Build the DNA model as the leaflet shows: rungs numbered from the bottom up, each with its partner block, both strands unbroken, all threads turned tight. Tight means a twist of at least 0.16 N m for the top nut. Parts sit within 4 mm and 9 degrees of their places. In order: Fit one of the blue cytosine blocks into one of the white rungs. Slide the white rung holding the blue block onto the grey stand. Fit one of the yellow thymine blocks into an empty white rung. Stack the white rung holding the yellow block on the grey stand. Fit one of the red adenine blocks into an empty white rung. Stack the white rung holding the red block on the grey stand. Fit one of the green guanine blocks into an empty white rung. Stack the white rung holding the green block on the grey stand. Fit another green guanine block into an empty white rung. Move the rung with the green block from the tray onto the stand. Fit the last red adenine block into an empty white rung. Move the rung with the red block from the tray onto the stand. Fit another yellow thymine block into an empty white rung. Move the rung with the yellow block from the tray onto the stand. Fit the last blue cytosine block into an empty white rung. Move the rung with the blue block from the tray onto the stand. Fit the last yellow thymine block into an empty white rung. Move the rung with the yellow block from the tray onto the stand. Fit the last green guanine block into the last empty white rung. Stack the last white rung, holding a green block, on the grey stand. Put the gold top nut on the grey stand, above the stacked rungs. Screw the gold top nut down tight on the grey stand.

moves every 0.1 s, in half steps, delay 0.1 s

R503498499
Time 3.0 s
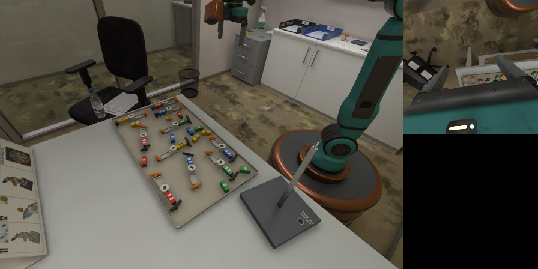C543 R536563469500600500566500425110

B503497500
B509490500
B519481500
B528471500
B536463500
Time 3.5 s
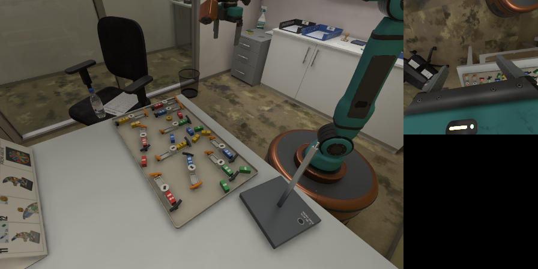C543 R529563470500600500566500425110

B541458501
B545455501
B546453501
B545454500
B541458500
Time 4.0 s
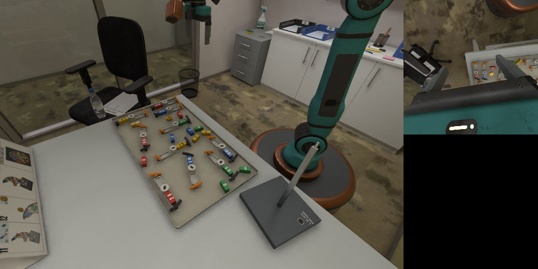C543 R497563472500600500567500425110

B535464500
B528472500
B519481500
B509491500
R504496500
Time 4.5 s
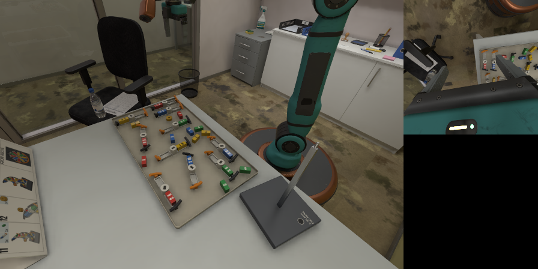C543 R476563473500600500567500425110

hold
hold
hold
R502506485500510500460
R503516463500524500460
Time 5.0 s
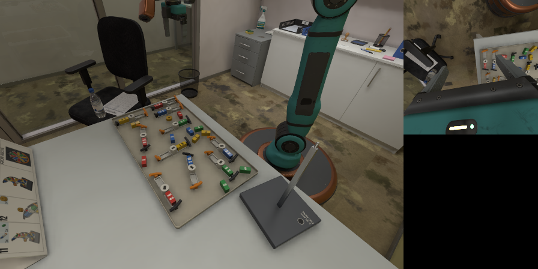C543 R476563473500600500565500424095

R502534429500546500460
R499550402500562500460
R498562381500576500462
R499568372501582503500
R498568369501584503500
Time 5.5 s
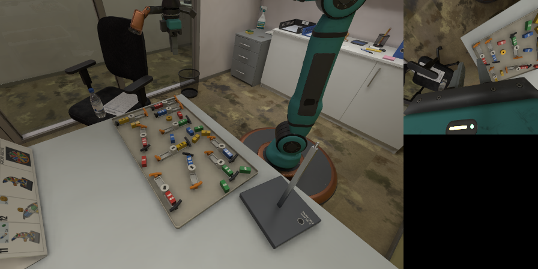C543 R476575451501600500522500403028

R498568369499584502500
R498570369499584502500
R498570369499586502500
R499570367499586502500
R499568367499586502500
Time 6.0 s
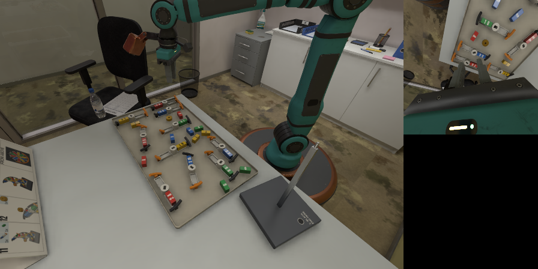C543 R475591421500600501456501410028

R497570366497584501500
R498570369498584499500
R497566375498582499500
R498562385500576500500
R499548411499558502500
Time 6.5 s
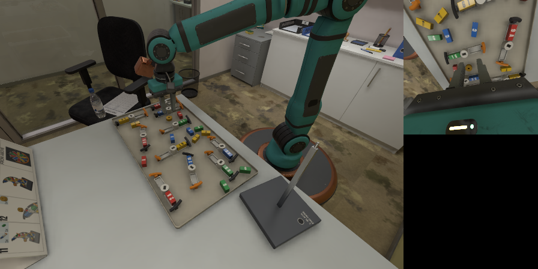C543 R474606395501600500413501450028

R500534440499540502500
R501516470
R502506489498508499500
hold
R503496499
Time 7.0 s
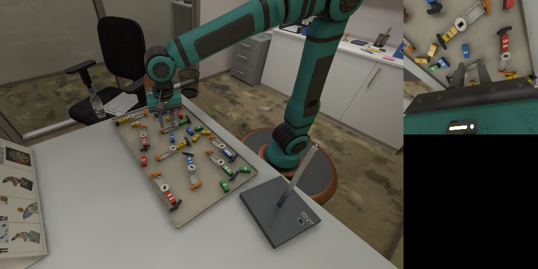C543 R474612384500600500404500473028

R503496499
hold
hold
R504496500
R504494500
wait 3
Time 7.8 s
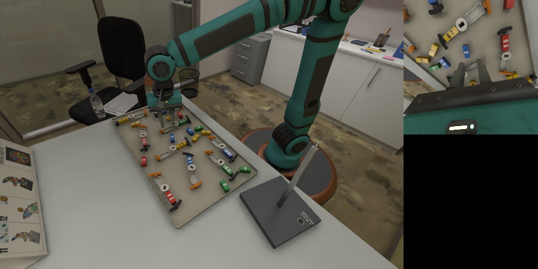C543 R474612384501600500404501472028

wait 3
R510510494500502500500
R516524489500506500500
R521534484500508500500
R518532485499508502500
R512522491
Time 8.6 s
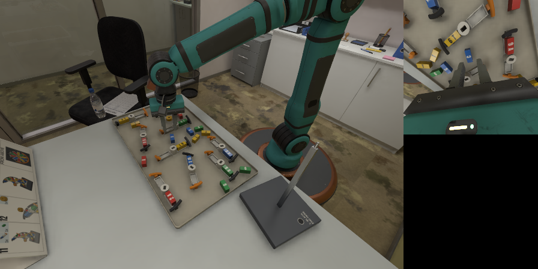C543 R477617382501600500403500476028

hold
hold
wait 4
R504504500502502501500
R504514500
R504524500
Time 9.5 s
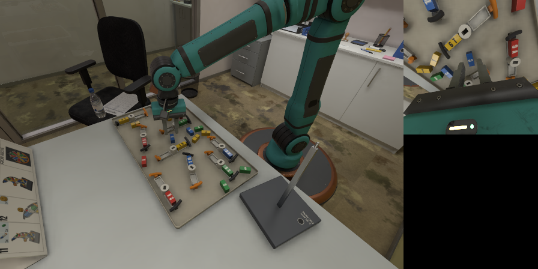C543 R477619382500600500403500477028

R503530499
R503528499
R503522499
R502512501
hold
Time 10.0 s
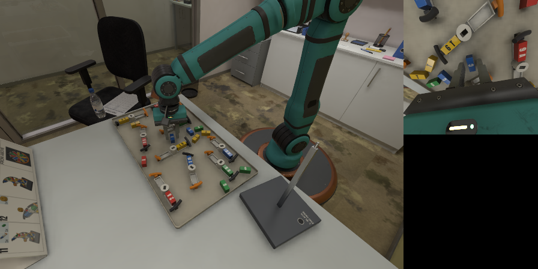C543 R478626381500600500402500478028

hold
R503496499500500500472
hold
hold
hold
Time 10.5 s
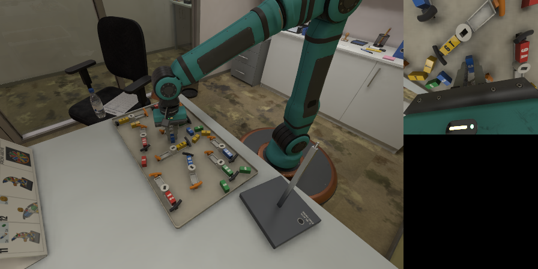C543 R478626382500600500402500478014

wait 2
R503484499500514500500
R502470501500530500500
R499454509500556500500
R496450519500576500500
R488458532500592500500
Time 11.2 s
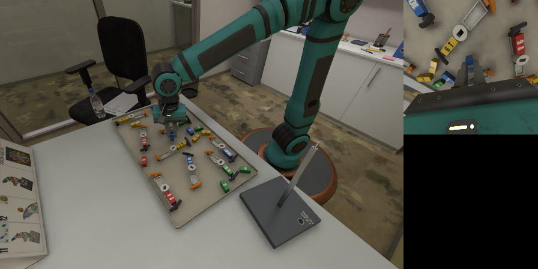C543 R478621382500600500400500501014

R484474544500600500500
R480488551500600500500
R481496549500592500500
R486500540500572500500
R491502527500550500500
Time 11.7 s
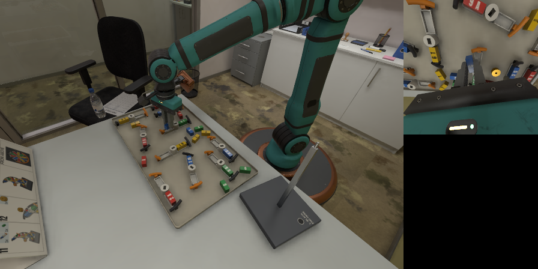C543 R474616391500600500424500565014

R496500514500526500500
hold
hold
R503496499500500500500
hold
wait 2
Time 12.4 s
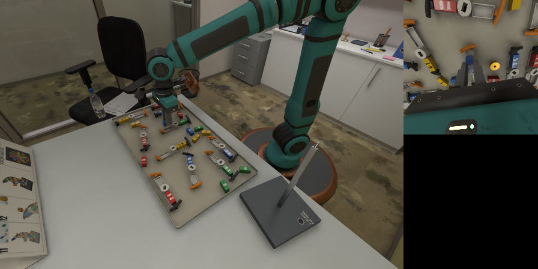C543 R472617395500600500441500580014

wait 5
R503508499
R504520500
R503532499
R502534501
R502530501
R502520501
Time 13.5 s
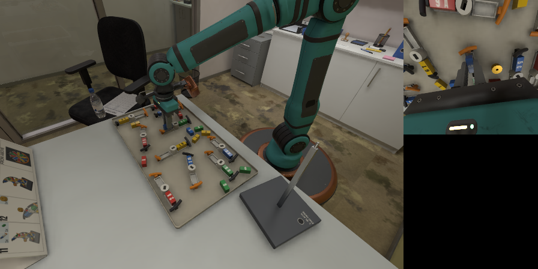C543 R472623395500600500441500580014

R503508499
hold
hold
hold
R502498501500502500512
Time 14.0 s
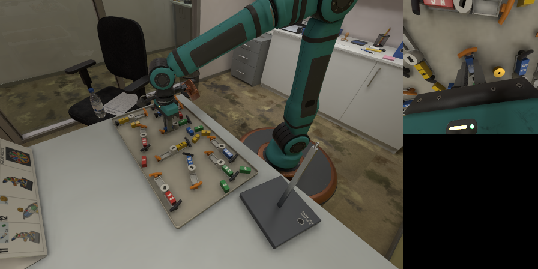C543 R472625395500600500441500580014

hold
hold
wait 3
R503486499
R508476502498500503500
R522464513490500513500
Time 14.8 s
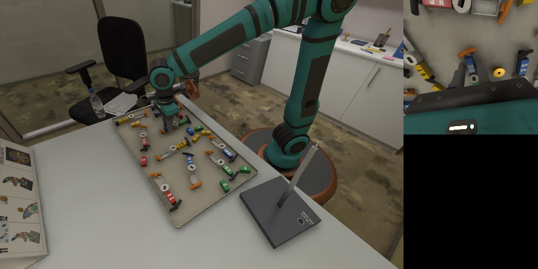C543 R472624395500600500441500581026

R539460528483500525503
R559470542473500538500
R569490548469500545500
R561514543473500538500
R543528530482500527500
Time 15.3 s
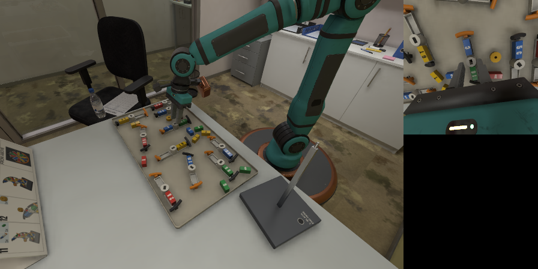C543 R483619402477596482441501581029

R521534515492500514500
R509526505
R503514502
R503504499500500500471
hold
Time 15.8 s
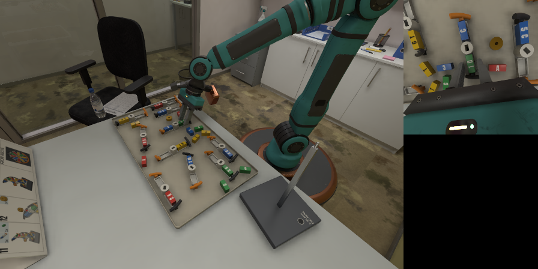C543 R486625405468592477441500581029

hold
R502498501
hold
hold
R503480499
R503458499500498500500
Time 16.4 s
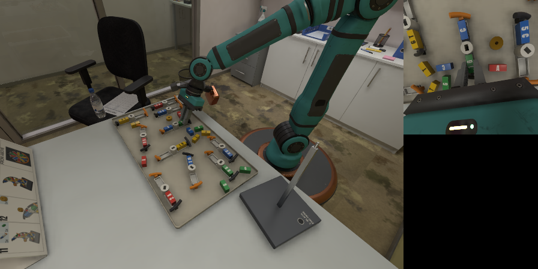C543 R486625405469592477441500581014

R507424492500490500500
R515404483500476500500
R527398462500450500500
R539406446500426500500
R547418432500408500500
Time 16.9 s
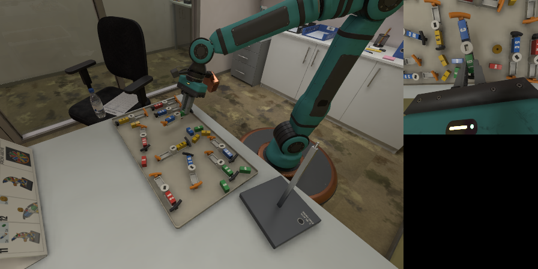C543 R489607401474592472426500567014

R552422426498398499500
R554424423498394499500
R554426423498392499500
R554426423498392499500
R555426421497392498500
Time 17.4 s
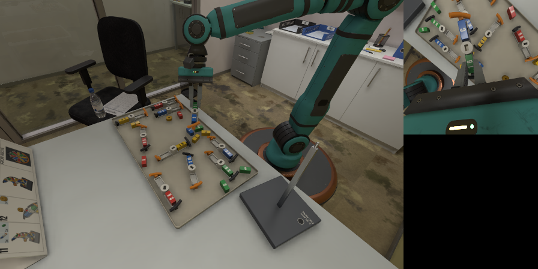C543 R501590385502593462400500493014

R555426421497392498500
R555426421497394498500
R554426423498394499500
R554426423499394497500
R557426422499392497500
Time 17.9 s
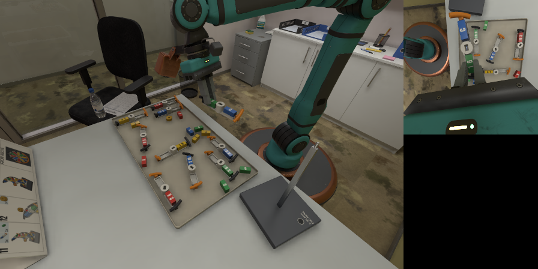C543 R513574367530592476439500421014

R558430420499394497500
R560442417499394497500
R563454412499394497500
R564468407499394497500
R566478404498394499500
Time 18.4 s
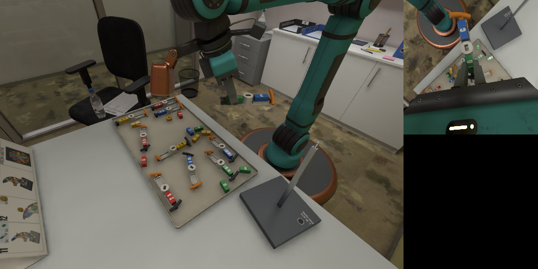C543 R527560347537592511527501404014

R568484403498394499500
R569488402498394499500
R569488402501394498500
R569488402501394498500
R569486402498394499500
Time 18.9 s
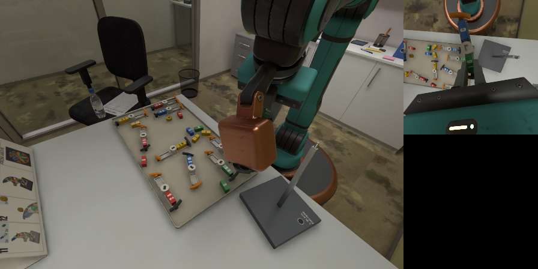C543 R543557325517592536590501456014

R568488403498394499500
R566486407498398499500
R562488414500406500500
R548490433500426500500
R534494453500446500500
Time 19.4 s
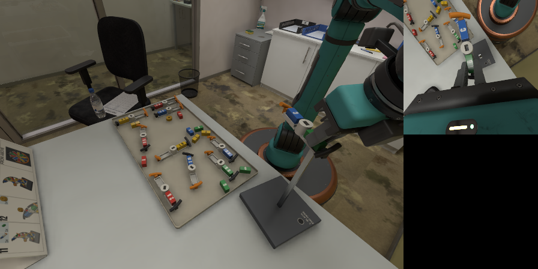C543 R557554304487592538595501531014

R516496477498472499500
R508498491498488499500
hold
R501498503
hold
hold
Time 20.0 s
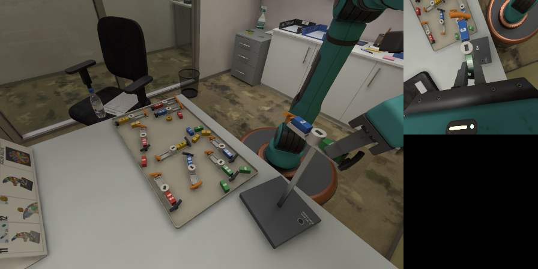C543 R559554301483592535591500542014

hold
R500498504
R497498505
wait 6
R506498506
R512500507
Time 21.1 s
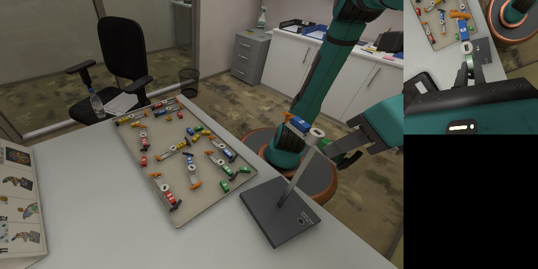C543 R559554301483592535591500542014

R521502512
R524504514
R524510514502502501500
R519516511
R510524506
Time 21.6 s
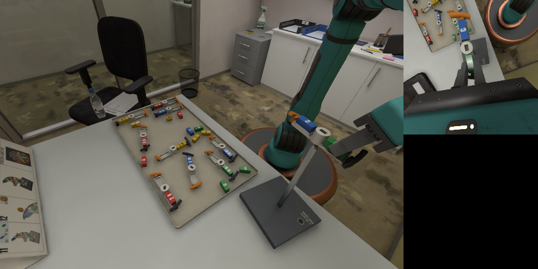C543 R564557304483592536591501542014

R504526505
R502524504
R501520503
R501514503
R501510503
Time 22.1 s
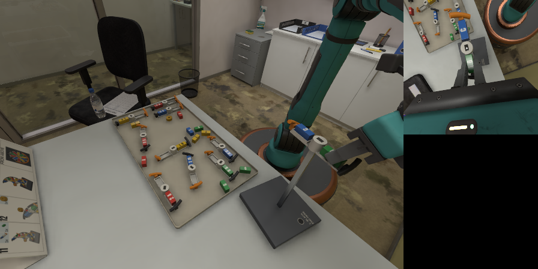C543 R564562304483592536591501542014

R501506503
hold
hold
hold
R501512503
R501530503
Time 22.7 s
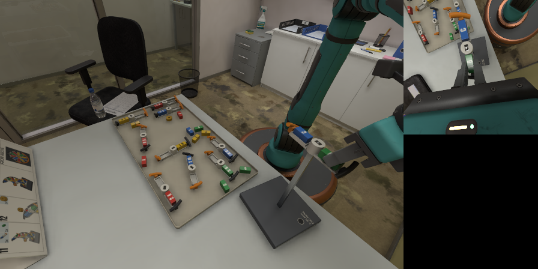C543 R564563304483592536591501542014

R501560503
R501582503
R501596503
R501602503
R501602503498500499500
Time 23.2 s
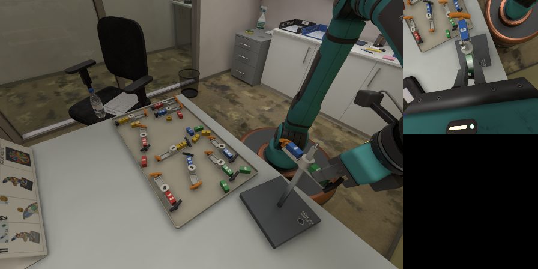C543 R564580304483592536591500542014

R501602503
R501602503
R501602503
R501602503
R501598503
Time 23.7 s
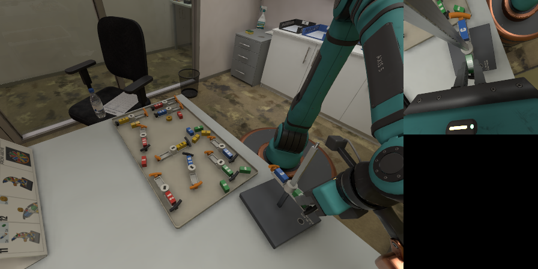C543 R564601304483592536591500542014

R501582503
R501562503
R501538503
R501522503
hold
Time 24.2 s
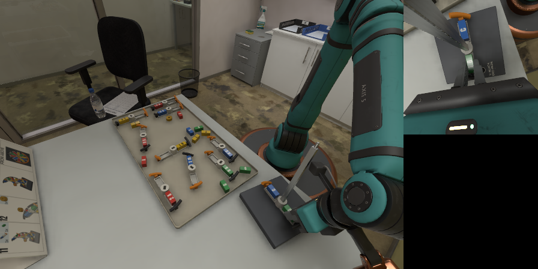C543 R564619304483592536591500542014

hold
hold
R501498503500500500511
hold
hold
hold
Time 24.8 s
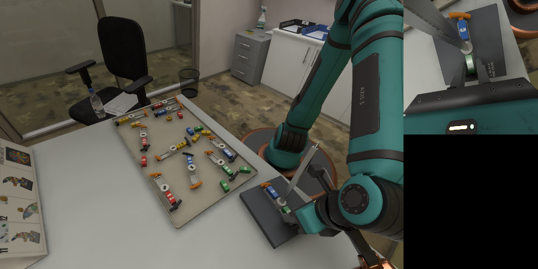C543 R564621304483592536591500542025

R500490500
R502480497
R504458493
R505430491
R504400493
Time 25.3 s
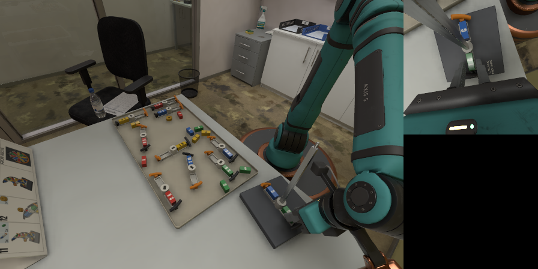C543 R565614303483592536591500542025

R502374497
R502358501
R501352503
R501350503
R498350503
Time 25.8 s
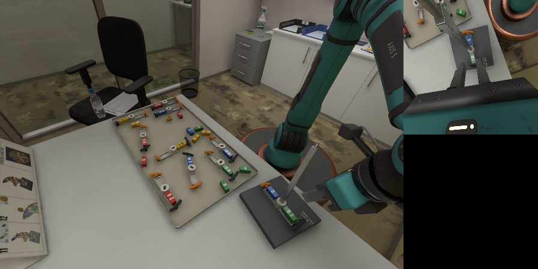C543 R565587302483592535591500542025

R498354508
R493364517500496500500
R482390536498490499500
R463424564495482497500
R444460592493476496500
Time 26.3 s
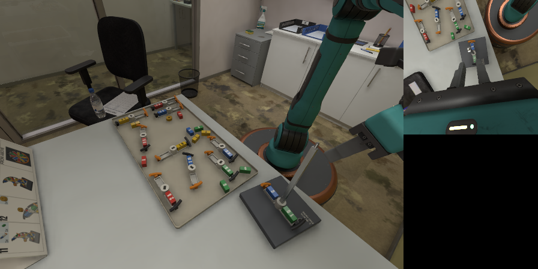C543 R562557307482593533588500547025

R432484616491470495500
R426498626490466494500
R424504629491464492500
R423510627491464492500
R427520622491464492500
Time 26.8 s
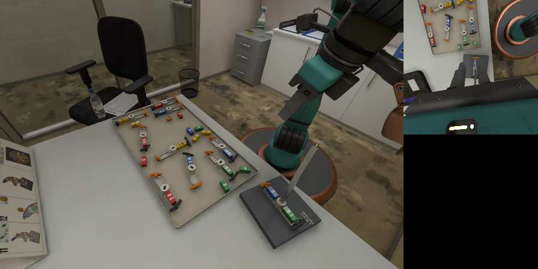C543 R547555331481596522575500566025

R432538613491466492500
R438562605492466493500
R443586597493464491500
R447600590493464491500
R448606588494464490500
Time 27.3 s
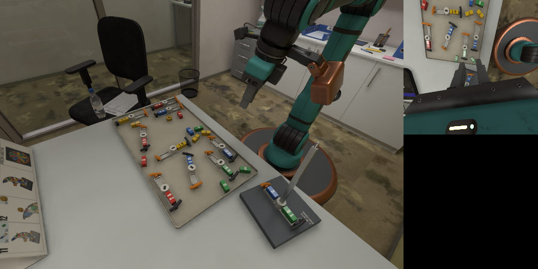C543 R532568355484598510554500584025

R449608586494466490500
R449610586495466488500
R449610586497466489500
R449610586497464489500
R449610586497464489500
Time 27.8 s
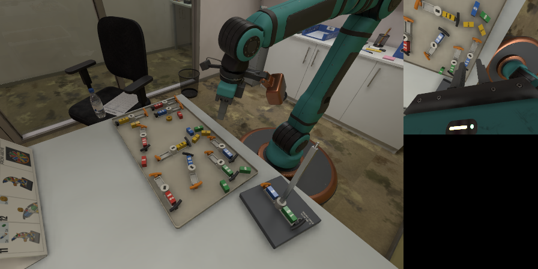C543 R519595376492600502525500597025

R454608579500466488500
R461602567499472490500
R472584548500478493500
R486560529500486496500
R496536511
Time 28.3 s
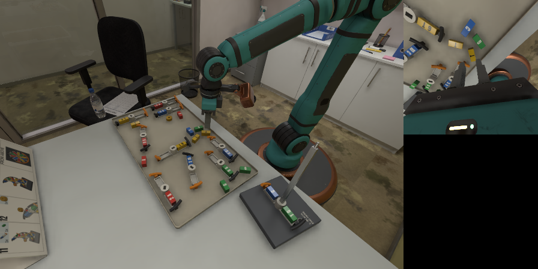C543 R511616390500600499504501600025

R501516503503498499500
R502504501
hold
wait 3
R503498499
R504498498
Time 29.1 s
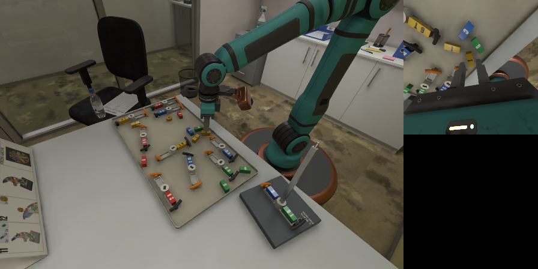C543 R511619390500600500503500600025

hold
hold
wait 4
R500504500
R500514500
R499526502500502500500
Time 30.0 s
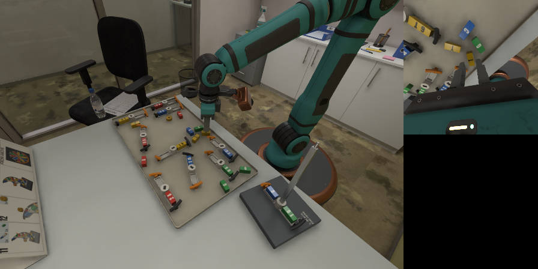C543 R511619390500600500503500600025

R499532502
R500530500
R503522499
R503510499
R502502501
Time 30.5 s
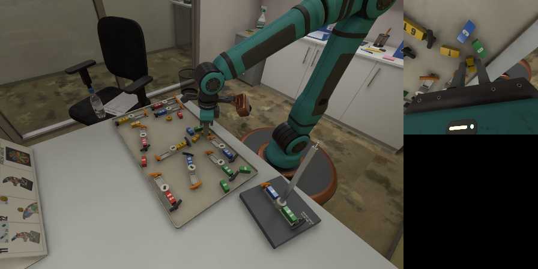C543 R511626390500600500504500600025

hold
R502498501500500500475
hold
hold
hold
hold
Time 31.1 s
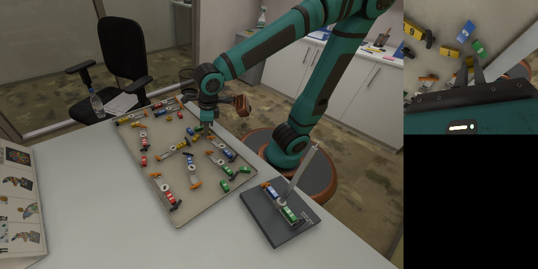C543 R510626390500600500504500600014

hold
R502480501500504500500
R499462497500508500500
R492442486499518502500
R480438467500526500500
R462450438500536500500
R444472414500542500500
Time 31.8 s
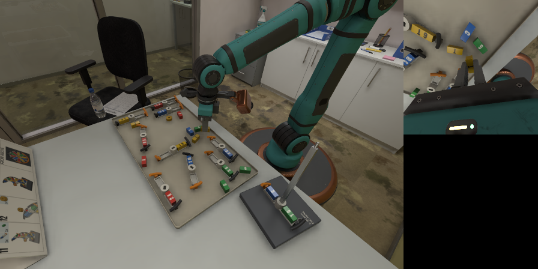C543 R508616386500600500517500599014

R432492395500544500500
R427500388497546501500
R424504384497546501500
R424504384497548501500
R424504384499546502500
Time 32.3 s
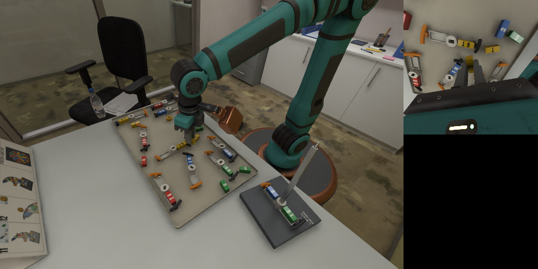C543 R494614364500600501548499588014

R424504384499546502500
R429504389499544502500
R434506399497542501500
R450506422497532501500
R466506448498522503500
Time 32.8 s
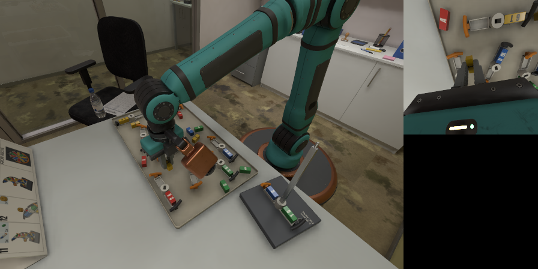C543 R476616337501600501578499563014

R484502472
R494500490499504502500
hold
hold
R502498501
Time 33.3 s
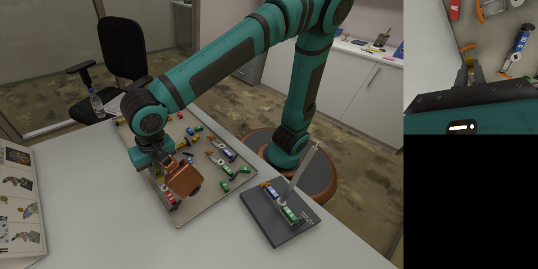C543 R473617332500600500582500557014

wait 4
R503508502
R503518502500498500500
R502532504
R503536502
R503532502
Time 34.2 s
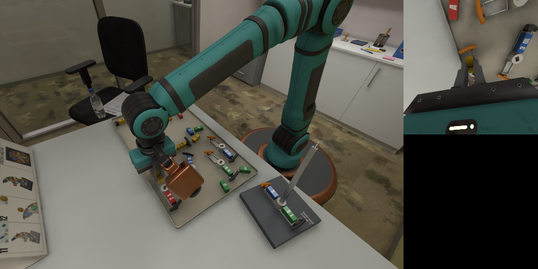C543 R473621332500600500581500558014

R502518501
R502506501
hold
hold
hold
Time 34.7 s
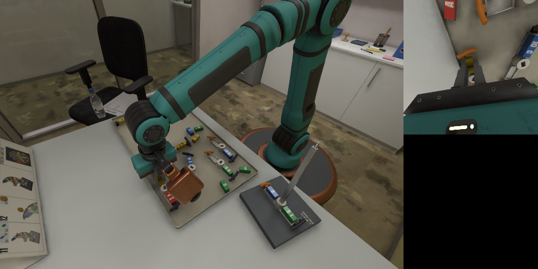C543 R473625332500600500581500558014

R502498501500500500512
hold
hold
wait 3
R504486498503500502500
R506472494509500508500
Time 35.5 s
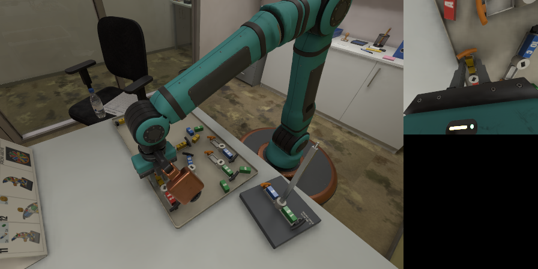C543 R473625332500600500581500558026

R518462478519500516500
R528460461529498522500
R542472441536498526500
R548486433538500527500
R543496442531500523500
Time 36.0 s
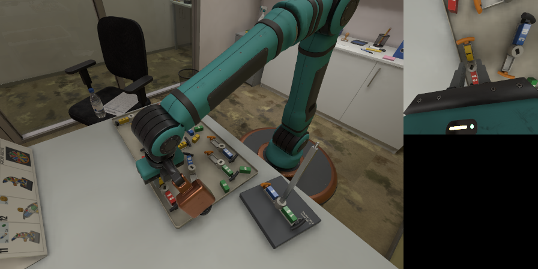C543 R477618326488598516581500559026

R530500460523500516500
R516500481
hold
hold
hold
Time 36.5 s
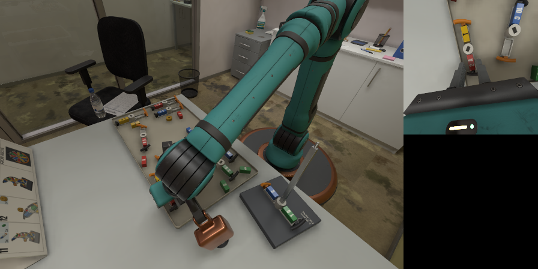C543 R484619318477592532581500559026

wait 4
R500502500
R500510500
R499522502
R499530502
R501528503
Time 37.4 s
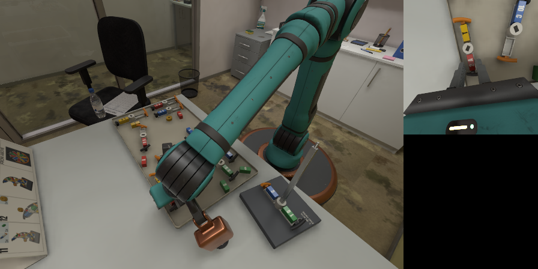C543 R484621317477592532581500559026

R502520501
R502510501
hold
hold
R502498501500500500474
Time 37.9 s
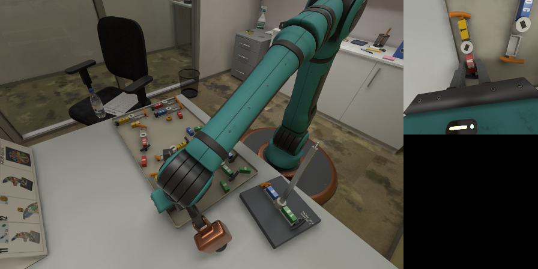C543 R483625317477592532581500559026

hold
hold
hold
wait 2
R501478503
R503454499
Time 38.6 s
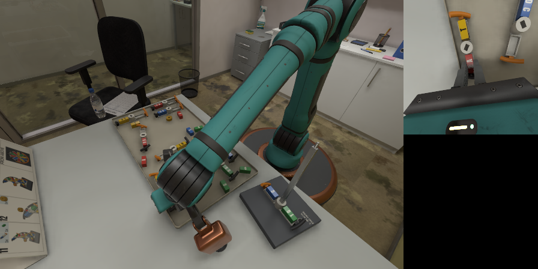C543 R483625317477592532581500559014

R513420494
R530400485500496500500
R558392469500492500500
R582398455500486500500
R601408443502484501500
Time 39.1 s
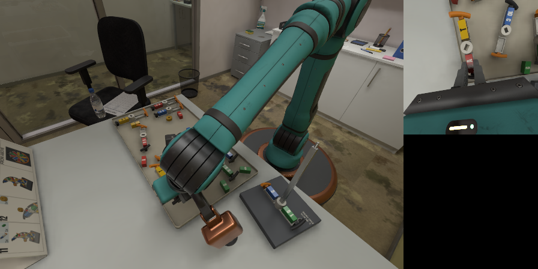C543 R490607314476592531579500561014

R608414438500482500500
R612416436500482500500
R615416438498482499500
R619416451500484500500
R621416467500484500500
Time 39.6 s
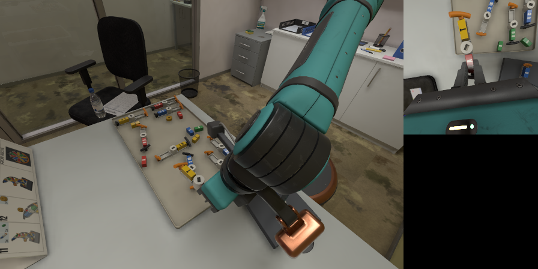C543 R515587300471592527569500572014

R624416489500482500500
R626416507499482497500
R628416519499482497500
R628416524501482498500
R626420523500482500500
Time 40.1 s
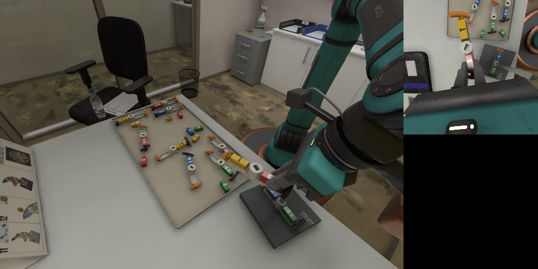C543 R543568299468592523559500581014

R617424522500484500500
R591440519501488498500
R564458514501492498500
R533478508
hold
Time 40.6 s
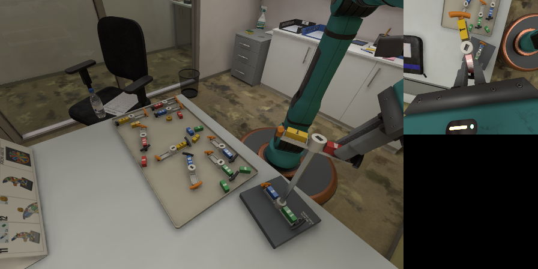C543 R564555302466592520550500587014

hold
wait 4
R500496504
hold
hold
hold
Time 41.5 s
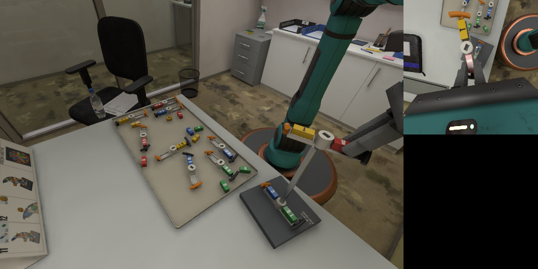C543 R566554303466592520550500587014

R501498503
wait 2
R504498509
R506500513
R513504521
R515510525500498500500
R514516524
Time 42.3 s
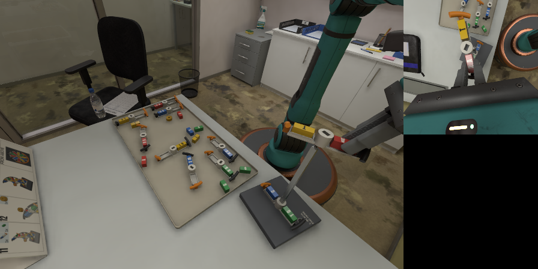C543 R567555305466592520549500587014

R509522517
R504526509
R501528505
R501530503
R501536503
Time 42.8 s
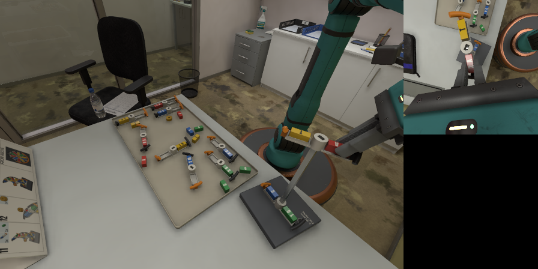C543 R568562308466592520549500587014

R501554503
R501574503498500499500
R501588503
R501594503
R501596503
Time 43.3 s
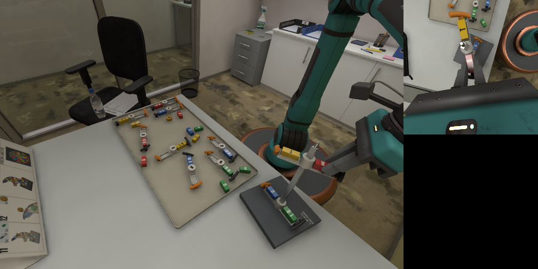C543 R568579307466592519549500587014

R501596503
R501596503
R501598503
R501596503
R501592503
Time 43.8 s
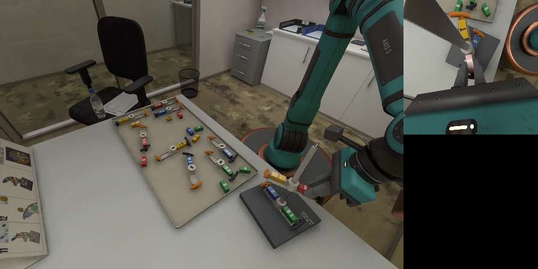C543 R568599307466592519549500587014

R501576503
R501558503
R501536503
R501518503
R501506503
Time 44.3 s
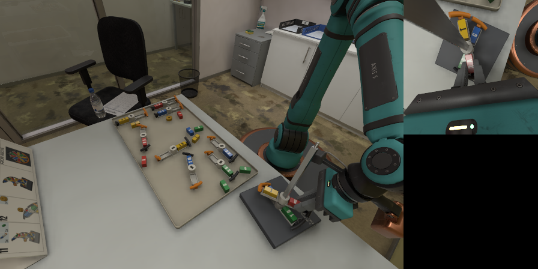C543 R568614307466592519549500587014

hold
hold
hold
R501498503500500500511
hold
R501496503
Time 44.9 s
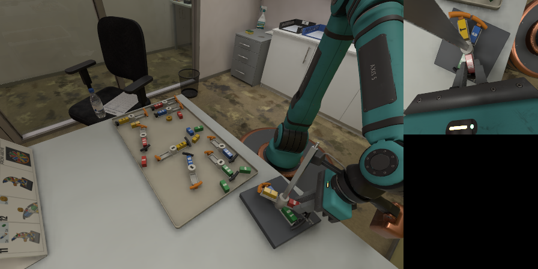C543 R568615308466592519548500587025

hold
R503490499
R506480497
R516458493
R528432488498502499500
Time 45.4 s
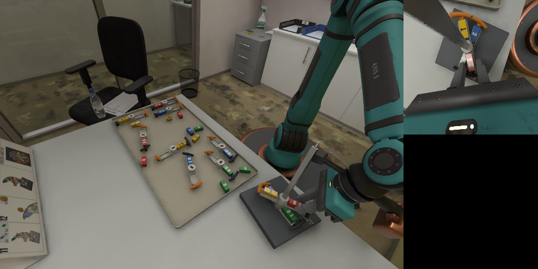C543 R570612307466592519548500587025

R536414491499506497503
R535406500498508496500
R521424531497510494500
R503454574495512493500
R484488611495512493500
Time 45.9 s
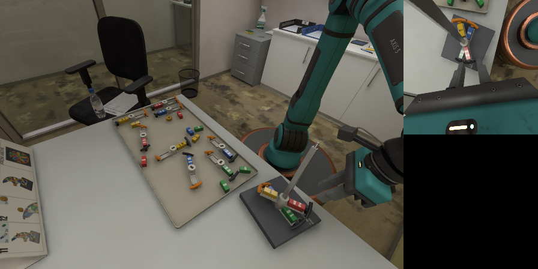C543 R575595310470594519554500584028

R473508633495514493500
R465516642495514493500
R465520646495514493500
R465520646494514494500
R465522646494514494500
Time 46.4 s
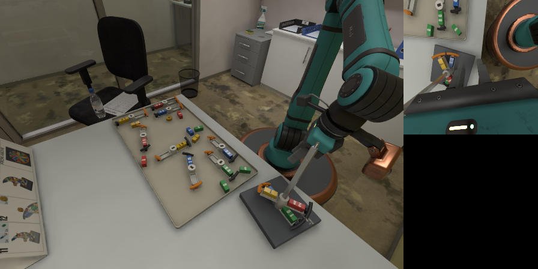C543 R568598341478596517562500578028

R465520642494514494500
R468520639494514494500
R467518631496512495500
R462518619496512495500
R461516607498510496500
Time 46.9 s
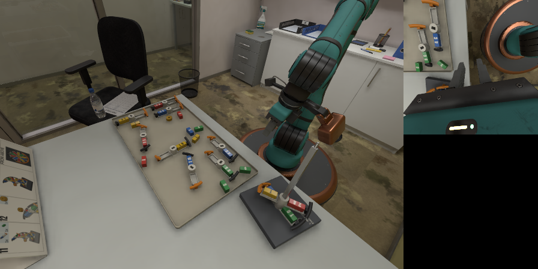C543 R560603372485598514570500572028

R446516591498512496500
R431516578498512496500
R414516568496512495500
R398516563495512497500
R386518563495512497500
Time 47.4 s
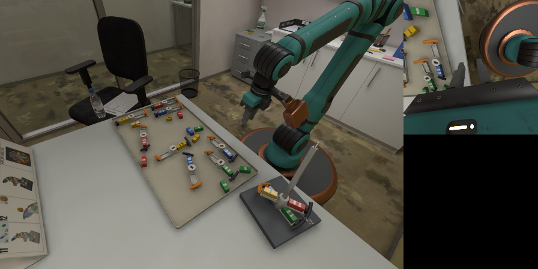C543 R544607390491599511576500565028

R374520565495512497500
R367522566496512495500
R363522568496514495500
R363522568495514497500
R365522569493514496500
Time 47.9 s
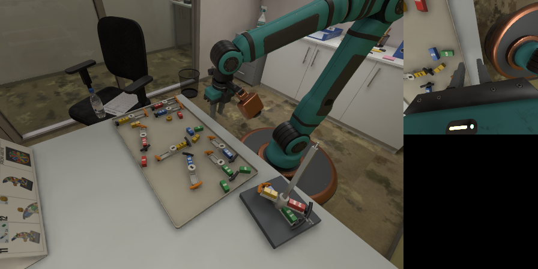C543 R514612404496600506582500557028

R366522570493514496500
R371522566495514497500
R379522561495512497500
R405518547496510500500
R434514533497506501500
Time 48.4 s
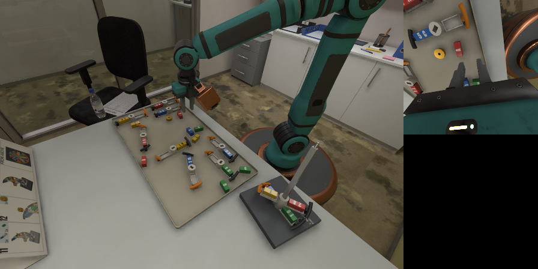C543 R486617418500600500588499548028

R468506516499504502500
hold
R497498501
hold
hold
hold
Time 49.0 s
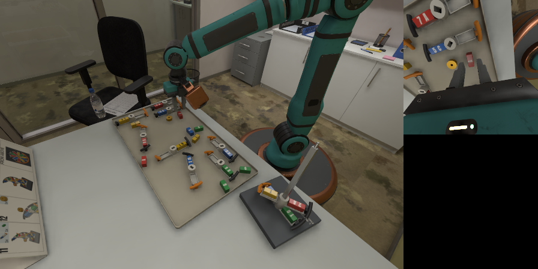C543 R482618420500600500589500547028

hold
R504498498
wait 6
R501504498500502500500
R500512496
R500524496500504500500
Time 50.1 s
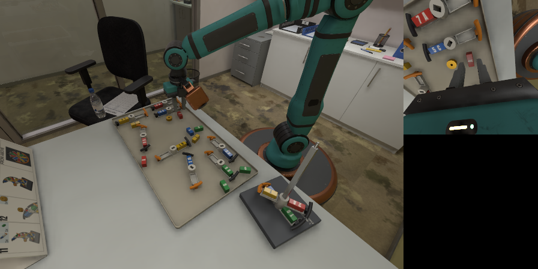C543 R482620419500600500589500546028

R502530497
R501530498
R503522499
R503512499
hold
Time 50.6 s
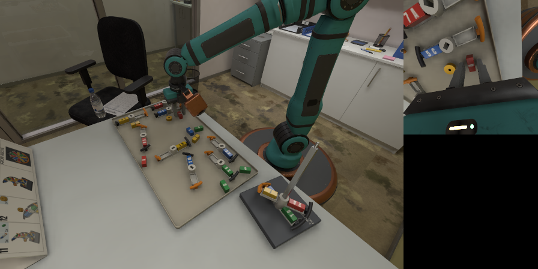C543 R482626419500600500589500545028

hold
R502496501500500500472
hold
hold
hold
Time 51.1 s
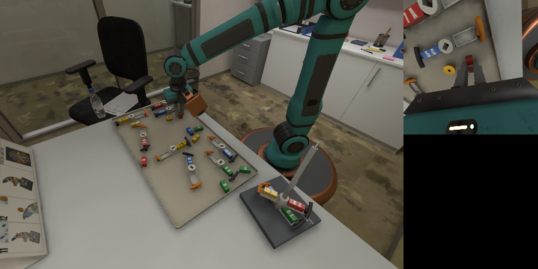C543 R482626419500600500589500545014

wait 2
R501480498500510500500
R498460499500522500500
R482440499500542500500
R460436497500562500500
R423452497500582500500
R394476496502596501500
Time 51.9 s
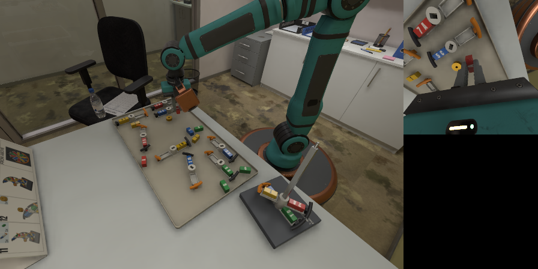C543 R477616419500600500599500516014

R374496493502604501500
R368504492501606503500
R370506493501602503500
R380508495501594503500
R408508495501572503500
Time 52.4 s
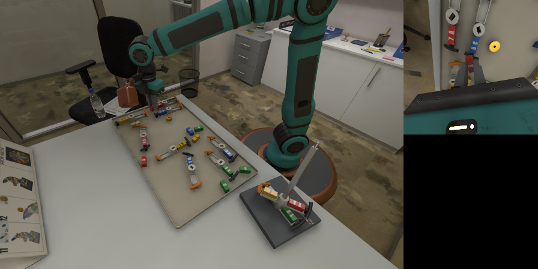C543 R449615417501600500580499439014

R440506495501550503500
R472502497501526503500
hold
hold
hold
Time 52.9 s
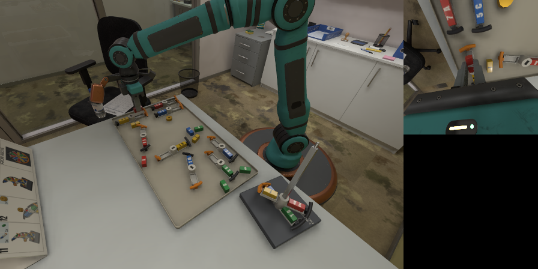C543 R438617416500600500558500418014

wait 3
R502508501
R502518501
R502532501
R502536501
R502530501
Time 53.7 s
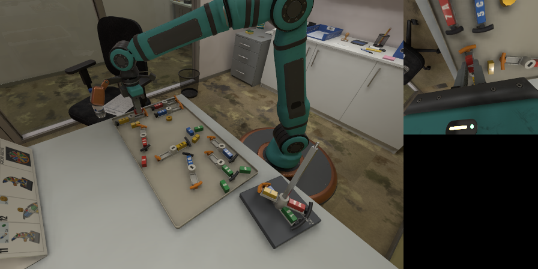C543 R438620417500600500558500419014

R502518501
R503506499
hold
hold
R503498499500500500512
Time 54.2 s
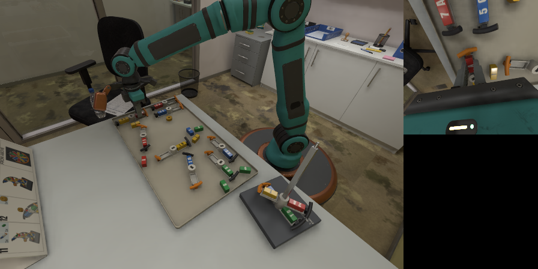C543 R437625417500600500558500419014

hold
hold
hold
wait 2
R500486500
R498474496501500498500
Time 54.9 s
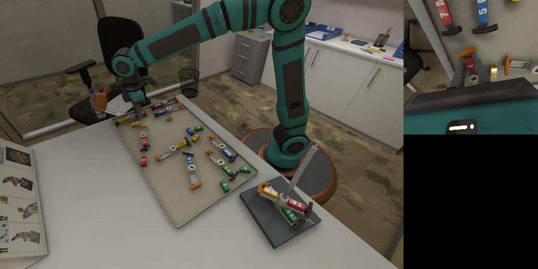C543 R437625417500600500558500419026

R482462487509500489500
R464462474517500475503
R443476459527500462500
R432494453531500455500
R444514458528500461500
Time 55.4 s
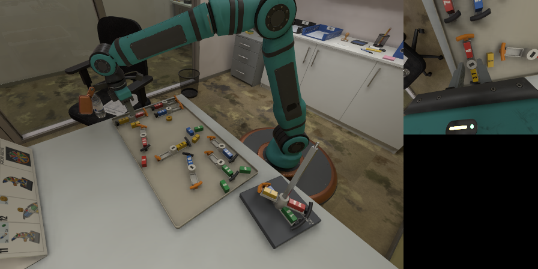C543 R428619410520597514558500419029

R462530471521500473500
R484530488511500485500
R496524495
R500512500
R501506498500500500471
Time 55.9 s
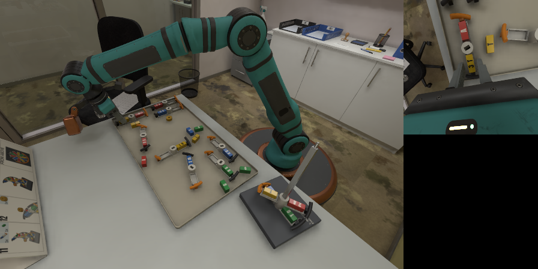C543 R423625407532592523558500419029

hold
hold
hold
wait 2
R502478501
R504456500
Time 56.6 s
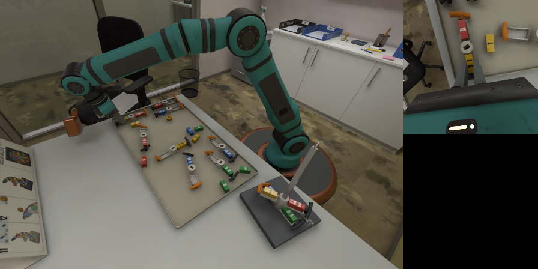C543 R423625406532592523558500419014

R513420494499494502500
R528400484500486500500
R551390465500472500500
R573394450500462500500
R591400440500452500500
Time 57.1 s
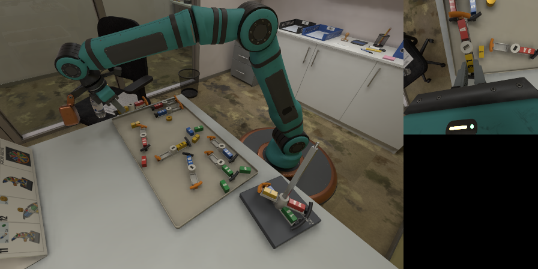C543 R429607403529592526567500426014

R599406433500446500500
R602408432500444500500
R603410431500444500500
R603410431500444500500
R603410431500444500500
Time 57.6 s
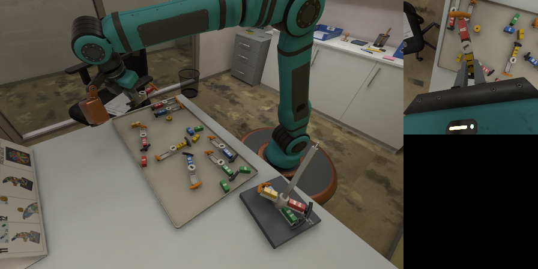C543 R451586388515592536592501461014

R603410431501444498500
R602408432501444498500
R603410431498444499500
R603410431498444499500
R603410431498444499500
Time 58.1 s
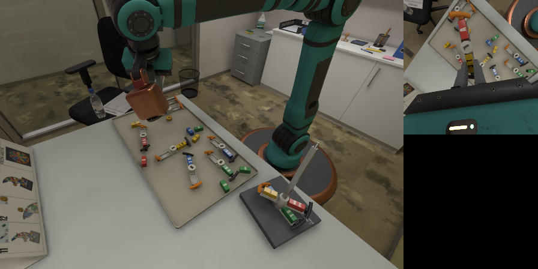C543 R476564371496592539599500510014

R603412431500444500500
R606422430500444500500
R610436427500442500500
R614460423499442497500
R619484419499444497500
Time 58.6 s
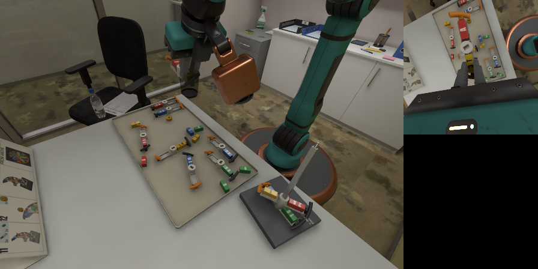C543 R498549356480592535587500549014

R623500417498444499500
R624508415498444499500
R624510415498442499500
R624512415498444499500
R624514415498444499500
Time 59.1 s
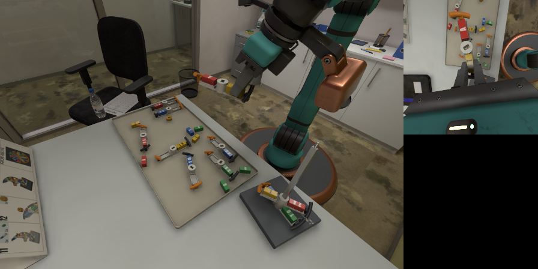C543 R526549337467591523556500583014

R626512416498444496500
R626512416498442496500
R626512416499442497500
R620512417498444499500
R613510422498448499500
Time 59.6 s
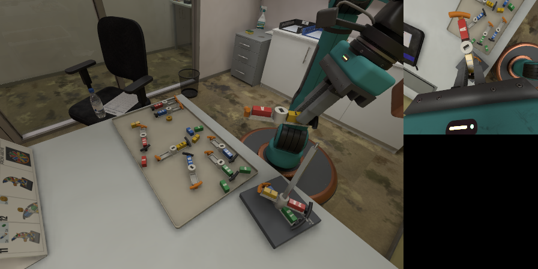C543 R557552317460592505510499599014

R589508439499460497500
R565506457499472497500
R534504478499486497500
R514500492498494499500
hold
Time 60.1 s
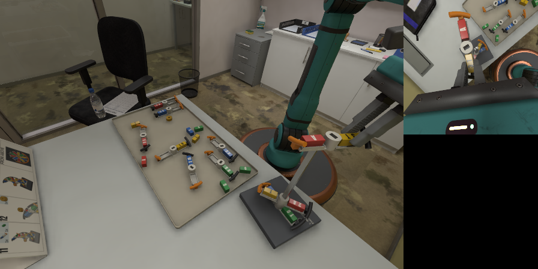C543 R570554308461592496489499599014

hold
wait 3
R500498504
hold
hold
hold
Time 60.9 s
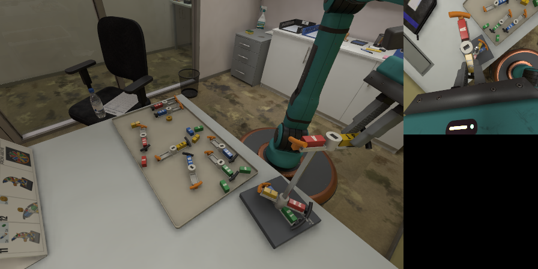C543 R570554308461592496489500599014

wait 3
R500498507
R499500513
R499504525500498500500
R499510530
R501518526
R500524516
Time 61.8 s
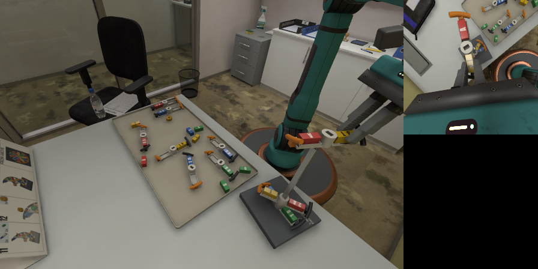C543 R570556312461592496488500599014

R499528509
R500530504
R501534503
R502542504
R501562503
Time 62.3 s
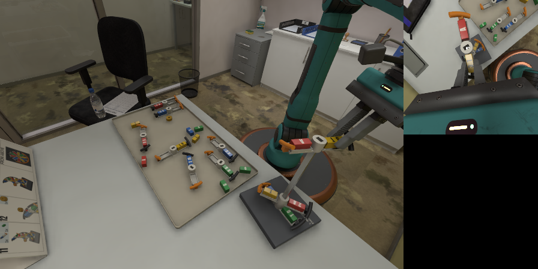C543 R569563313461592496488500599014

R501580503
R501594503
R501600503
R501602503
R501602503
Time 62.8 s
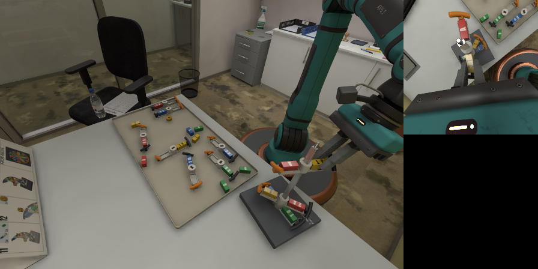C543 R569583313461592496488500599014

R501600503
R501596503
R501580503
R501562503
R501538503
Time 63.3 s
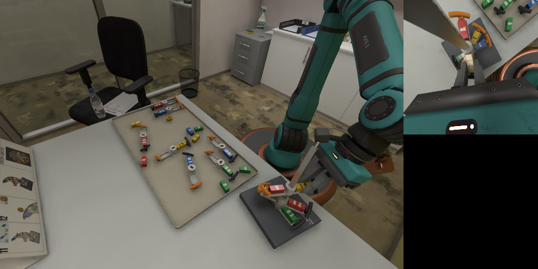C543 R569603313461592496488500599014

R501520503
hold
hold
R501498503
R501498503499500502500
hold
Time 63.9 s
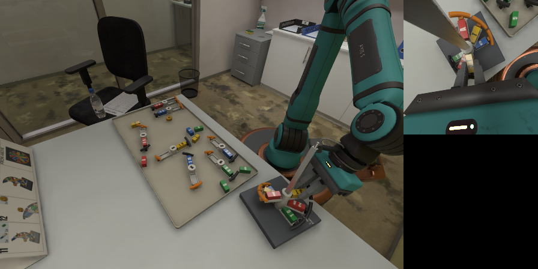C543 R570609313461592496488500599014

hold
R501498503500500500511
hold
R502496501
R502496501
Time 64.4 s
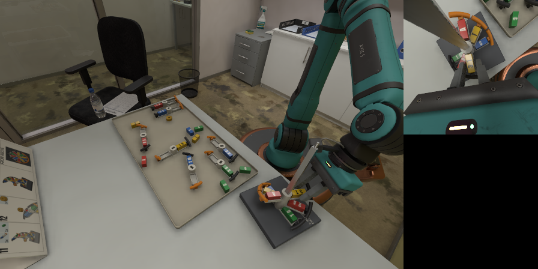C543 R570609313461592495488500599025

R502494501
R505488503
R508474507501500498500
R510458522500504496500
R509444545501506491500
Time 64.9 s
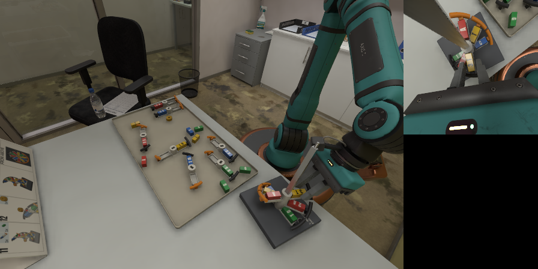C543 R570606314461592495488500599025

R503438578501510487500
R497438605502514480500
R485454616501516478500
R471474608500518477500
R448510585500518477500
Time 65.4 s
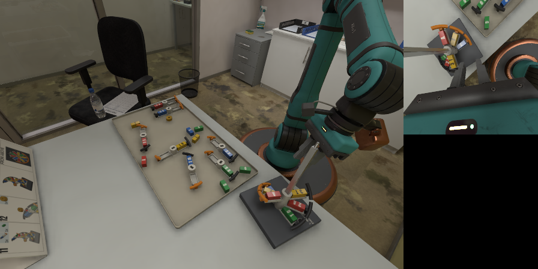C543 R569594333474596499497500600025

R424544558501518475500
R405574535501518475500
R396588523500518477500
R407590517499516481500
R422584515499514486500
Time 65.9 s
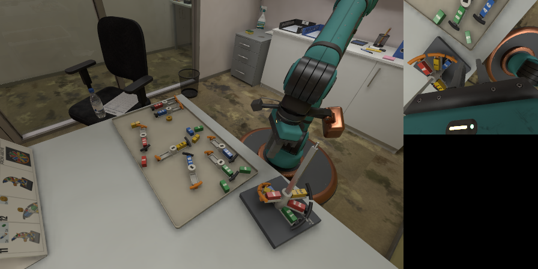C543 R553604343491600500510501600025

R453566509499510490500
R475546506499506495500
R494524503499502497500
hold
hold
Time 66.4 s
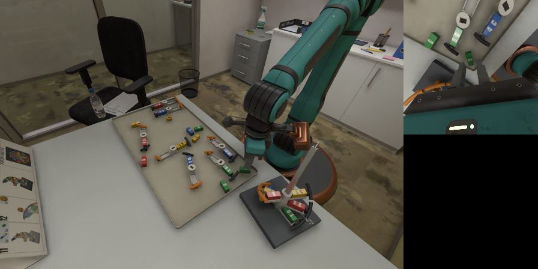C543 R543618345500600500517500599025

hold
hold
hold
R500498500
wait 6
R501506498500498500495
R501514498500496500500
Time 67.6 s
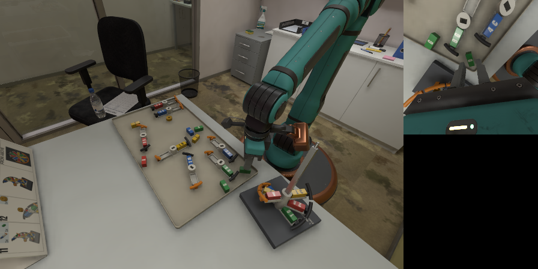C543 R542619345500600500516500599020

R501526498500494500500
R502532501500494500500
R502530501
R502524501
R502512501
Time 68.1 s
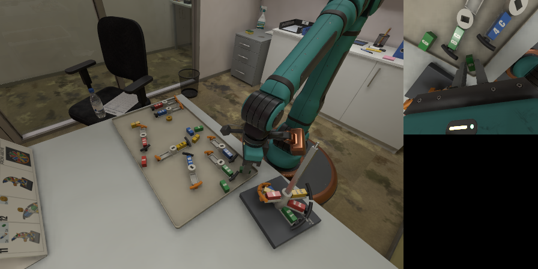C543 R542625344500600500513500599020

hold
hold
R502498501500500500480
hold
hold
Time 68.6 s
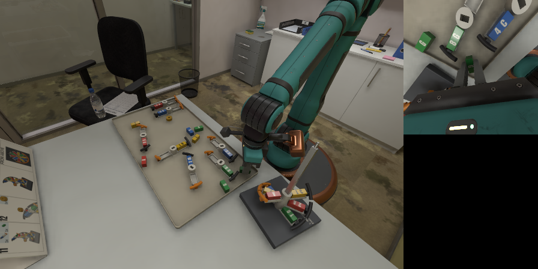C543 R542626344500600500513500599014

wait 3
R500486500500514500500
R501474503500530500500
R501458505500558500500
R502452513500580500500
R503458523499596502500
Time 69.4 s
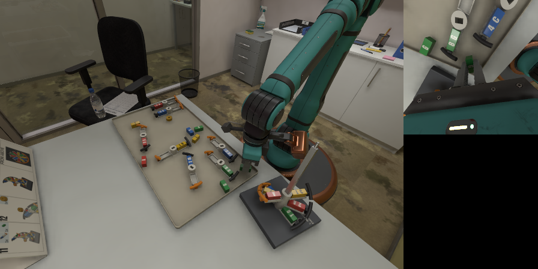C543 R542621345500600500536500593014

R503470534499604502500
R503484546499608502500
R503492550500608500500
R504498553500608500500
R504498553500608500500
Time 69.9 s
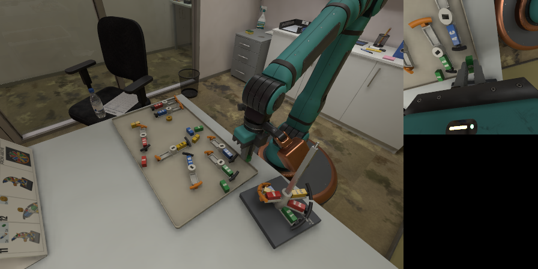C543 R543616352500600500590500544014

R505498554500608500500
R504498553502608501500
R500498551502608501500
R495498548502608501500
R484498539501608503500
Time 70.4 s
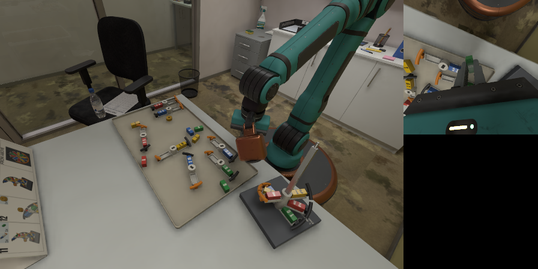C543 R543616365501600500588499452014

R473496530501608503500
R461498523502608501500
R454498519500608500500
R451498516502608501500
R451498516502608501500
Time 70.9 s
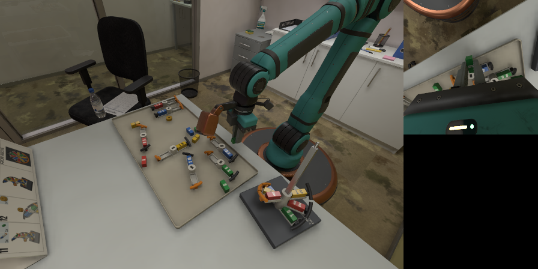C543 R535616371501600499520499402014

R451498516502608501500
R451498516502608501500
R453498517502604501500
R457500514502596501500
R466500510500576500500
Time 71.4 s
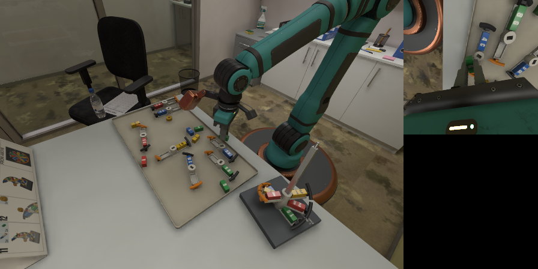C543 R525616374500600500446500416014

R478502506500554500500
R491502504500528500500
hold
hold
hold
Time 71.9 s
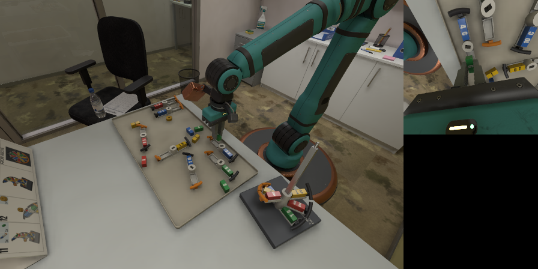C543 R520617376500600500418500443014

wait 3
R500508500
R500518500
R500532500
R500536500
R500530500
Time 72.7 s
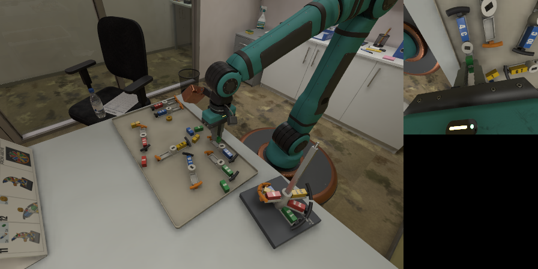C543 R520620376500600500418500443014

R500520500
hold
hold
hold
R502498501500502500518
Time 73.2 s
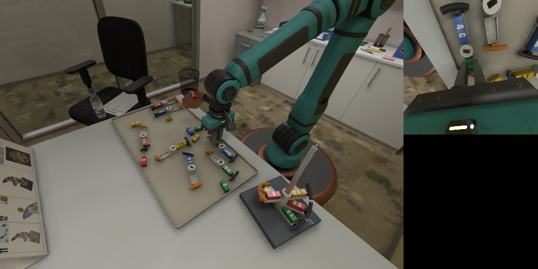C543 R520625376500600500418500443014

hold
hold
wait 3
R502498501495498497500
R502500501488498493500
R502502501477500484500
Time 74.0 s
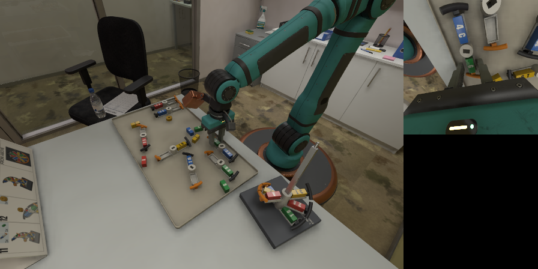C543 R520625376501600499417500444032

R503504499468500479500
R500504500463500476500
R500504500465498477500
R502502501470498480500
R503502499479500485500
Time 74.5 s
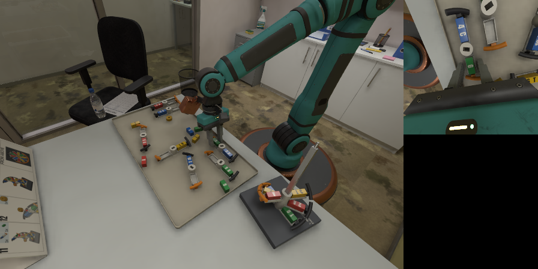C543 R520626376518595474418500443032

R503500499489500491500
hold
R502498501
hold
R502498501500500500468
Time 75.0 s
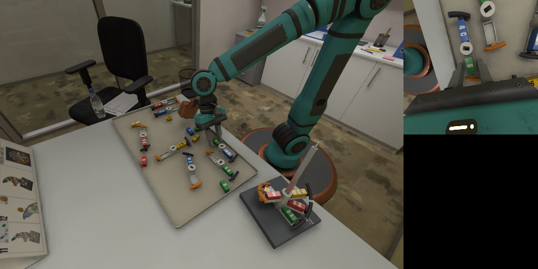C543 R520627375523592467418500443032

hold
hold
hold
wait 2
R502478501
R503454499
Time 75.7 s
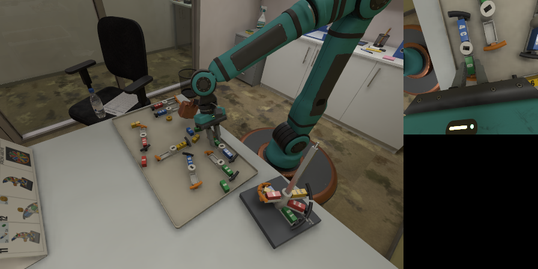C543 R520626376523592468418501443020

R507420488500492500500
R514398471500478500500
R528388444500458500500
R539390418498440499500
R547396400498426499500
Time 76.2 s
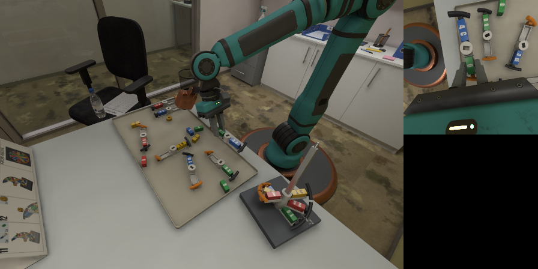C543 R523607369528592472429500430020

R552402391498420499500
R554402388498418499500
R555402386499418497500
R555402386499416497500
R555404386499416497500
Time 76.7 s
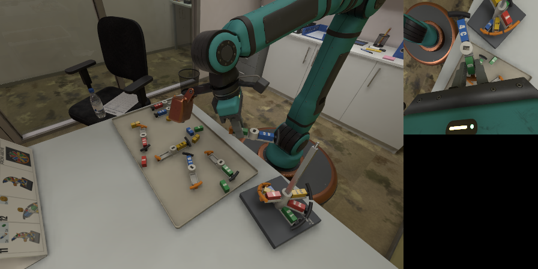C543 R534585345538592494484501401020

R555404386498416496500
R554404388499418497500
R552406391499420497500
R548414398499426497500
R539430418499442497500
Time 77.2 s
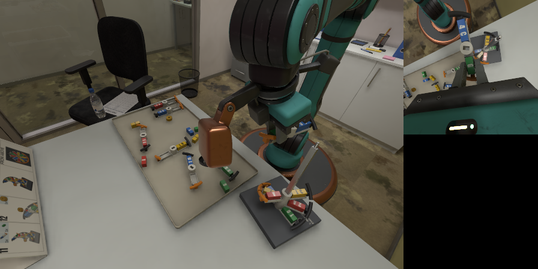C543 R547562318533592521552501415020

R529452443499460497500
R517474471499478497500
hold
hold
R499498502500500500500
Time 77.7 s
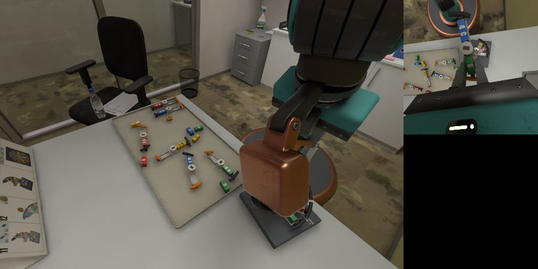C543 R551556310530592527567500426020

hold
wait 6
R501496505
hold
hold
hold
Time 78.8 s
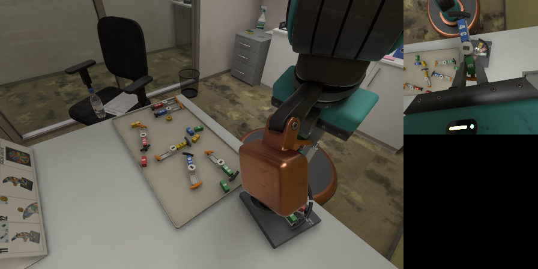C543 R551556310530592527567500426020

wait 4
R504500498
R509502493
R515504486
R519508483
R516514484
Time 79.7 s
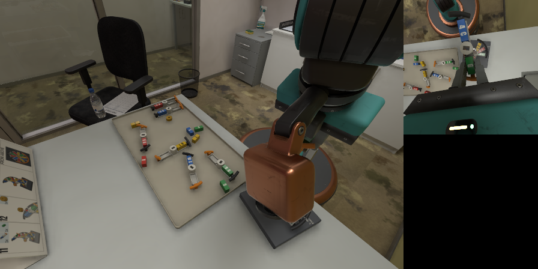C543 R553556308530592527567500426020

R511522490
R505526496
R502528501
R501528503
R501532503
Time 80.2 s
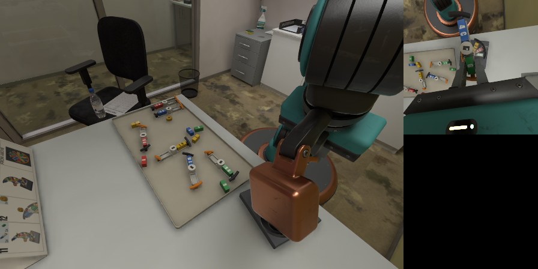C543 R554563306530592527567500426020

R501548503500498500500
R502566501
R502582501
R502590501
R501592503
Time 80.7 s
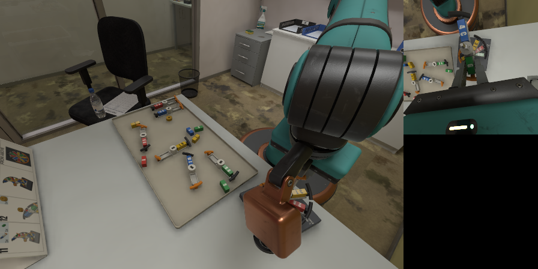C543 R554578306530591528568500427020

R501594503
R501592503
R501588503
R501572503
R501554503
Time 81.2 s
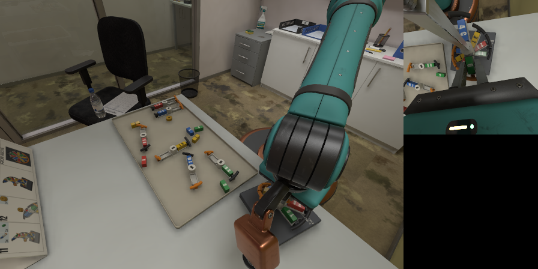C543 R554599306530591528568500427020

R501532503
R501516503
R502504501
R502500501
hold
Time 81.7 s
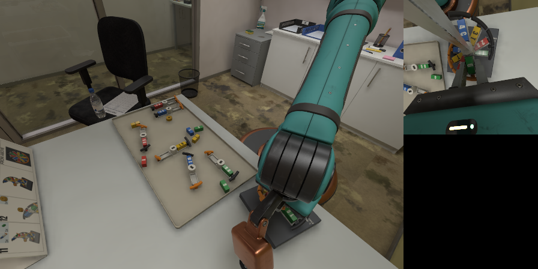C543 R554604306529592528568500427020

hold
hold
R501498503500500500511
R501496503
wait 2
R497492501500502500500
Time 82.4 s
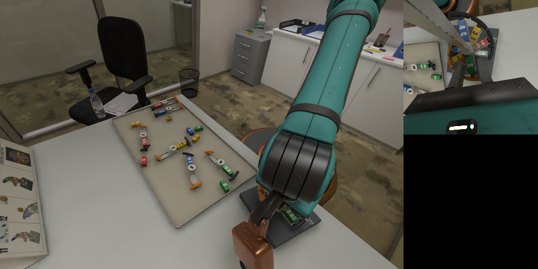C543 R554604306529592528568500427031

R495480497500504500500
R486466501498516503500
R475456511494534506500
R458454529493558512489
R443460546491582516500
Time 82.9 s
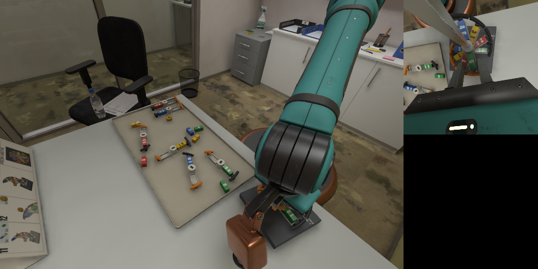C543 R551598307531593522557500418031

R434474557492598521500
R432494560496604523500
R436518558500606523500
R439544552505606524500
R444562548509608524500
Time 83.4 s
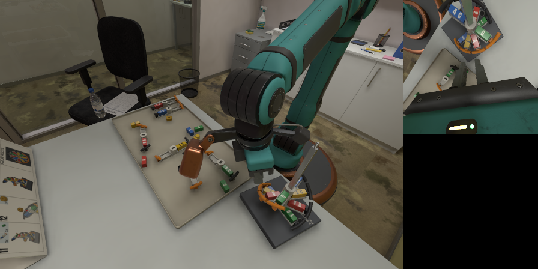C543 R538595317524597499492501400020

R448572546512608523500
R454574543514602520500
R460574537515592518500
R470566527514572513500
R484552516511548509500
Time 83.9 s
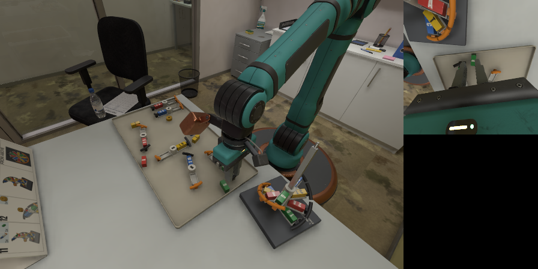C543 R525613328503600496417500444020

R495530509507526504500
R500514504
hold
hold
hold
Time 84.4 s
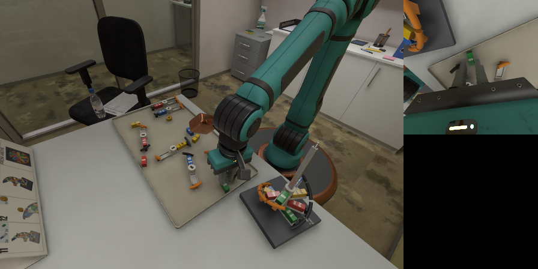C543 R524618329500600500409500459020

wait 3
R501504498500500500504
R501512498
R501522498
R503528499
R503526499
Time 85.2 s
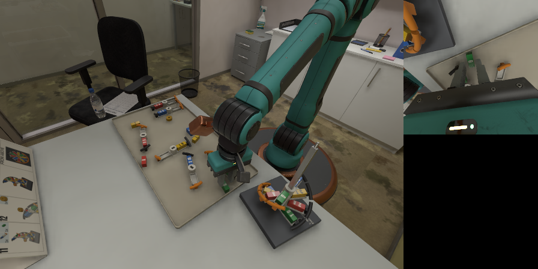C543 R524621329500600500409500458024

R502520501
R501510503
hold
hold
R502498501500500500476
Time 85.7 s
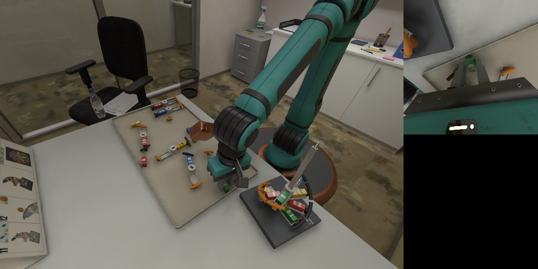C543 R524625329500600500409500458024

hold
hold
hold
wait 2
R501482503500504500500
R498464508500510500500
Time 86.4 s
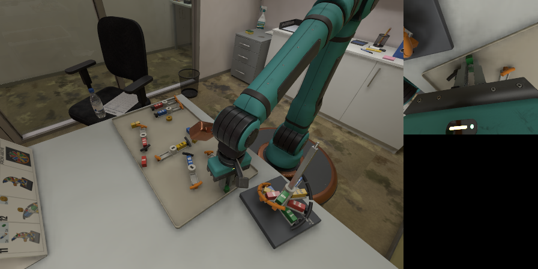C543 R524625329500600500409501458014

R488442528499520502500
R478434554500528500500
R461440586500536500500
R451452611500542500500
R444462627500546500500
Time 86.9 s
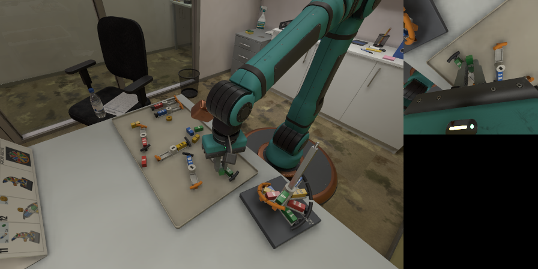C543 R517612342500600499402500481014

R443466633502548501500
R440468634502548501500
R441470632503548499500
R441474632503548499500
R443482633504548500500
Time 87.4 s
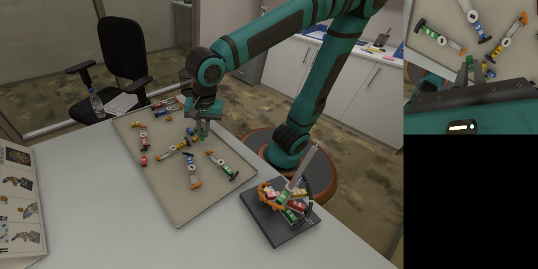C543 R504605372501600499402501518014

R443498633503548502500
R443512633502548501500
R440524634502548501500
R440528634503548499500
R440530634503548499500
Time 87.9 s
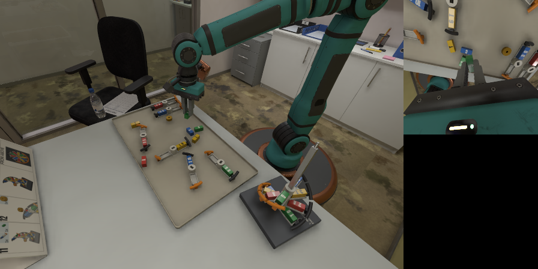C543 R490608401500600499416501554014

R444530632502548501500
R444530627503546502500
R450528617503542502500
R461524591503532499500
R475518562502522501500
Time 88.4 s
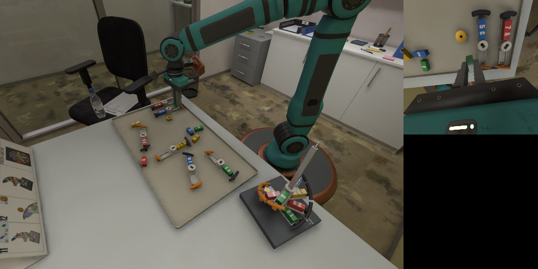C543 R478614427500600499437501577014

R487510530502512501500
hold
hold
R502498501
hold
hold
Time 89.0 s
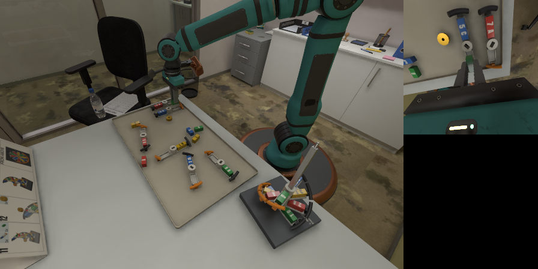C543 R476616432500600500443500582014

hold
R504496498
hold
hold
R503498499
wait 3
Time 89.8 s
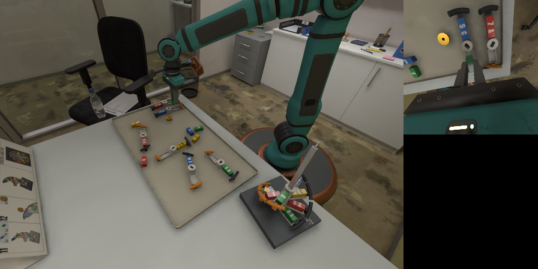C543 R476616432500600500443500582014

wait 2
R501506498
R501518498
R501532498
R503536499
R503530499
R503518499
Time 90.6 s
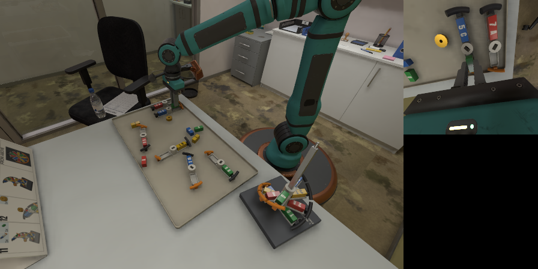C543 R476622432500600500443500582014

R502506501
hold
R503498499
R503498499
hold
R502498501500500500518
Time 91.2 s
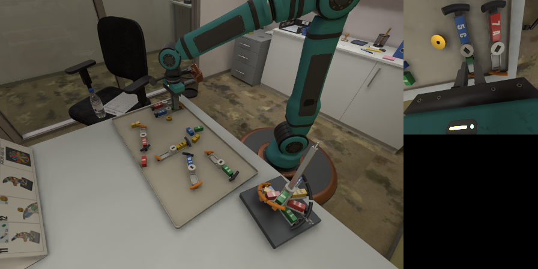C543 R476624432500600500443500582014

hold
hold
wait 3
R504500500499500502500
R506504501498500503500
R508508502496500507500
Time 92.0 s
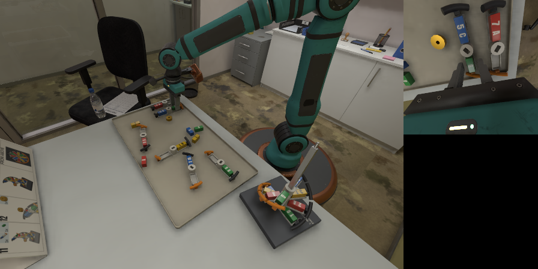C543 R476625432499600499443500582032

R509512505495502509500
R510512506496502507500
R507508504497500505500
R506504501498500503500
hold
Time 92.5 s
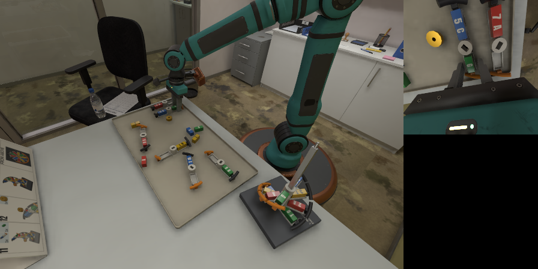C543 R477627433495600496443500582032

hold
hold
R500496500500500500468
hold
hold
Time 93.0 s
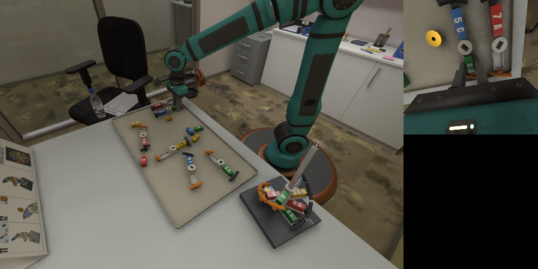C543 R477627433494600496443500582020

R503498499
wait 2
R503478499
R504456498500498500500
R511424485500488500500
R521408468500472500500
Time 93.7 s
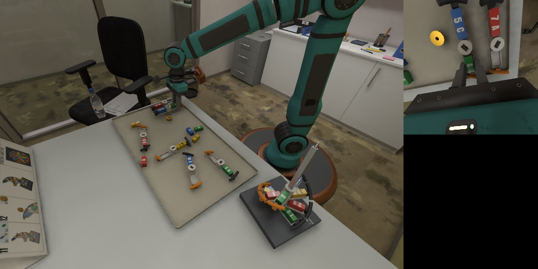C543 R478621432495600496442500581020

R538406439500448500500
R554420411500424500500
R565432390500406500500
R571440379497398501500
R574444374497394501500
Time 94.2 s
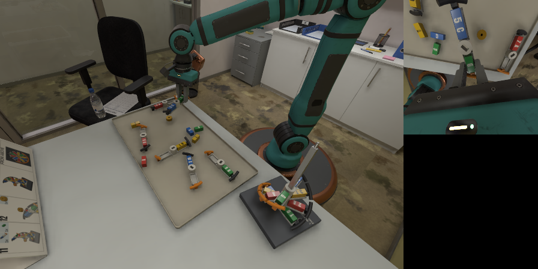C543 R489603413498600494406500535020

R575444372498392499500
R574444374498392499500
R574444374498392499500
R574444374497392498500
R575444372497392498500
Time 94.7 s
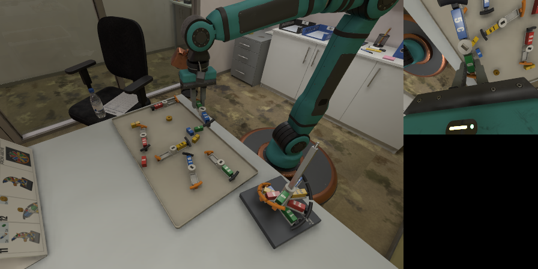C543 R506591384503600495412500452020

R575446372497394498500
R574446374498394499500
R576444375498394499500
R574444374497392498500
R575444372497392498500
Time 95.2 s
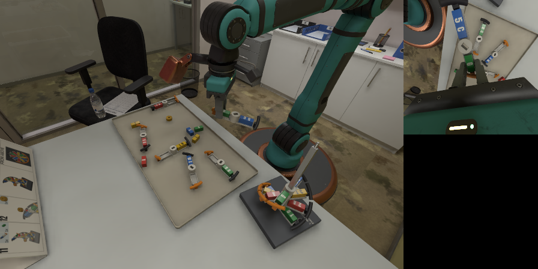C543 R521580359506600500470501405020

R573446371497392498500
R574444374498394499500
R574446374499394497500
R574446374499394497500
R574446374498394496500
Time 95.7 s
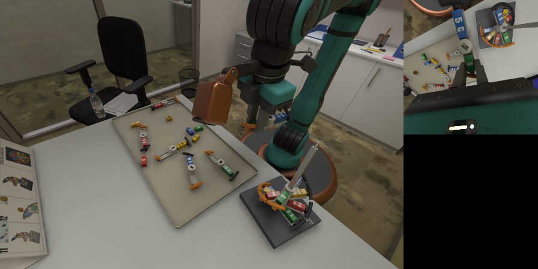C543 R538568330505600505553502415020

R570448376498396496500
R566450388499404497500
R553462410499424497500
R536472438498448499500
R519486467498472499500
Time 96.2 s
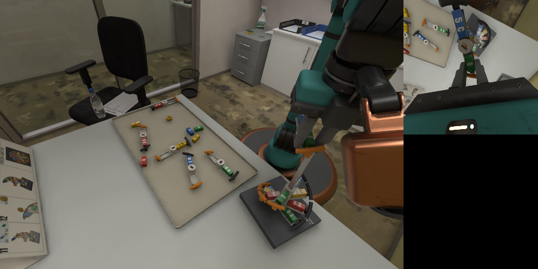C543 R552557305501600508596501473020

R507492488
hold
hold
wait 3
R498498503
hold
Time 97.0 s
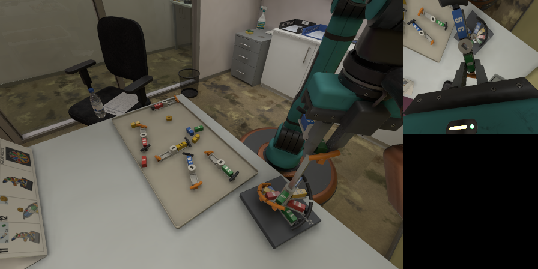C543 R554556302501600507598501480020

hold
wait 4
R506500501503500499500
R513500501505500499500
R522504499508500498500
R527508497511500497500
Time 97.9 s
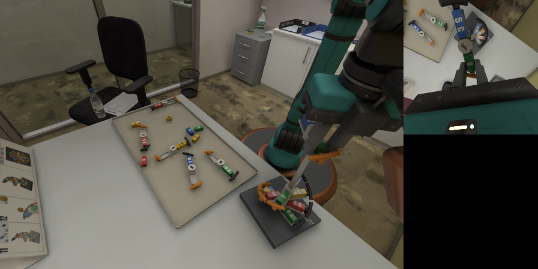C543 R554557302501600509598500480020

R523516497509500496500
R517522498506500497500
R508526502
R502528504
R501530503
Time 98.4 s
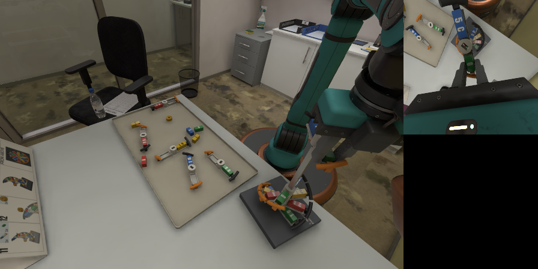C543 R559562302503599515598500480020

R501538503
R501556503
R501574503
R501588503
R501594503
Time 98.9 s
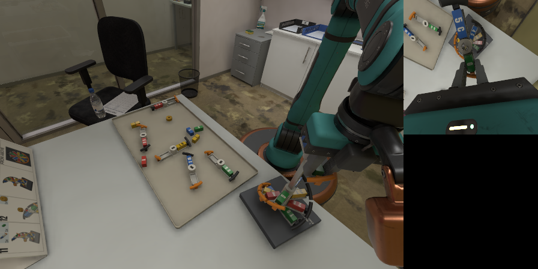C543 R558572302503599515598500480020

R501594503
R501590503
R501576503
R501558503
R501534503
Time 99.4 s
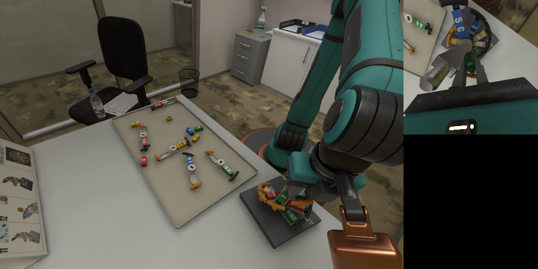C543 R558595302503599515598500480020

R501518503
hold
hold
hold
R499498502500500500511
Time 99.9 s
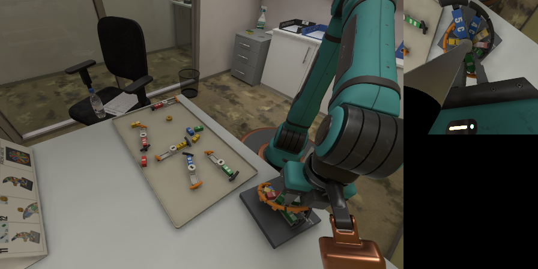C543 R558599302503599515598500480020

hold
hold
R502496501
R502494501
R500486500
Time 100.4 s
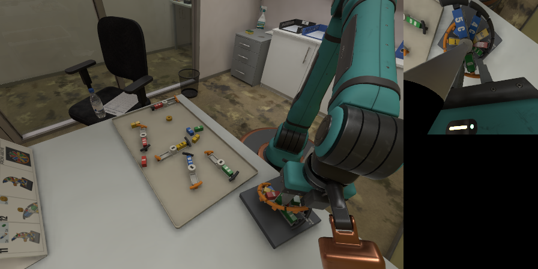C543 R558599302503599515598500480031

R496474502500504500500
R481458509499518502500
R460446521499534502497
R428446536497554501500
R401450551496572502500
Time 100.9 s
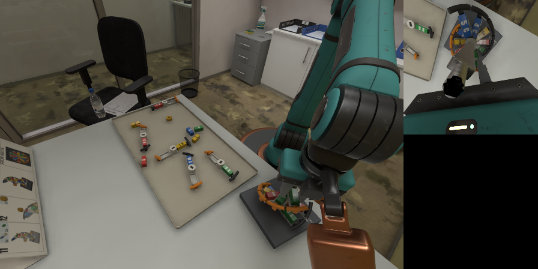C543 R554591303505599513594500467028

R382458563496584502500
R374460568497588505500
R373464570497588505500
R372464569499588506500
R373472570500588504500
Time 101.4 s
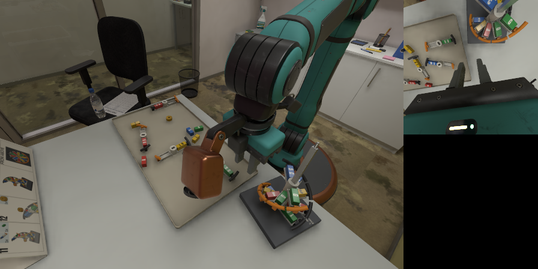C543 R524581318509599504548499412028

R374486568500588504500
R381514565500588507500
R386540561502588508500
R389566558503590506500
R391578559503590506500
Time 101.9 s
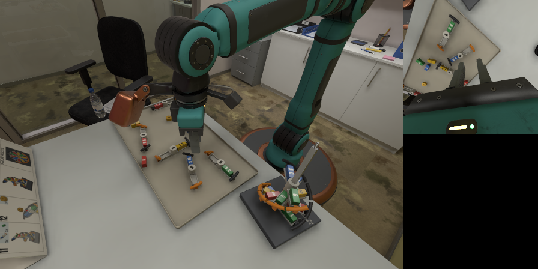C543 R499584331507600499487500401028

R394586558503590506500
R395586557503588506500
R393586556504588505500
R393586556505588503500
R399584554507586504500
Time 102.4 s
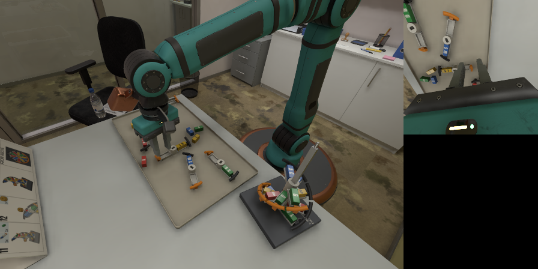C543 R472605345503600497421500439028

R409578549507578504500
R429562537505560503500
R453544526503542502500
R477522512
R493506505501508503500
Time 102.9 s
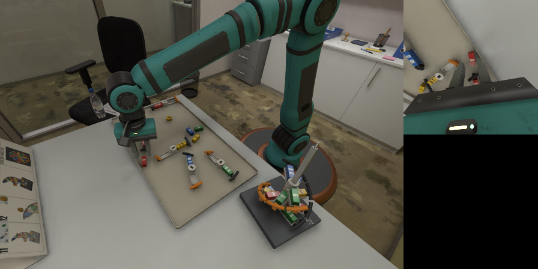C543 R456618353501600500402501480028

hold
hold
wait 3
R504496498
R505496496
hold
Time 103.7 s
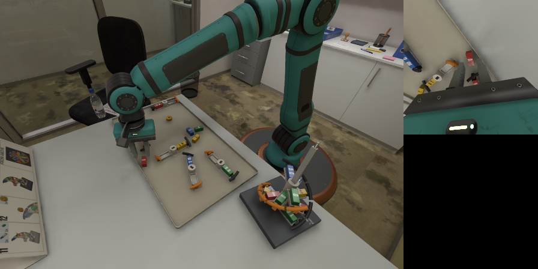C543 R456618353500600500402500480028

hold
hold
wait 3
R504504500500502500500
R503512502
R503522502
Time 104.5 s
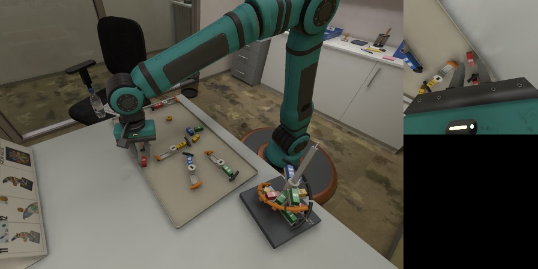C543 R457619352500600500402500481028

R502526501500502500500
R503526499
R503520499
hold
hold
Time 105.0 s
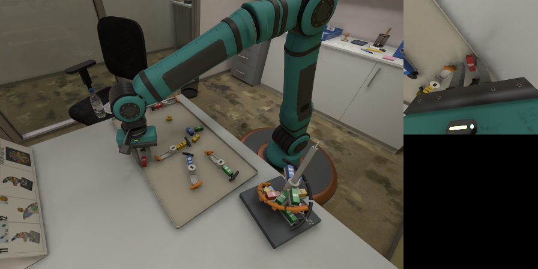C543 R457625352500600500402500481028

hold
R503498499500500500472
hold
hold
R502496501
hold
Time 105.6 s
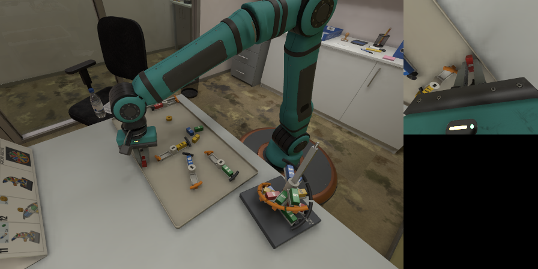C543 R457625353501600500402501481014

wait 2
R503488499500488500500
R503478499500472500500
R504462500500448500500
R506454501499428502500
R513456505499412502500
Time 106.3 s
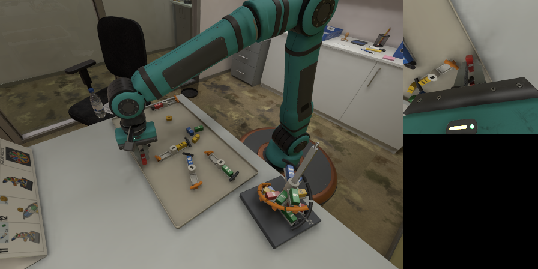C543 R457620353501600500411501455014

R521466508499406502500
R530478513500402500500
R536488514500402500500
R539494516500402500500
R539498516499404502500
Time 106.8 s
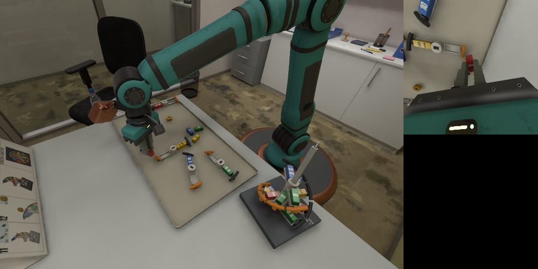C543 R462615355501600500460500408014

R539496516499402502500
R541498517500402500500
R539498516500404500500
R536498514500412500500
R526500511500430500500
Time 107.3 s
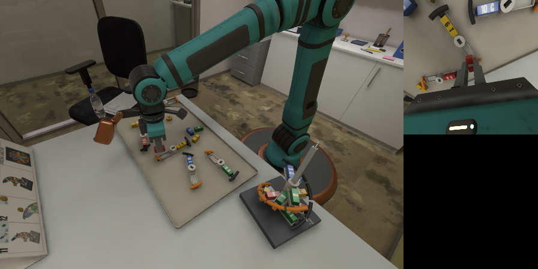C543 R471615359500600500542500409014

R519500507500452500500
R510500503498474499500
hold
hold
hold
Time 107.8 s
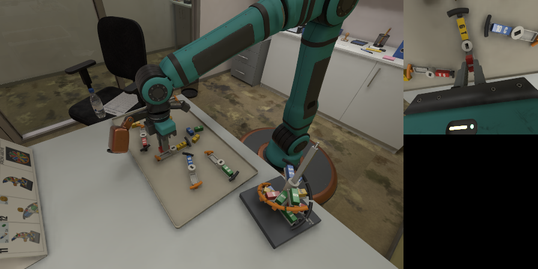C543 R473616360500600500561500421014

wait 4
R502508501502498501500
R503518502
R503532502
R503536499
R503530499
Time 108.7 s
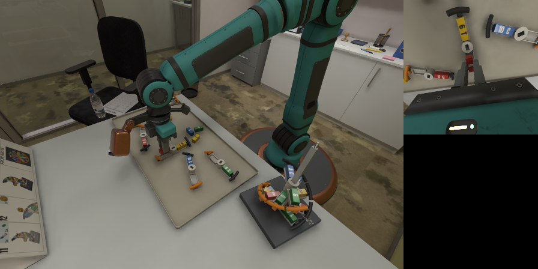C543 R474619360500600500562500421014

R503518499
R503508502
hold
hold
hold
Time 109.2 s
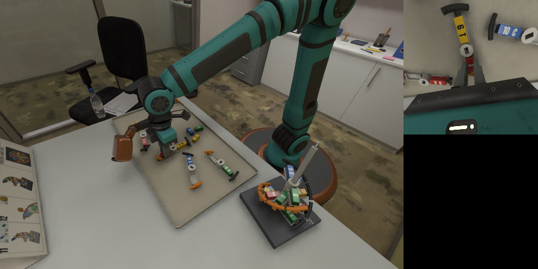C543 R474624360500600500562500421014

R501496498500498500518
hold
hold
R502498501
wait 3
R503500499
R501504498500502500500
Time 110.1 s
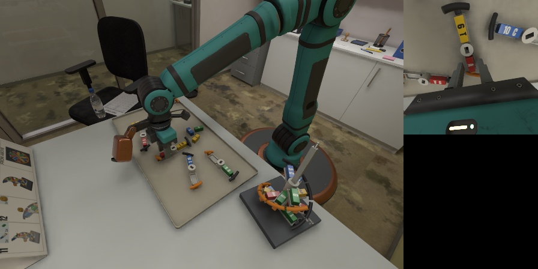C543 R473624360500600500563500422032

R499510497
R498514496
R499514497
R498510499
hold
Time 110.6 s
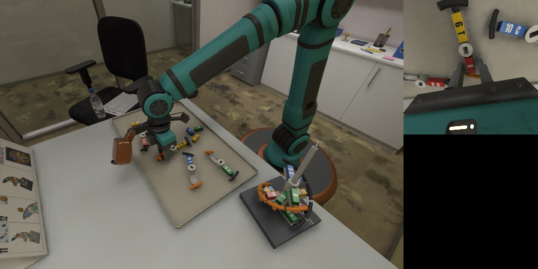C543 R473627360500600500562500421032

hold
hold
R503496499500502500468
hold
hold
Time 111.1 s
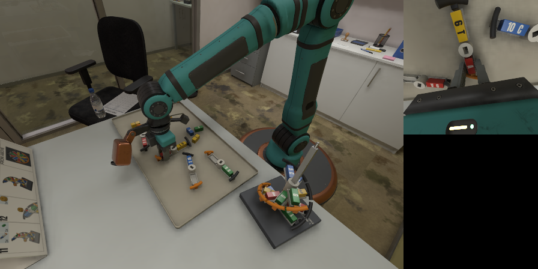C543 R473627359500600500561500421020

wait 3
R502478501
R505456499500498500500
R514422492499494502500
R530404480500488500500
R557396462500476500500
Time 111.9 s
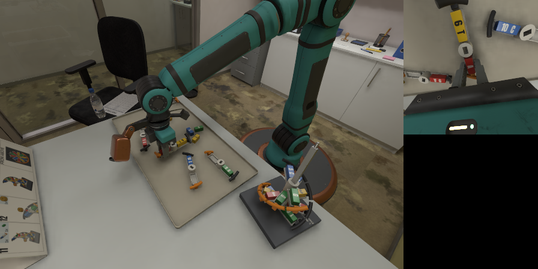C543 R473621359500600500562500422020

R584406443500464500500
R603416431500456500500
R612422424500452500500
R613424422499450497500
R615424422499450497500
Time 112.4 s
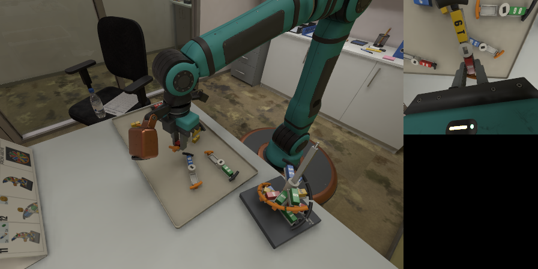C543 R494599345499600501583501445020

R614426423499450497500
R615426422498450499500
R615426422498450499500
R615426422499452497500
R614424423499452497500
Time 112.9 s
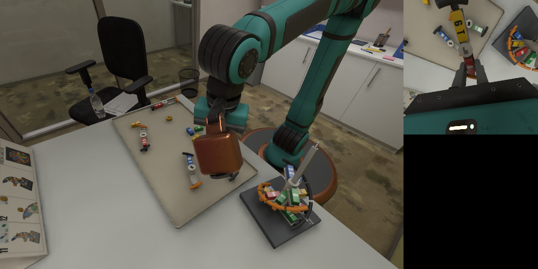C543 R517584329499600501597501478020

R614424423499450497500
R615426422499450497500
R615426422498450499500
R609428425498452499500
R603432431499456497500
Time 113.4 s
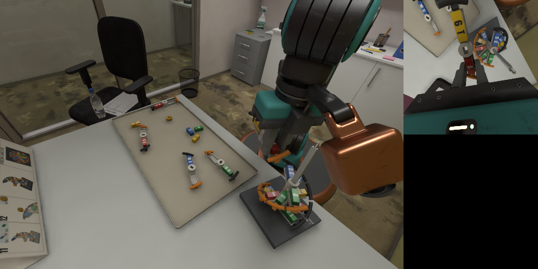C543 R546566310499600500598501521020

R581446445499464497500
R557464462499476497500
R530480480499486497500
hold
R503496499500498500500
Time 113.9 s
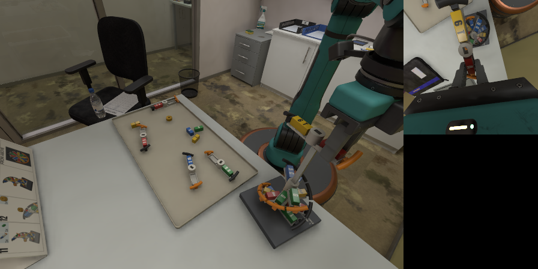C543 R560556300500600500591500542020

R501498503
hold
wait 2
R500498504
hold
R500498504
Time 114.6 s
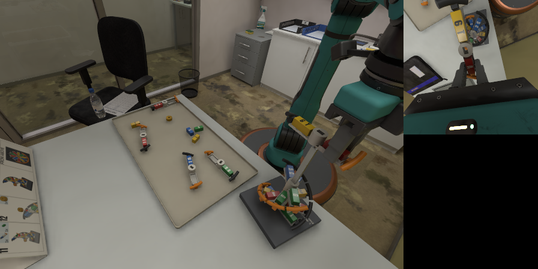C543 R560556300500600500591500542020

hold
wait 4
R504500505
R511502509
R519506511502502501500
R524510514
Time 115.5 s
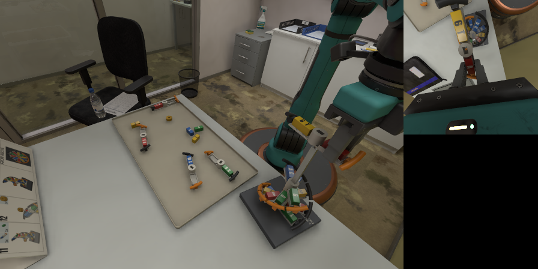C543 R561557301500600500591500542020

R521518512
R514524508
R507528504
R503530502
R501536503
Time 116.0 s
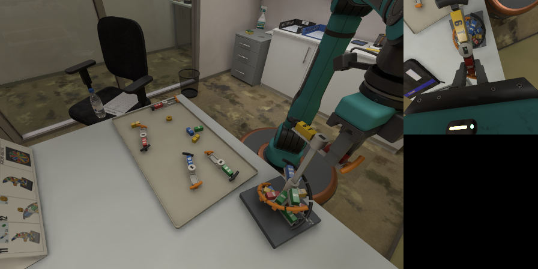C543 R565563302500600501591500541020

R501546503
R502566501
R502584501
R502596501
R502596501
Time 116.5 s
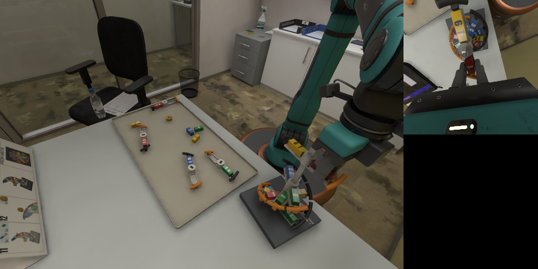C543 R565577303500600501591500541020

R502582501
R502562501
R502538501
R502520501
hold
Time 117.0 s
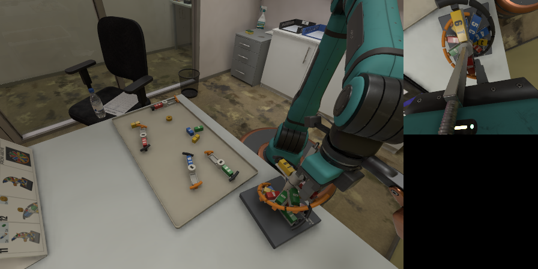C543 R565593303500600501591500541020

hold
hold
R500498500500500500511
hold
hold
R501496503
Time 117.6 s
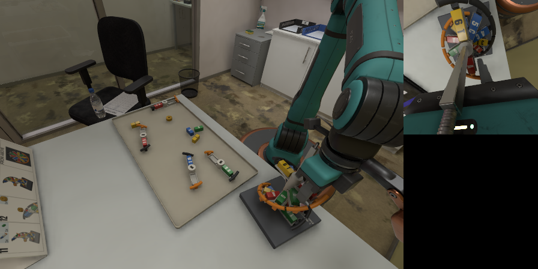C543 R565593302499600501591500541031

R501488503
R502478501
R505456496500502500500
R509432484500506500500
R507412476500510500489
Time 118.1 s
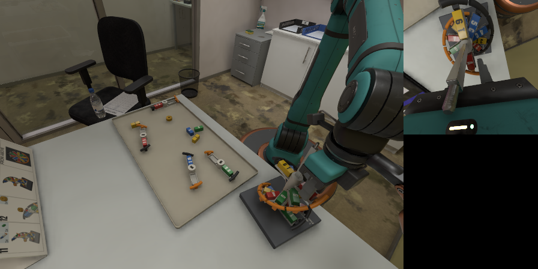C543 R565587301499600501592500540031

R499408474500516500500
R477428489500522500500
R444462516498528499500
R412498543498530499500
R389522563500532500500
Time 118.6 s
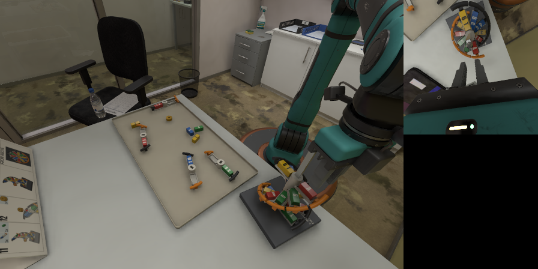C543 R557574301500600501597500523020

R381532569500532500500
R377538572501532503500
R376538573501532503500
R376538573501532503500
R376538573499534502500
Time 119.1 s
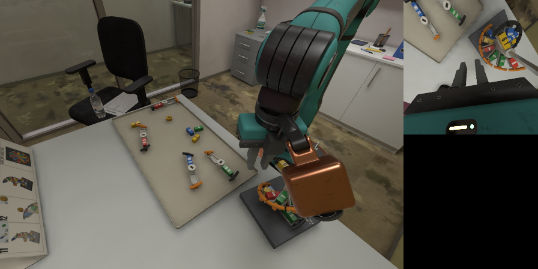C543 R532581315501600501600499500020

R376538573499534502500
R375540575502532501500
R375540575502532501500
R378540577501532503500
R384538583501532503500
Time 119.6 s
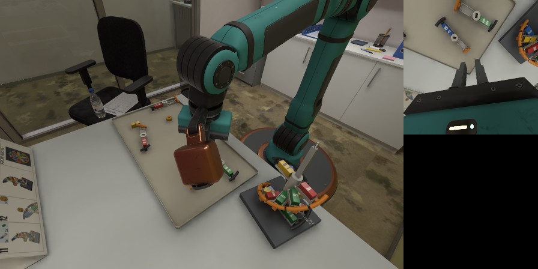C543 R501591332501600500596499472020

R393538592501532503500
R399538601502534501500
R405538607501534503500
R406538609501532503500
R408538610501532503500
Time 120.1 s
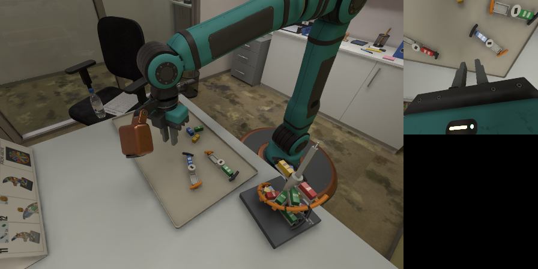C543 R477600354501600500585499448020

R408538610502532501500
R409538611502532501500
R409538611502532501500
R409538611501532503500
R409538609501534503500
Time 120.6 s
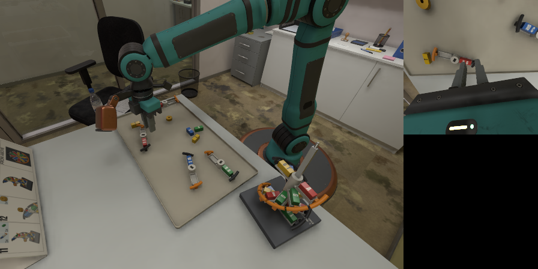C543 R458608377501600499571499430020

R412538606502532501500
R415538601502530501500
R429532586502526501500
R449524563502518504500
R472514537503512502500
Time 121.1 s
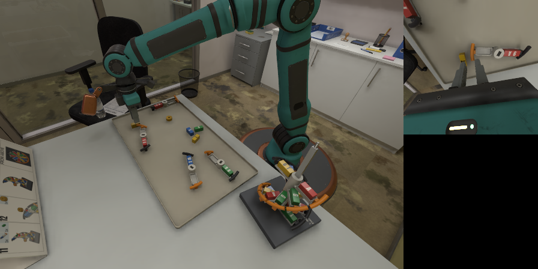C543 R439617399501600499552499415020

R488506516
hold
hold
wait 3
R504496498
hold
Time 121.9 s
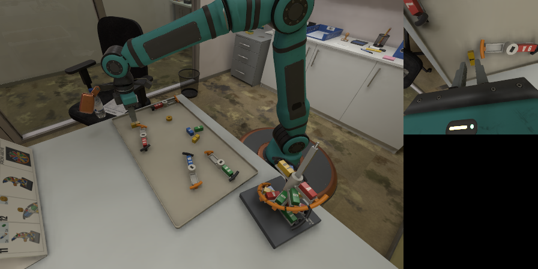C543 R436619402500600501549500413020

R504496498
hold
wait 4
R504504500
R505512499
R507524500
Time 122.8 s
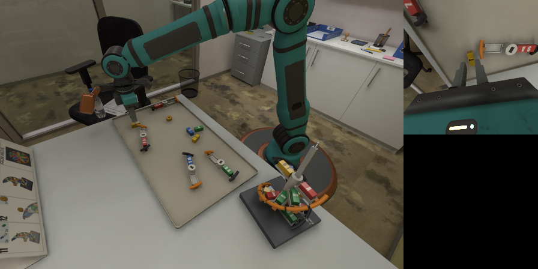C543 R437620402500600501549500413020

R505530499
R504530500
R503522499
R503510499
hold
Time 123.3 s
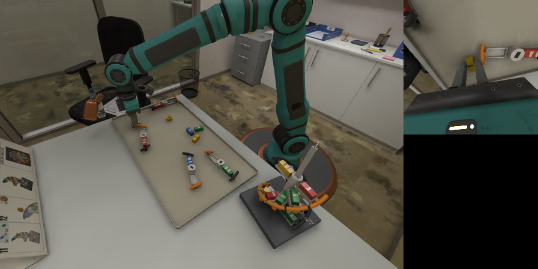C543 R437626402500600501549500413020

hold
R503498499500500500480
hold
hold
hold
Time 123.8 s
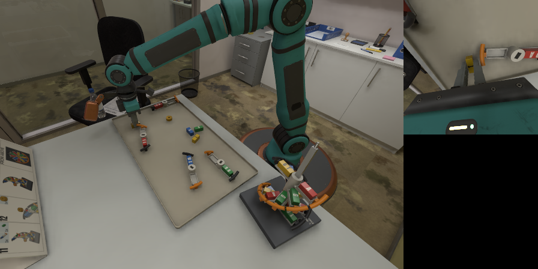C543 R437626401500600501549500413014

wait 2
R502480501
R503462502499498502500
R512440514499496502500
R524434530
R544448556500496500500
R561470578500494500500
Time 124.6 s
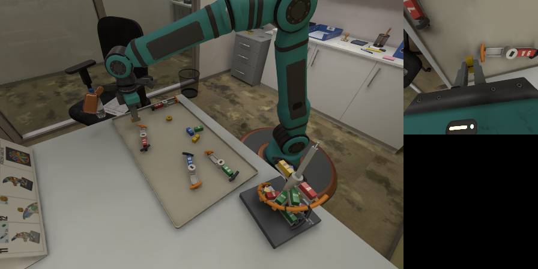C543 R439618404500600500551500414014

R576490596500492500500
R582498606501492498500
R583504607501494498500
R583504607501494498500
R581504603500494500500
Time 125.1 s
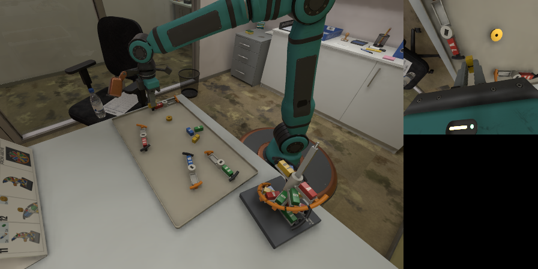C543 R456615427500600499556500417014

R574506595502494501500
R557506573503496499500
R539504548503496499500
R519502523
R508500510
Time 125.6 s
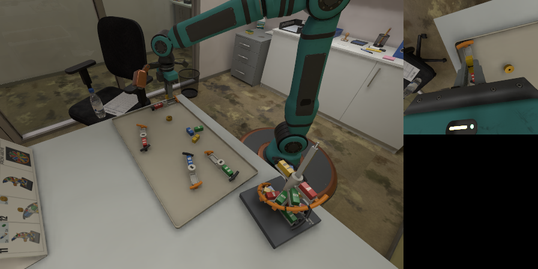C543 R469617444500600500559500419014

hold
hold
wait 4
R502506501
R502518501
R502532501500502500500
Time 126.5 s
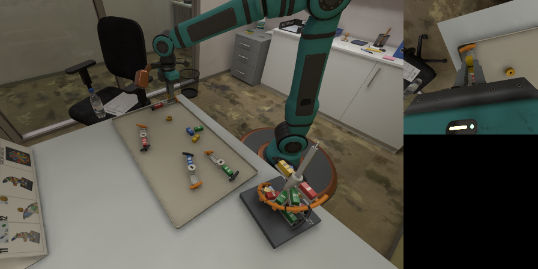C543 R470618445500600500559500419014

R502536501
R503530499
R503518499
R503508499
hold
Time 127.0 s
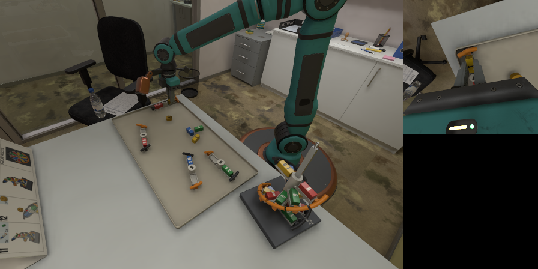C543 R470624445500600500558500419014

hold
hold
R503496499500500500512
hold
hold
R502498501
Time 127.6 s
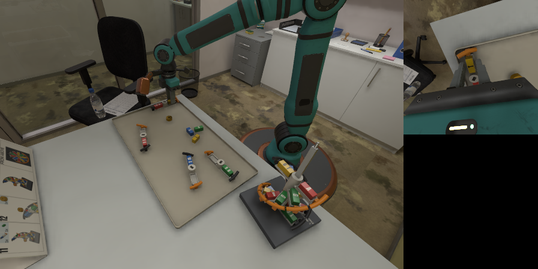C543 R470625445500600500558500419026

hold
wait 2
R503488499
R501478498
R492466490
R478462482500500500503
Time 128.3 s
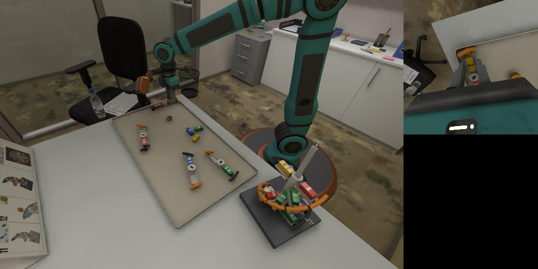C543 R469623445500600500558500419026

R460470470
R446482461500498500500
R440498456
R444512458
R462526471
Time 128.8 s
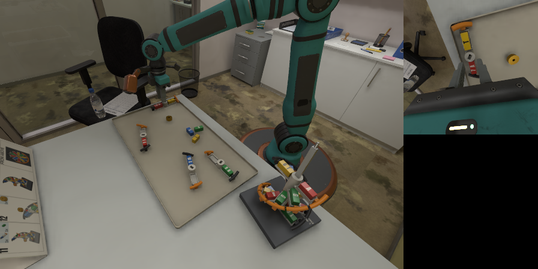C543 R459619437501600500559500419029

R478532482
R494528494
R499522497
hold
hold
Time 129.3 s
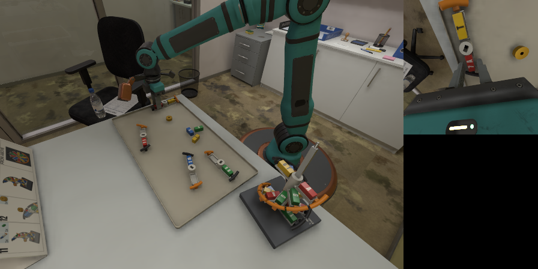C543 R454625434500600500559500419029

hold
R502496501499500502471
R502498501
R503498499500500500500
R503498499
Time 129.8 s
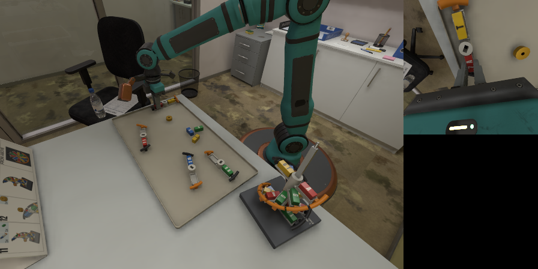C543 R454626434500600500559500419014

hold
hold
R502478501
R504456498
R513424489500504500500
R528408472500508500500
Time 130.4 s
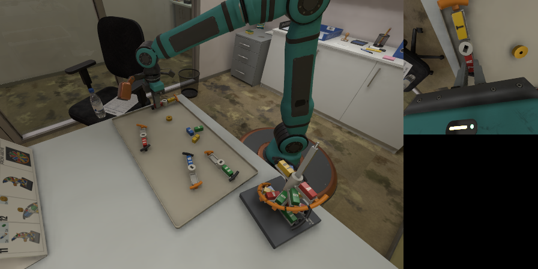C543 R455621434500600500559500419014

R550406446500516500500
R569418422500522500500
R584432403500528500500
R592440394500530500500
R597444390500530500500
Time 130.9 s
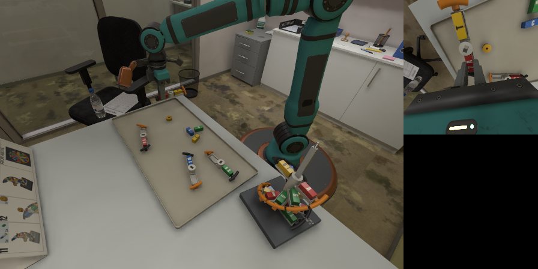C543 R468603419500600501546501411014

R599444391498530499500
R599444391498532499500
R599444391498532499500
R597444390498532499500
R597444390498532499500
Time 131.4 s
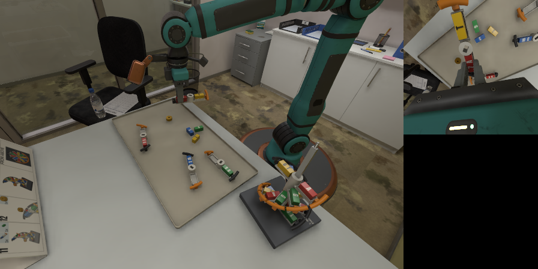C543 R488592397500600501525501403014

R597444390498532499500
R597444390498532499500
R597444390498530499500
R597444390498530499500
R597444390498530499500
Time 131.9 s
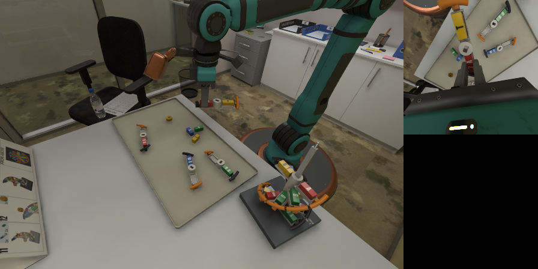C543 R509580372500600501500501400014

R599446391498532499500
R597446390498532499500
R597444390498532499500
R597444390498532499500
R596444392499532497500
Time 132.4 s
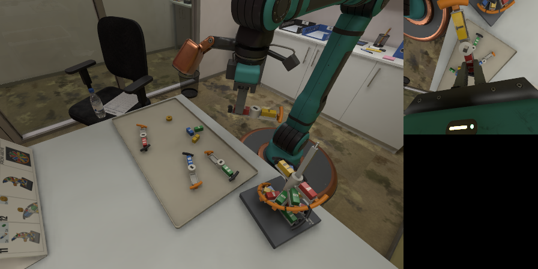C543 R534566345499600501473500404014

R592446394499530497500
R586450400499528497500
R570460420498522499500
R548472445498516499500
R526484471
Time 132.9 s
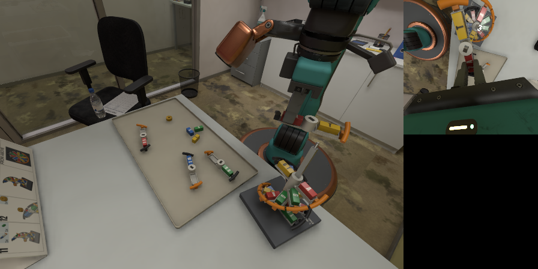C543 R553556324499600501452500412014

hold
hold
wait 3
R501498503
R500498504
hold
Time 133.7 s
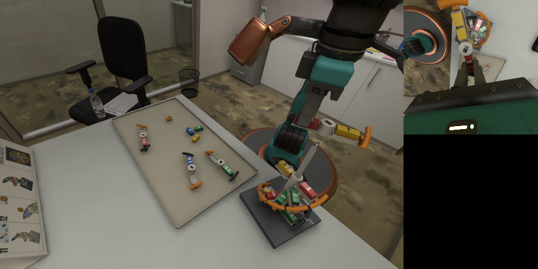C543 R555555321500600500451500413014

R499498502
hold
hold
hold
hold
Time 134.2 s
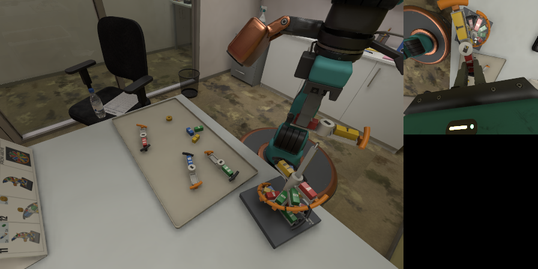C543 R554555321500600500451500413014

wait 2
R499500497
R495502493
R491504483
R489508480498500499500
R490514482
R494522490
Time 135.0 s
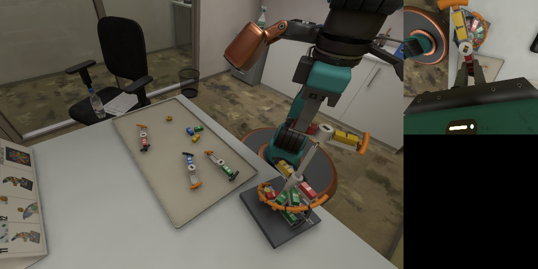C543 R552557317500600500451500413014

R498524496
R501526498
R502528501
R501534503
R501548503
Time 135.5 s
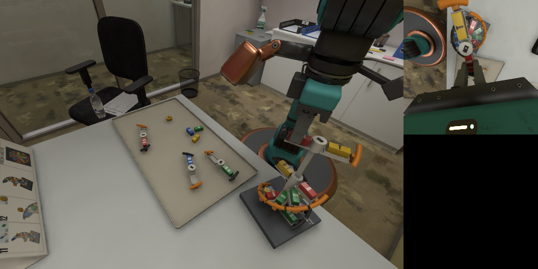C543 R552563317500600500451500413014

R501564503
R502578501
R502582501
R501570503
R501554503
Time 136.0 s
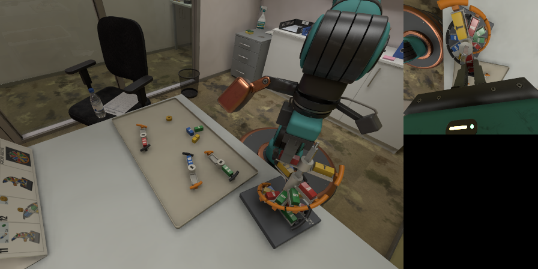C543 R552579317500600500451500413014

R501532503
R502518501
hold
hold
hold
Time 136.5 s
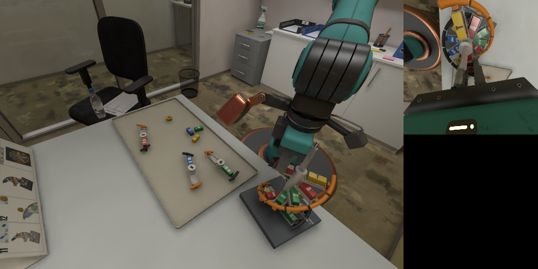C543 R552585317500600500451500413014

R501498503500500500511
hold
R501496503
hold
R502494501
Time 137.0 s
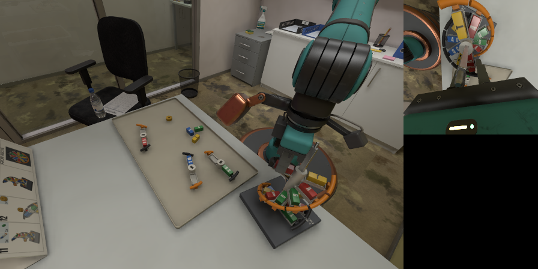C543 R552585317500600500451500413025

R502486501
R500476504500496500500
R494464522500482500500
R487462546500466500495
R478470582500442500500
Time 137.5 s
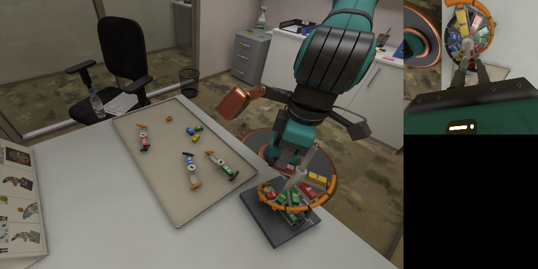C543 R551580320500600500459500409023

R469486609500422500500
R463498631500410500500
R460504639500406500500
R458506640501404503500
R456510634501406503500
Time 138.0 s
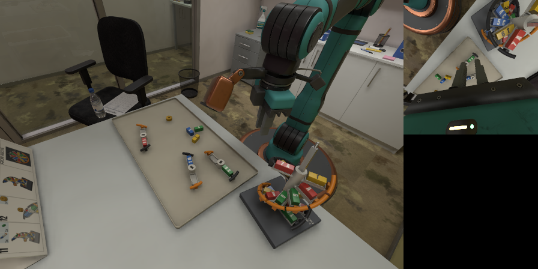C543 R543579345501600500518499402020

R449522623501406503500
R437538611502404501500
R422556593502402501500
R410572579502402501500
R403582571502404501500
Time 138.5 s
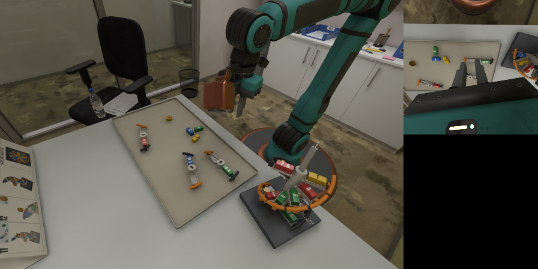C543 R527588371501600500586499448020

R401588567502404501500
R401588567502404501500
R402588565499404502500
R405584563499406502500
R413580558502412501500
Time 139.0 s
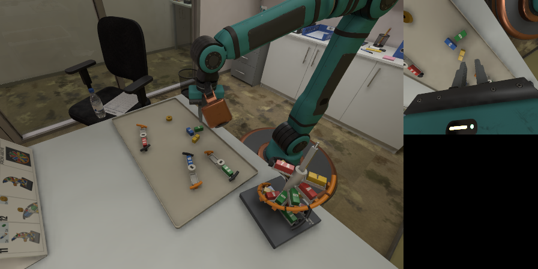C543 R504608386500600499598500522020

R430564545502432501500
R452546530502452501500
R475524515502476501500
R491510507502490501500
hold
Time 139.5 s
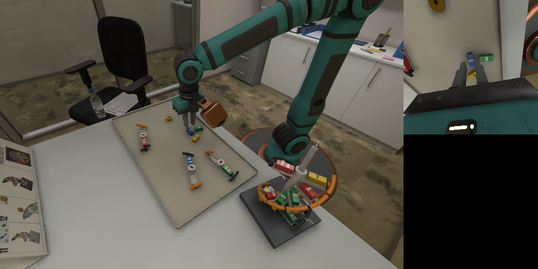C543 R494618392500600500584500554020

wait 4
R503498499
hold
hold
R503496499
hold
hold
hold
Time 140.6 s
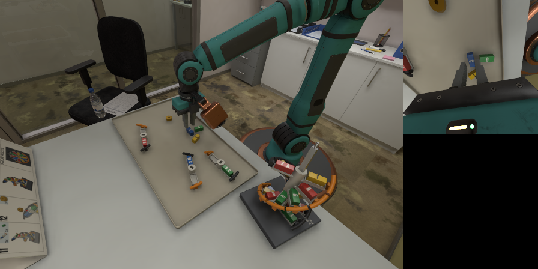C543 R494618392500600500584500555020

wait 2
R502506501
R502514501500498500500
R503524502
R503530502
R502528501
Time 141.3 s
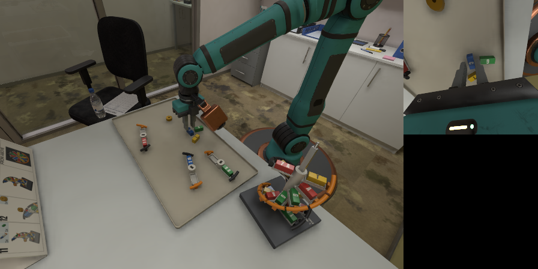C543 R494622392501600500583499555020

R502522501
R502512501
hold
hold
R503498499499500502480
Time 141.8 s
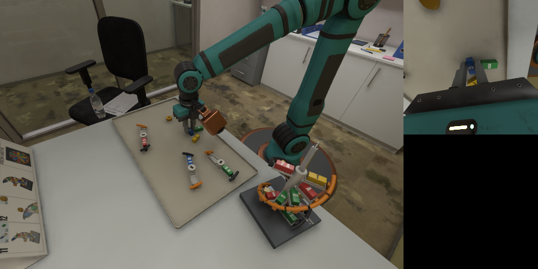C543 R494626393500600500583500555020

hold
hold
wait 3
R500486500500512500500
R501472498500528500500
R505456496500554500500
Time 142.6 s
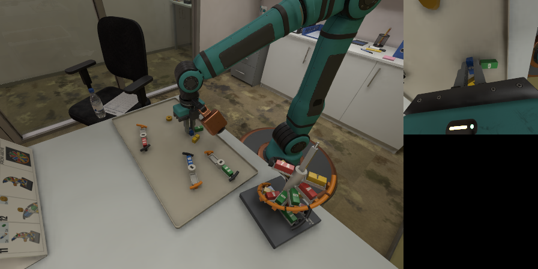C543 R494625393500600500586500552014

R511450490500574500500
R518456478500590500500
R523470465500598500500
R528486456500602500500
R532494454500602500500
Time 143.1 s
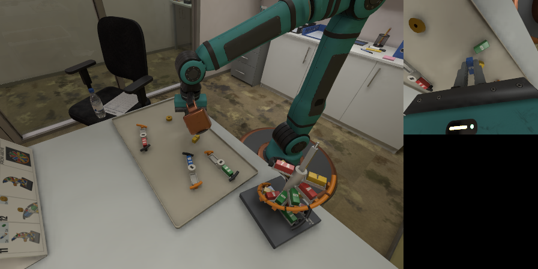C543 R497616388500600500600500490014

R533498452499602502500
R533498452499602502500
R533498452499602502500
R533496452500602500500
R533498452500602500500
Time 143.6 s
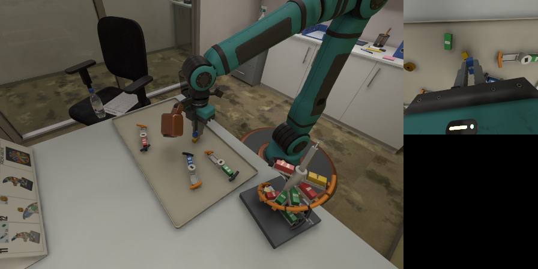C543 R504616377500600500561500421014

R533498452500602500500
R533498452500602500500
R533496452500602500500
R533496452500602500500
R533498452500600500500
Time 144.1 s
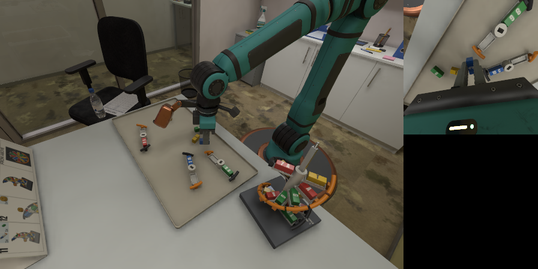C543 R511616366500600500485500401014

R532500454500598500500
R527500458500590500500
R521500468500572500500
R515502479500550500500
R509502489498526499500
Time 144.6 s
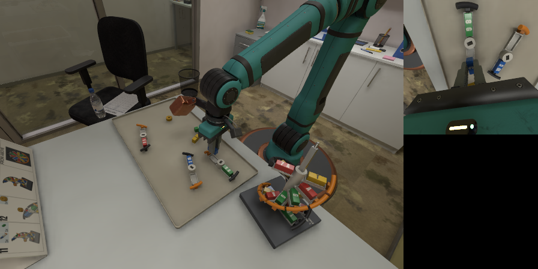C543 R517616357500600500428500431014

hold
R502498501500502500500
hold
R502496501
hold
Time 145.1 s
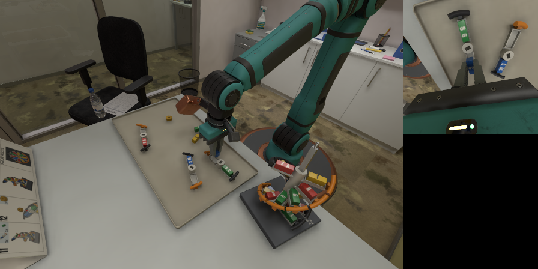C543 R518617356500600500420500440014

hold
R502498501500502500500
hold
hold
hold
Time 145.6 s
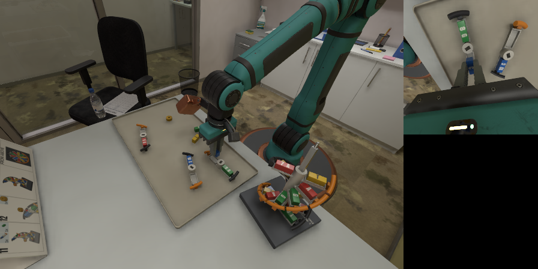C543 R518617356500600500419500441014

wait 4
R502508501500498500500
R500520500
R500532500
R500536500
R502530501
R502520501
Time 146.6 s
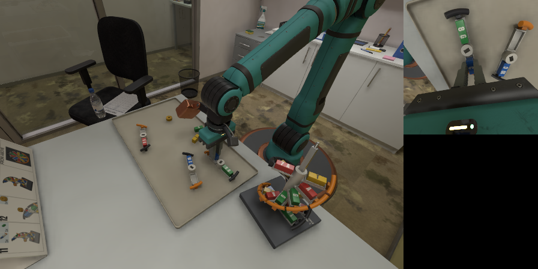C543 R517622356501600500420501440014

R502508501
hold
hold
hold
R502498501499498502518
hold
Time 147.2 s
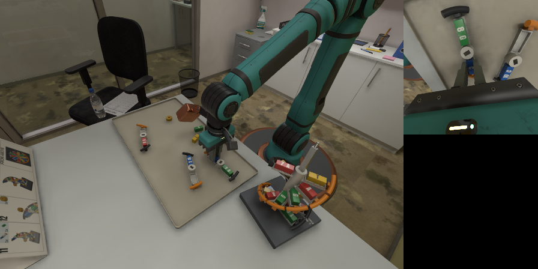C543 R517625356500600500420501440014

hold
hold
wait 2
R501500503
R498504503
R496508507
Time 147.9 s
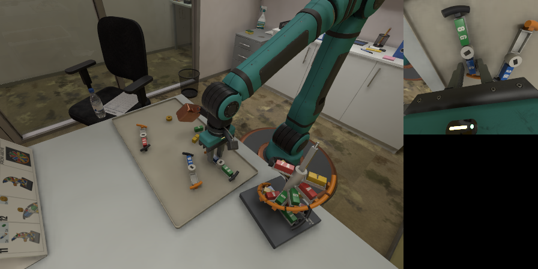C543 R517625356500600500420500439032

R495510509
R495510509
R497506505
R498504503
hold
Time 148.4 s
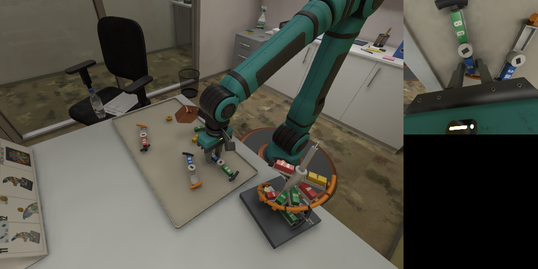C543 R516627357500600500421500439032

R502498501500500500468
hold
hold
hold
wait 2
R502480501
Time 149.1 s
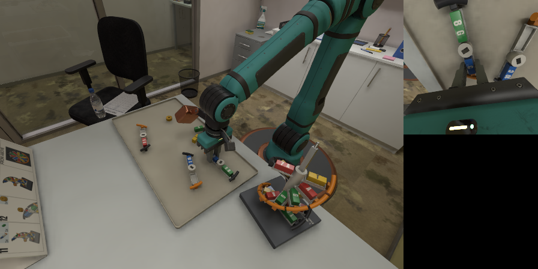C543 R516628357500600500421500439020

R502456501
R505424499500490500500
R509402493500476500500
R518394485500450500500
R528398477500428500500
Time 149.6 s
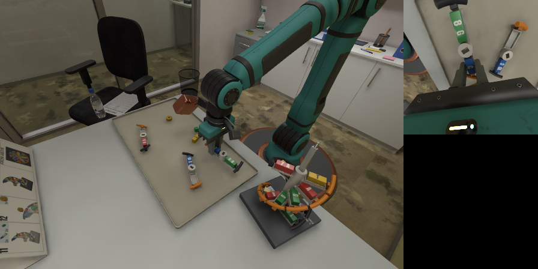C543 R517611356500600500430500429020

R533406471500408500500
R537412468501400498500
R538412467499396497500
R538414467498396499500
R537414468498396499500
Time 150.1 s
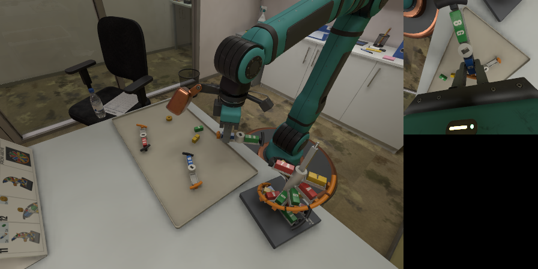C543 R525593350500600501492501400020

R537414468498396499500
R537412468498394499500
R538414467498394499500
R538414467498396499500
R538414467501396498500
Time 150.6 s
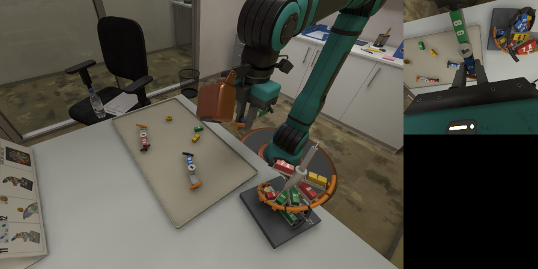C543 R533574342499600500569501428020

R537412468501396498500
R538414467501394498500
R539420465499394497500
R543432463499396497500
R550454455499396497500
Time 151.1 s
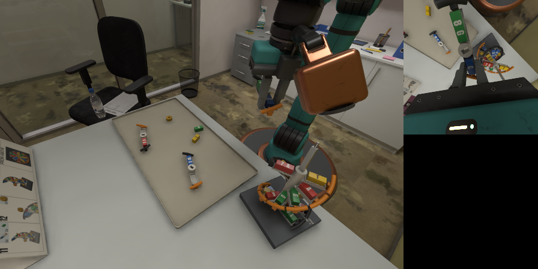C543 R542555334499600500600501504020

R558478448500396500500
R565500441500394500500
R570512436501394498500
R572518436501394498500
R572520436499396497500
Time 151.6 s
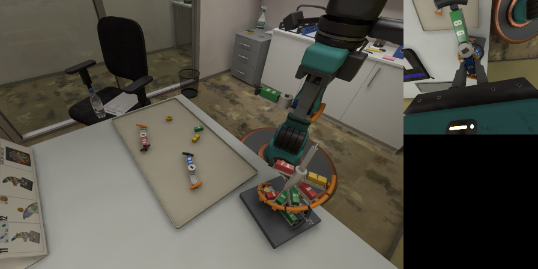C543 R557552320499600500557500582020

R571520438499400497500
R565518441499406497500
R551514453500426500500
R537508468500448500500
R520504486500472500500
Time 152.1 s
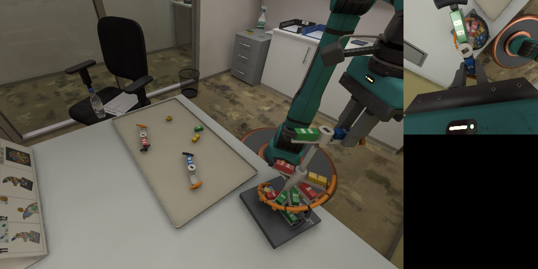C543 R570556308499600500494500600020

hold
R502498501
hold
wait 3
R500498504
hold
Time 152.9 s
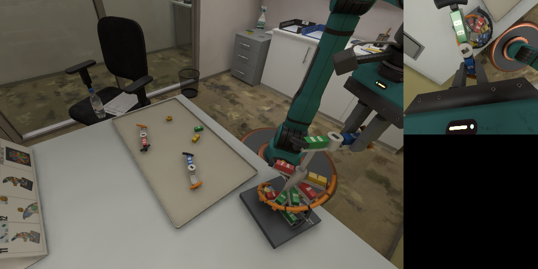C543 R571556307500600500489500599020

R500498504
hold
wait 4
R500500507
R499502513
R498506524
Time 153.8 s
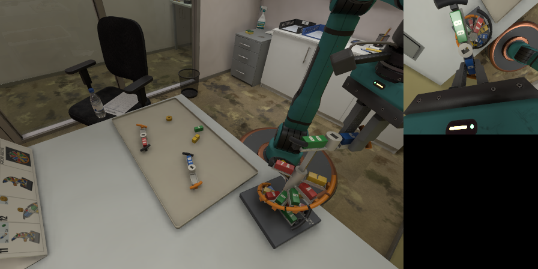C543 R571557309500600500489500599020

R497508528500502500500
R498516524
R499522518
R499526509
R501528505
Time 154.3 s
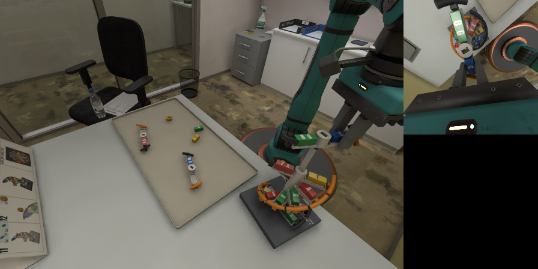C543 R570561313500600500490500600020

R501532503
R502538501
R501556503
R501570503
R501570503
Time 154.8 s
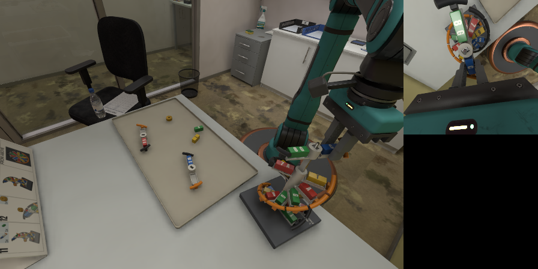C543 R570572313500600500490500599020

R501556503
R501534503
R501518503
hold
hold
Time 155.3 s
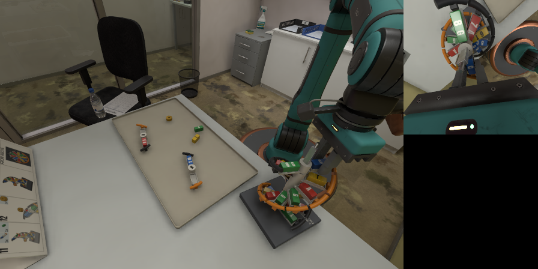C543 R570581313500600500490500599020

hold
R501498503500500500511
hold
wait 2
R502494501
R502484501
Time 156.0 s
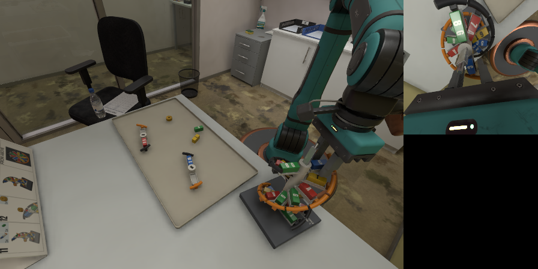C543 R570581313500600500490500599031

R502468501499504502500
R499438502499510502500
R499412506500520500497
R491410520500534500500
R482430538500548500500
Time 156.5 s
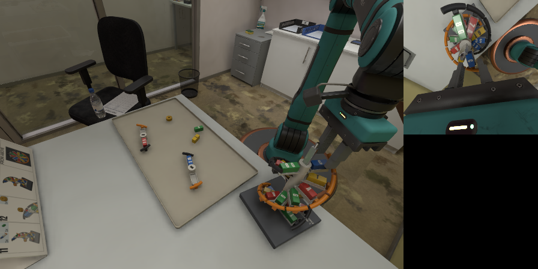C543 R570572313499600500496500600029

R466478566500560500500
R454522591500568500500
R444556608500572500500
R441568616500574500500
R439574620500574500500
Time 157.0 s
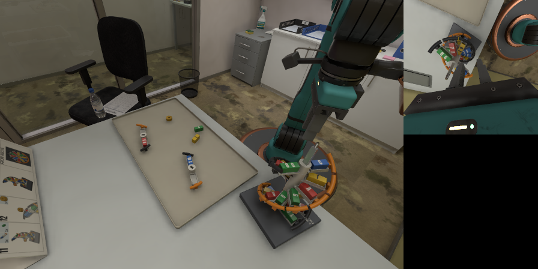C543 R561570331500600500546500589028

R439576620500576500500
R435576615501576503500
R427576608501576503500
R415576594501574503500
R403576582502574501500
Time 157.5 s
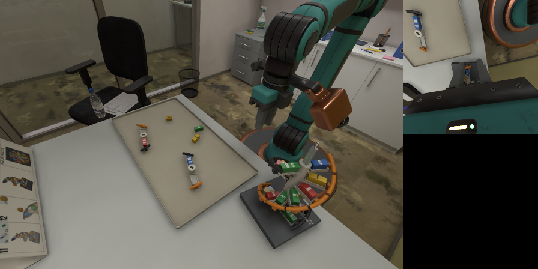C543 R547585354500600500585500552028

R393576572502574501500
R386576568502576501500
R383578566501576503500
R384576564502574504500
R389574563502570504500
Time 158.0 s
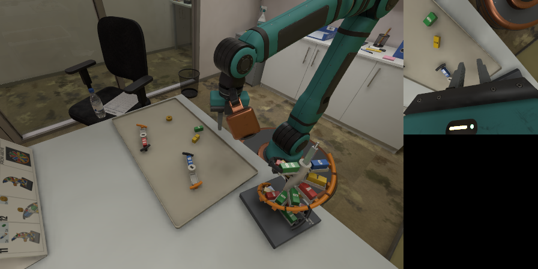C543 R520605371501600499599499489028

R398568556502564501500
R421556544501550503500
R446538529501534503500
R475518515502518504500
R490506506
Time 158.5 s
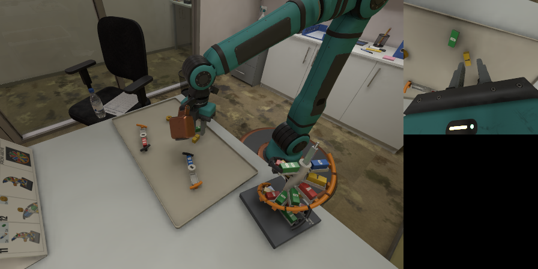C543 R501618382501600500586499449028

hold
hold
hold
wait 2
R503498499
R504498498
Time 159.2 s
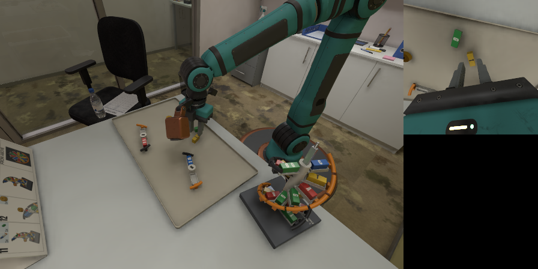C543 R500618382500600500585500448028

hold
hold
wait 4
R502504501
R502514501500502500500
R502526501
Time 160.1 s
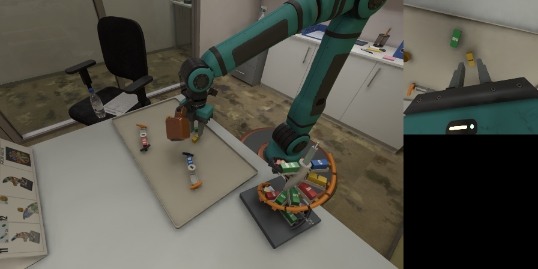C543 R501619382500600500585500448028

R502532501
R502530501
R502522501
R502512501
hold
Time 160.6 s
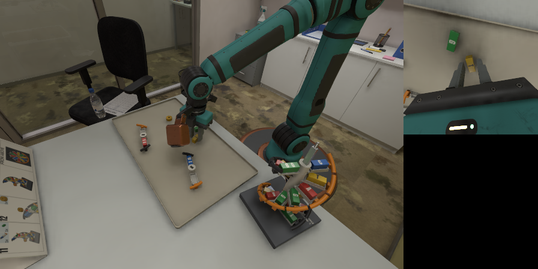C543 R501625382500600501585500447028

hold
R502498501500500500472
hold
hold
hold
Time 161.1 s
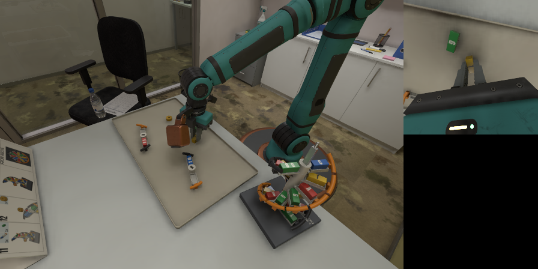C543 R501626382500600501585500447014

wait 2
R500480500500512500500
R496464500500530500500
R479448504499556502500
R458448508499578502500
R433462512500596500500
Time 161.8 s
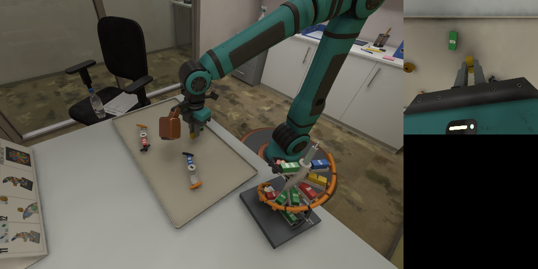C543 R498620382500600500571500429014

R415480515500606500500
R404492518500610500500
R401496519502610501500
R401496519502610501500
R399498518502610501500
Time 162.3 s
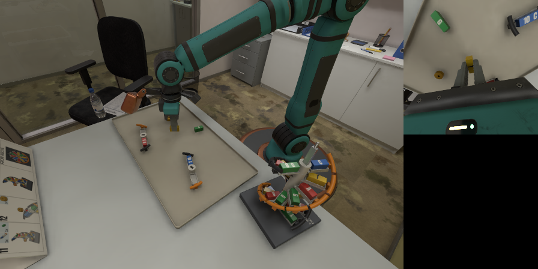C543 R478616385501600500494500400014

R399498518502610501500
R399498518502610501500
R405498516502606501500
R414498517502598501500
R435500513502576501500
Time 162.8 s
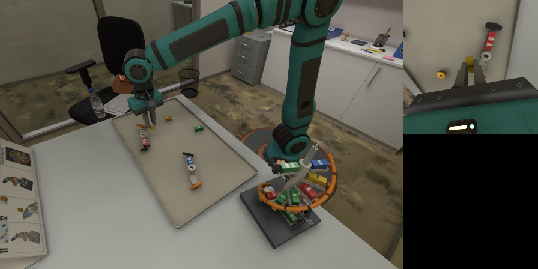C543 R453616390501600500416500446014

R457502507502554501500
R480500502502528501500
hold
R500496500
hold
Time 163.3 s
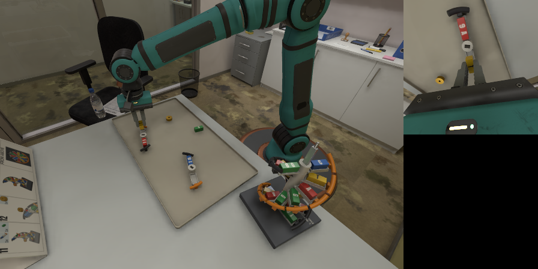C543 R447617391500600501405501469014

hold
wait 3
R503506499
R504518498
R504532498
R504536498
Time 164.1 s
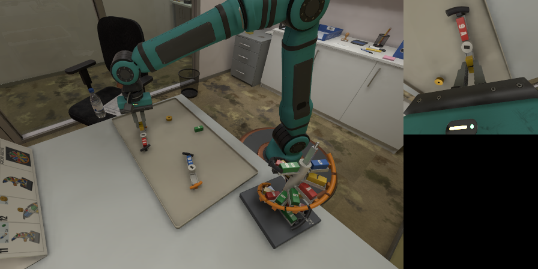C543 R447620390500600501405501468014

R503530499
R503520499
hold
hold
hold
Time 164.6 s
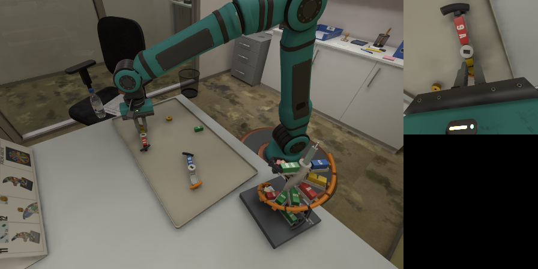C543 R447625390500600500405501468014

R502498501499500502518
hold
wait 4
R502498501
R501502503
R500506504
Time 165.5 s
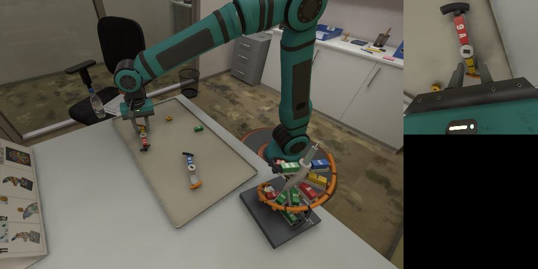C543 R447625390500600500405500468032

R501510505
R501508505
R501506505
hold
hold
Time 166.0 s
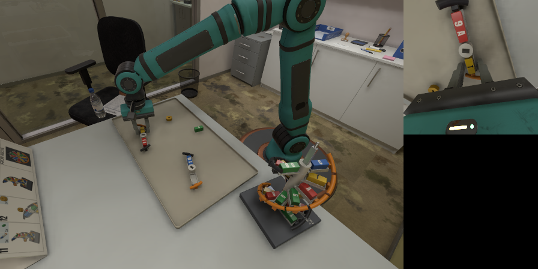C543 R447627392500600500405500468032

hold
R503496499500502500468
hold
hold
hold
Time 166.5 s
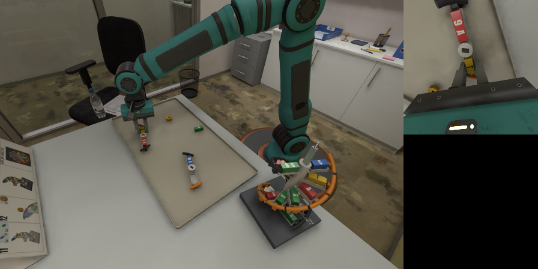C543 R447628392500600500405500469020

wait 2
R502478501
R503456499500498500500
R510424494500488500500
R520404489500476500500
R539396477500452500500
R556400468500430500500
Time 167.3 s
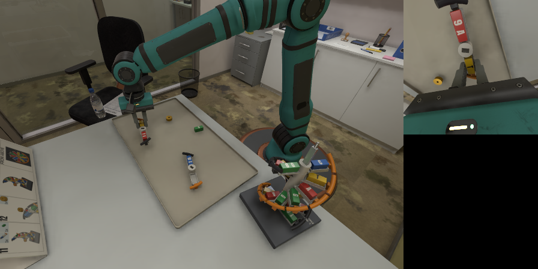C543 R449614390500600500408500460020

R569410457500410500500
R577414452500400500500
R579416451498396499500
R579418451498396499500
R579418451498396499500
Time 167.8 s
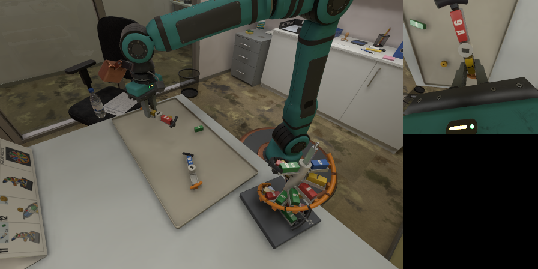C543 R464594381500600501459501409020

R580418450498396499500
R580418450498396499500
R579418451498396499500
R579418451498396499500
R580418450498396499500
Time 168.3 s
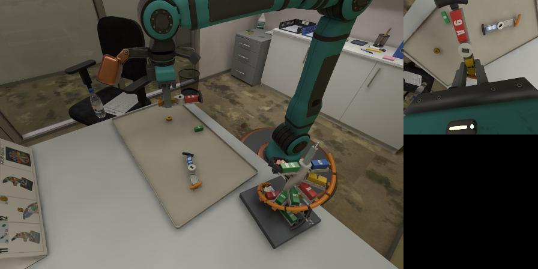C543 R480578371500600500532501405020

R580418450501396498500
R579418451501396498500
R579418451499396497500
R581422452499396497500
R583434449498396499500
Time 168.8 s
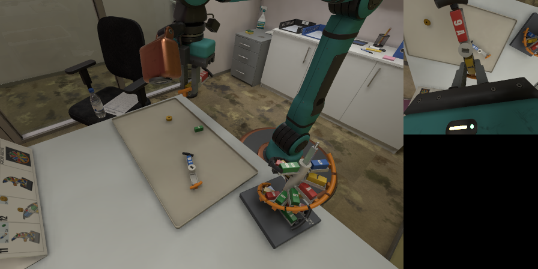C543 R498560360499600501592501460020

R588450445498396499500
R594472442499398497500
R598490439499398497500
R602504437501396498500
R603510435499396497500
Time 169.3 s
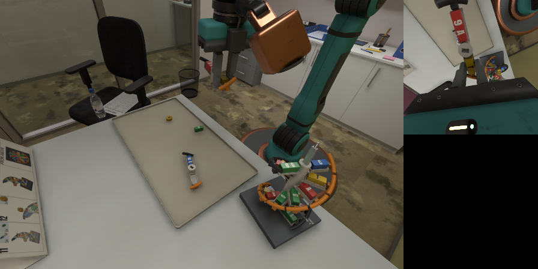C543 R521550346499600500588500548020

R605512436499396497500
R605512436499396497500
R605512436498396499500
R605512436500396500500
R605512436501396498500
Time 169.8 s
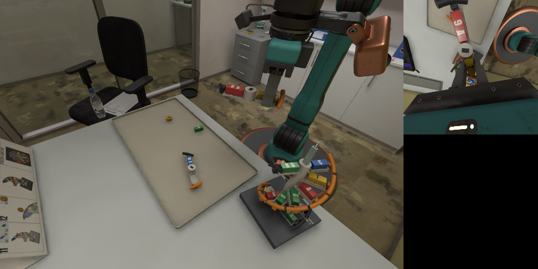C543 R542553333499600500531500595020

R603512435501396498500
R599512438499398497500
R593510441499406497500
R574508453498426499500
R552504466498448499500
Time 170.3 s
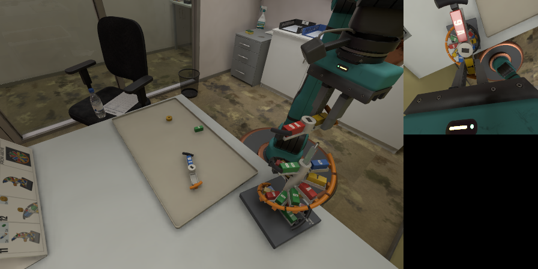C543 R565555319500600500452500588020

R528502484498472499500
hold
hold
R502498501
hold
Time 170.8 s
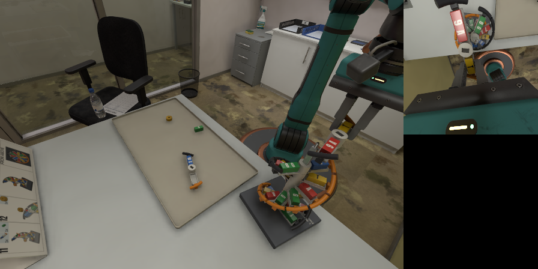C543 R571556315500600500433500574020

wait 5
R501498503
R500498504
hold
hold
hold
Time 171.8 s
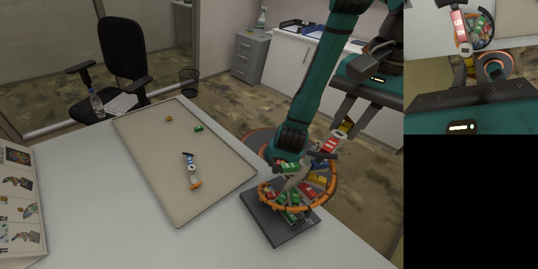C543 R571556315500600500433500574020

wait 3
R497500505
R491502511
R487506518
R484510523
R486518520
R490524513
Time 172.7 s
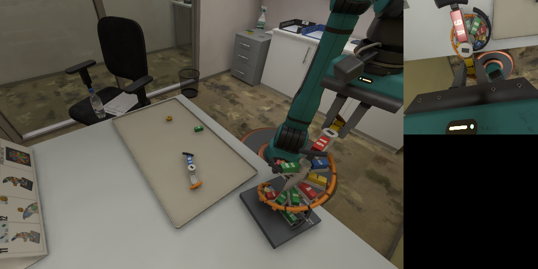C543 R569558318500600499433501574020

R496528507
R501530503
R501536503
R502544501
R501550503
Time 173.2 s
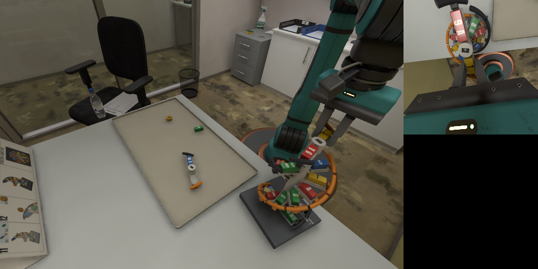C543 R568567319500600500433500574020

R502550501
R501536503
R501520503
R501506503
hold
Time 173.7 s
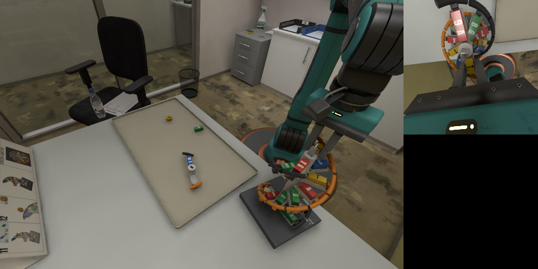C543 R568575319500600499433500574020

hold
R501498503500502500511
hold
hold
R502496501
hold
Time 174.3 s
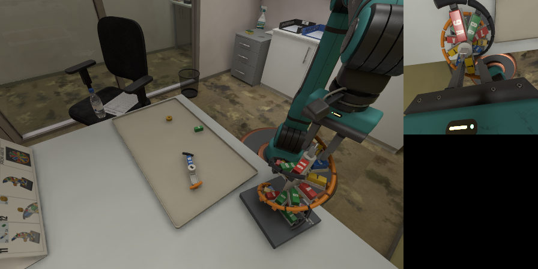C543 R568575319500600500434500575031

R502486501
R501470503500502500500
R501442503500514500500
R500420504500528500497
R489418515500550500500
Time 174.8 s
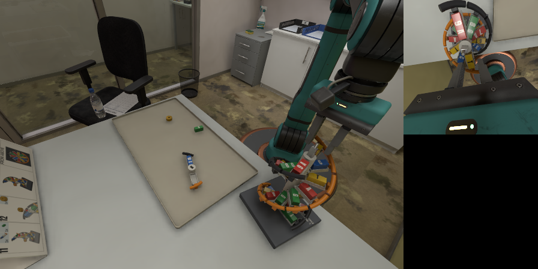C543 R568568319500600500437500578031

R477436531500568500500
R457480554500586500500
R444522572500596500500
R432556585500602500500
R429568590500604500500
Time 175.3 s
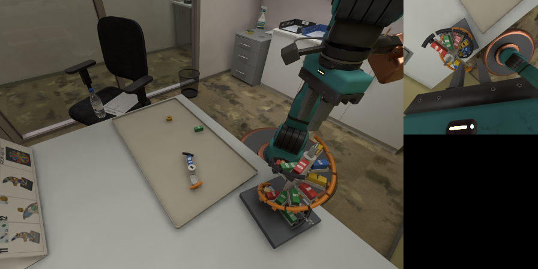C543 R558563330500600500501500600028

R428572592501606503500
R428572592501606503500
R428572592501606503500
R427572594500604500500
R428572595500604500500
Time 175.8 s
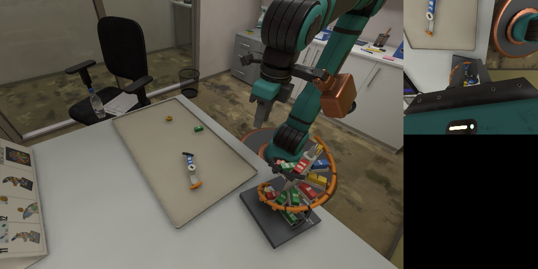C543 R543579349500600500570500572028

R428572592502604501500
R428572592501606503500
R428572592501606503500
R427572594501606503500
R428572592502604501500
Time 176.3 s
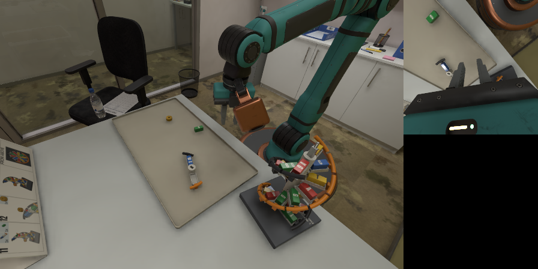C543 R524597371501600499599499487028

R428574592503604502500
R428572592503604502500
R430570589503600502500
R435564580501592503500
R450552561501572503500
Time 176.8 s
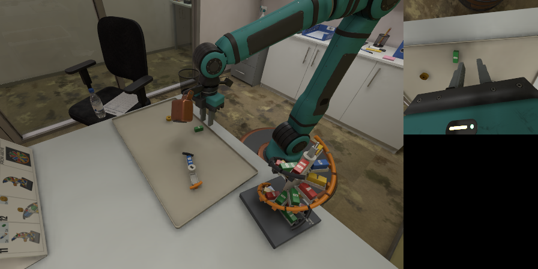C543 R508613391501600499559499419028

R469536542502548504500
R485518521503524502500
hold
hold
hold
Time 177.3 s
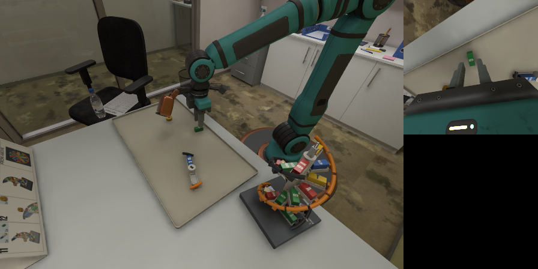C543 R503618396501600500539500408028

hold
hold
hold
R503498499
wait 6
R503506499500502500500
R503514499
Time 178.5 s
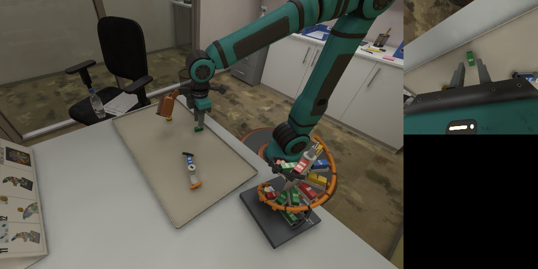C543 R503619396500600500540500408028

R502526501500504500500
R502532501
R502530501
R503524499
hold
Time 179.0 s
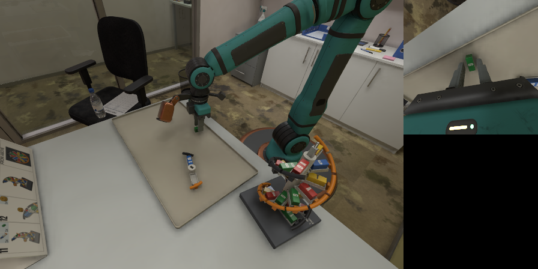C543 R503625396501600500538500407028

R502504501
hold
R502498501499500502472
hold
hold
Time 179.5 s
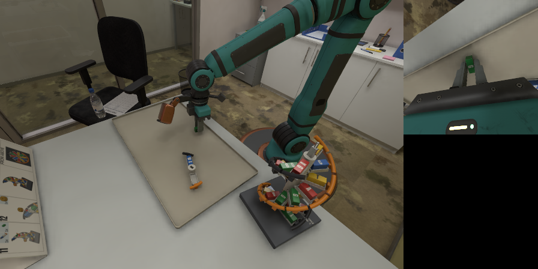C543 R503626396500600500538500407014

hold
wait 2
R501482498500492500500
R501464491500484500500
R499450469500466500500
R498448443500448500500
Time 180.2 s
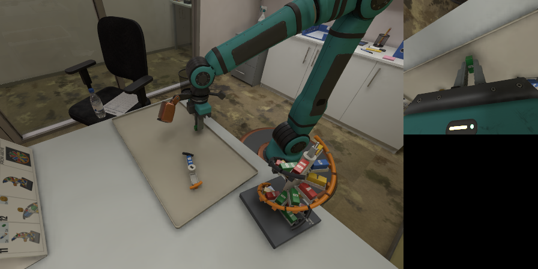C543 R503621394500600500547500412014

R495462409500430500500
R494478383498422499500
R492492363498416499500
R492498359498414499500
R492498356498414499500
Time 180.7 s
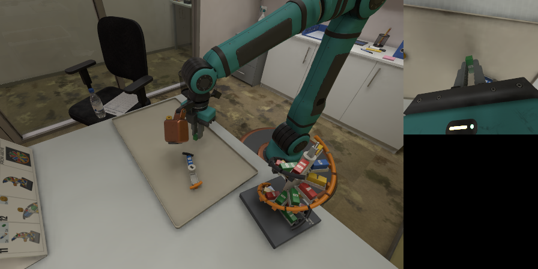C543 R502616369500600501589501454014

R493498357498414499500
R492498363498418499500
R492502375498424499500
R494504404498440499500
R499504434498458499500
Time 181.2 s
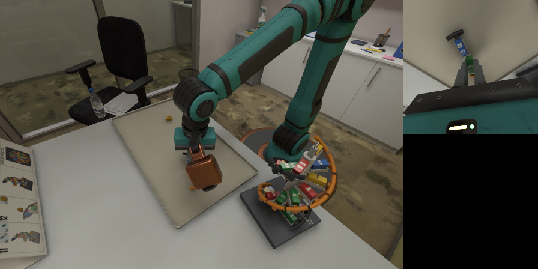C543 R500616341500600501599500510014

R500500468498478499500
hold
hold
R500500500
hold
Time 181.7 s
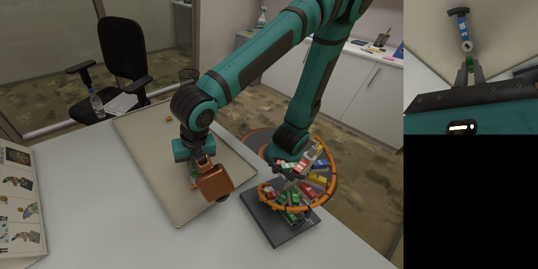C543 R500617335500600500597500524014

hold
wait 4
R503508502
R502518504
R502532504
R501536503
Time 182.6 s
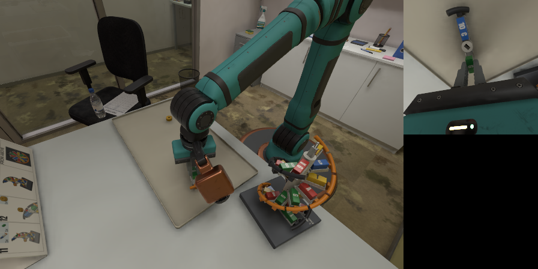C543 R500619335500600500597500524014

R502530501
R502518501
R502508501
hold
hold
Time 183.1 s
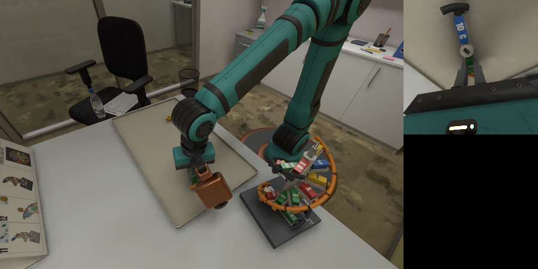C543 R500625336500600500597500524014

hold
R502498501500500500518
hold
hold
hold
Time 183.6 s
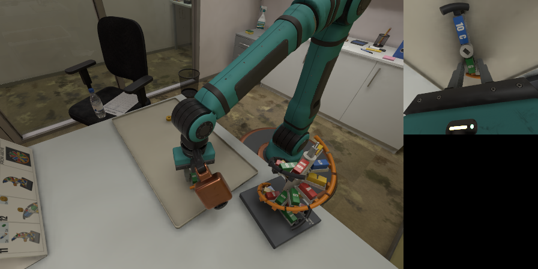C543 R500625336500600500597500524032

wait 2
R503500499
R503502499
R502506497
R503510495
R504510493
R503506495
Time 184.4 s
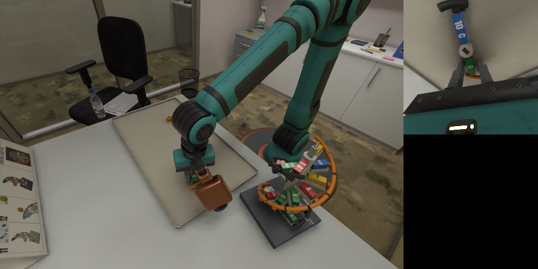C543 R500627335500600500597500524032

R501502498
hold
R502498501500500500468
hold
hold
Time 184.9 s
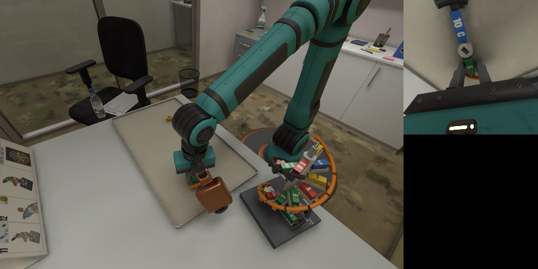C543 R500628334500600500597500524020

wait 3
R500480500
R502456501499502502500
R507422500499512502500
R515396497500526500500
R526384495500552500500
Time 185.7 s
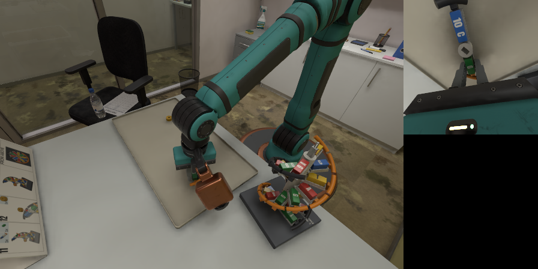C543 R501619334500600500598500520020

R537388492500576500500
R549394492500594500500
R552398491500602500500
R554398490500606500500
R553398489500608500500
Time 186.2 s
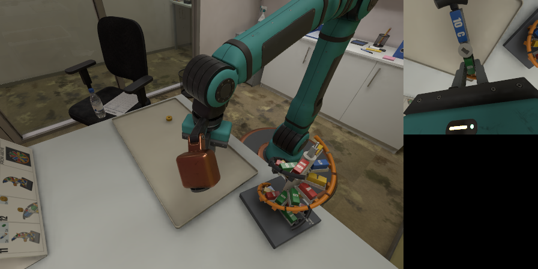C543 R509597332500600500593500464020

R555398488500608500500
R554400490500608500500
R554398490500608500500
R554400490500608500500
R553398489501608498500
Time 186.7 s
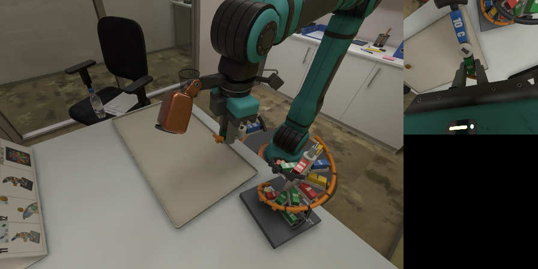C543 R521574330500600500533500406020

R555402488501608498500
R558414488501608498500
R568430487500608500500
R581458485500608500500
R594484481500608500500
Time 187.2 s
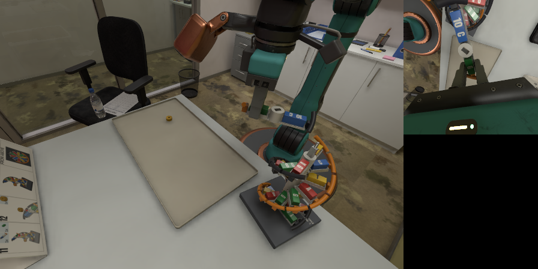C543 R534553327500600500450500414020

R601508478499606497500
R603518479499604497500
R602522481499600497500
R597520480499596497500
R581516485499578497500
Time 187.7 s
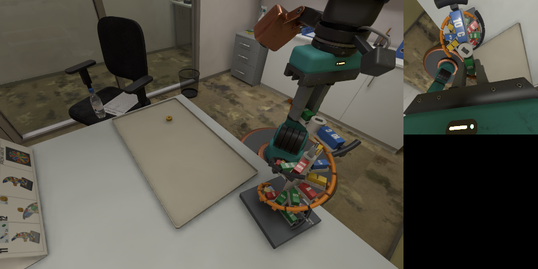C543 R558554322499600500401499488020

R558512488499556497500
R531508495499530497500
R513504498
hold
R502498501500500500500
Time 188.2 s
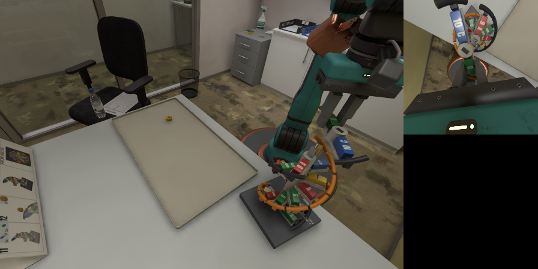C543 R568557320500600500402500521020

hold
hold
hold
R501498503
hold
hold
hold
hold
R501498503
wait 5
R495500504
R490502506
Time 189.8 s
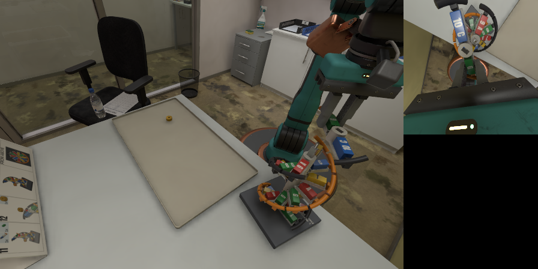C543 R568557320500600500402500521020

R480506507499502502500
R475510506
R478518506
R486524504
R494526503
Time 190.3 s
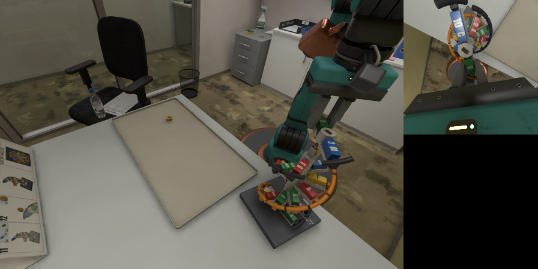C543 R563560321500600500402500522020

R500526504
R501524503
R502522501
R502522501
R501522503498500499500
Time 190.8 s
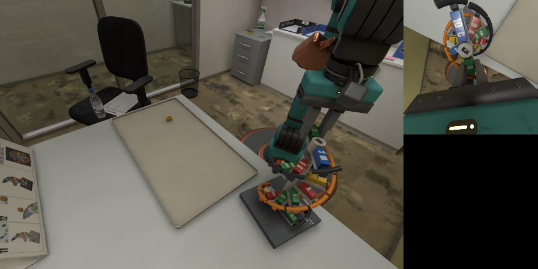C543 R563565321500600500402500522020

R501516503
R501510503
hold
hold
hold
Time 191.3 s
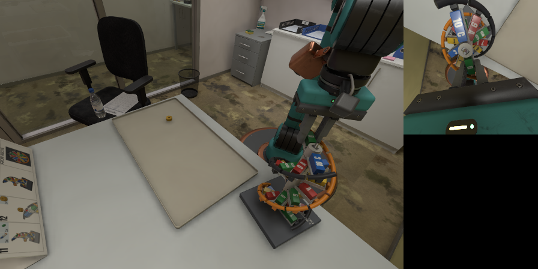C543 R563569321500600499402500522020

R502498501500500500511
hold
hold
hold
R501496503
R501486503
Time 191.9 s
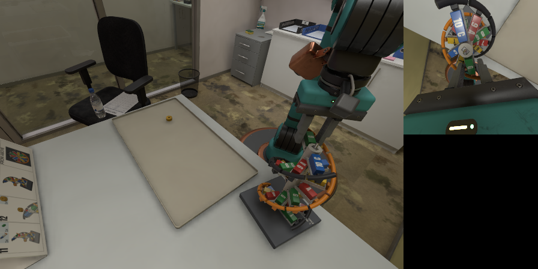C543 R563569321500600499402500522031

R501472503500498500500
R497450505500490500500
R490434513500478500511
R472440532500462500500
R451462552500448500500
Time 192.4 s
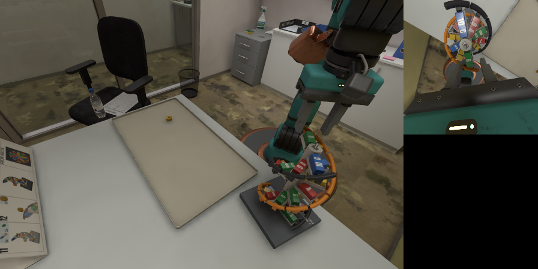C543 R561560323500600499401500513042

R428496576500436500500
R412522590499428502500
R405536599501426503500
R403542603501424503500
R401542602501424503500
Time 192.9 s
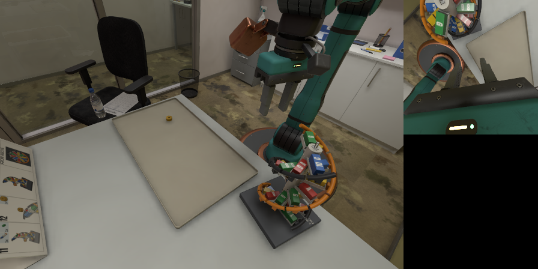C543 R544562340501600499408501461042

R402542605501424503500
R401542602501426503500
R403546603502426504500
R405554599502426504500
R408562597501424503500
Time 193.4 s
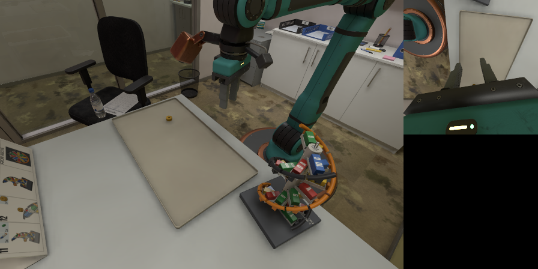C543 R521572363502600499446500416042

R412570595501424503500
R414578591501424503500
R415582589501424503500
R416584588501424503500
R416584588501424503500
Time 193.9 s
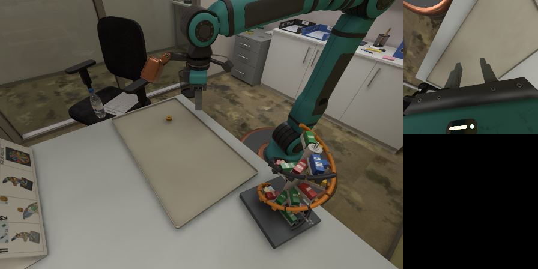C543 R501589383501600500503500400042

R416584588501426503500
R415582589501426503500
R416582588501426503500
R421580584501428503500
R428574576502432501500
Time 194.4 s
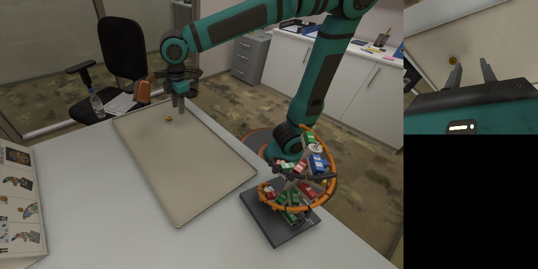C543 R481608403500600500559500419042

R445560558502448501500
R463540539500464500500
R483518520
hold
hold
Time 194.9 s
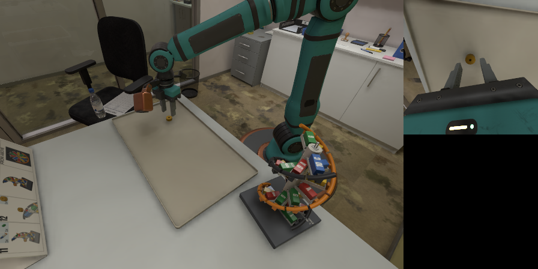C543 R471619413501600500581499442042

R501498498502500501500
hold
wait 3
R503496499
R504496498
hold
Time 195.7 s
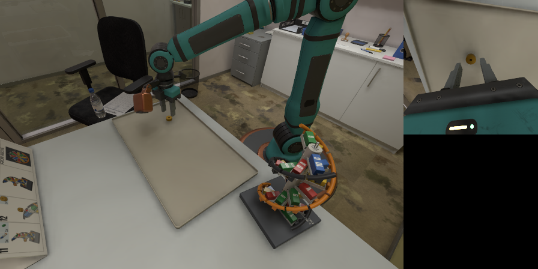C543 R471619413500600500581500442042

hold
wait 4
R502504501
R502514501
R502530501
R502538501
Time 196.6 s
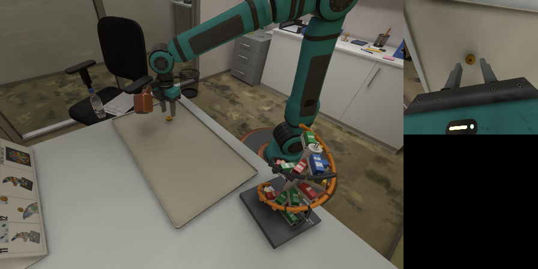C543 R471620413500600500581500442042

R502536501
R502526501
R503514499
hold
hold
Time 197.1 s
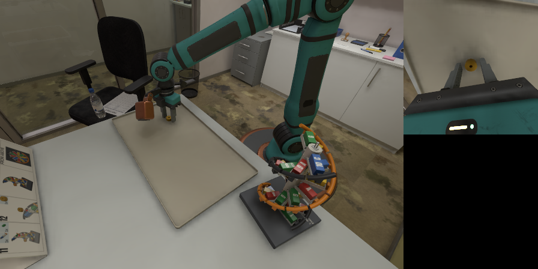C543 R471627413500600500581500442042

hold
R502496501499500502460
R502496501499500502460
R503498499500500500460
R503498499
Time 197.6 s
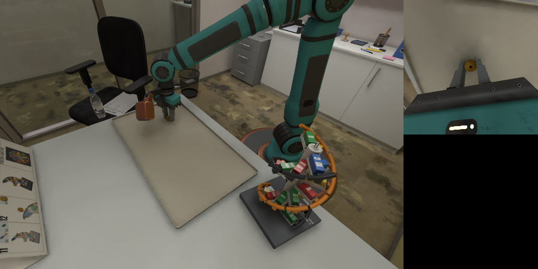C543 R471627413500600500581500442025

hold
hold
R503478499500494500500
R504456498500486500500
R511424490499472502500
R522404478500460500500
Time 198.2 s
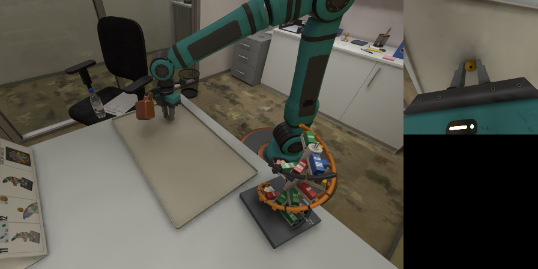C543 R471623413500600500584500446025

R543396458500446500500
R561402436500436500500
R577410420500428500500
R585416411498424499500
R589420408499424497500
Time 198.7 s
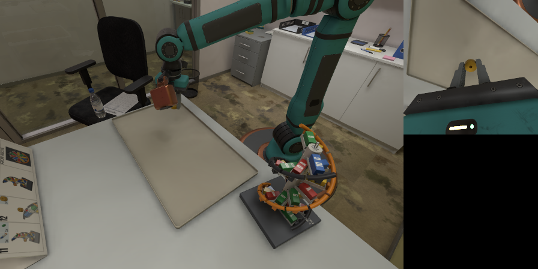C543 R481603402499600501599501485025

R589422408499424497500
R589420408499424497500
R590420406498424499500
R590420406498424499500
R588422405498424499500
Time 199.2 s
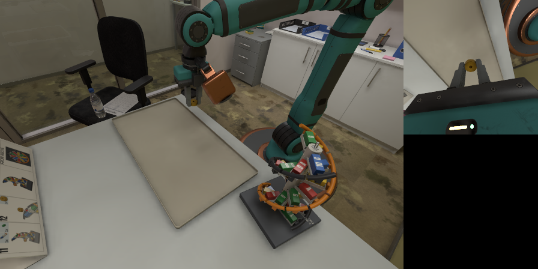C543 R502584380499600500587500550025

R588426405499424497500
R592434403499424497500
R595442401499422497500
R597452397498422499500
R598458395498422499500
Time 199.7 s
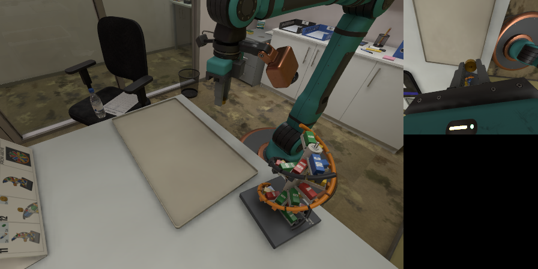C543 R523569358500600500543500590025

R599462394498424499500
R599462394499424497500
R599464394499424497500
R600464392498424499500
R600466396498424499500
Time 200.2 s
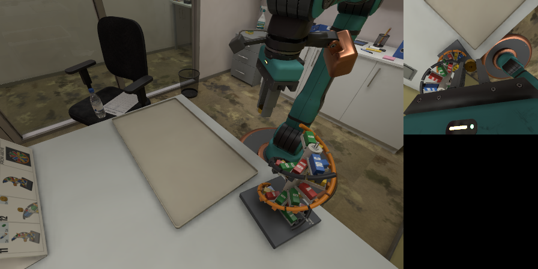C543 R543561336500600500490500599025

R592472403498428499500
R579482416499436497500
R555494442499454497500
R534504466500472500500
R515506486500486500500
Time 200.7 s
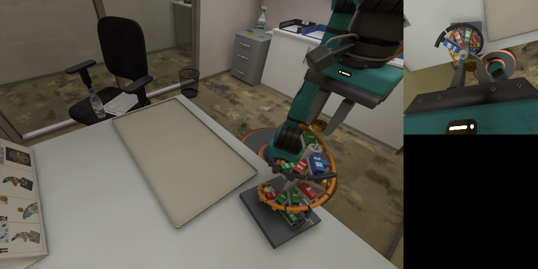C543 R563556316500600500439500579025

hold
hold
hold
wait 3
R500498504
hold
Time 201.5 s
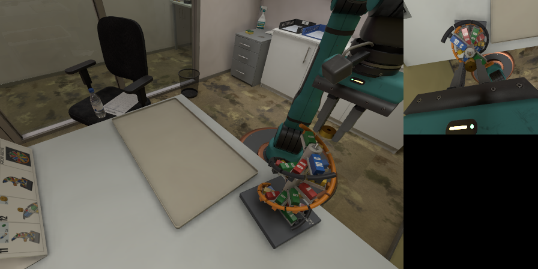C543 R564557314500600500436500577025

R500498504
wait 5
R499498502
R498498499
R495500497
R493500496
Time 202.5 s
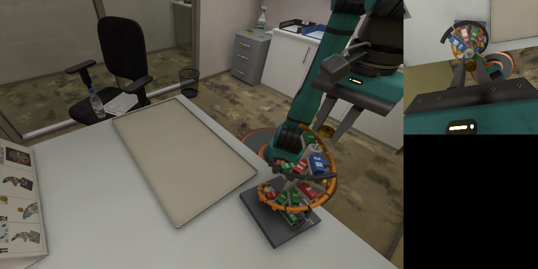C543 R563557314500600500436500577025

R491502495
R491502495
R491502495
R491500495
R493502496
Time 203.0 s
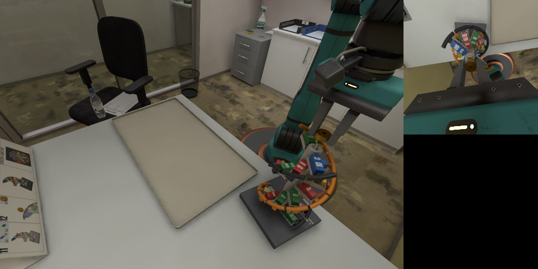C543 R561558313500600500436500577025

R495504497
R498506499
R500508500
R502510501
R501510503
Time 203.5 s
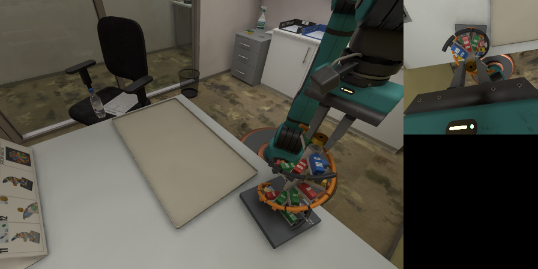C543 R560560312500600500436500577025

R501510503
R501508503
hold
hold
R501502503500526500500
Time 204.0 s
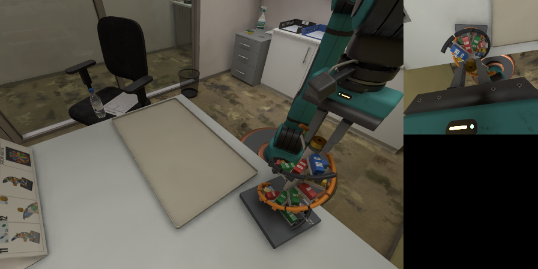C543 R560561312500600500436500577025

R501502503500556500500
R501502503500590500500
R501502503500610500500
R501502503500622500500
R501502503500624500500
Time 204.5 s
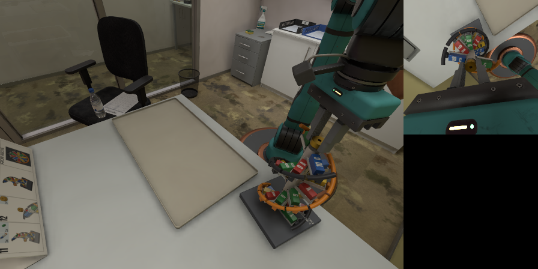C543 R560561312500600500498500600025

R501502503500624500500
R501502503499626502500
R499502502499626502500
R499502502499626502500
R499502502497626501500
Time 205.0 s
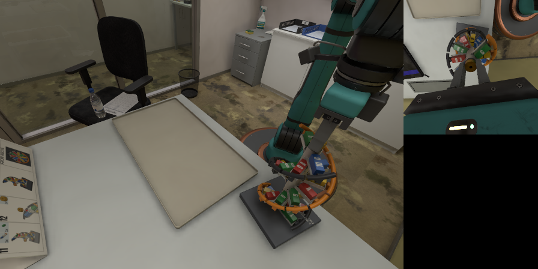C543 R560561312500600501582500557024

R499502502497626501500
R499502502499626502500
R499502502499624502500
R499502502499624502500
R499502502499626502500
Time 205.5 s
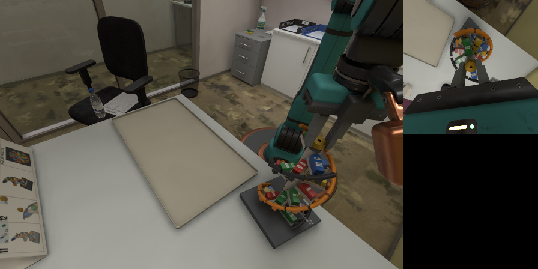C543 R561562312501600500593500463024

R499502502499626502500
R499502502499626502500
R499502502500624500500
R499502502502626501500
R499502502502626501500
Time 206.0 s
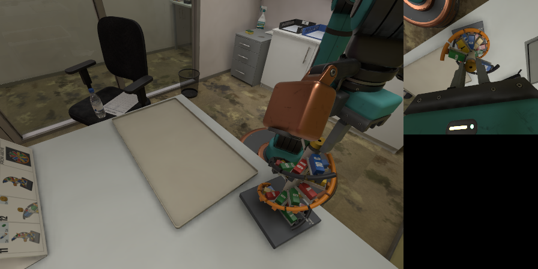C543 R561562312501600500520500402024

R498502503502626501500
R498502503502624501500
R498502503502624501500
R498502503502626501500
R498502503502626501500
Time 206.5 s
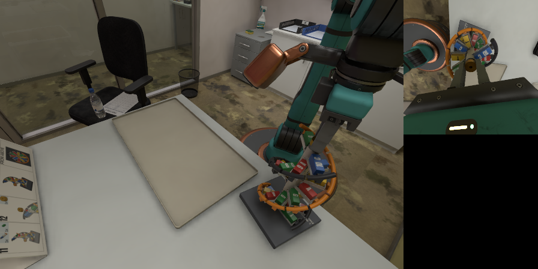C543 R561562312500600499436500423024

R498502503502626501500
R498502503500622500500
R498502503501608498500
R498502503501586498500
R498502503500554500500
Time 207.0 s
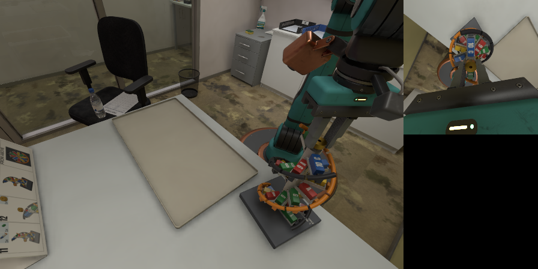C543 R560562312500600499400500505024

hold
hold
hold
R501498503
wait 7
R501498503500496500511
R501500503500472500500
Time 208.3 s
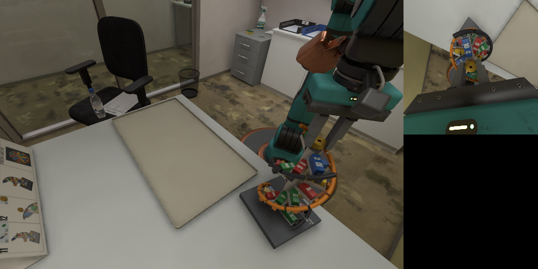C543 R560562312500600499402500522024

R500502504500442500500
R499502502500408500500
R501500503500386500500
R502498501500374500500
R501498503500370500500
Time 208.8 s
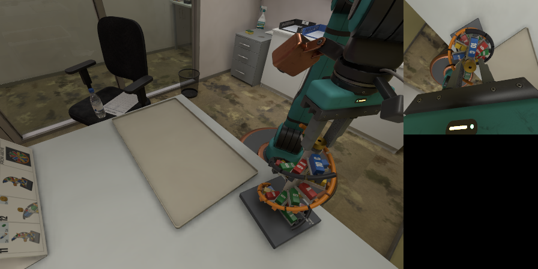C543 R560562312501600500407501462035

R501498503499370502500
R501498503499370502500
R501496503499370502500
R501496503499370502500
R502498501500370500500
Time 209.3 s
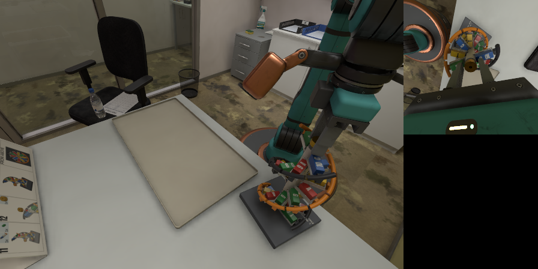C543 R560562312500600500485500401035

R502498501500370500500
R502498501500368500500
R501498503498368499500
R501498503498370499500
R501498503498370499500
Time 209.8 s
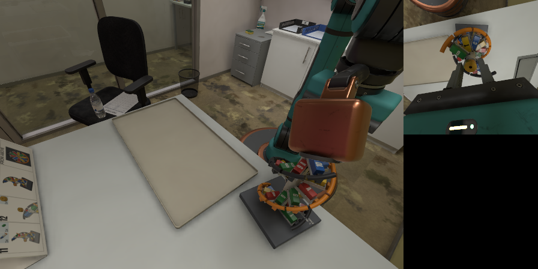C543 R560562312500600501572501430035

R501498503498370499500
R501498503500370500500
R499498502500370500500
R499498502500370500500
R501498503501370498500
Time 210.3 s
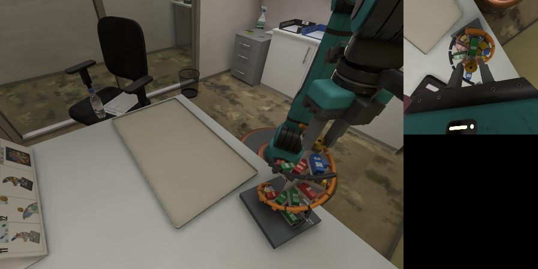C543 R560562312499600500593501536035

R501496503501370498500
R502496501501370498500
R502498501500370500500
R502498501500370500500
R501498503500372500500
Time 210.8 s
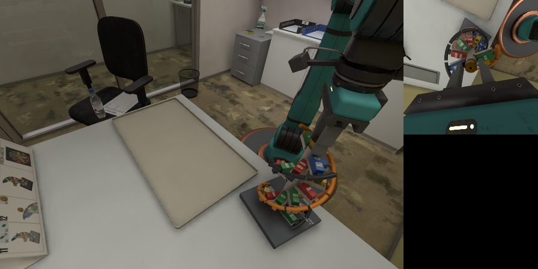C543 R560562312500600500527500596035

R501498503501388498500
R501498503502410501500
R502498501502446501500
R502498501500480500465
R502498501500522500500
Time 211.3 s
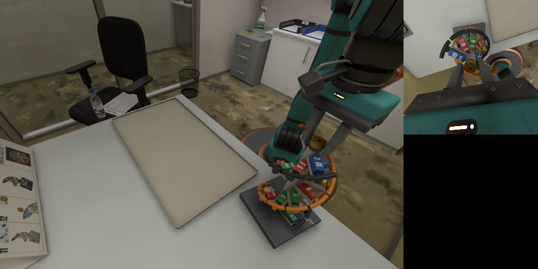C543 R560562312500600500447500585035

R501498503500558500500
R501498503500592500500
R501498503500616500500
R501498503500628500500
R501498503500630500500
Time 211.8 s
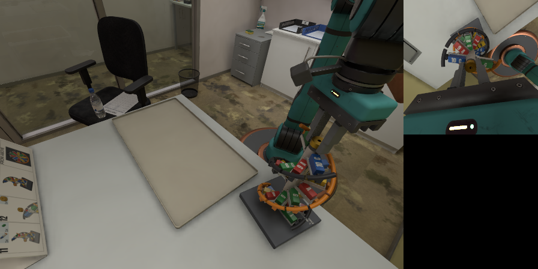C543 R560562312500600500504500600024

R501498503500630500500
R501498503500630500500
R499498502500632500500
R499498502500630500500
R499498502500630500500
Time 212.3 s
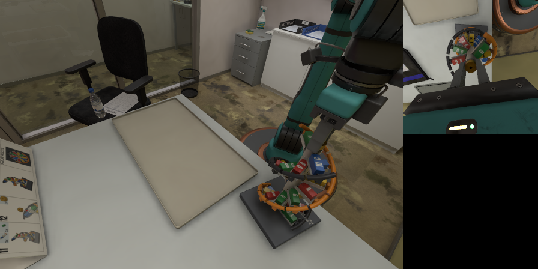C543 R560562312500600500583500556024

R499498502500630500500
R499498502500632500500
R499498502500632500500
R499498502499630502500
R499498502499630502500
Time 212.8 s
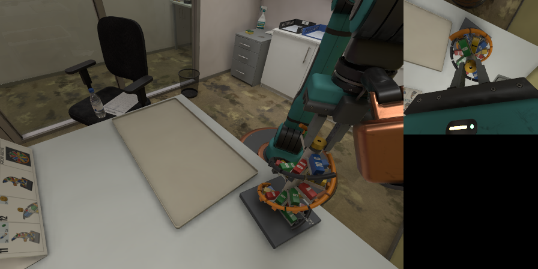C543 R560562312501600500585500448024

R499498502499630502500
R499498502500630500500
R499498502500630500500
R499498502502630501500
R498498503502632501500
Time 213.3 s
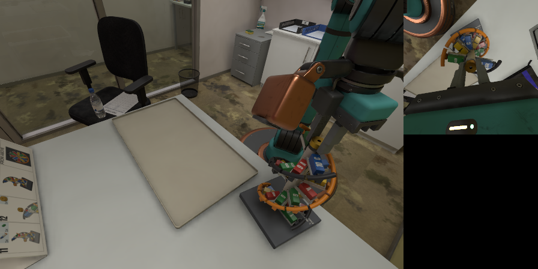C543 R561562312501600500498500400024

R498498503502632501500
R498498503502630501500
R498498503502630501500
R498498503500630500500
R498498503500628500500
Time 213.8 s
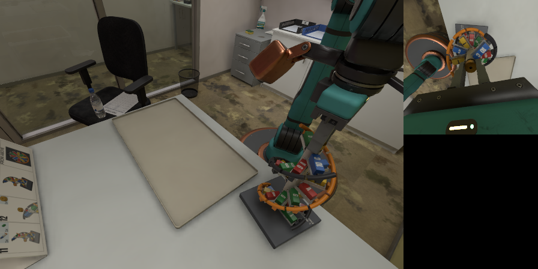C543 R561562312500600500413500451024

R498498503500612500500
R498498503500590500500
R498498503501554498500
hold
R500498504500506500500
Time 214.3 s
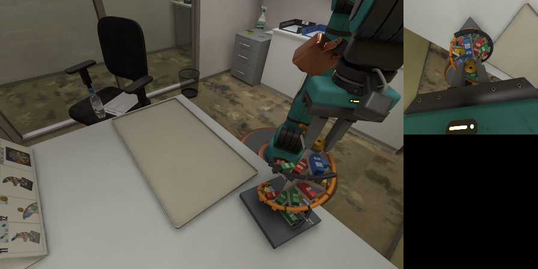C543 R560563312500600499402500519024

R500498504500500500500
hold
R501498503500500500500
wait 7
R501498503500496500511
R501498503500472500500
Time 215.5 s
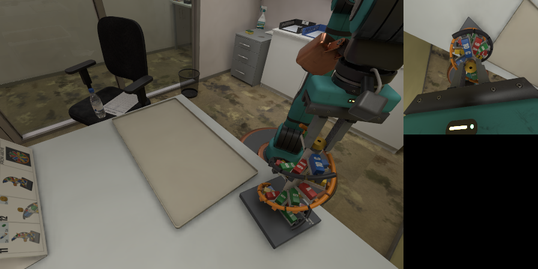C543 R560563312500600500403500522024

R500498504500446500500
R501498503500414500500
R501498503500394500500
R501498503500382500500
R501498503500380500500
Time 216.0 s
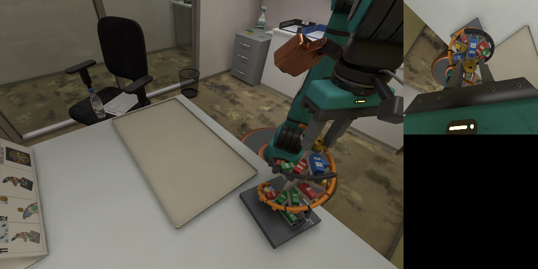C543 R560563312501600500406501467035

R501498503499378502500
R502498501499378502500
R502498501499378502500
R502496501500380500500
R501498503500380500500
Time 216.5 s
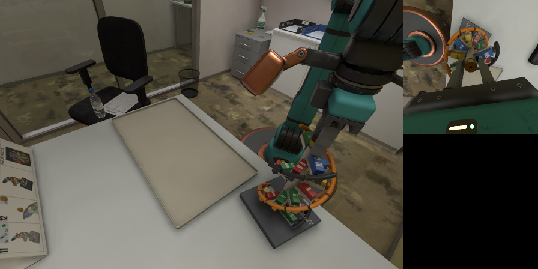C543 R560563312500600501465501406035

R501498503498380499500
R501498503498380499500
R501496503498380499500
R501498503497378501500
R501498503498378499500
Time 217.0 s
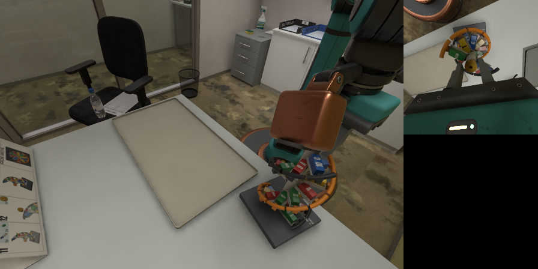C543 R560563312500600501557501418035

R501498503500378500500
R499498502500380500500
R500498500500380500500
R501498503498380499500
R502498501498380499500
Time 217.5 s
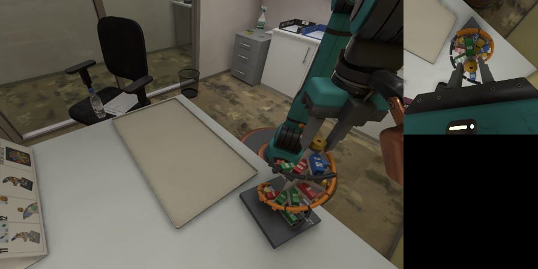C543 R560563312499600501600501500035

R501498503500380500500
R501496503500378500500
R501498503501382498500
R501498503501396498500
R500498500501418498500
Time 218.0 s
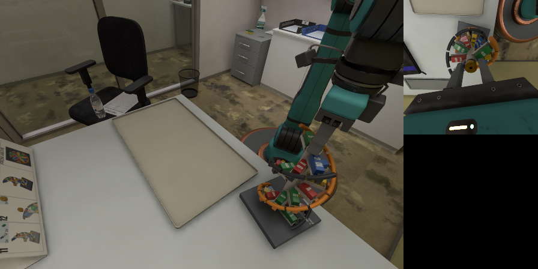C543 R560563312500600500550501587035

R502498501500450500500
R502498501500482500465
R501498503502520501500
R501498503500554500500
R501498503500586500500
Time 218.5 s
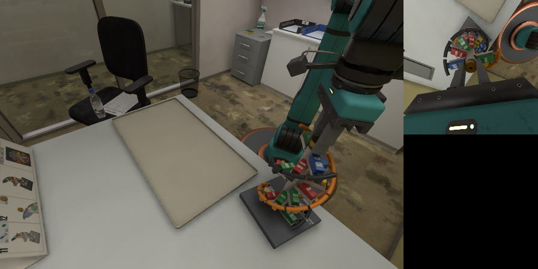C543 R560563312500600500526500597024

R501498503500608500500
R501498503500618500500
R499498502500620500500
R499498502500620500500
R499498502500620500500
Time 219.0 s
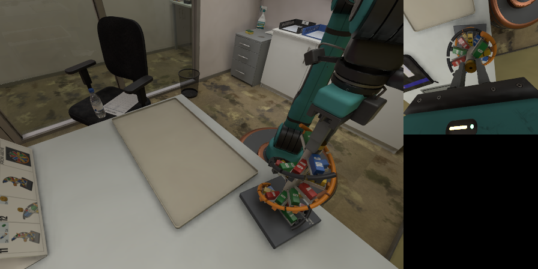C543 R560563312500600500592500540024

R499498502500622500500
R499498502500622500500
R499498502500622500500
R499498502499620502500
R499498502499620502500
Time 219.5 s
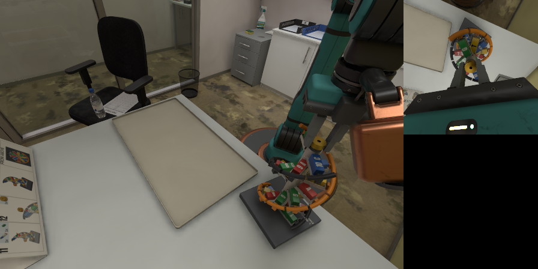C543 R561563312501600500585500447024

R499498502500620500500
R499498502500620500500
R499498502500620500500
R499498502502622501500
R498498503502622501500
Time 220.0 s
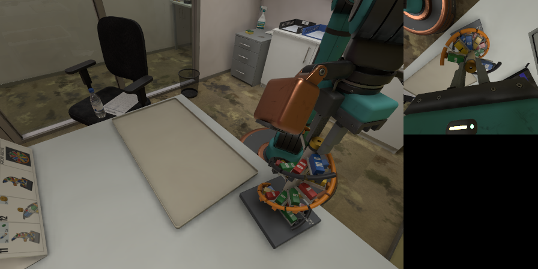C543 R561563312501600500515500401024

R498498503502622501500
R498498503502620501500
R498498503502620501500
R498498503502620501500
R498498503500620500500
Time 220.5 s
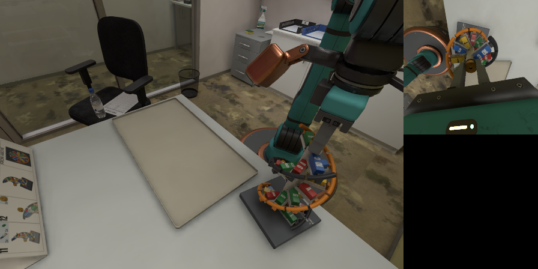C543 R561563312500600500427500432024

R498498503500618500500
R498498503500604500500
R498498503500584500500
R500498504501550498500
hold
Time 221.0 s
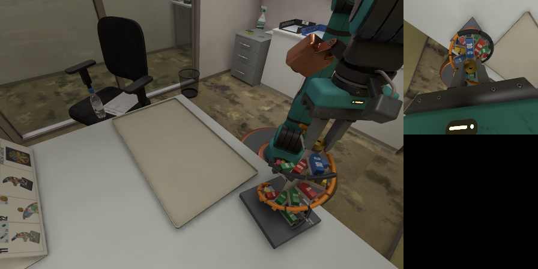C543 R560563312500600499401500516024

R500498504500504500500
hold
hold
R501498503500500500500
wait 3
R500498504500474500511
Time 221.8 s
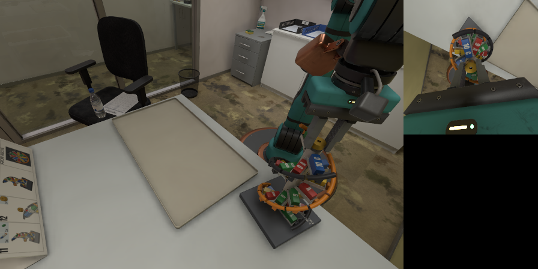C543 R560563312500600500402500521024

R500498504500444500500
R500498504500412500500
R501498503500394500500
R501498503500382500500
R501498503500378500500
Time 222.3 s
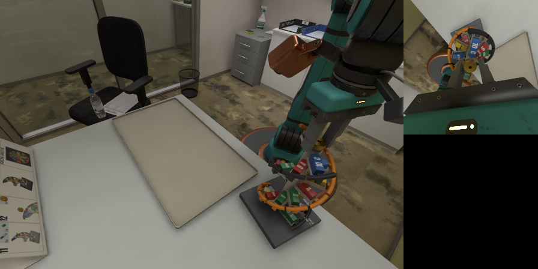C543 R560563312501600500410501457035

R502498501499378502500
R502498501499380502500
R502498501499380502500
R501496503500380500500
R501496503500378500500
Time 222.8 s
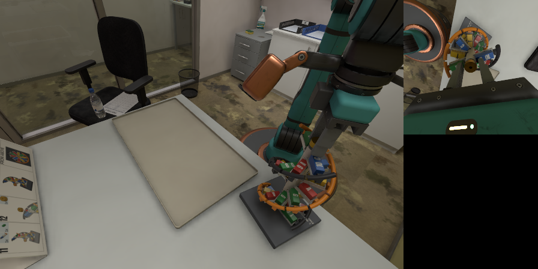C543 R560563312500600501475501403035

R501498503498378499500
R501498503497380501500
R501498503497380501500
R501498503499380502500
R502498501500378500500
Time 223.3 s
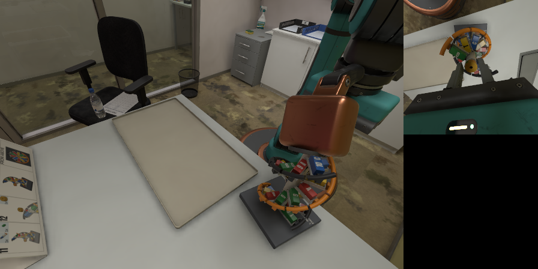C543 R560563312500600500572500431035

R500498500500380500500
R499498502499380497500
R501498503498380499500
R501498503500378500500
R501496503500378500500
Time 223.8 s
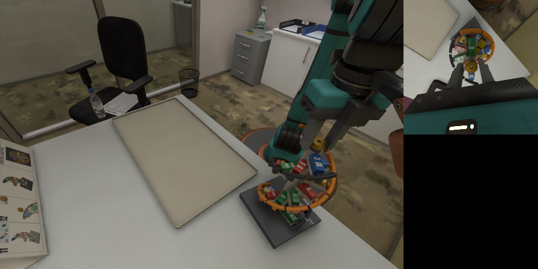C543 R560563312499600500598501520035

R501498503501378498500
R501498503501380498500
R502498501500382500500
R502498501500396500500
R502498501500418500500
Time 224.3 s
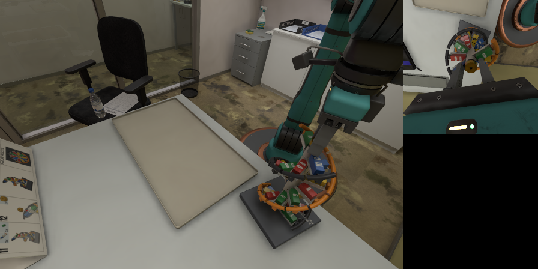C543 R560563312499600500549501587035

R501498503501450498500
R501498503500482500465
R501498503500522500500
R501498503500554500500
R501498503500586500500
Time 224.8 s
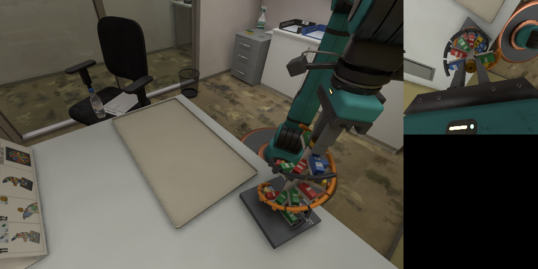C543 R560563312500600500534500594024

R501498503500606500500
R502498501500618500500
R502498501500622500500
R500498500500622500500
R500498500500622500500
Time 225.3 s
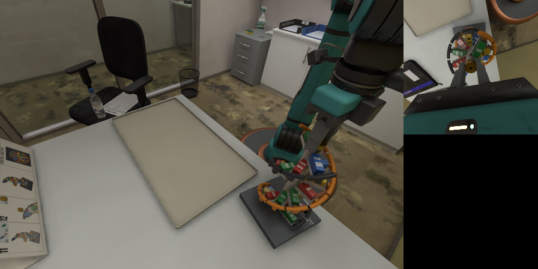C543 R560563312500600500592500540024

R500498500500620500500
R500498500500620500500
R500498500500622500500
R499498502500622500500
R499498502500622500500
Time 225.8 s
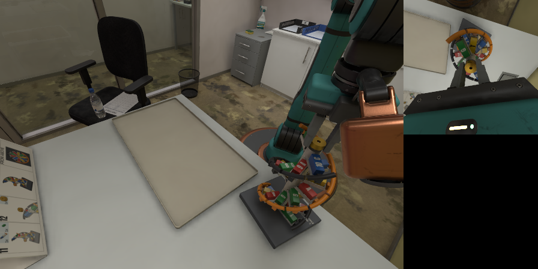C543 R561563312500600500579500439024

R499498502500620500500
R499498502500620500500
R497498501500622500500
R497498501500622500500
R496498502500622500500
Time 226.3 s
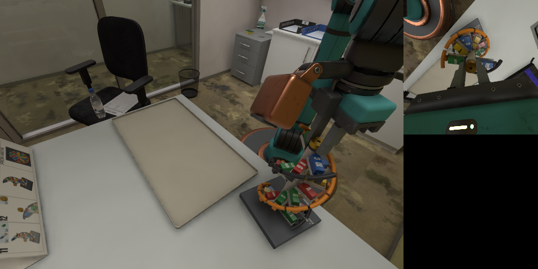C543 R561563312501600500505500400024

R498498503500620500500
R498498503500620500500
R498498503500622500500
R498498503502622501500
R498498503502622501500
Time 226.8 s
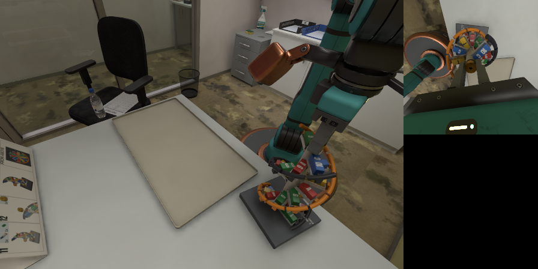C543 R561563312500600500415500447024

R497498505500618500500
R497498505500604500500
R497498505500582500500
R500498504502550501500
hold
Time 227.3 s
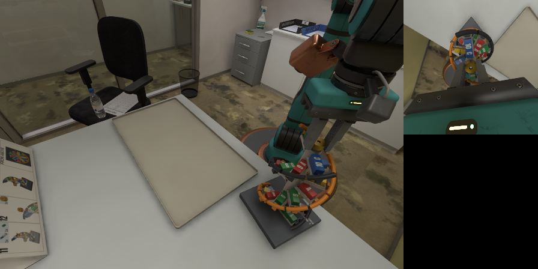C543 R560563311500600500402500519024

hold
R500498504500500500500
hold
hold
R501498503500500500500
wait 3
R500498504500472500511
R500498504500444500500
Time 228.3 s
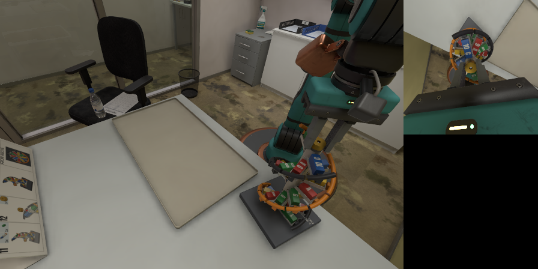C543 R560563311500600500402500522028

R500498504500412500500
R501498503500394500500
R501498503500382500500
R502498501499380502500
R502498501499378502500
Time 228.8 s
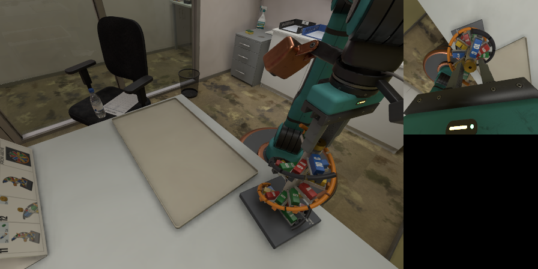C543 R560563312501600500414501449035

R501498503499378502500
R501498503500378500500
R501498503500380500500
R502496501499380502500
R501496503497380501500
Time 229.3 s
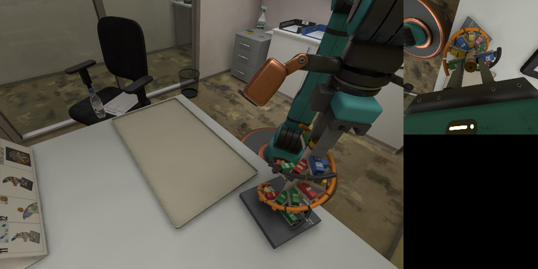C543 R560563312501600501484501401035

R501496503498380499500
R501498503498380499500
R502498501500378500500
R501498503500378500500
R501498503500380500500
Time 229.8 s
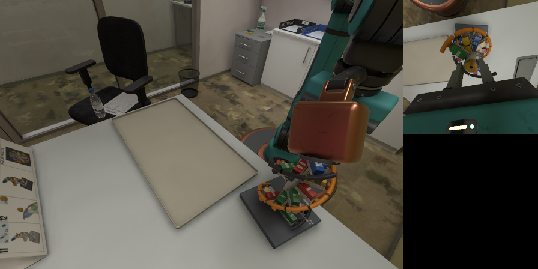C543 R560563312500600501578501438035

R499498502498380499500
R501498503498380499500
R501498503498378499500
R501498503500380500500
R502498501500380500500
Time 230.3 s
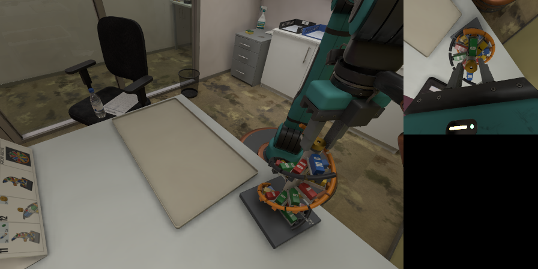C543 R560563312500600500598500519035

R502498501501380498500
R502498501501382498500
R499498502501396498500
R501498503500416500500
R501498503500450500500
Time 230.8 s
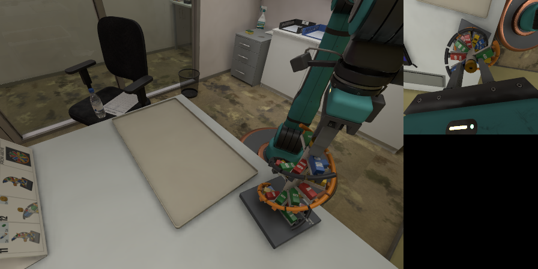C543 R560563312500600500536500593035

R502498501500482500465
R502498501500522500500
R501498503500554500500
R501498503500588500500
R501498503500610500500
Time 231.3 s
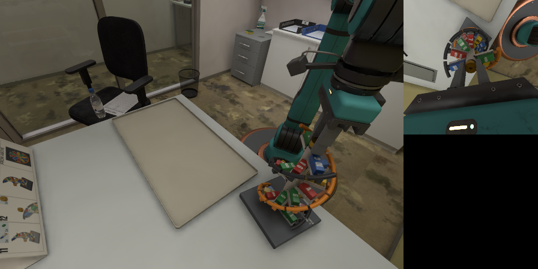C543 R560563312500600500535500594024

R501498503500622500500
R502498501500626500500
R500498500500626500500
R500498500500626500500
R500498500500624500500
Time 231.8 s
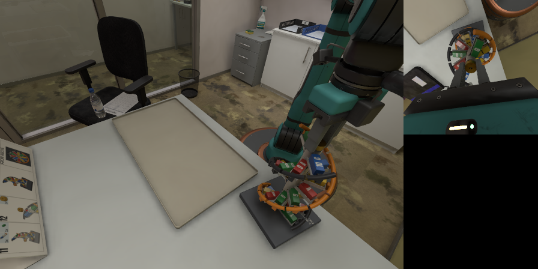C543 R560563312500600500596500527024

R500498500500624500500
R499498502500624500500
R499498502500626500500
R499498502500626500500
R499498502500624500500
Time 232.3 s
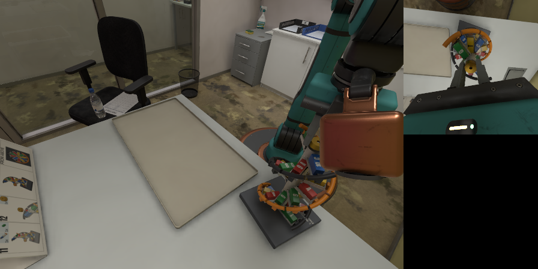C543 R561563312500600500568500427024

R499498502500624500500
R499498502500624500500
R497498501500626500500
R496498502500624500500
R498498503500624500500
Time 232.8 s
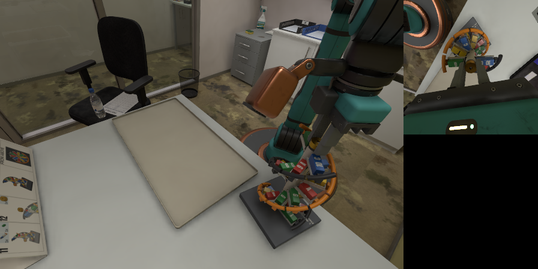C543 R561563312501600500476500403024

R498498503500622500500
R498498503500608500500
R498498503502588501500
R498498503502566501500
R498498503500552500500
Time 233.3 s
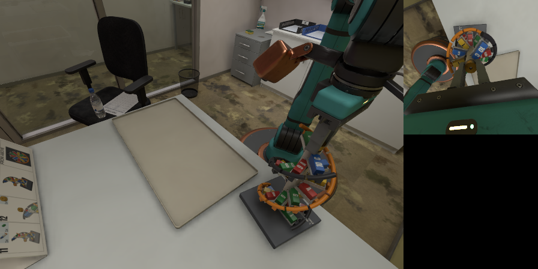C543 R561563312500600500414500449024

R498498503500544500500
R498498503500542500500
R498498503500540500500
R500498504500538500500
R500498504500526500500
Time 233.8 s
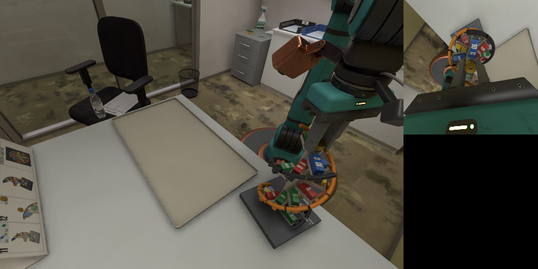C543 R561563312500600500401500484024

R500498504500514500500
hold
hold
R501498503500500500500
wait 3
R501498503500500500520
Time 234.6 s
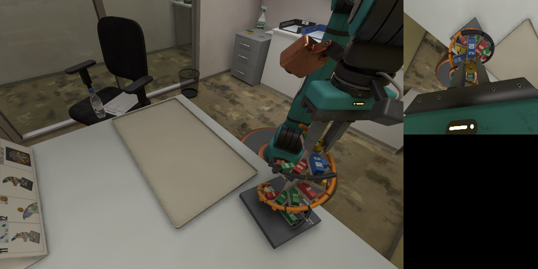C543 R560563312500600500400500495024

hold
hold
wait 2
R501496503
R500494504
R500482504
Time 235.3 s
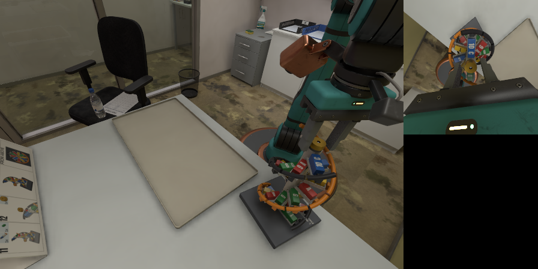C543 R560563312500600500400500495044

R500468504500502500516
R504446509
R509432519500500500525
R522424541
R534428561
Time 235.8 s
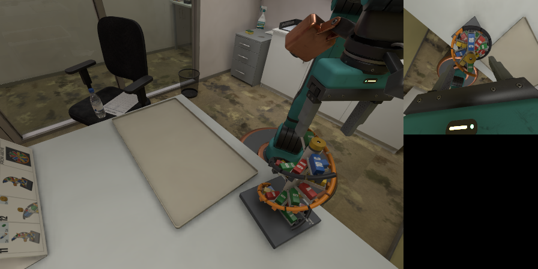C543 R562552315500600500400500496080

R542434575
R544438579
R538450566
R529464549
R516482528
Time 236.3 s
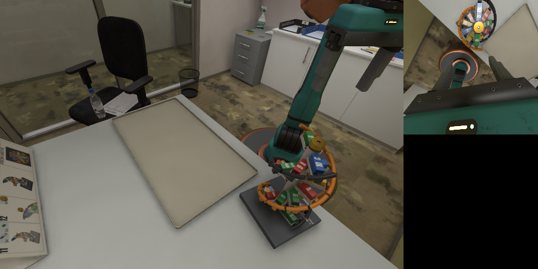C543 R570539330500600499400500496080

R508492514
hold
hold
hold
hold
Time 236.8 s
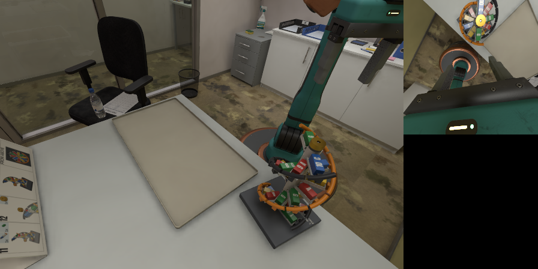C543 R571538332500600500400500495080

hold
hold
hold
hold
hold
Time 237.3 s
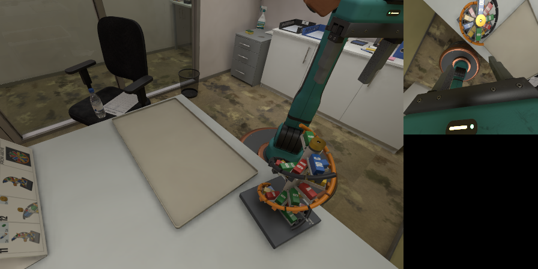C543 R571538332500600500400500495080

done
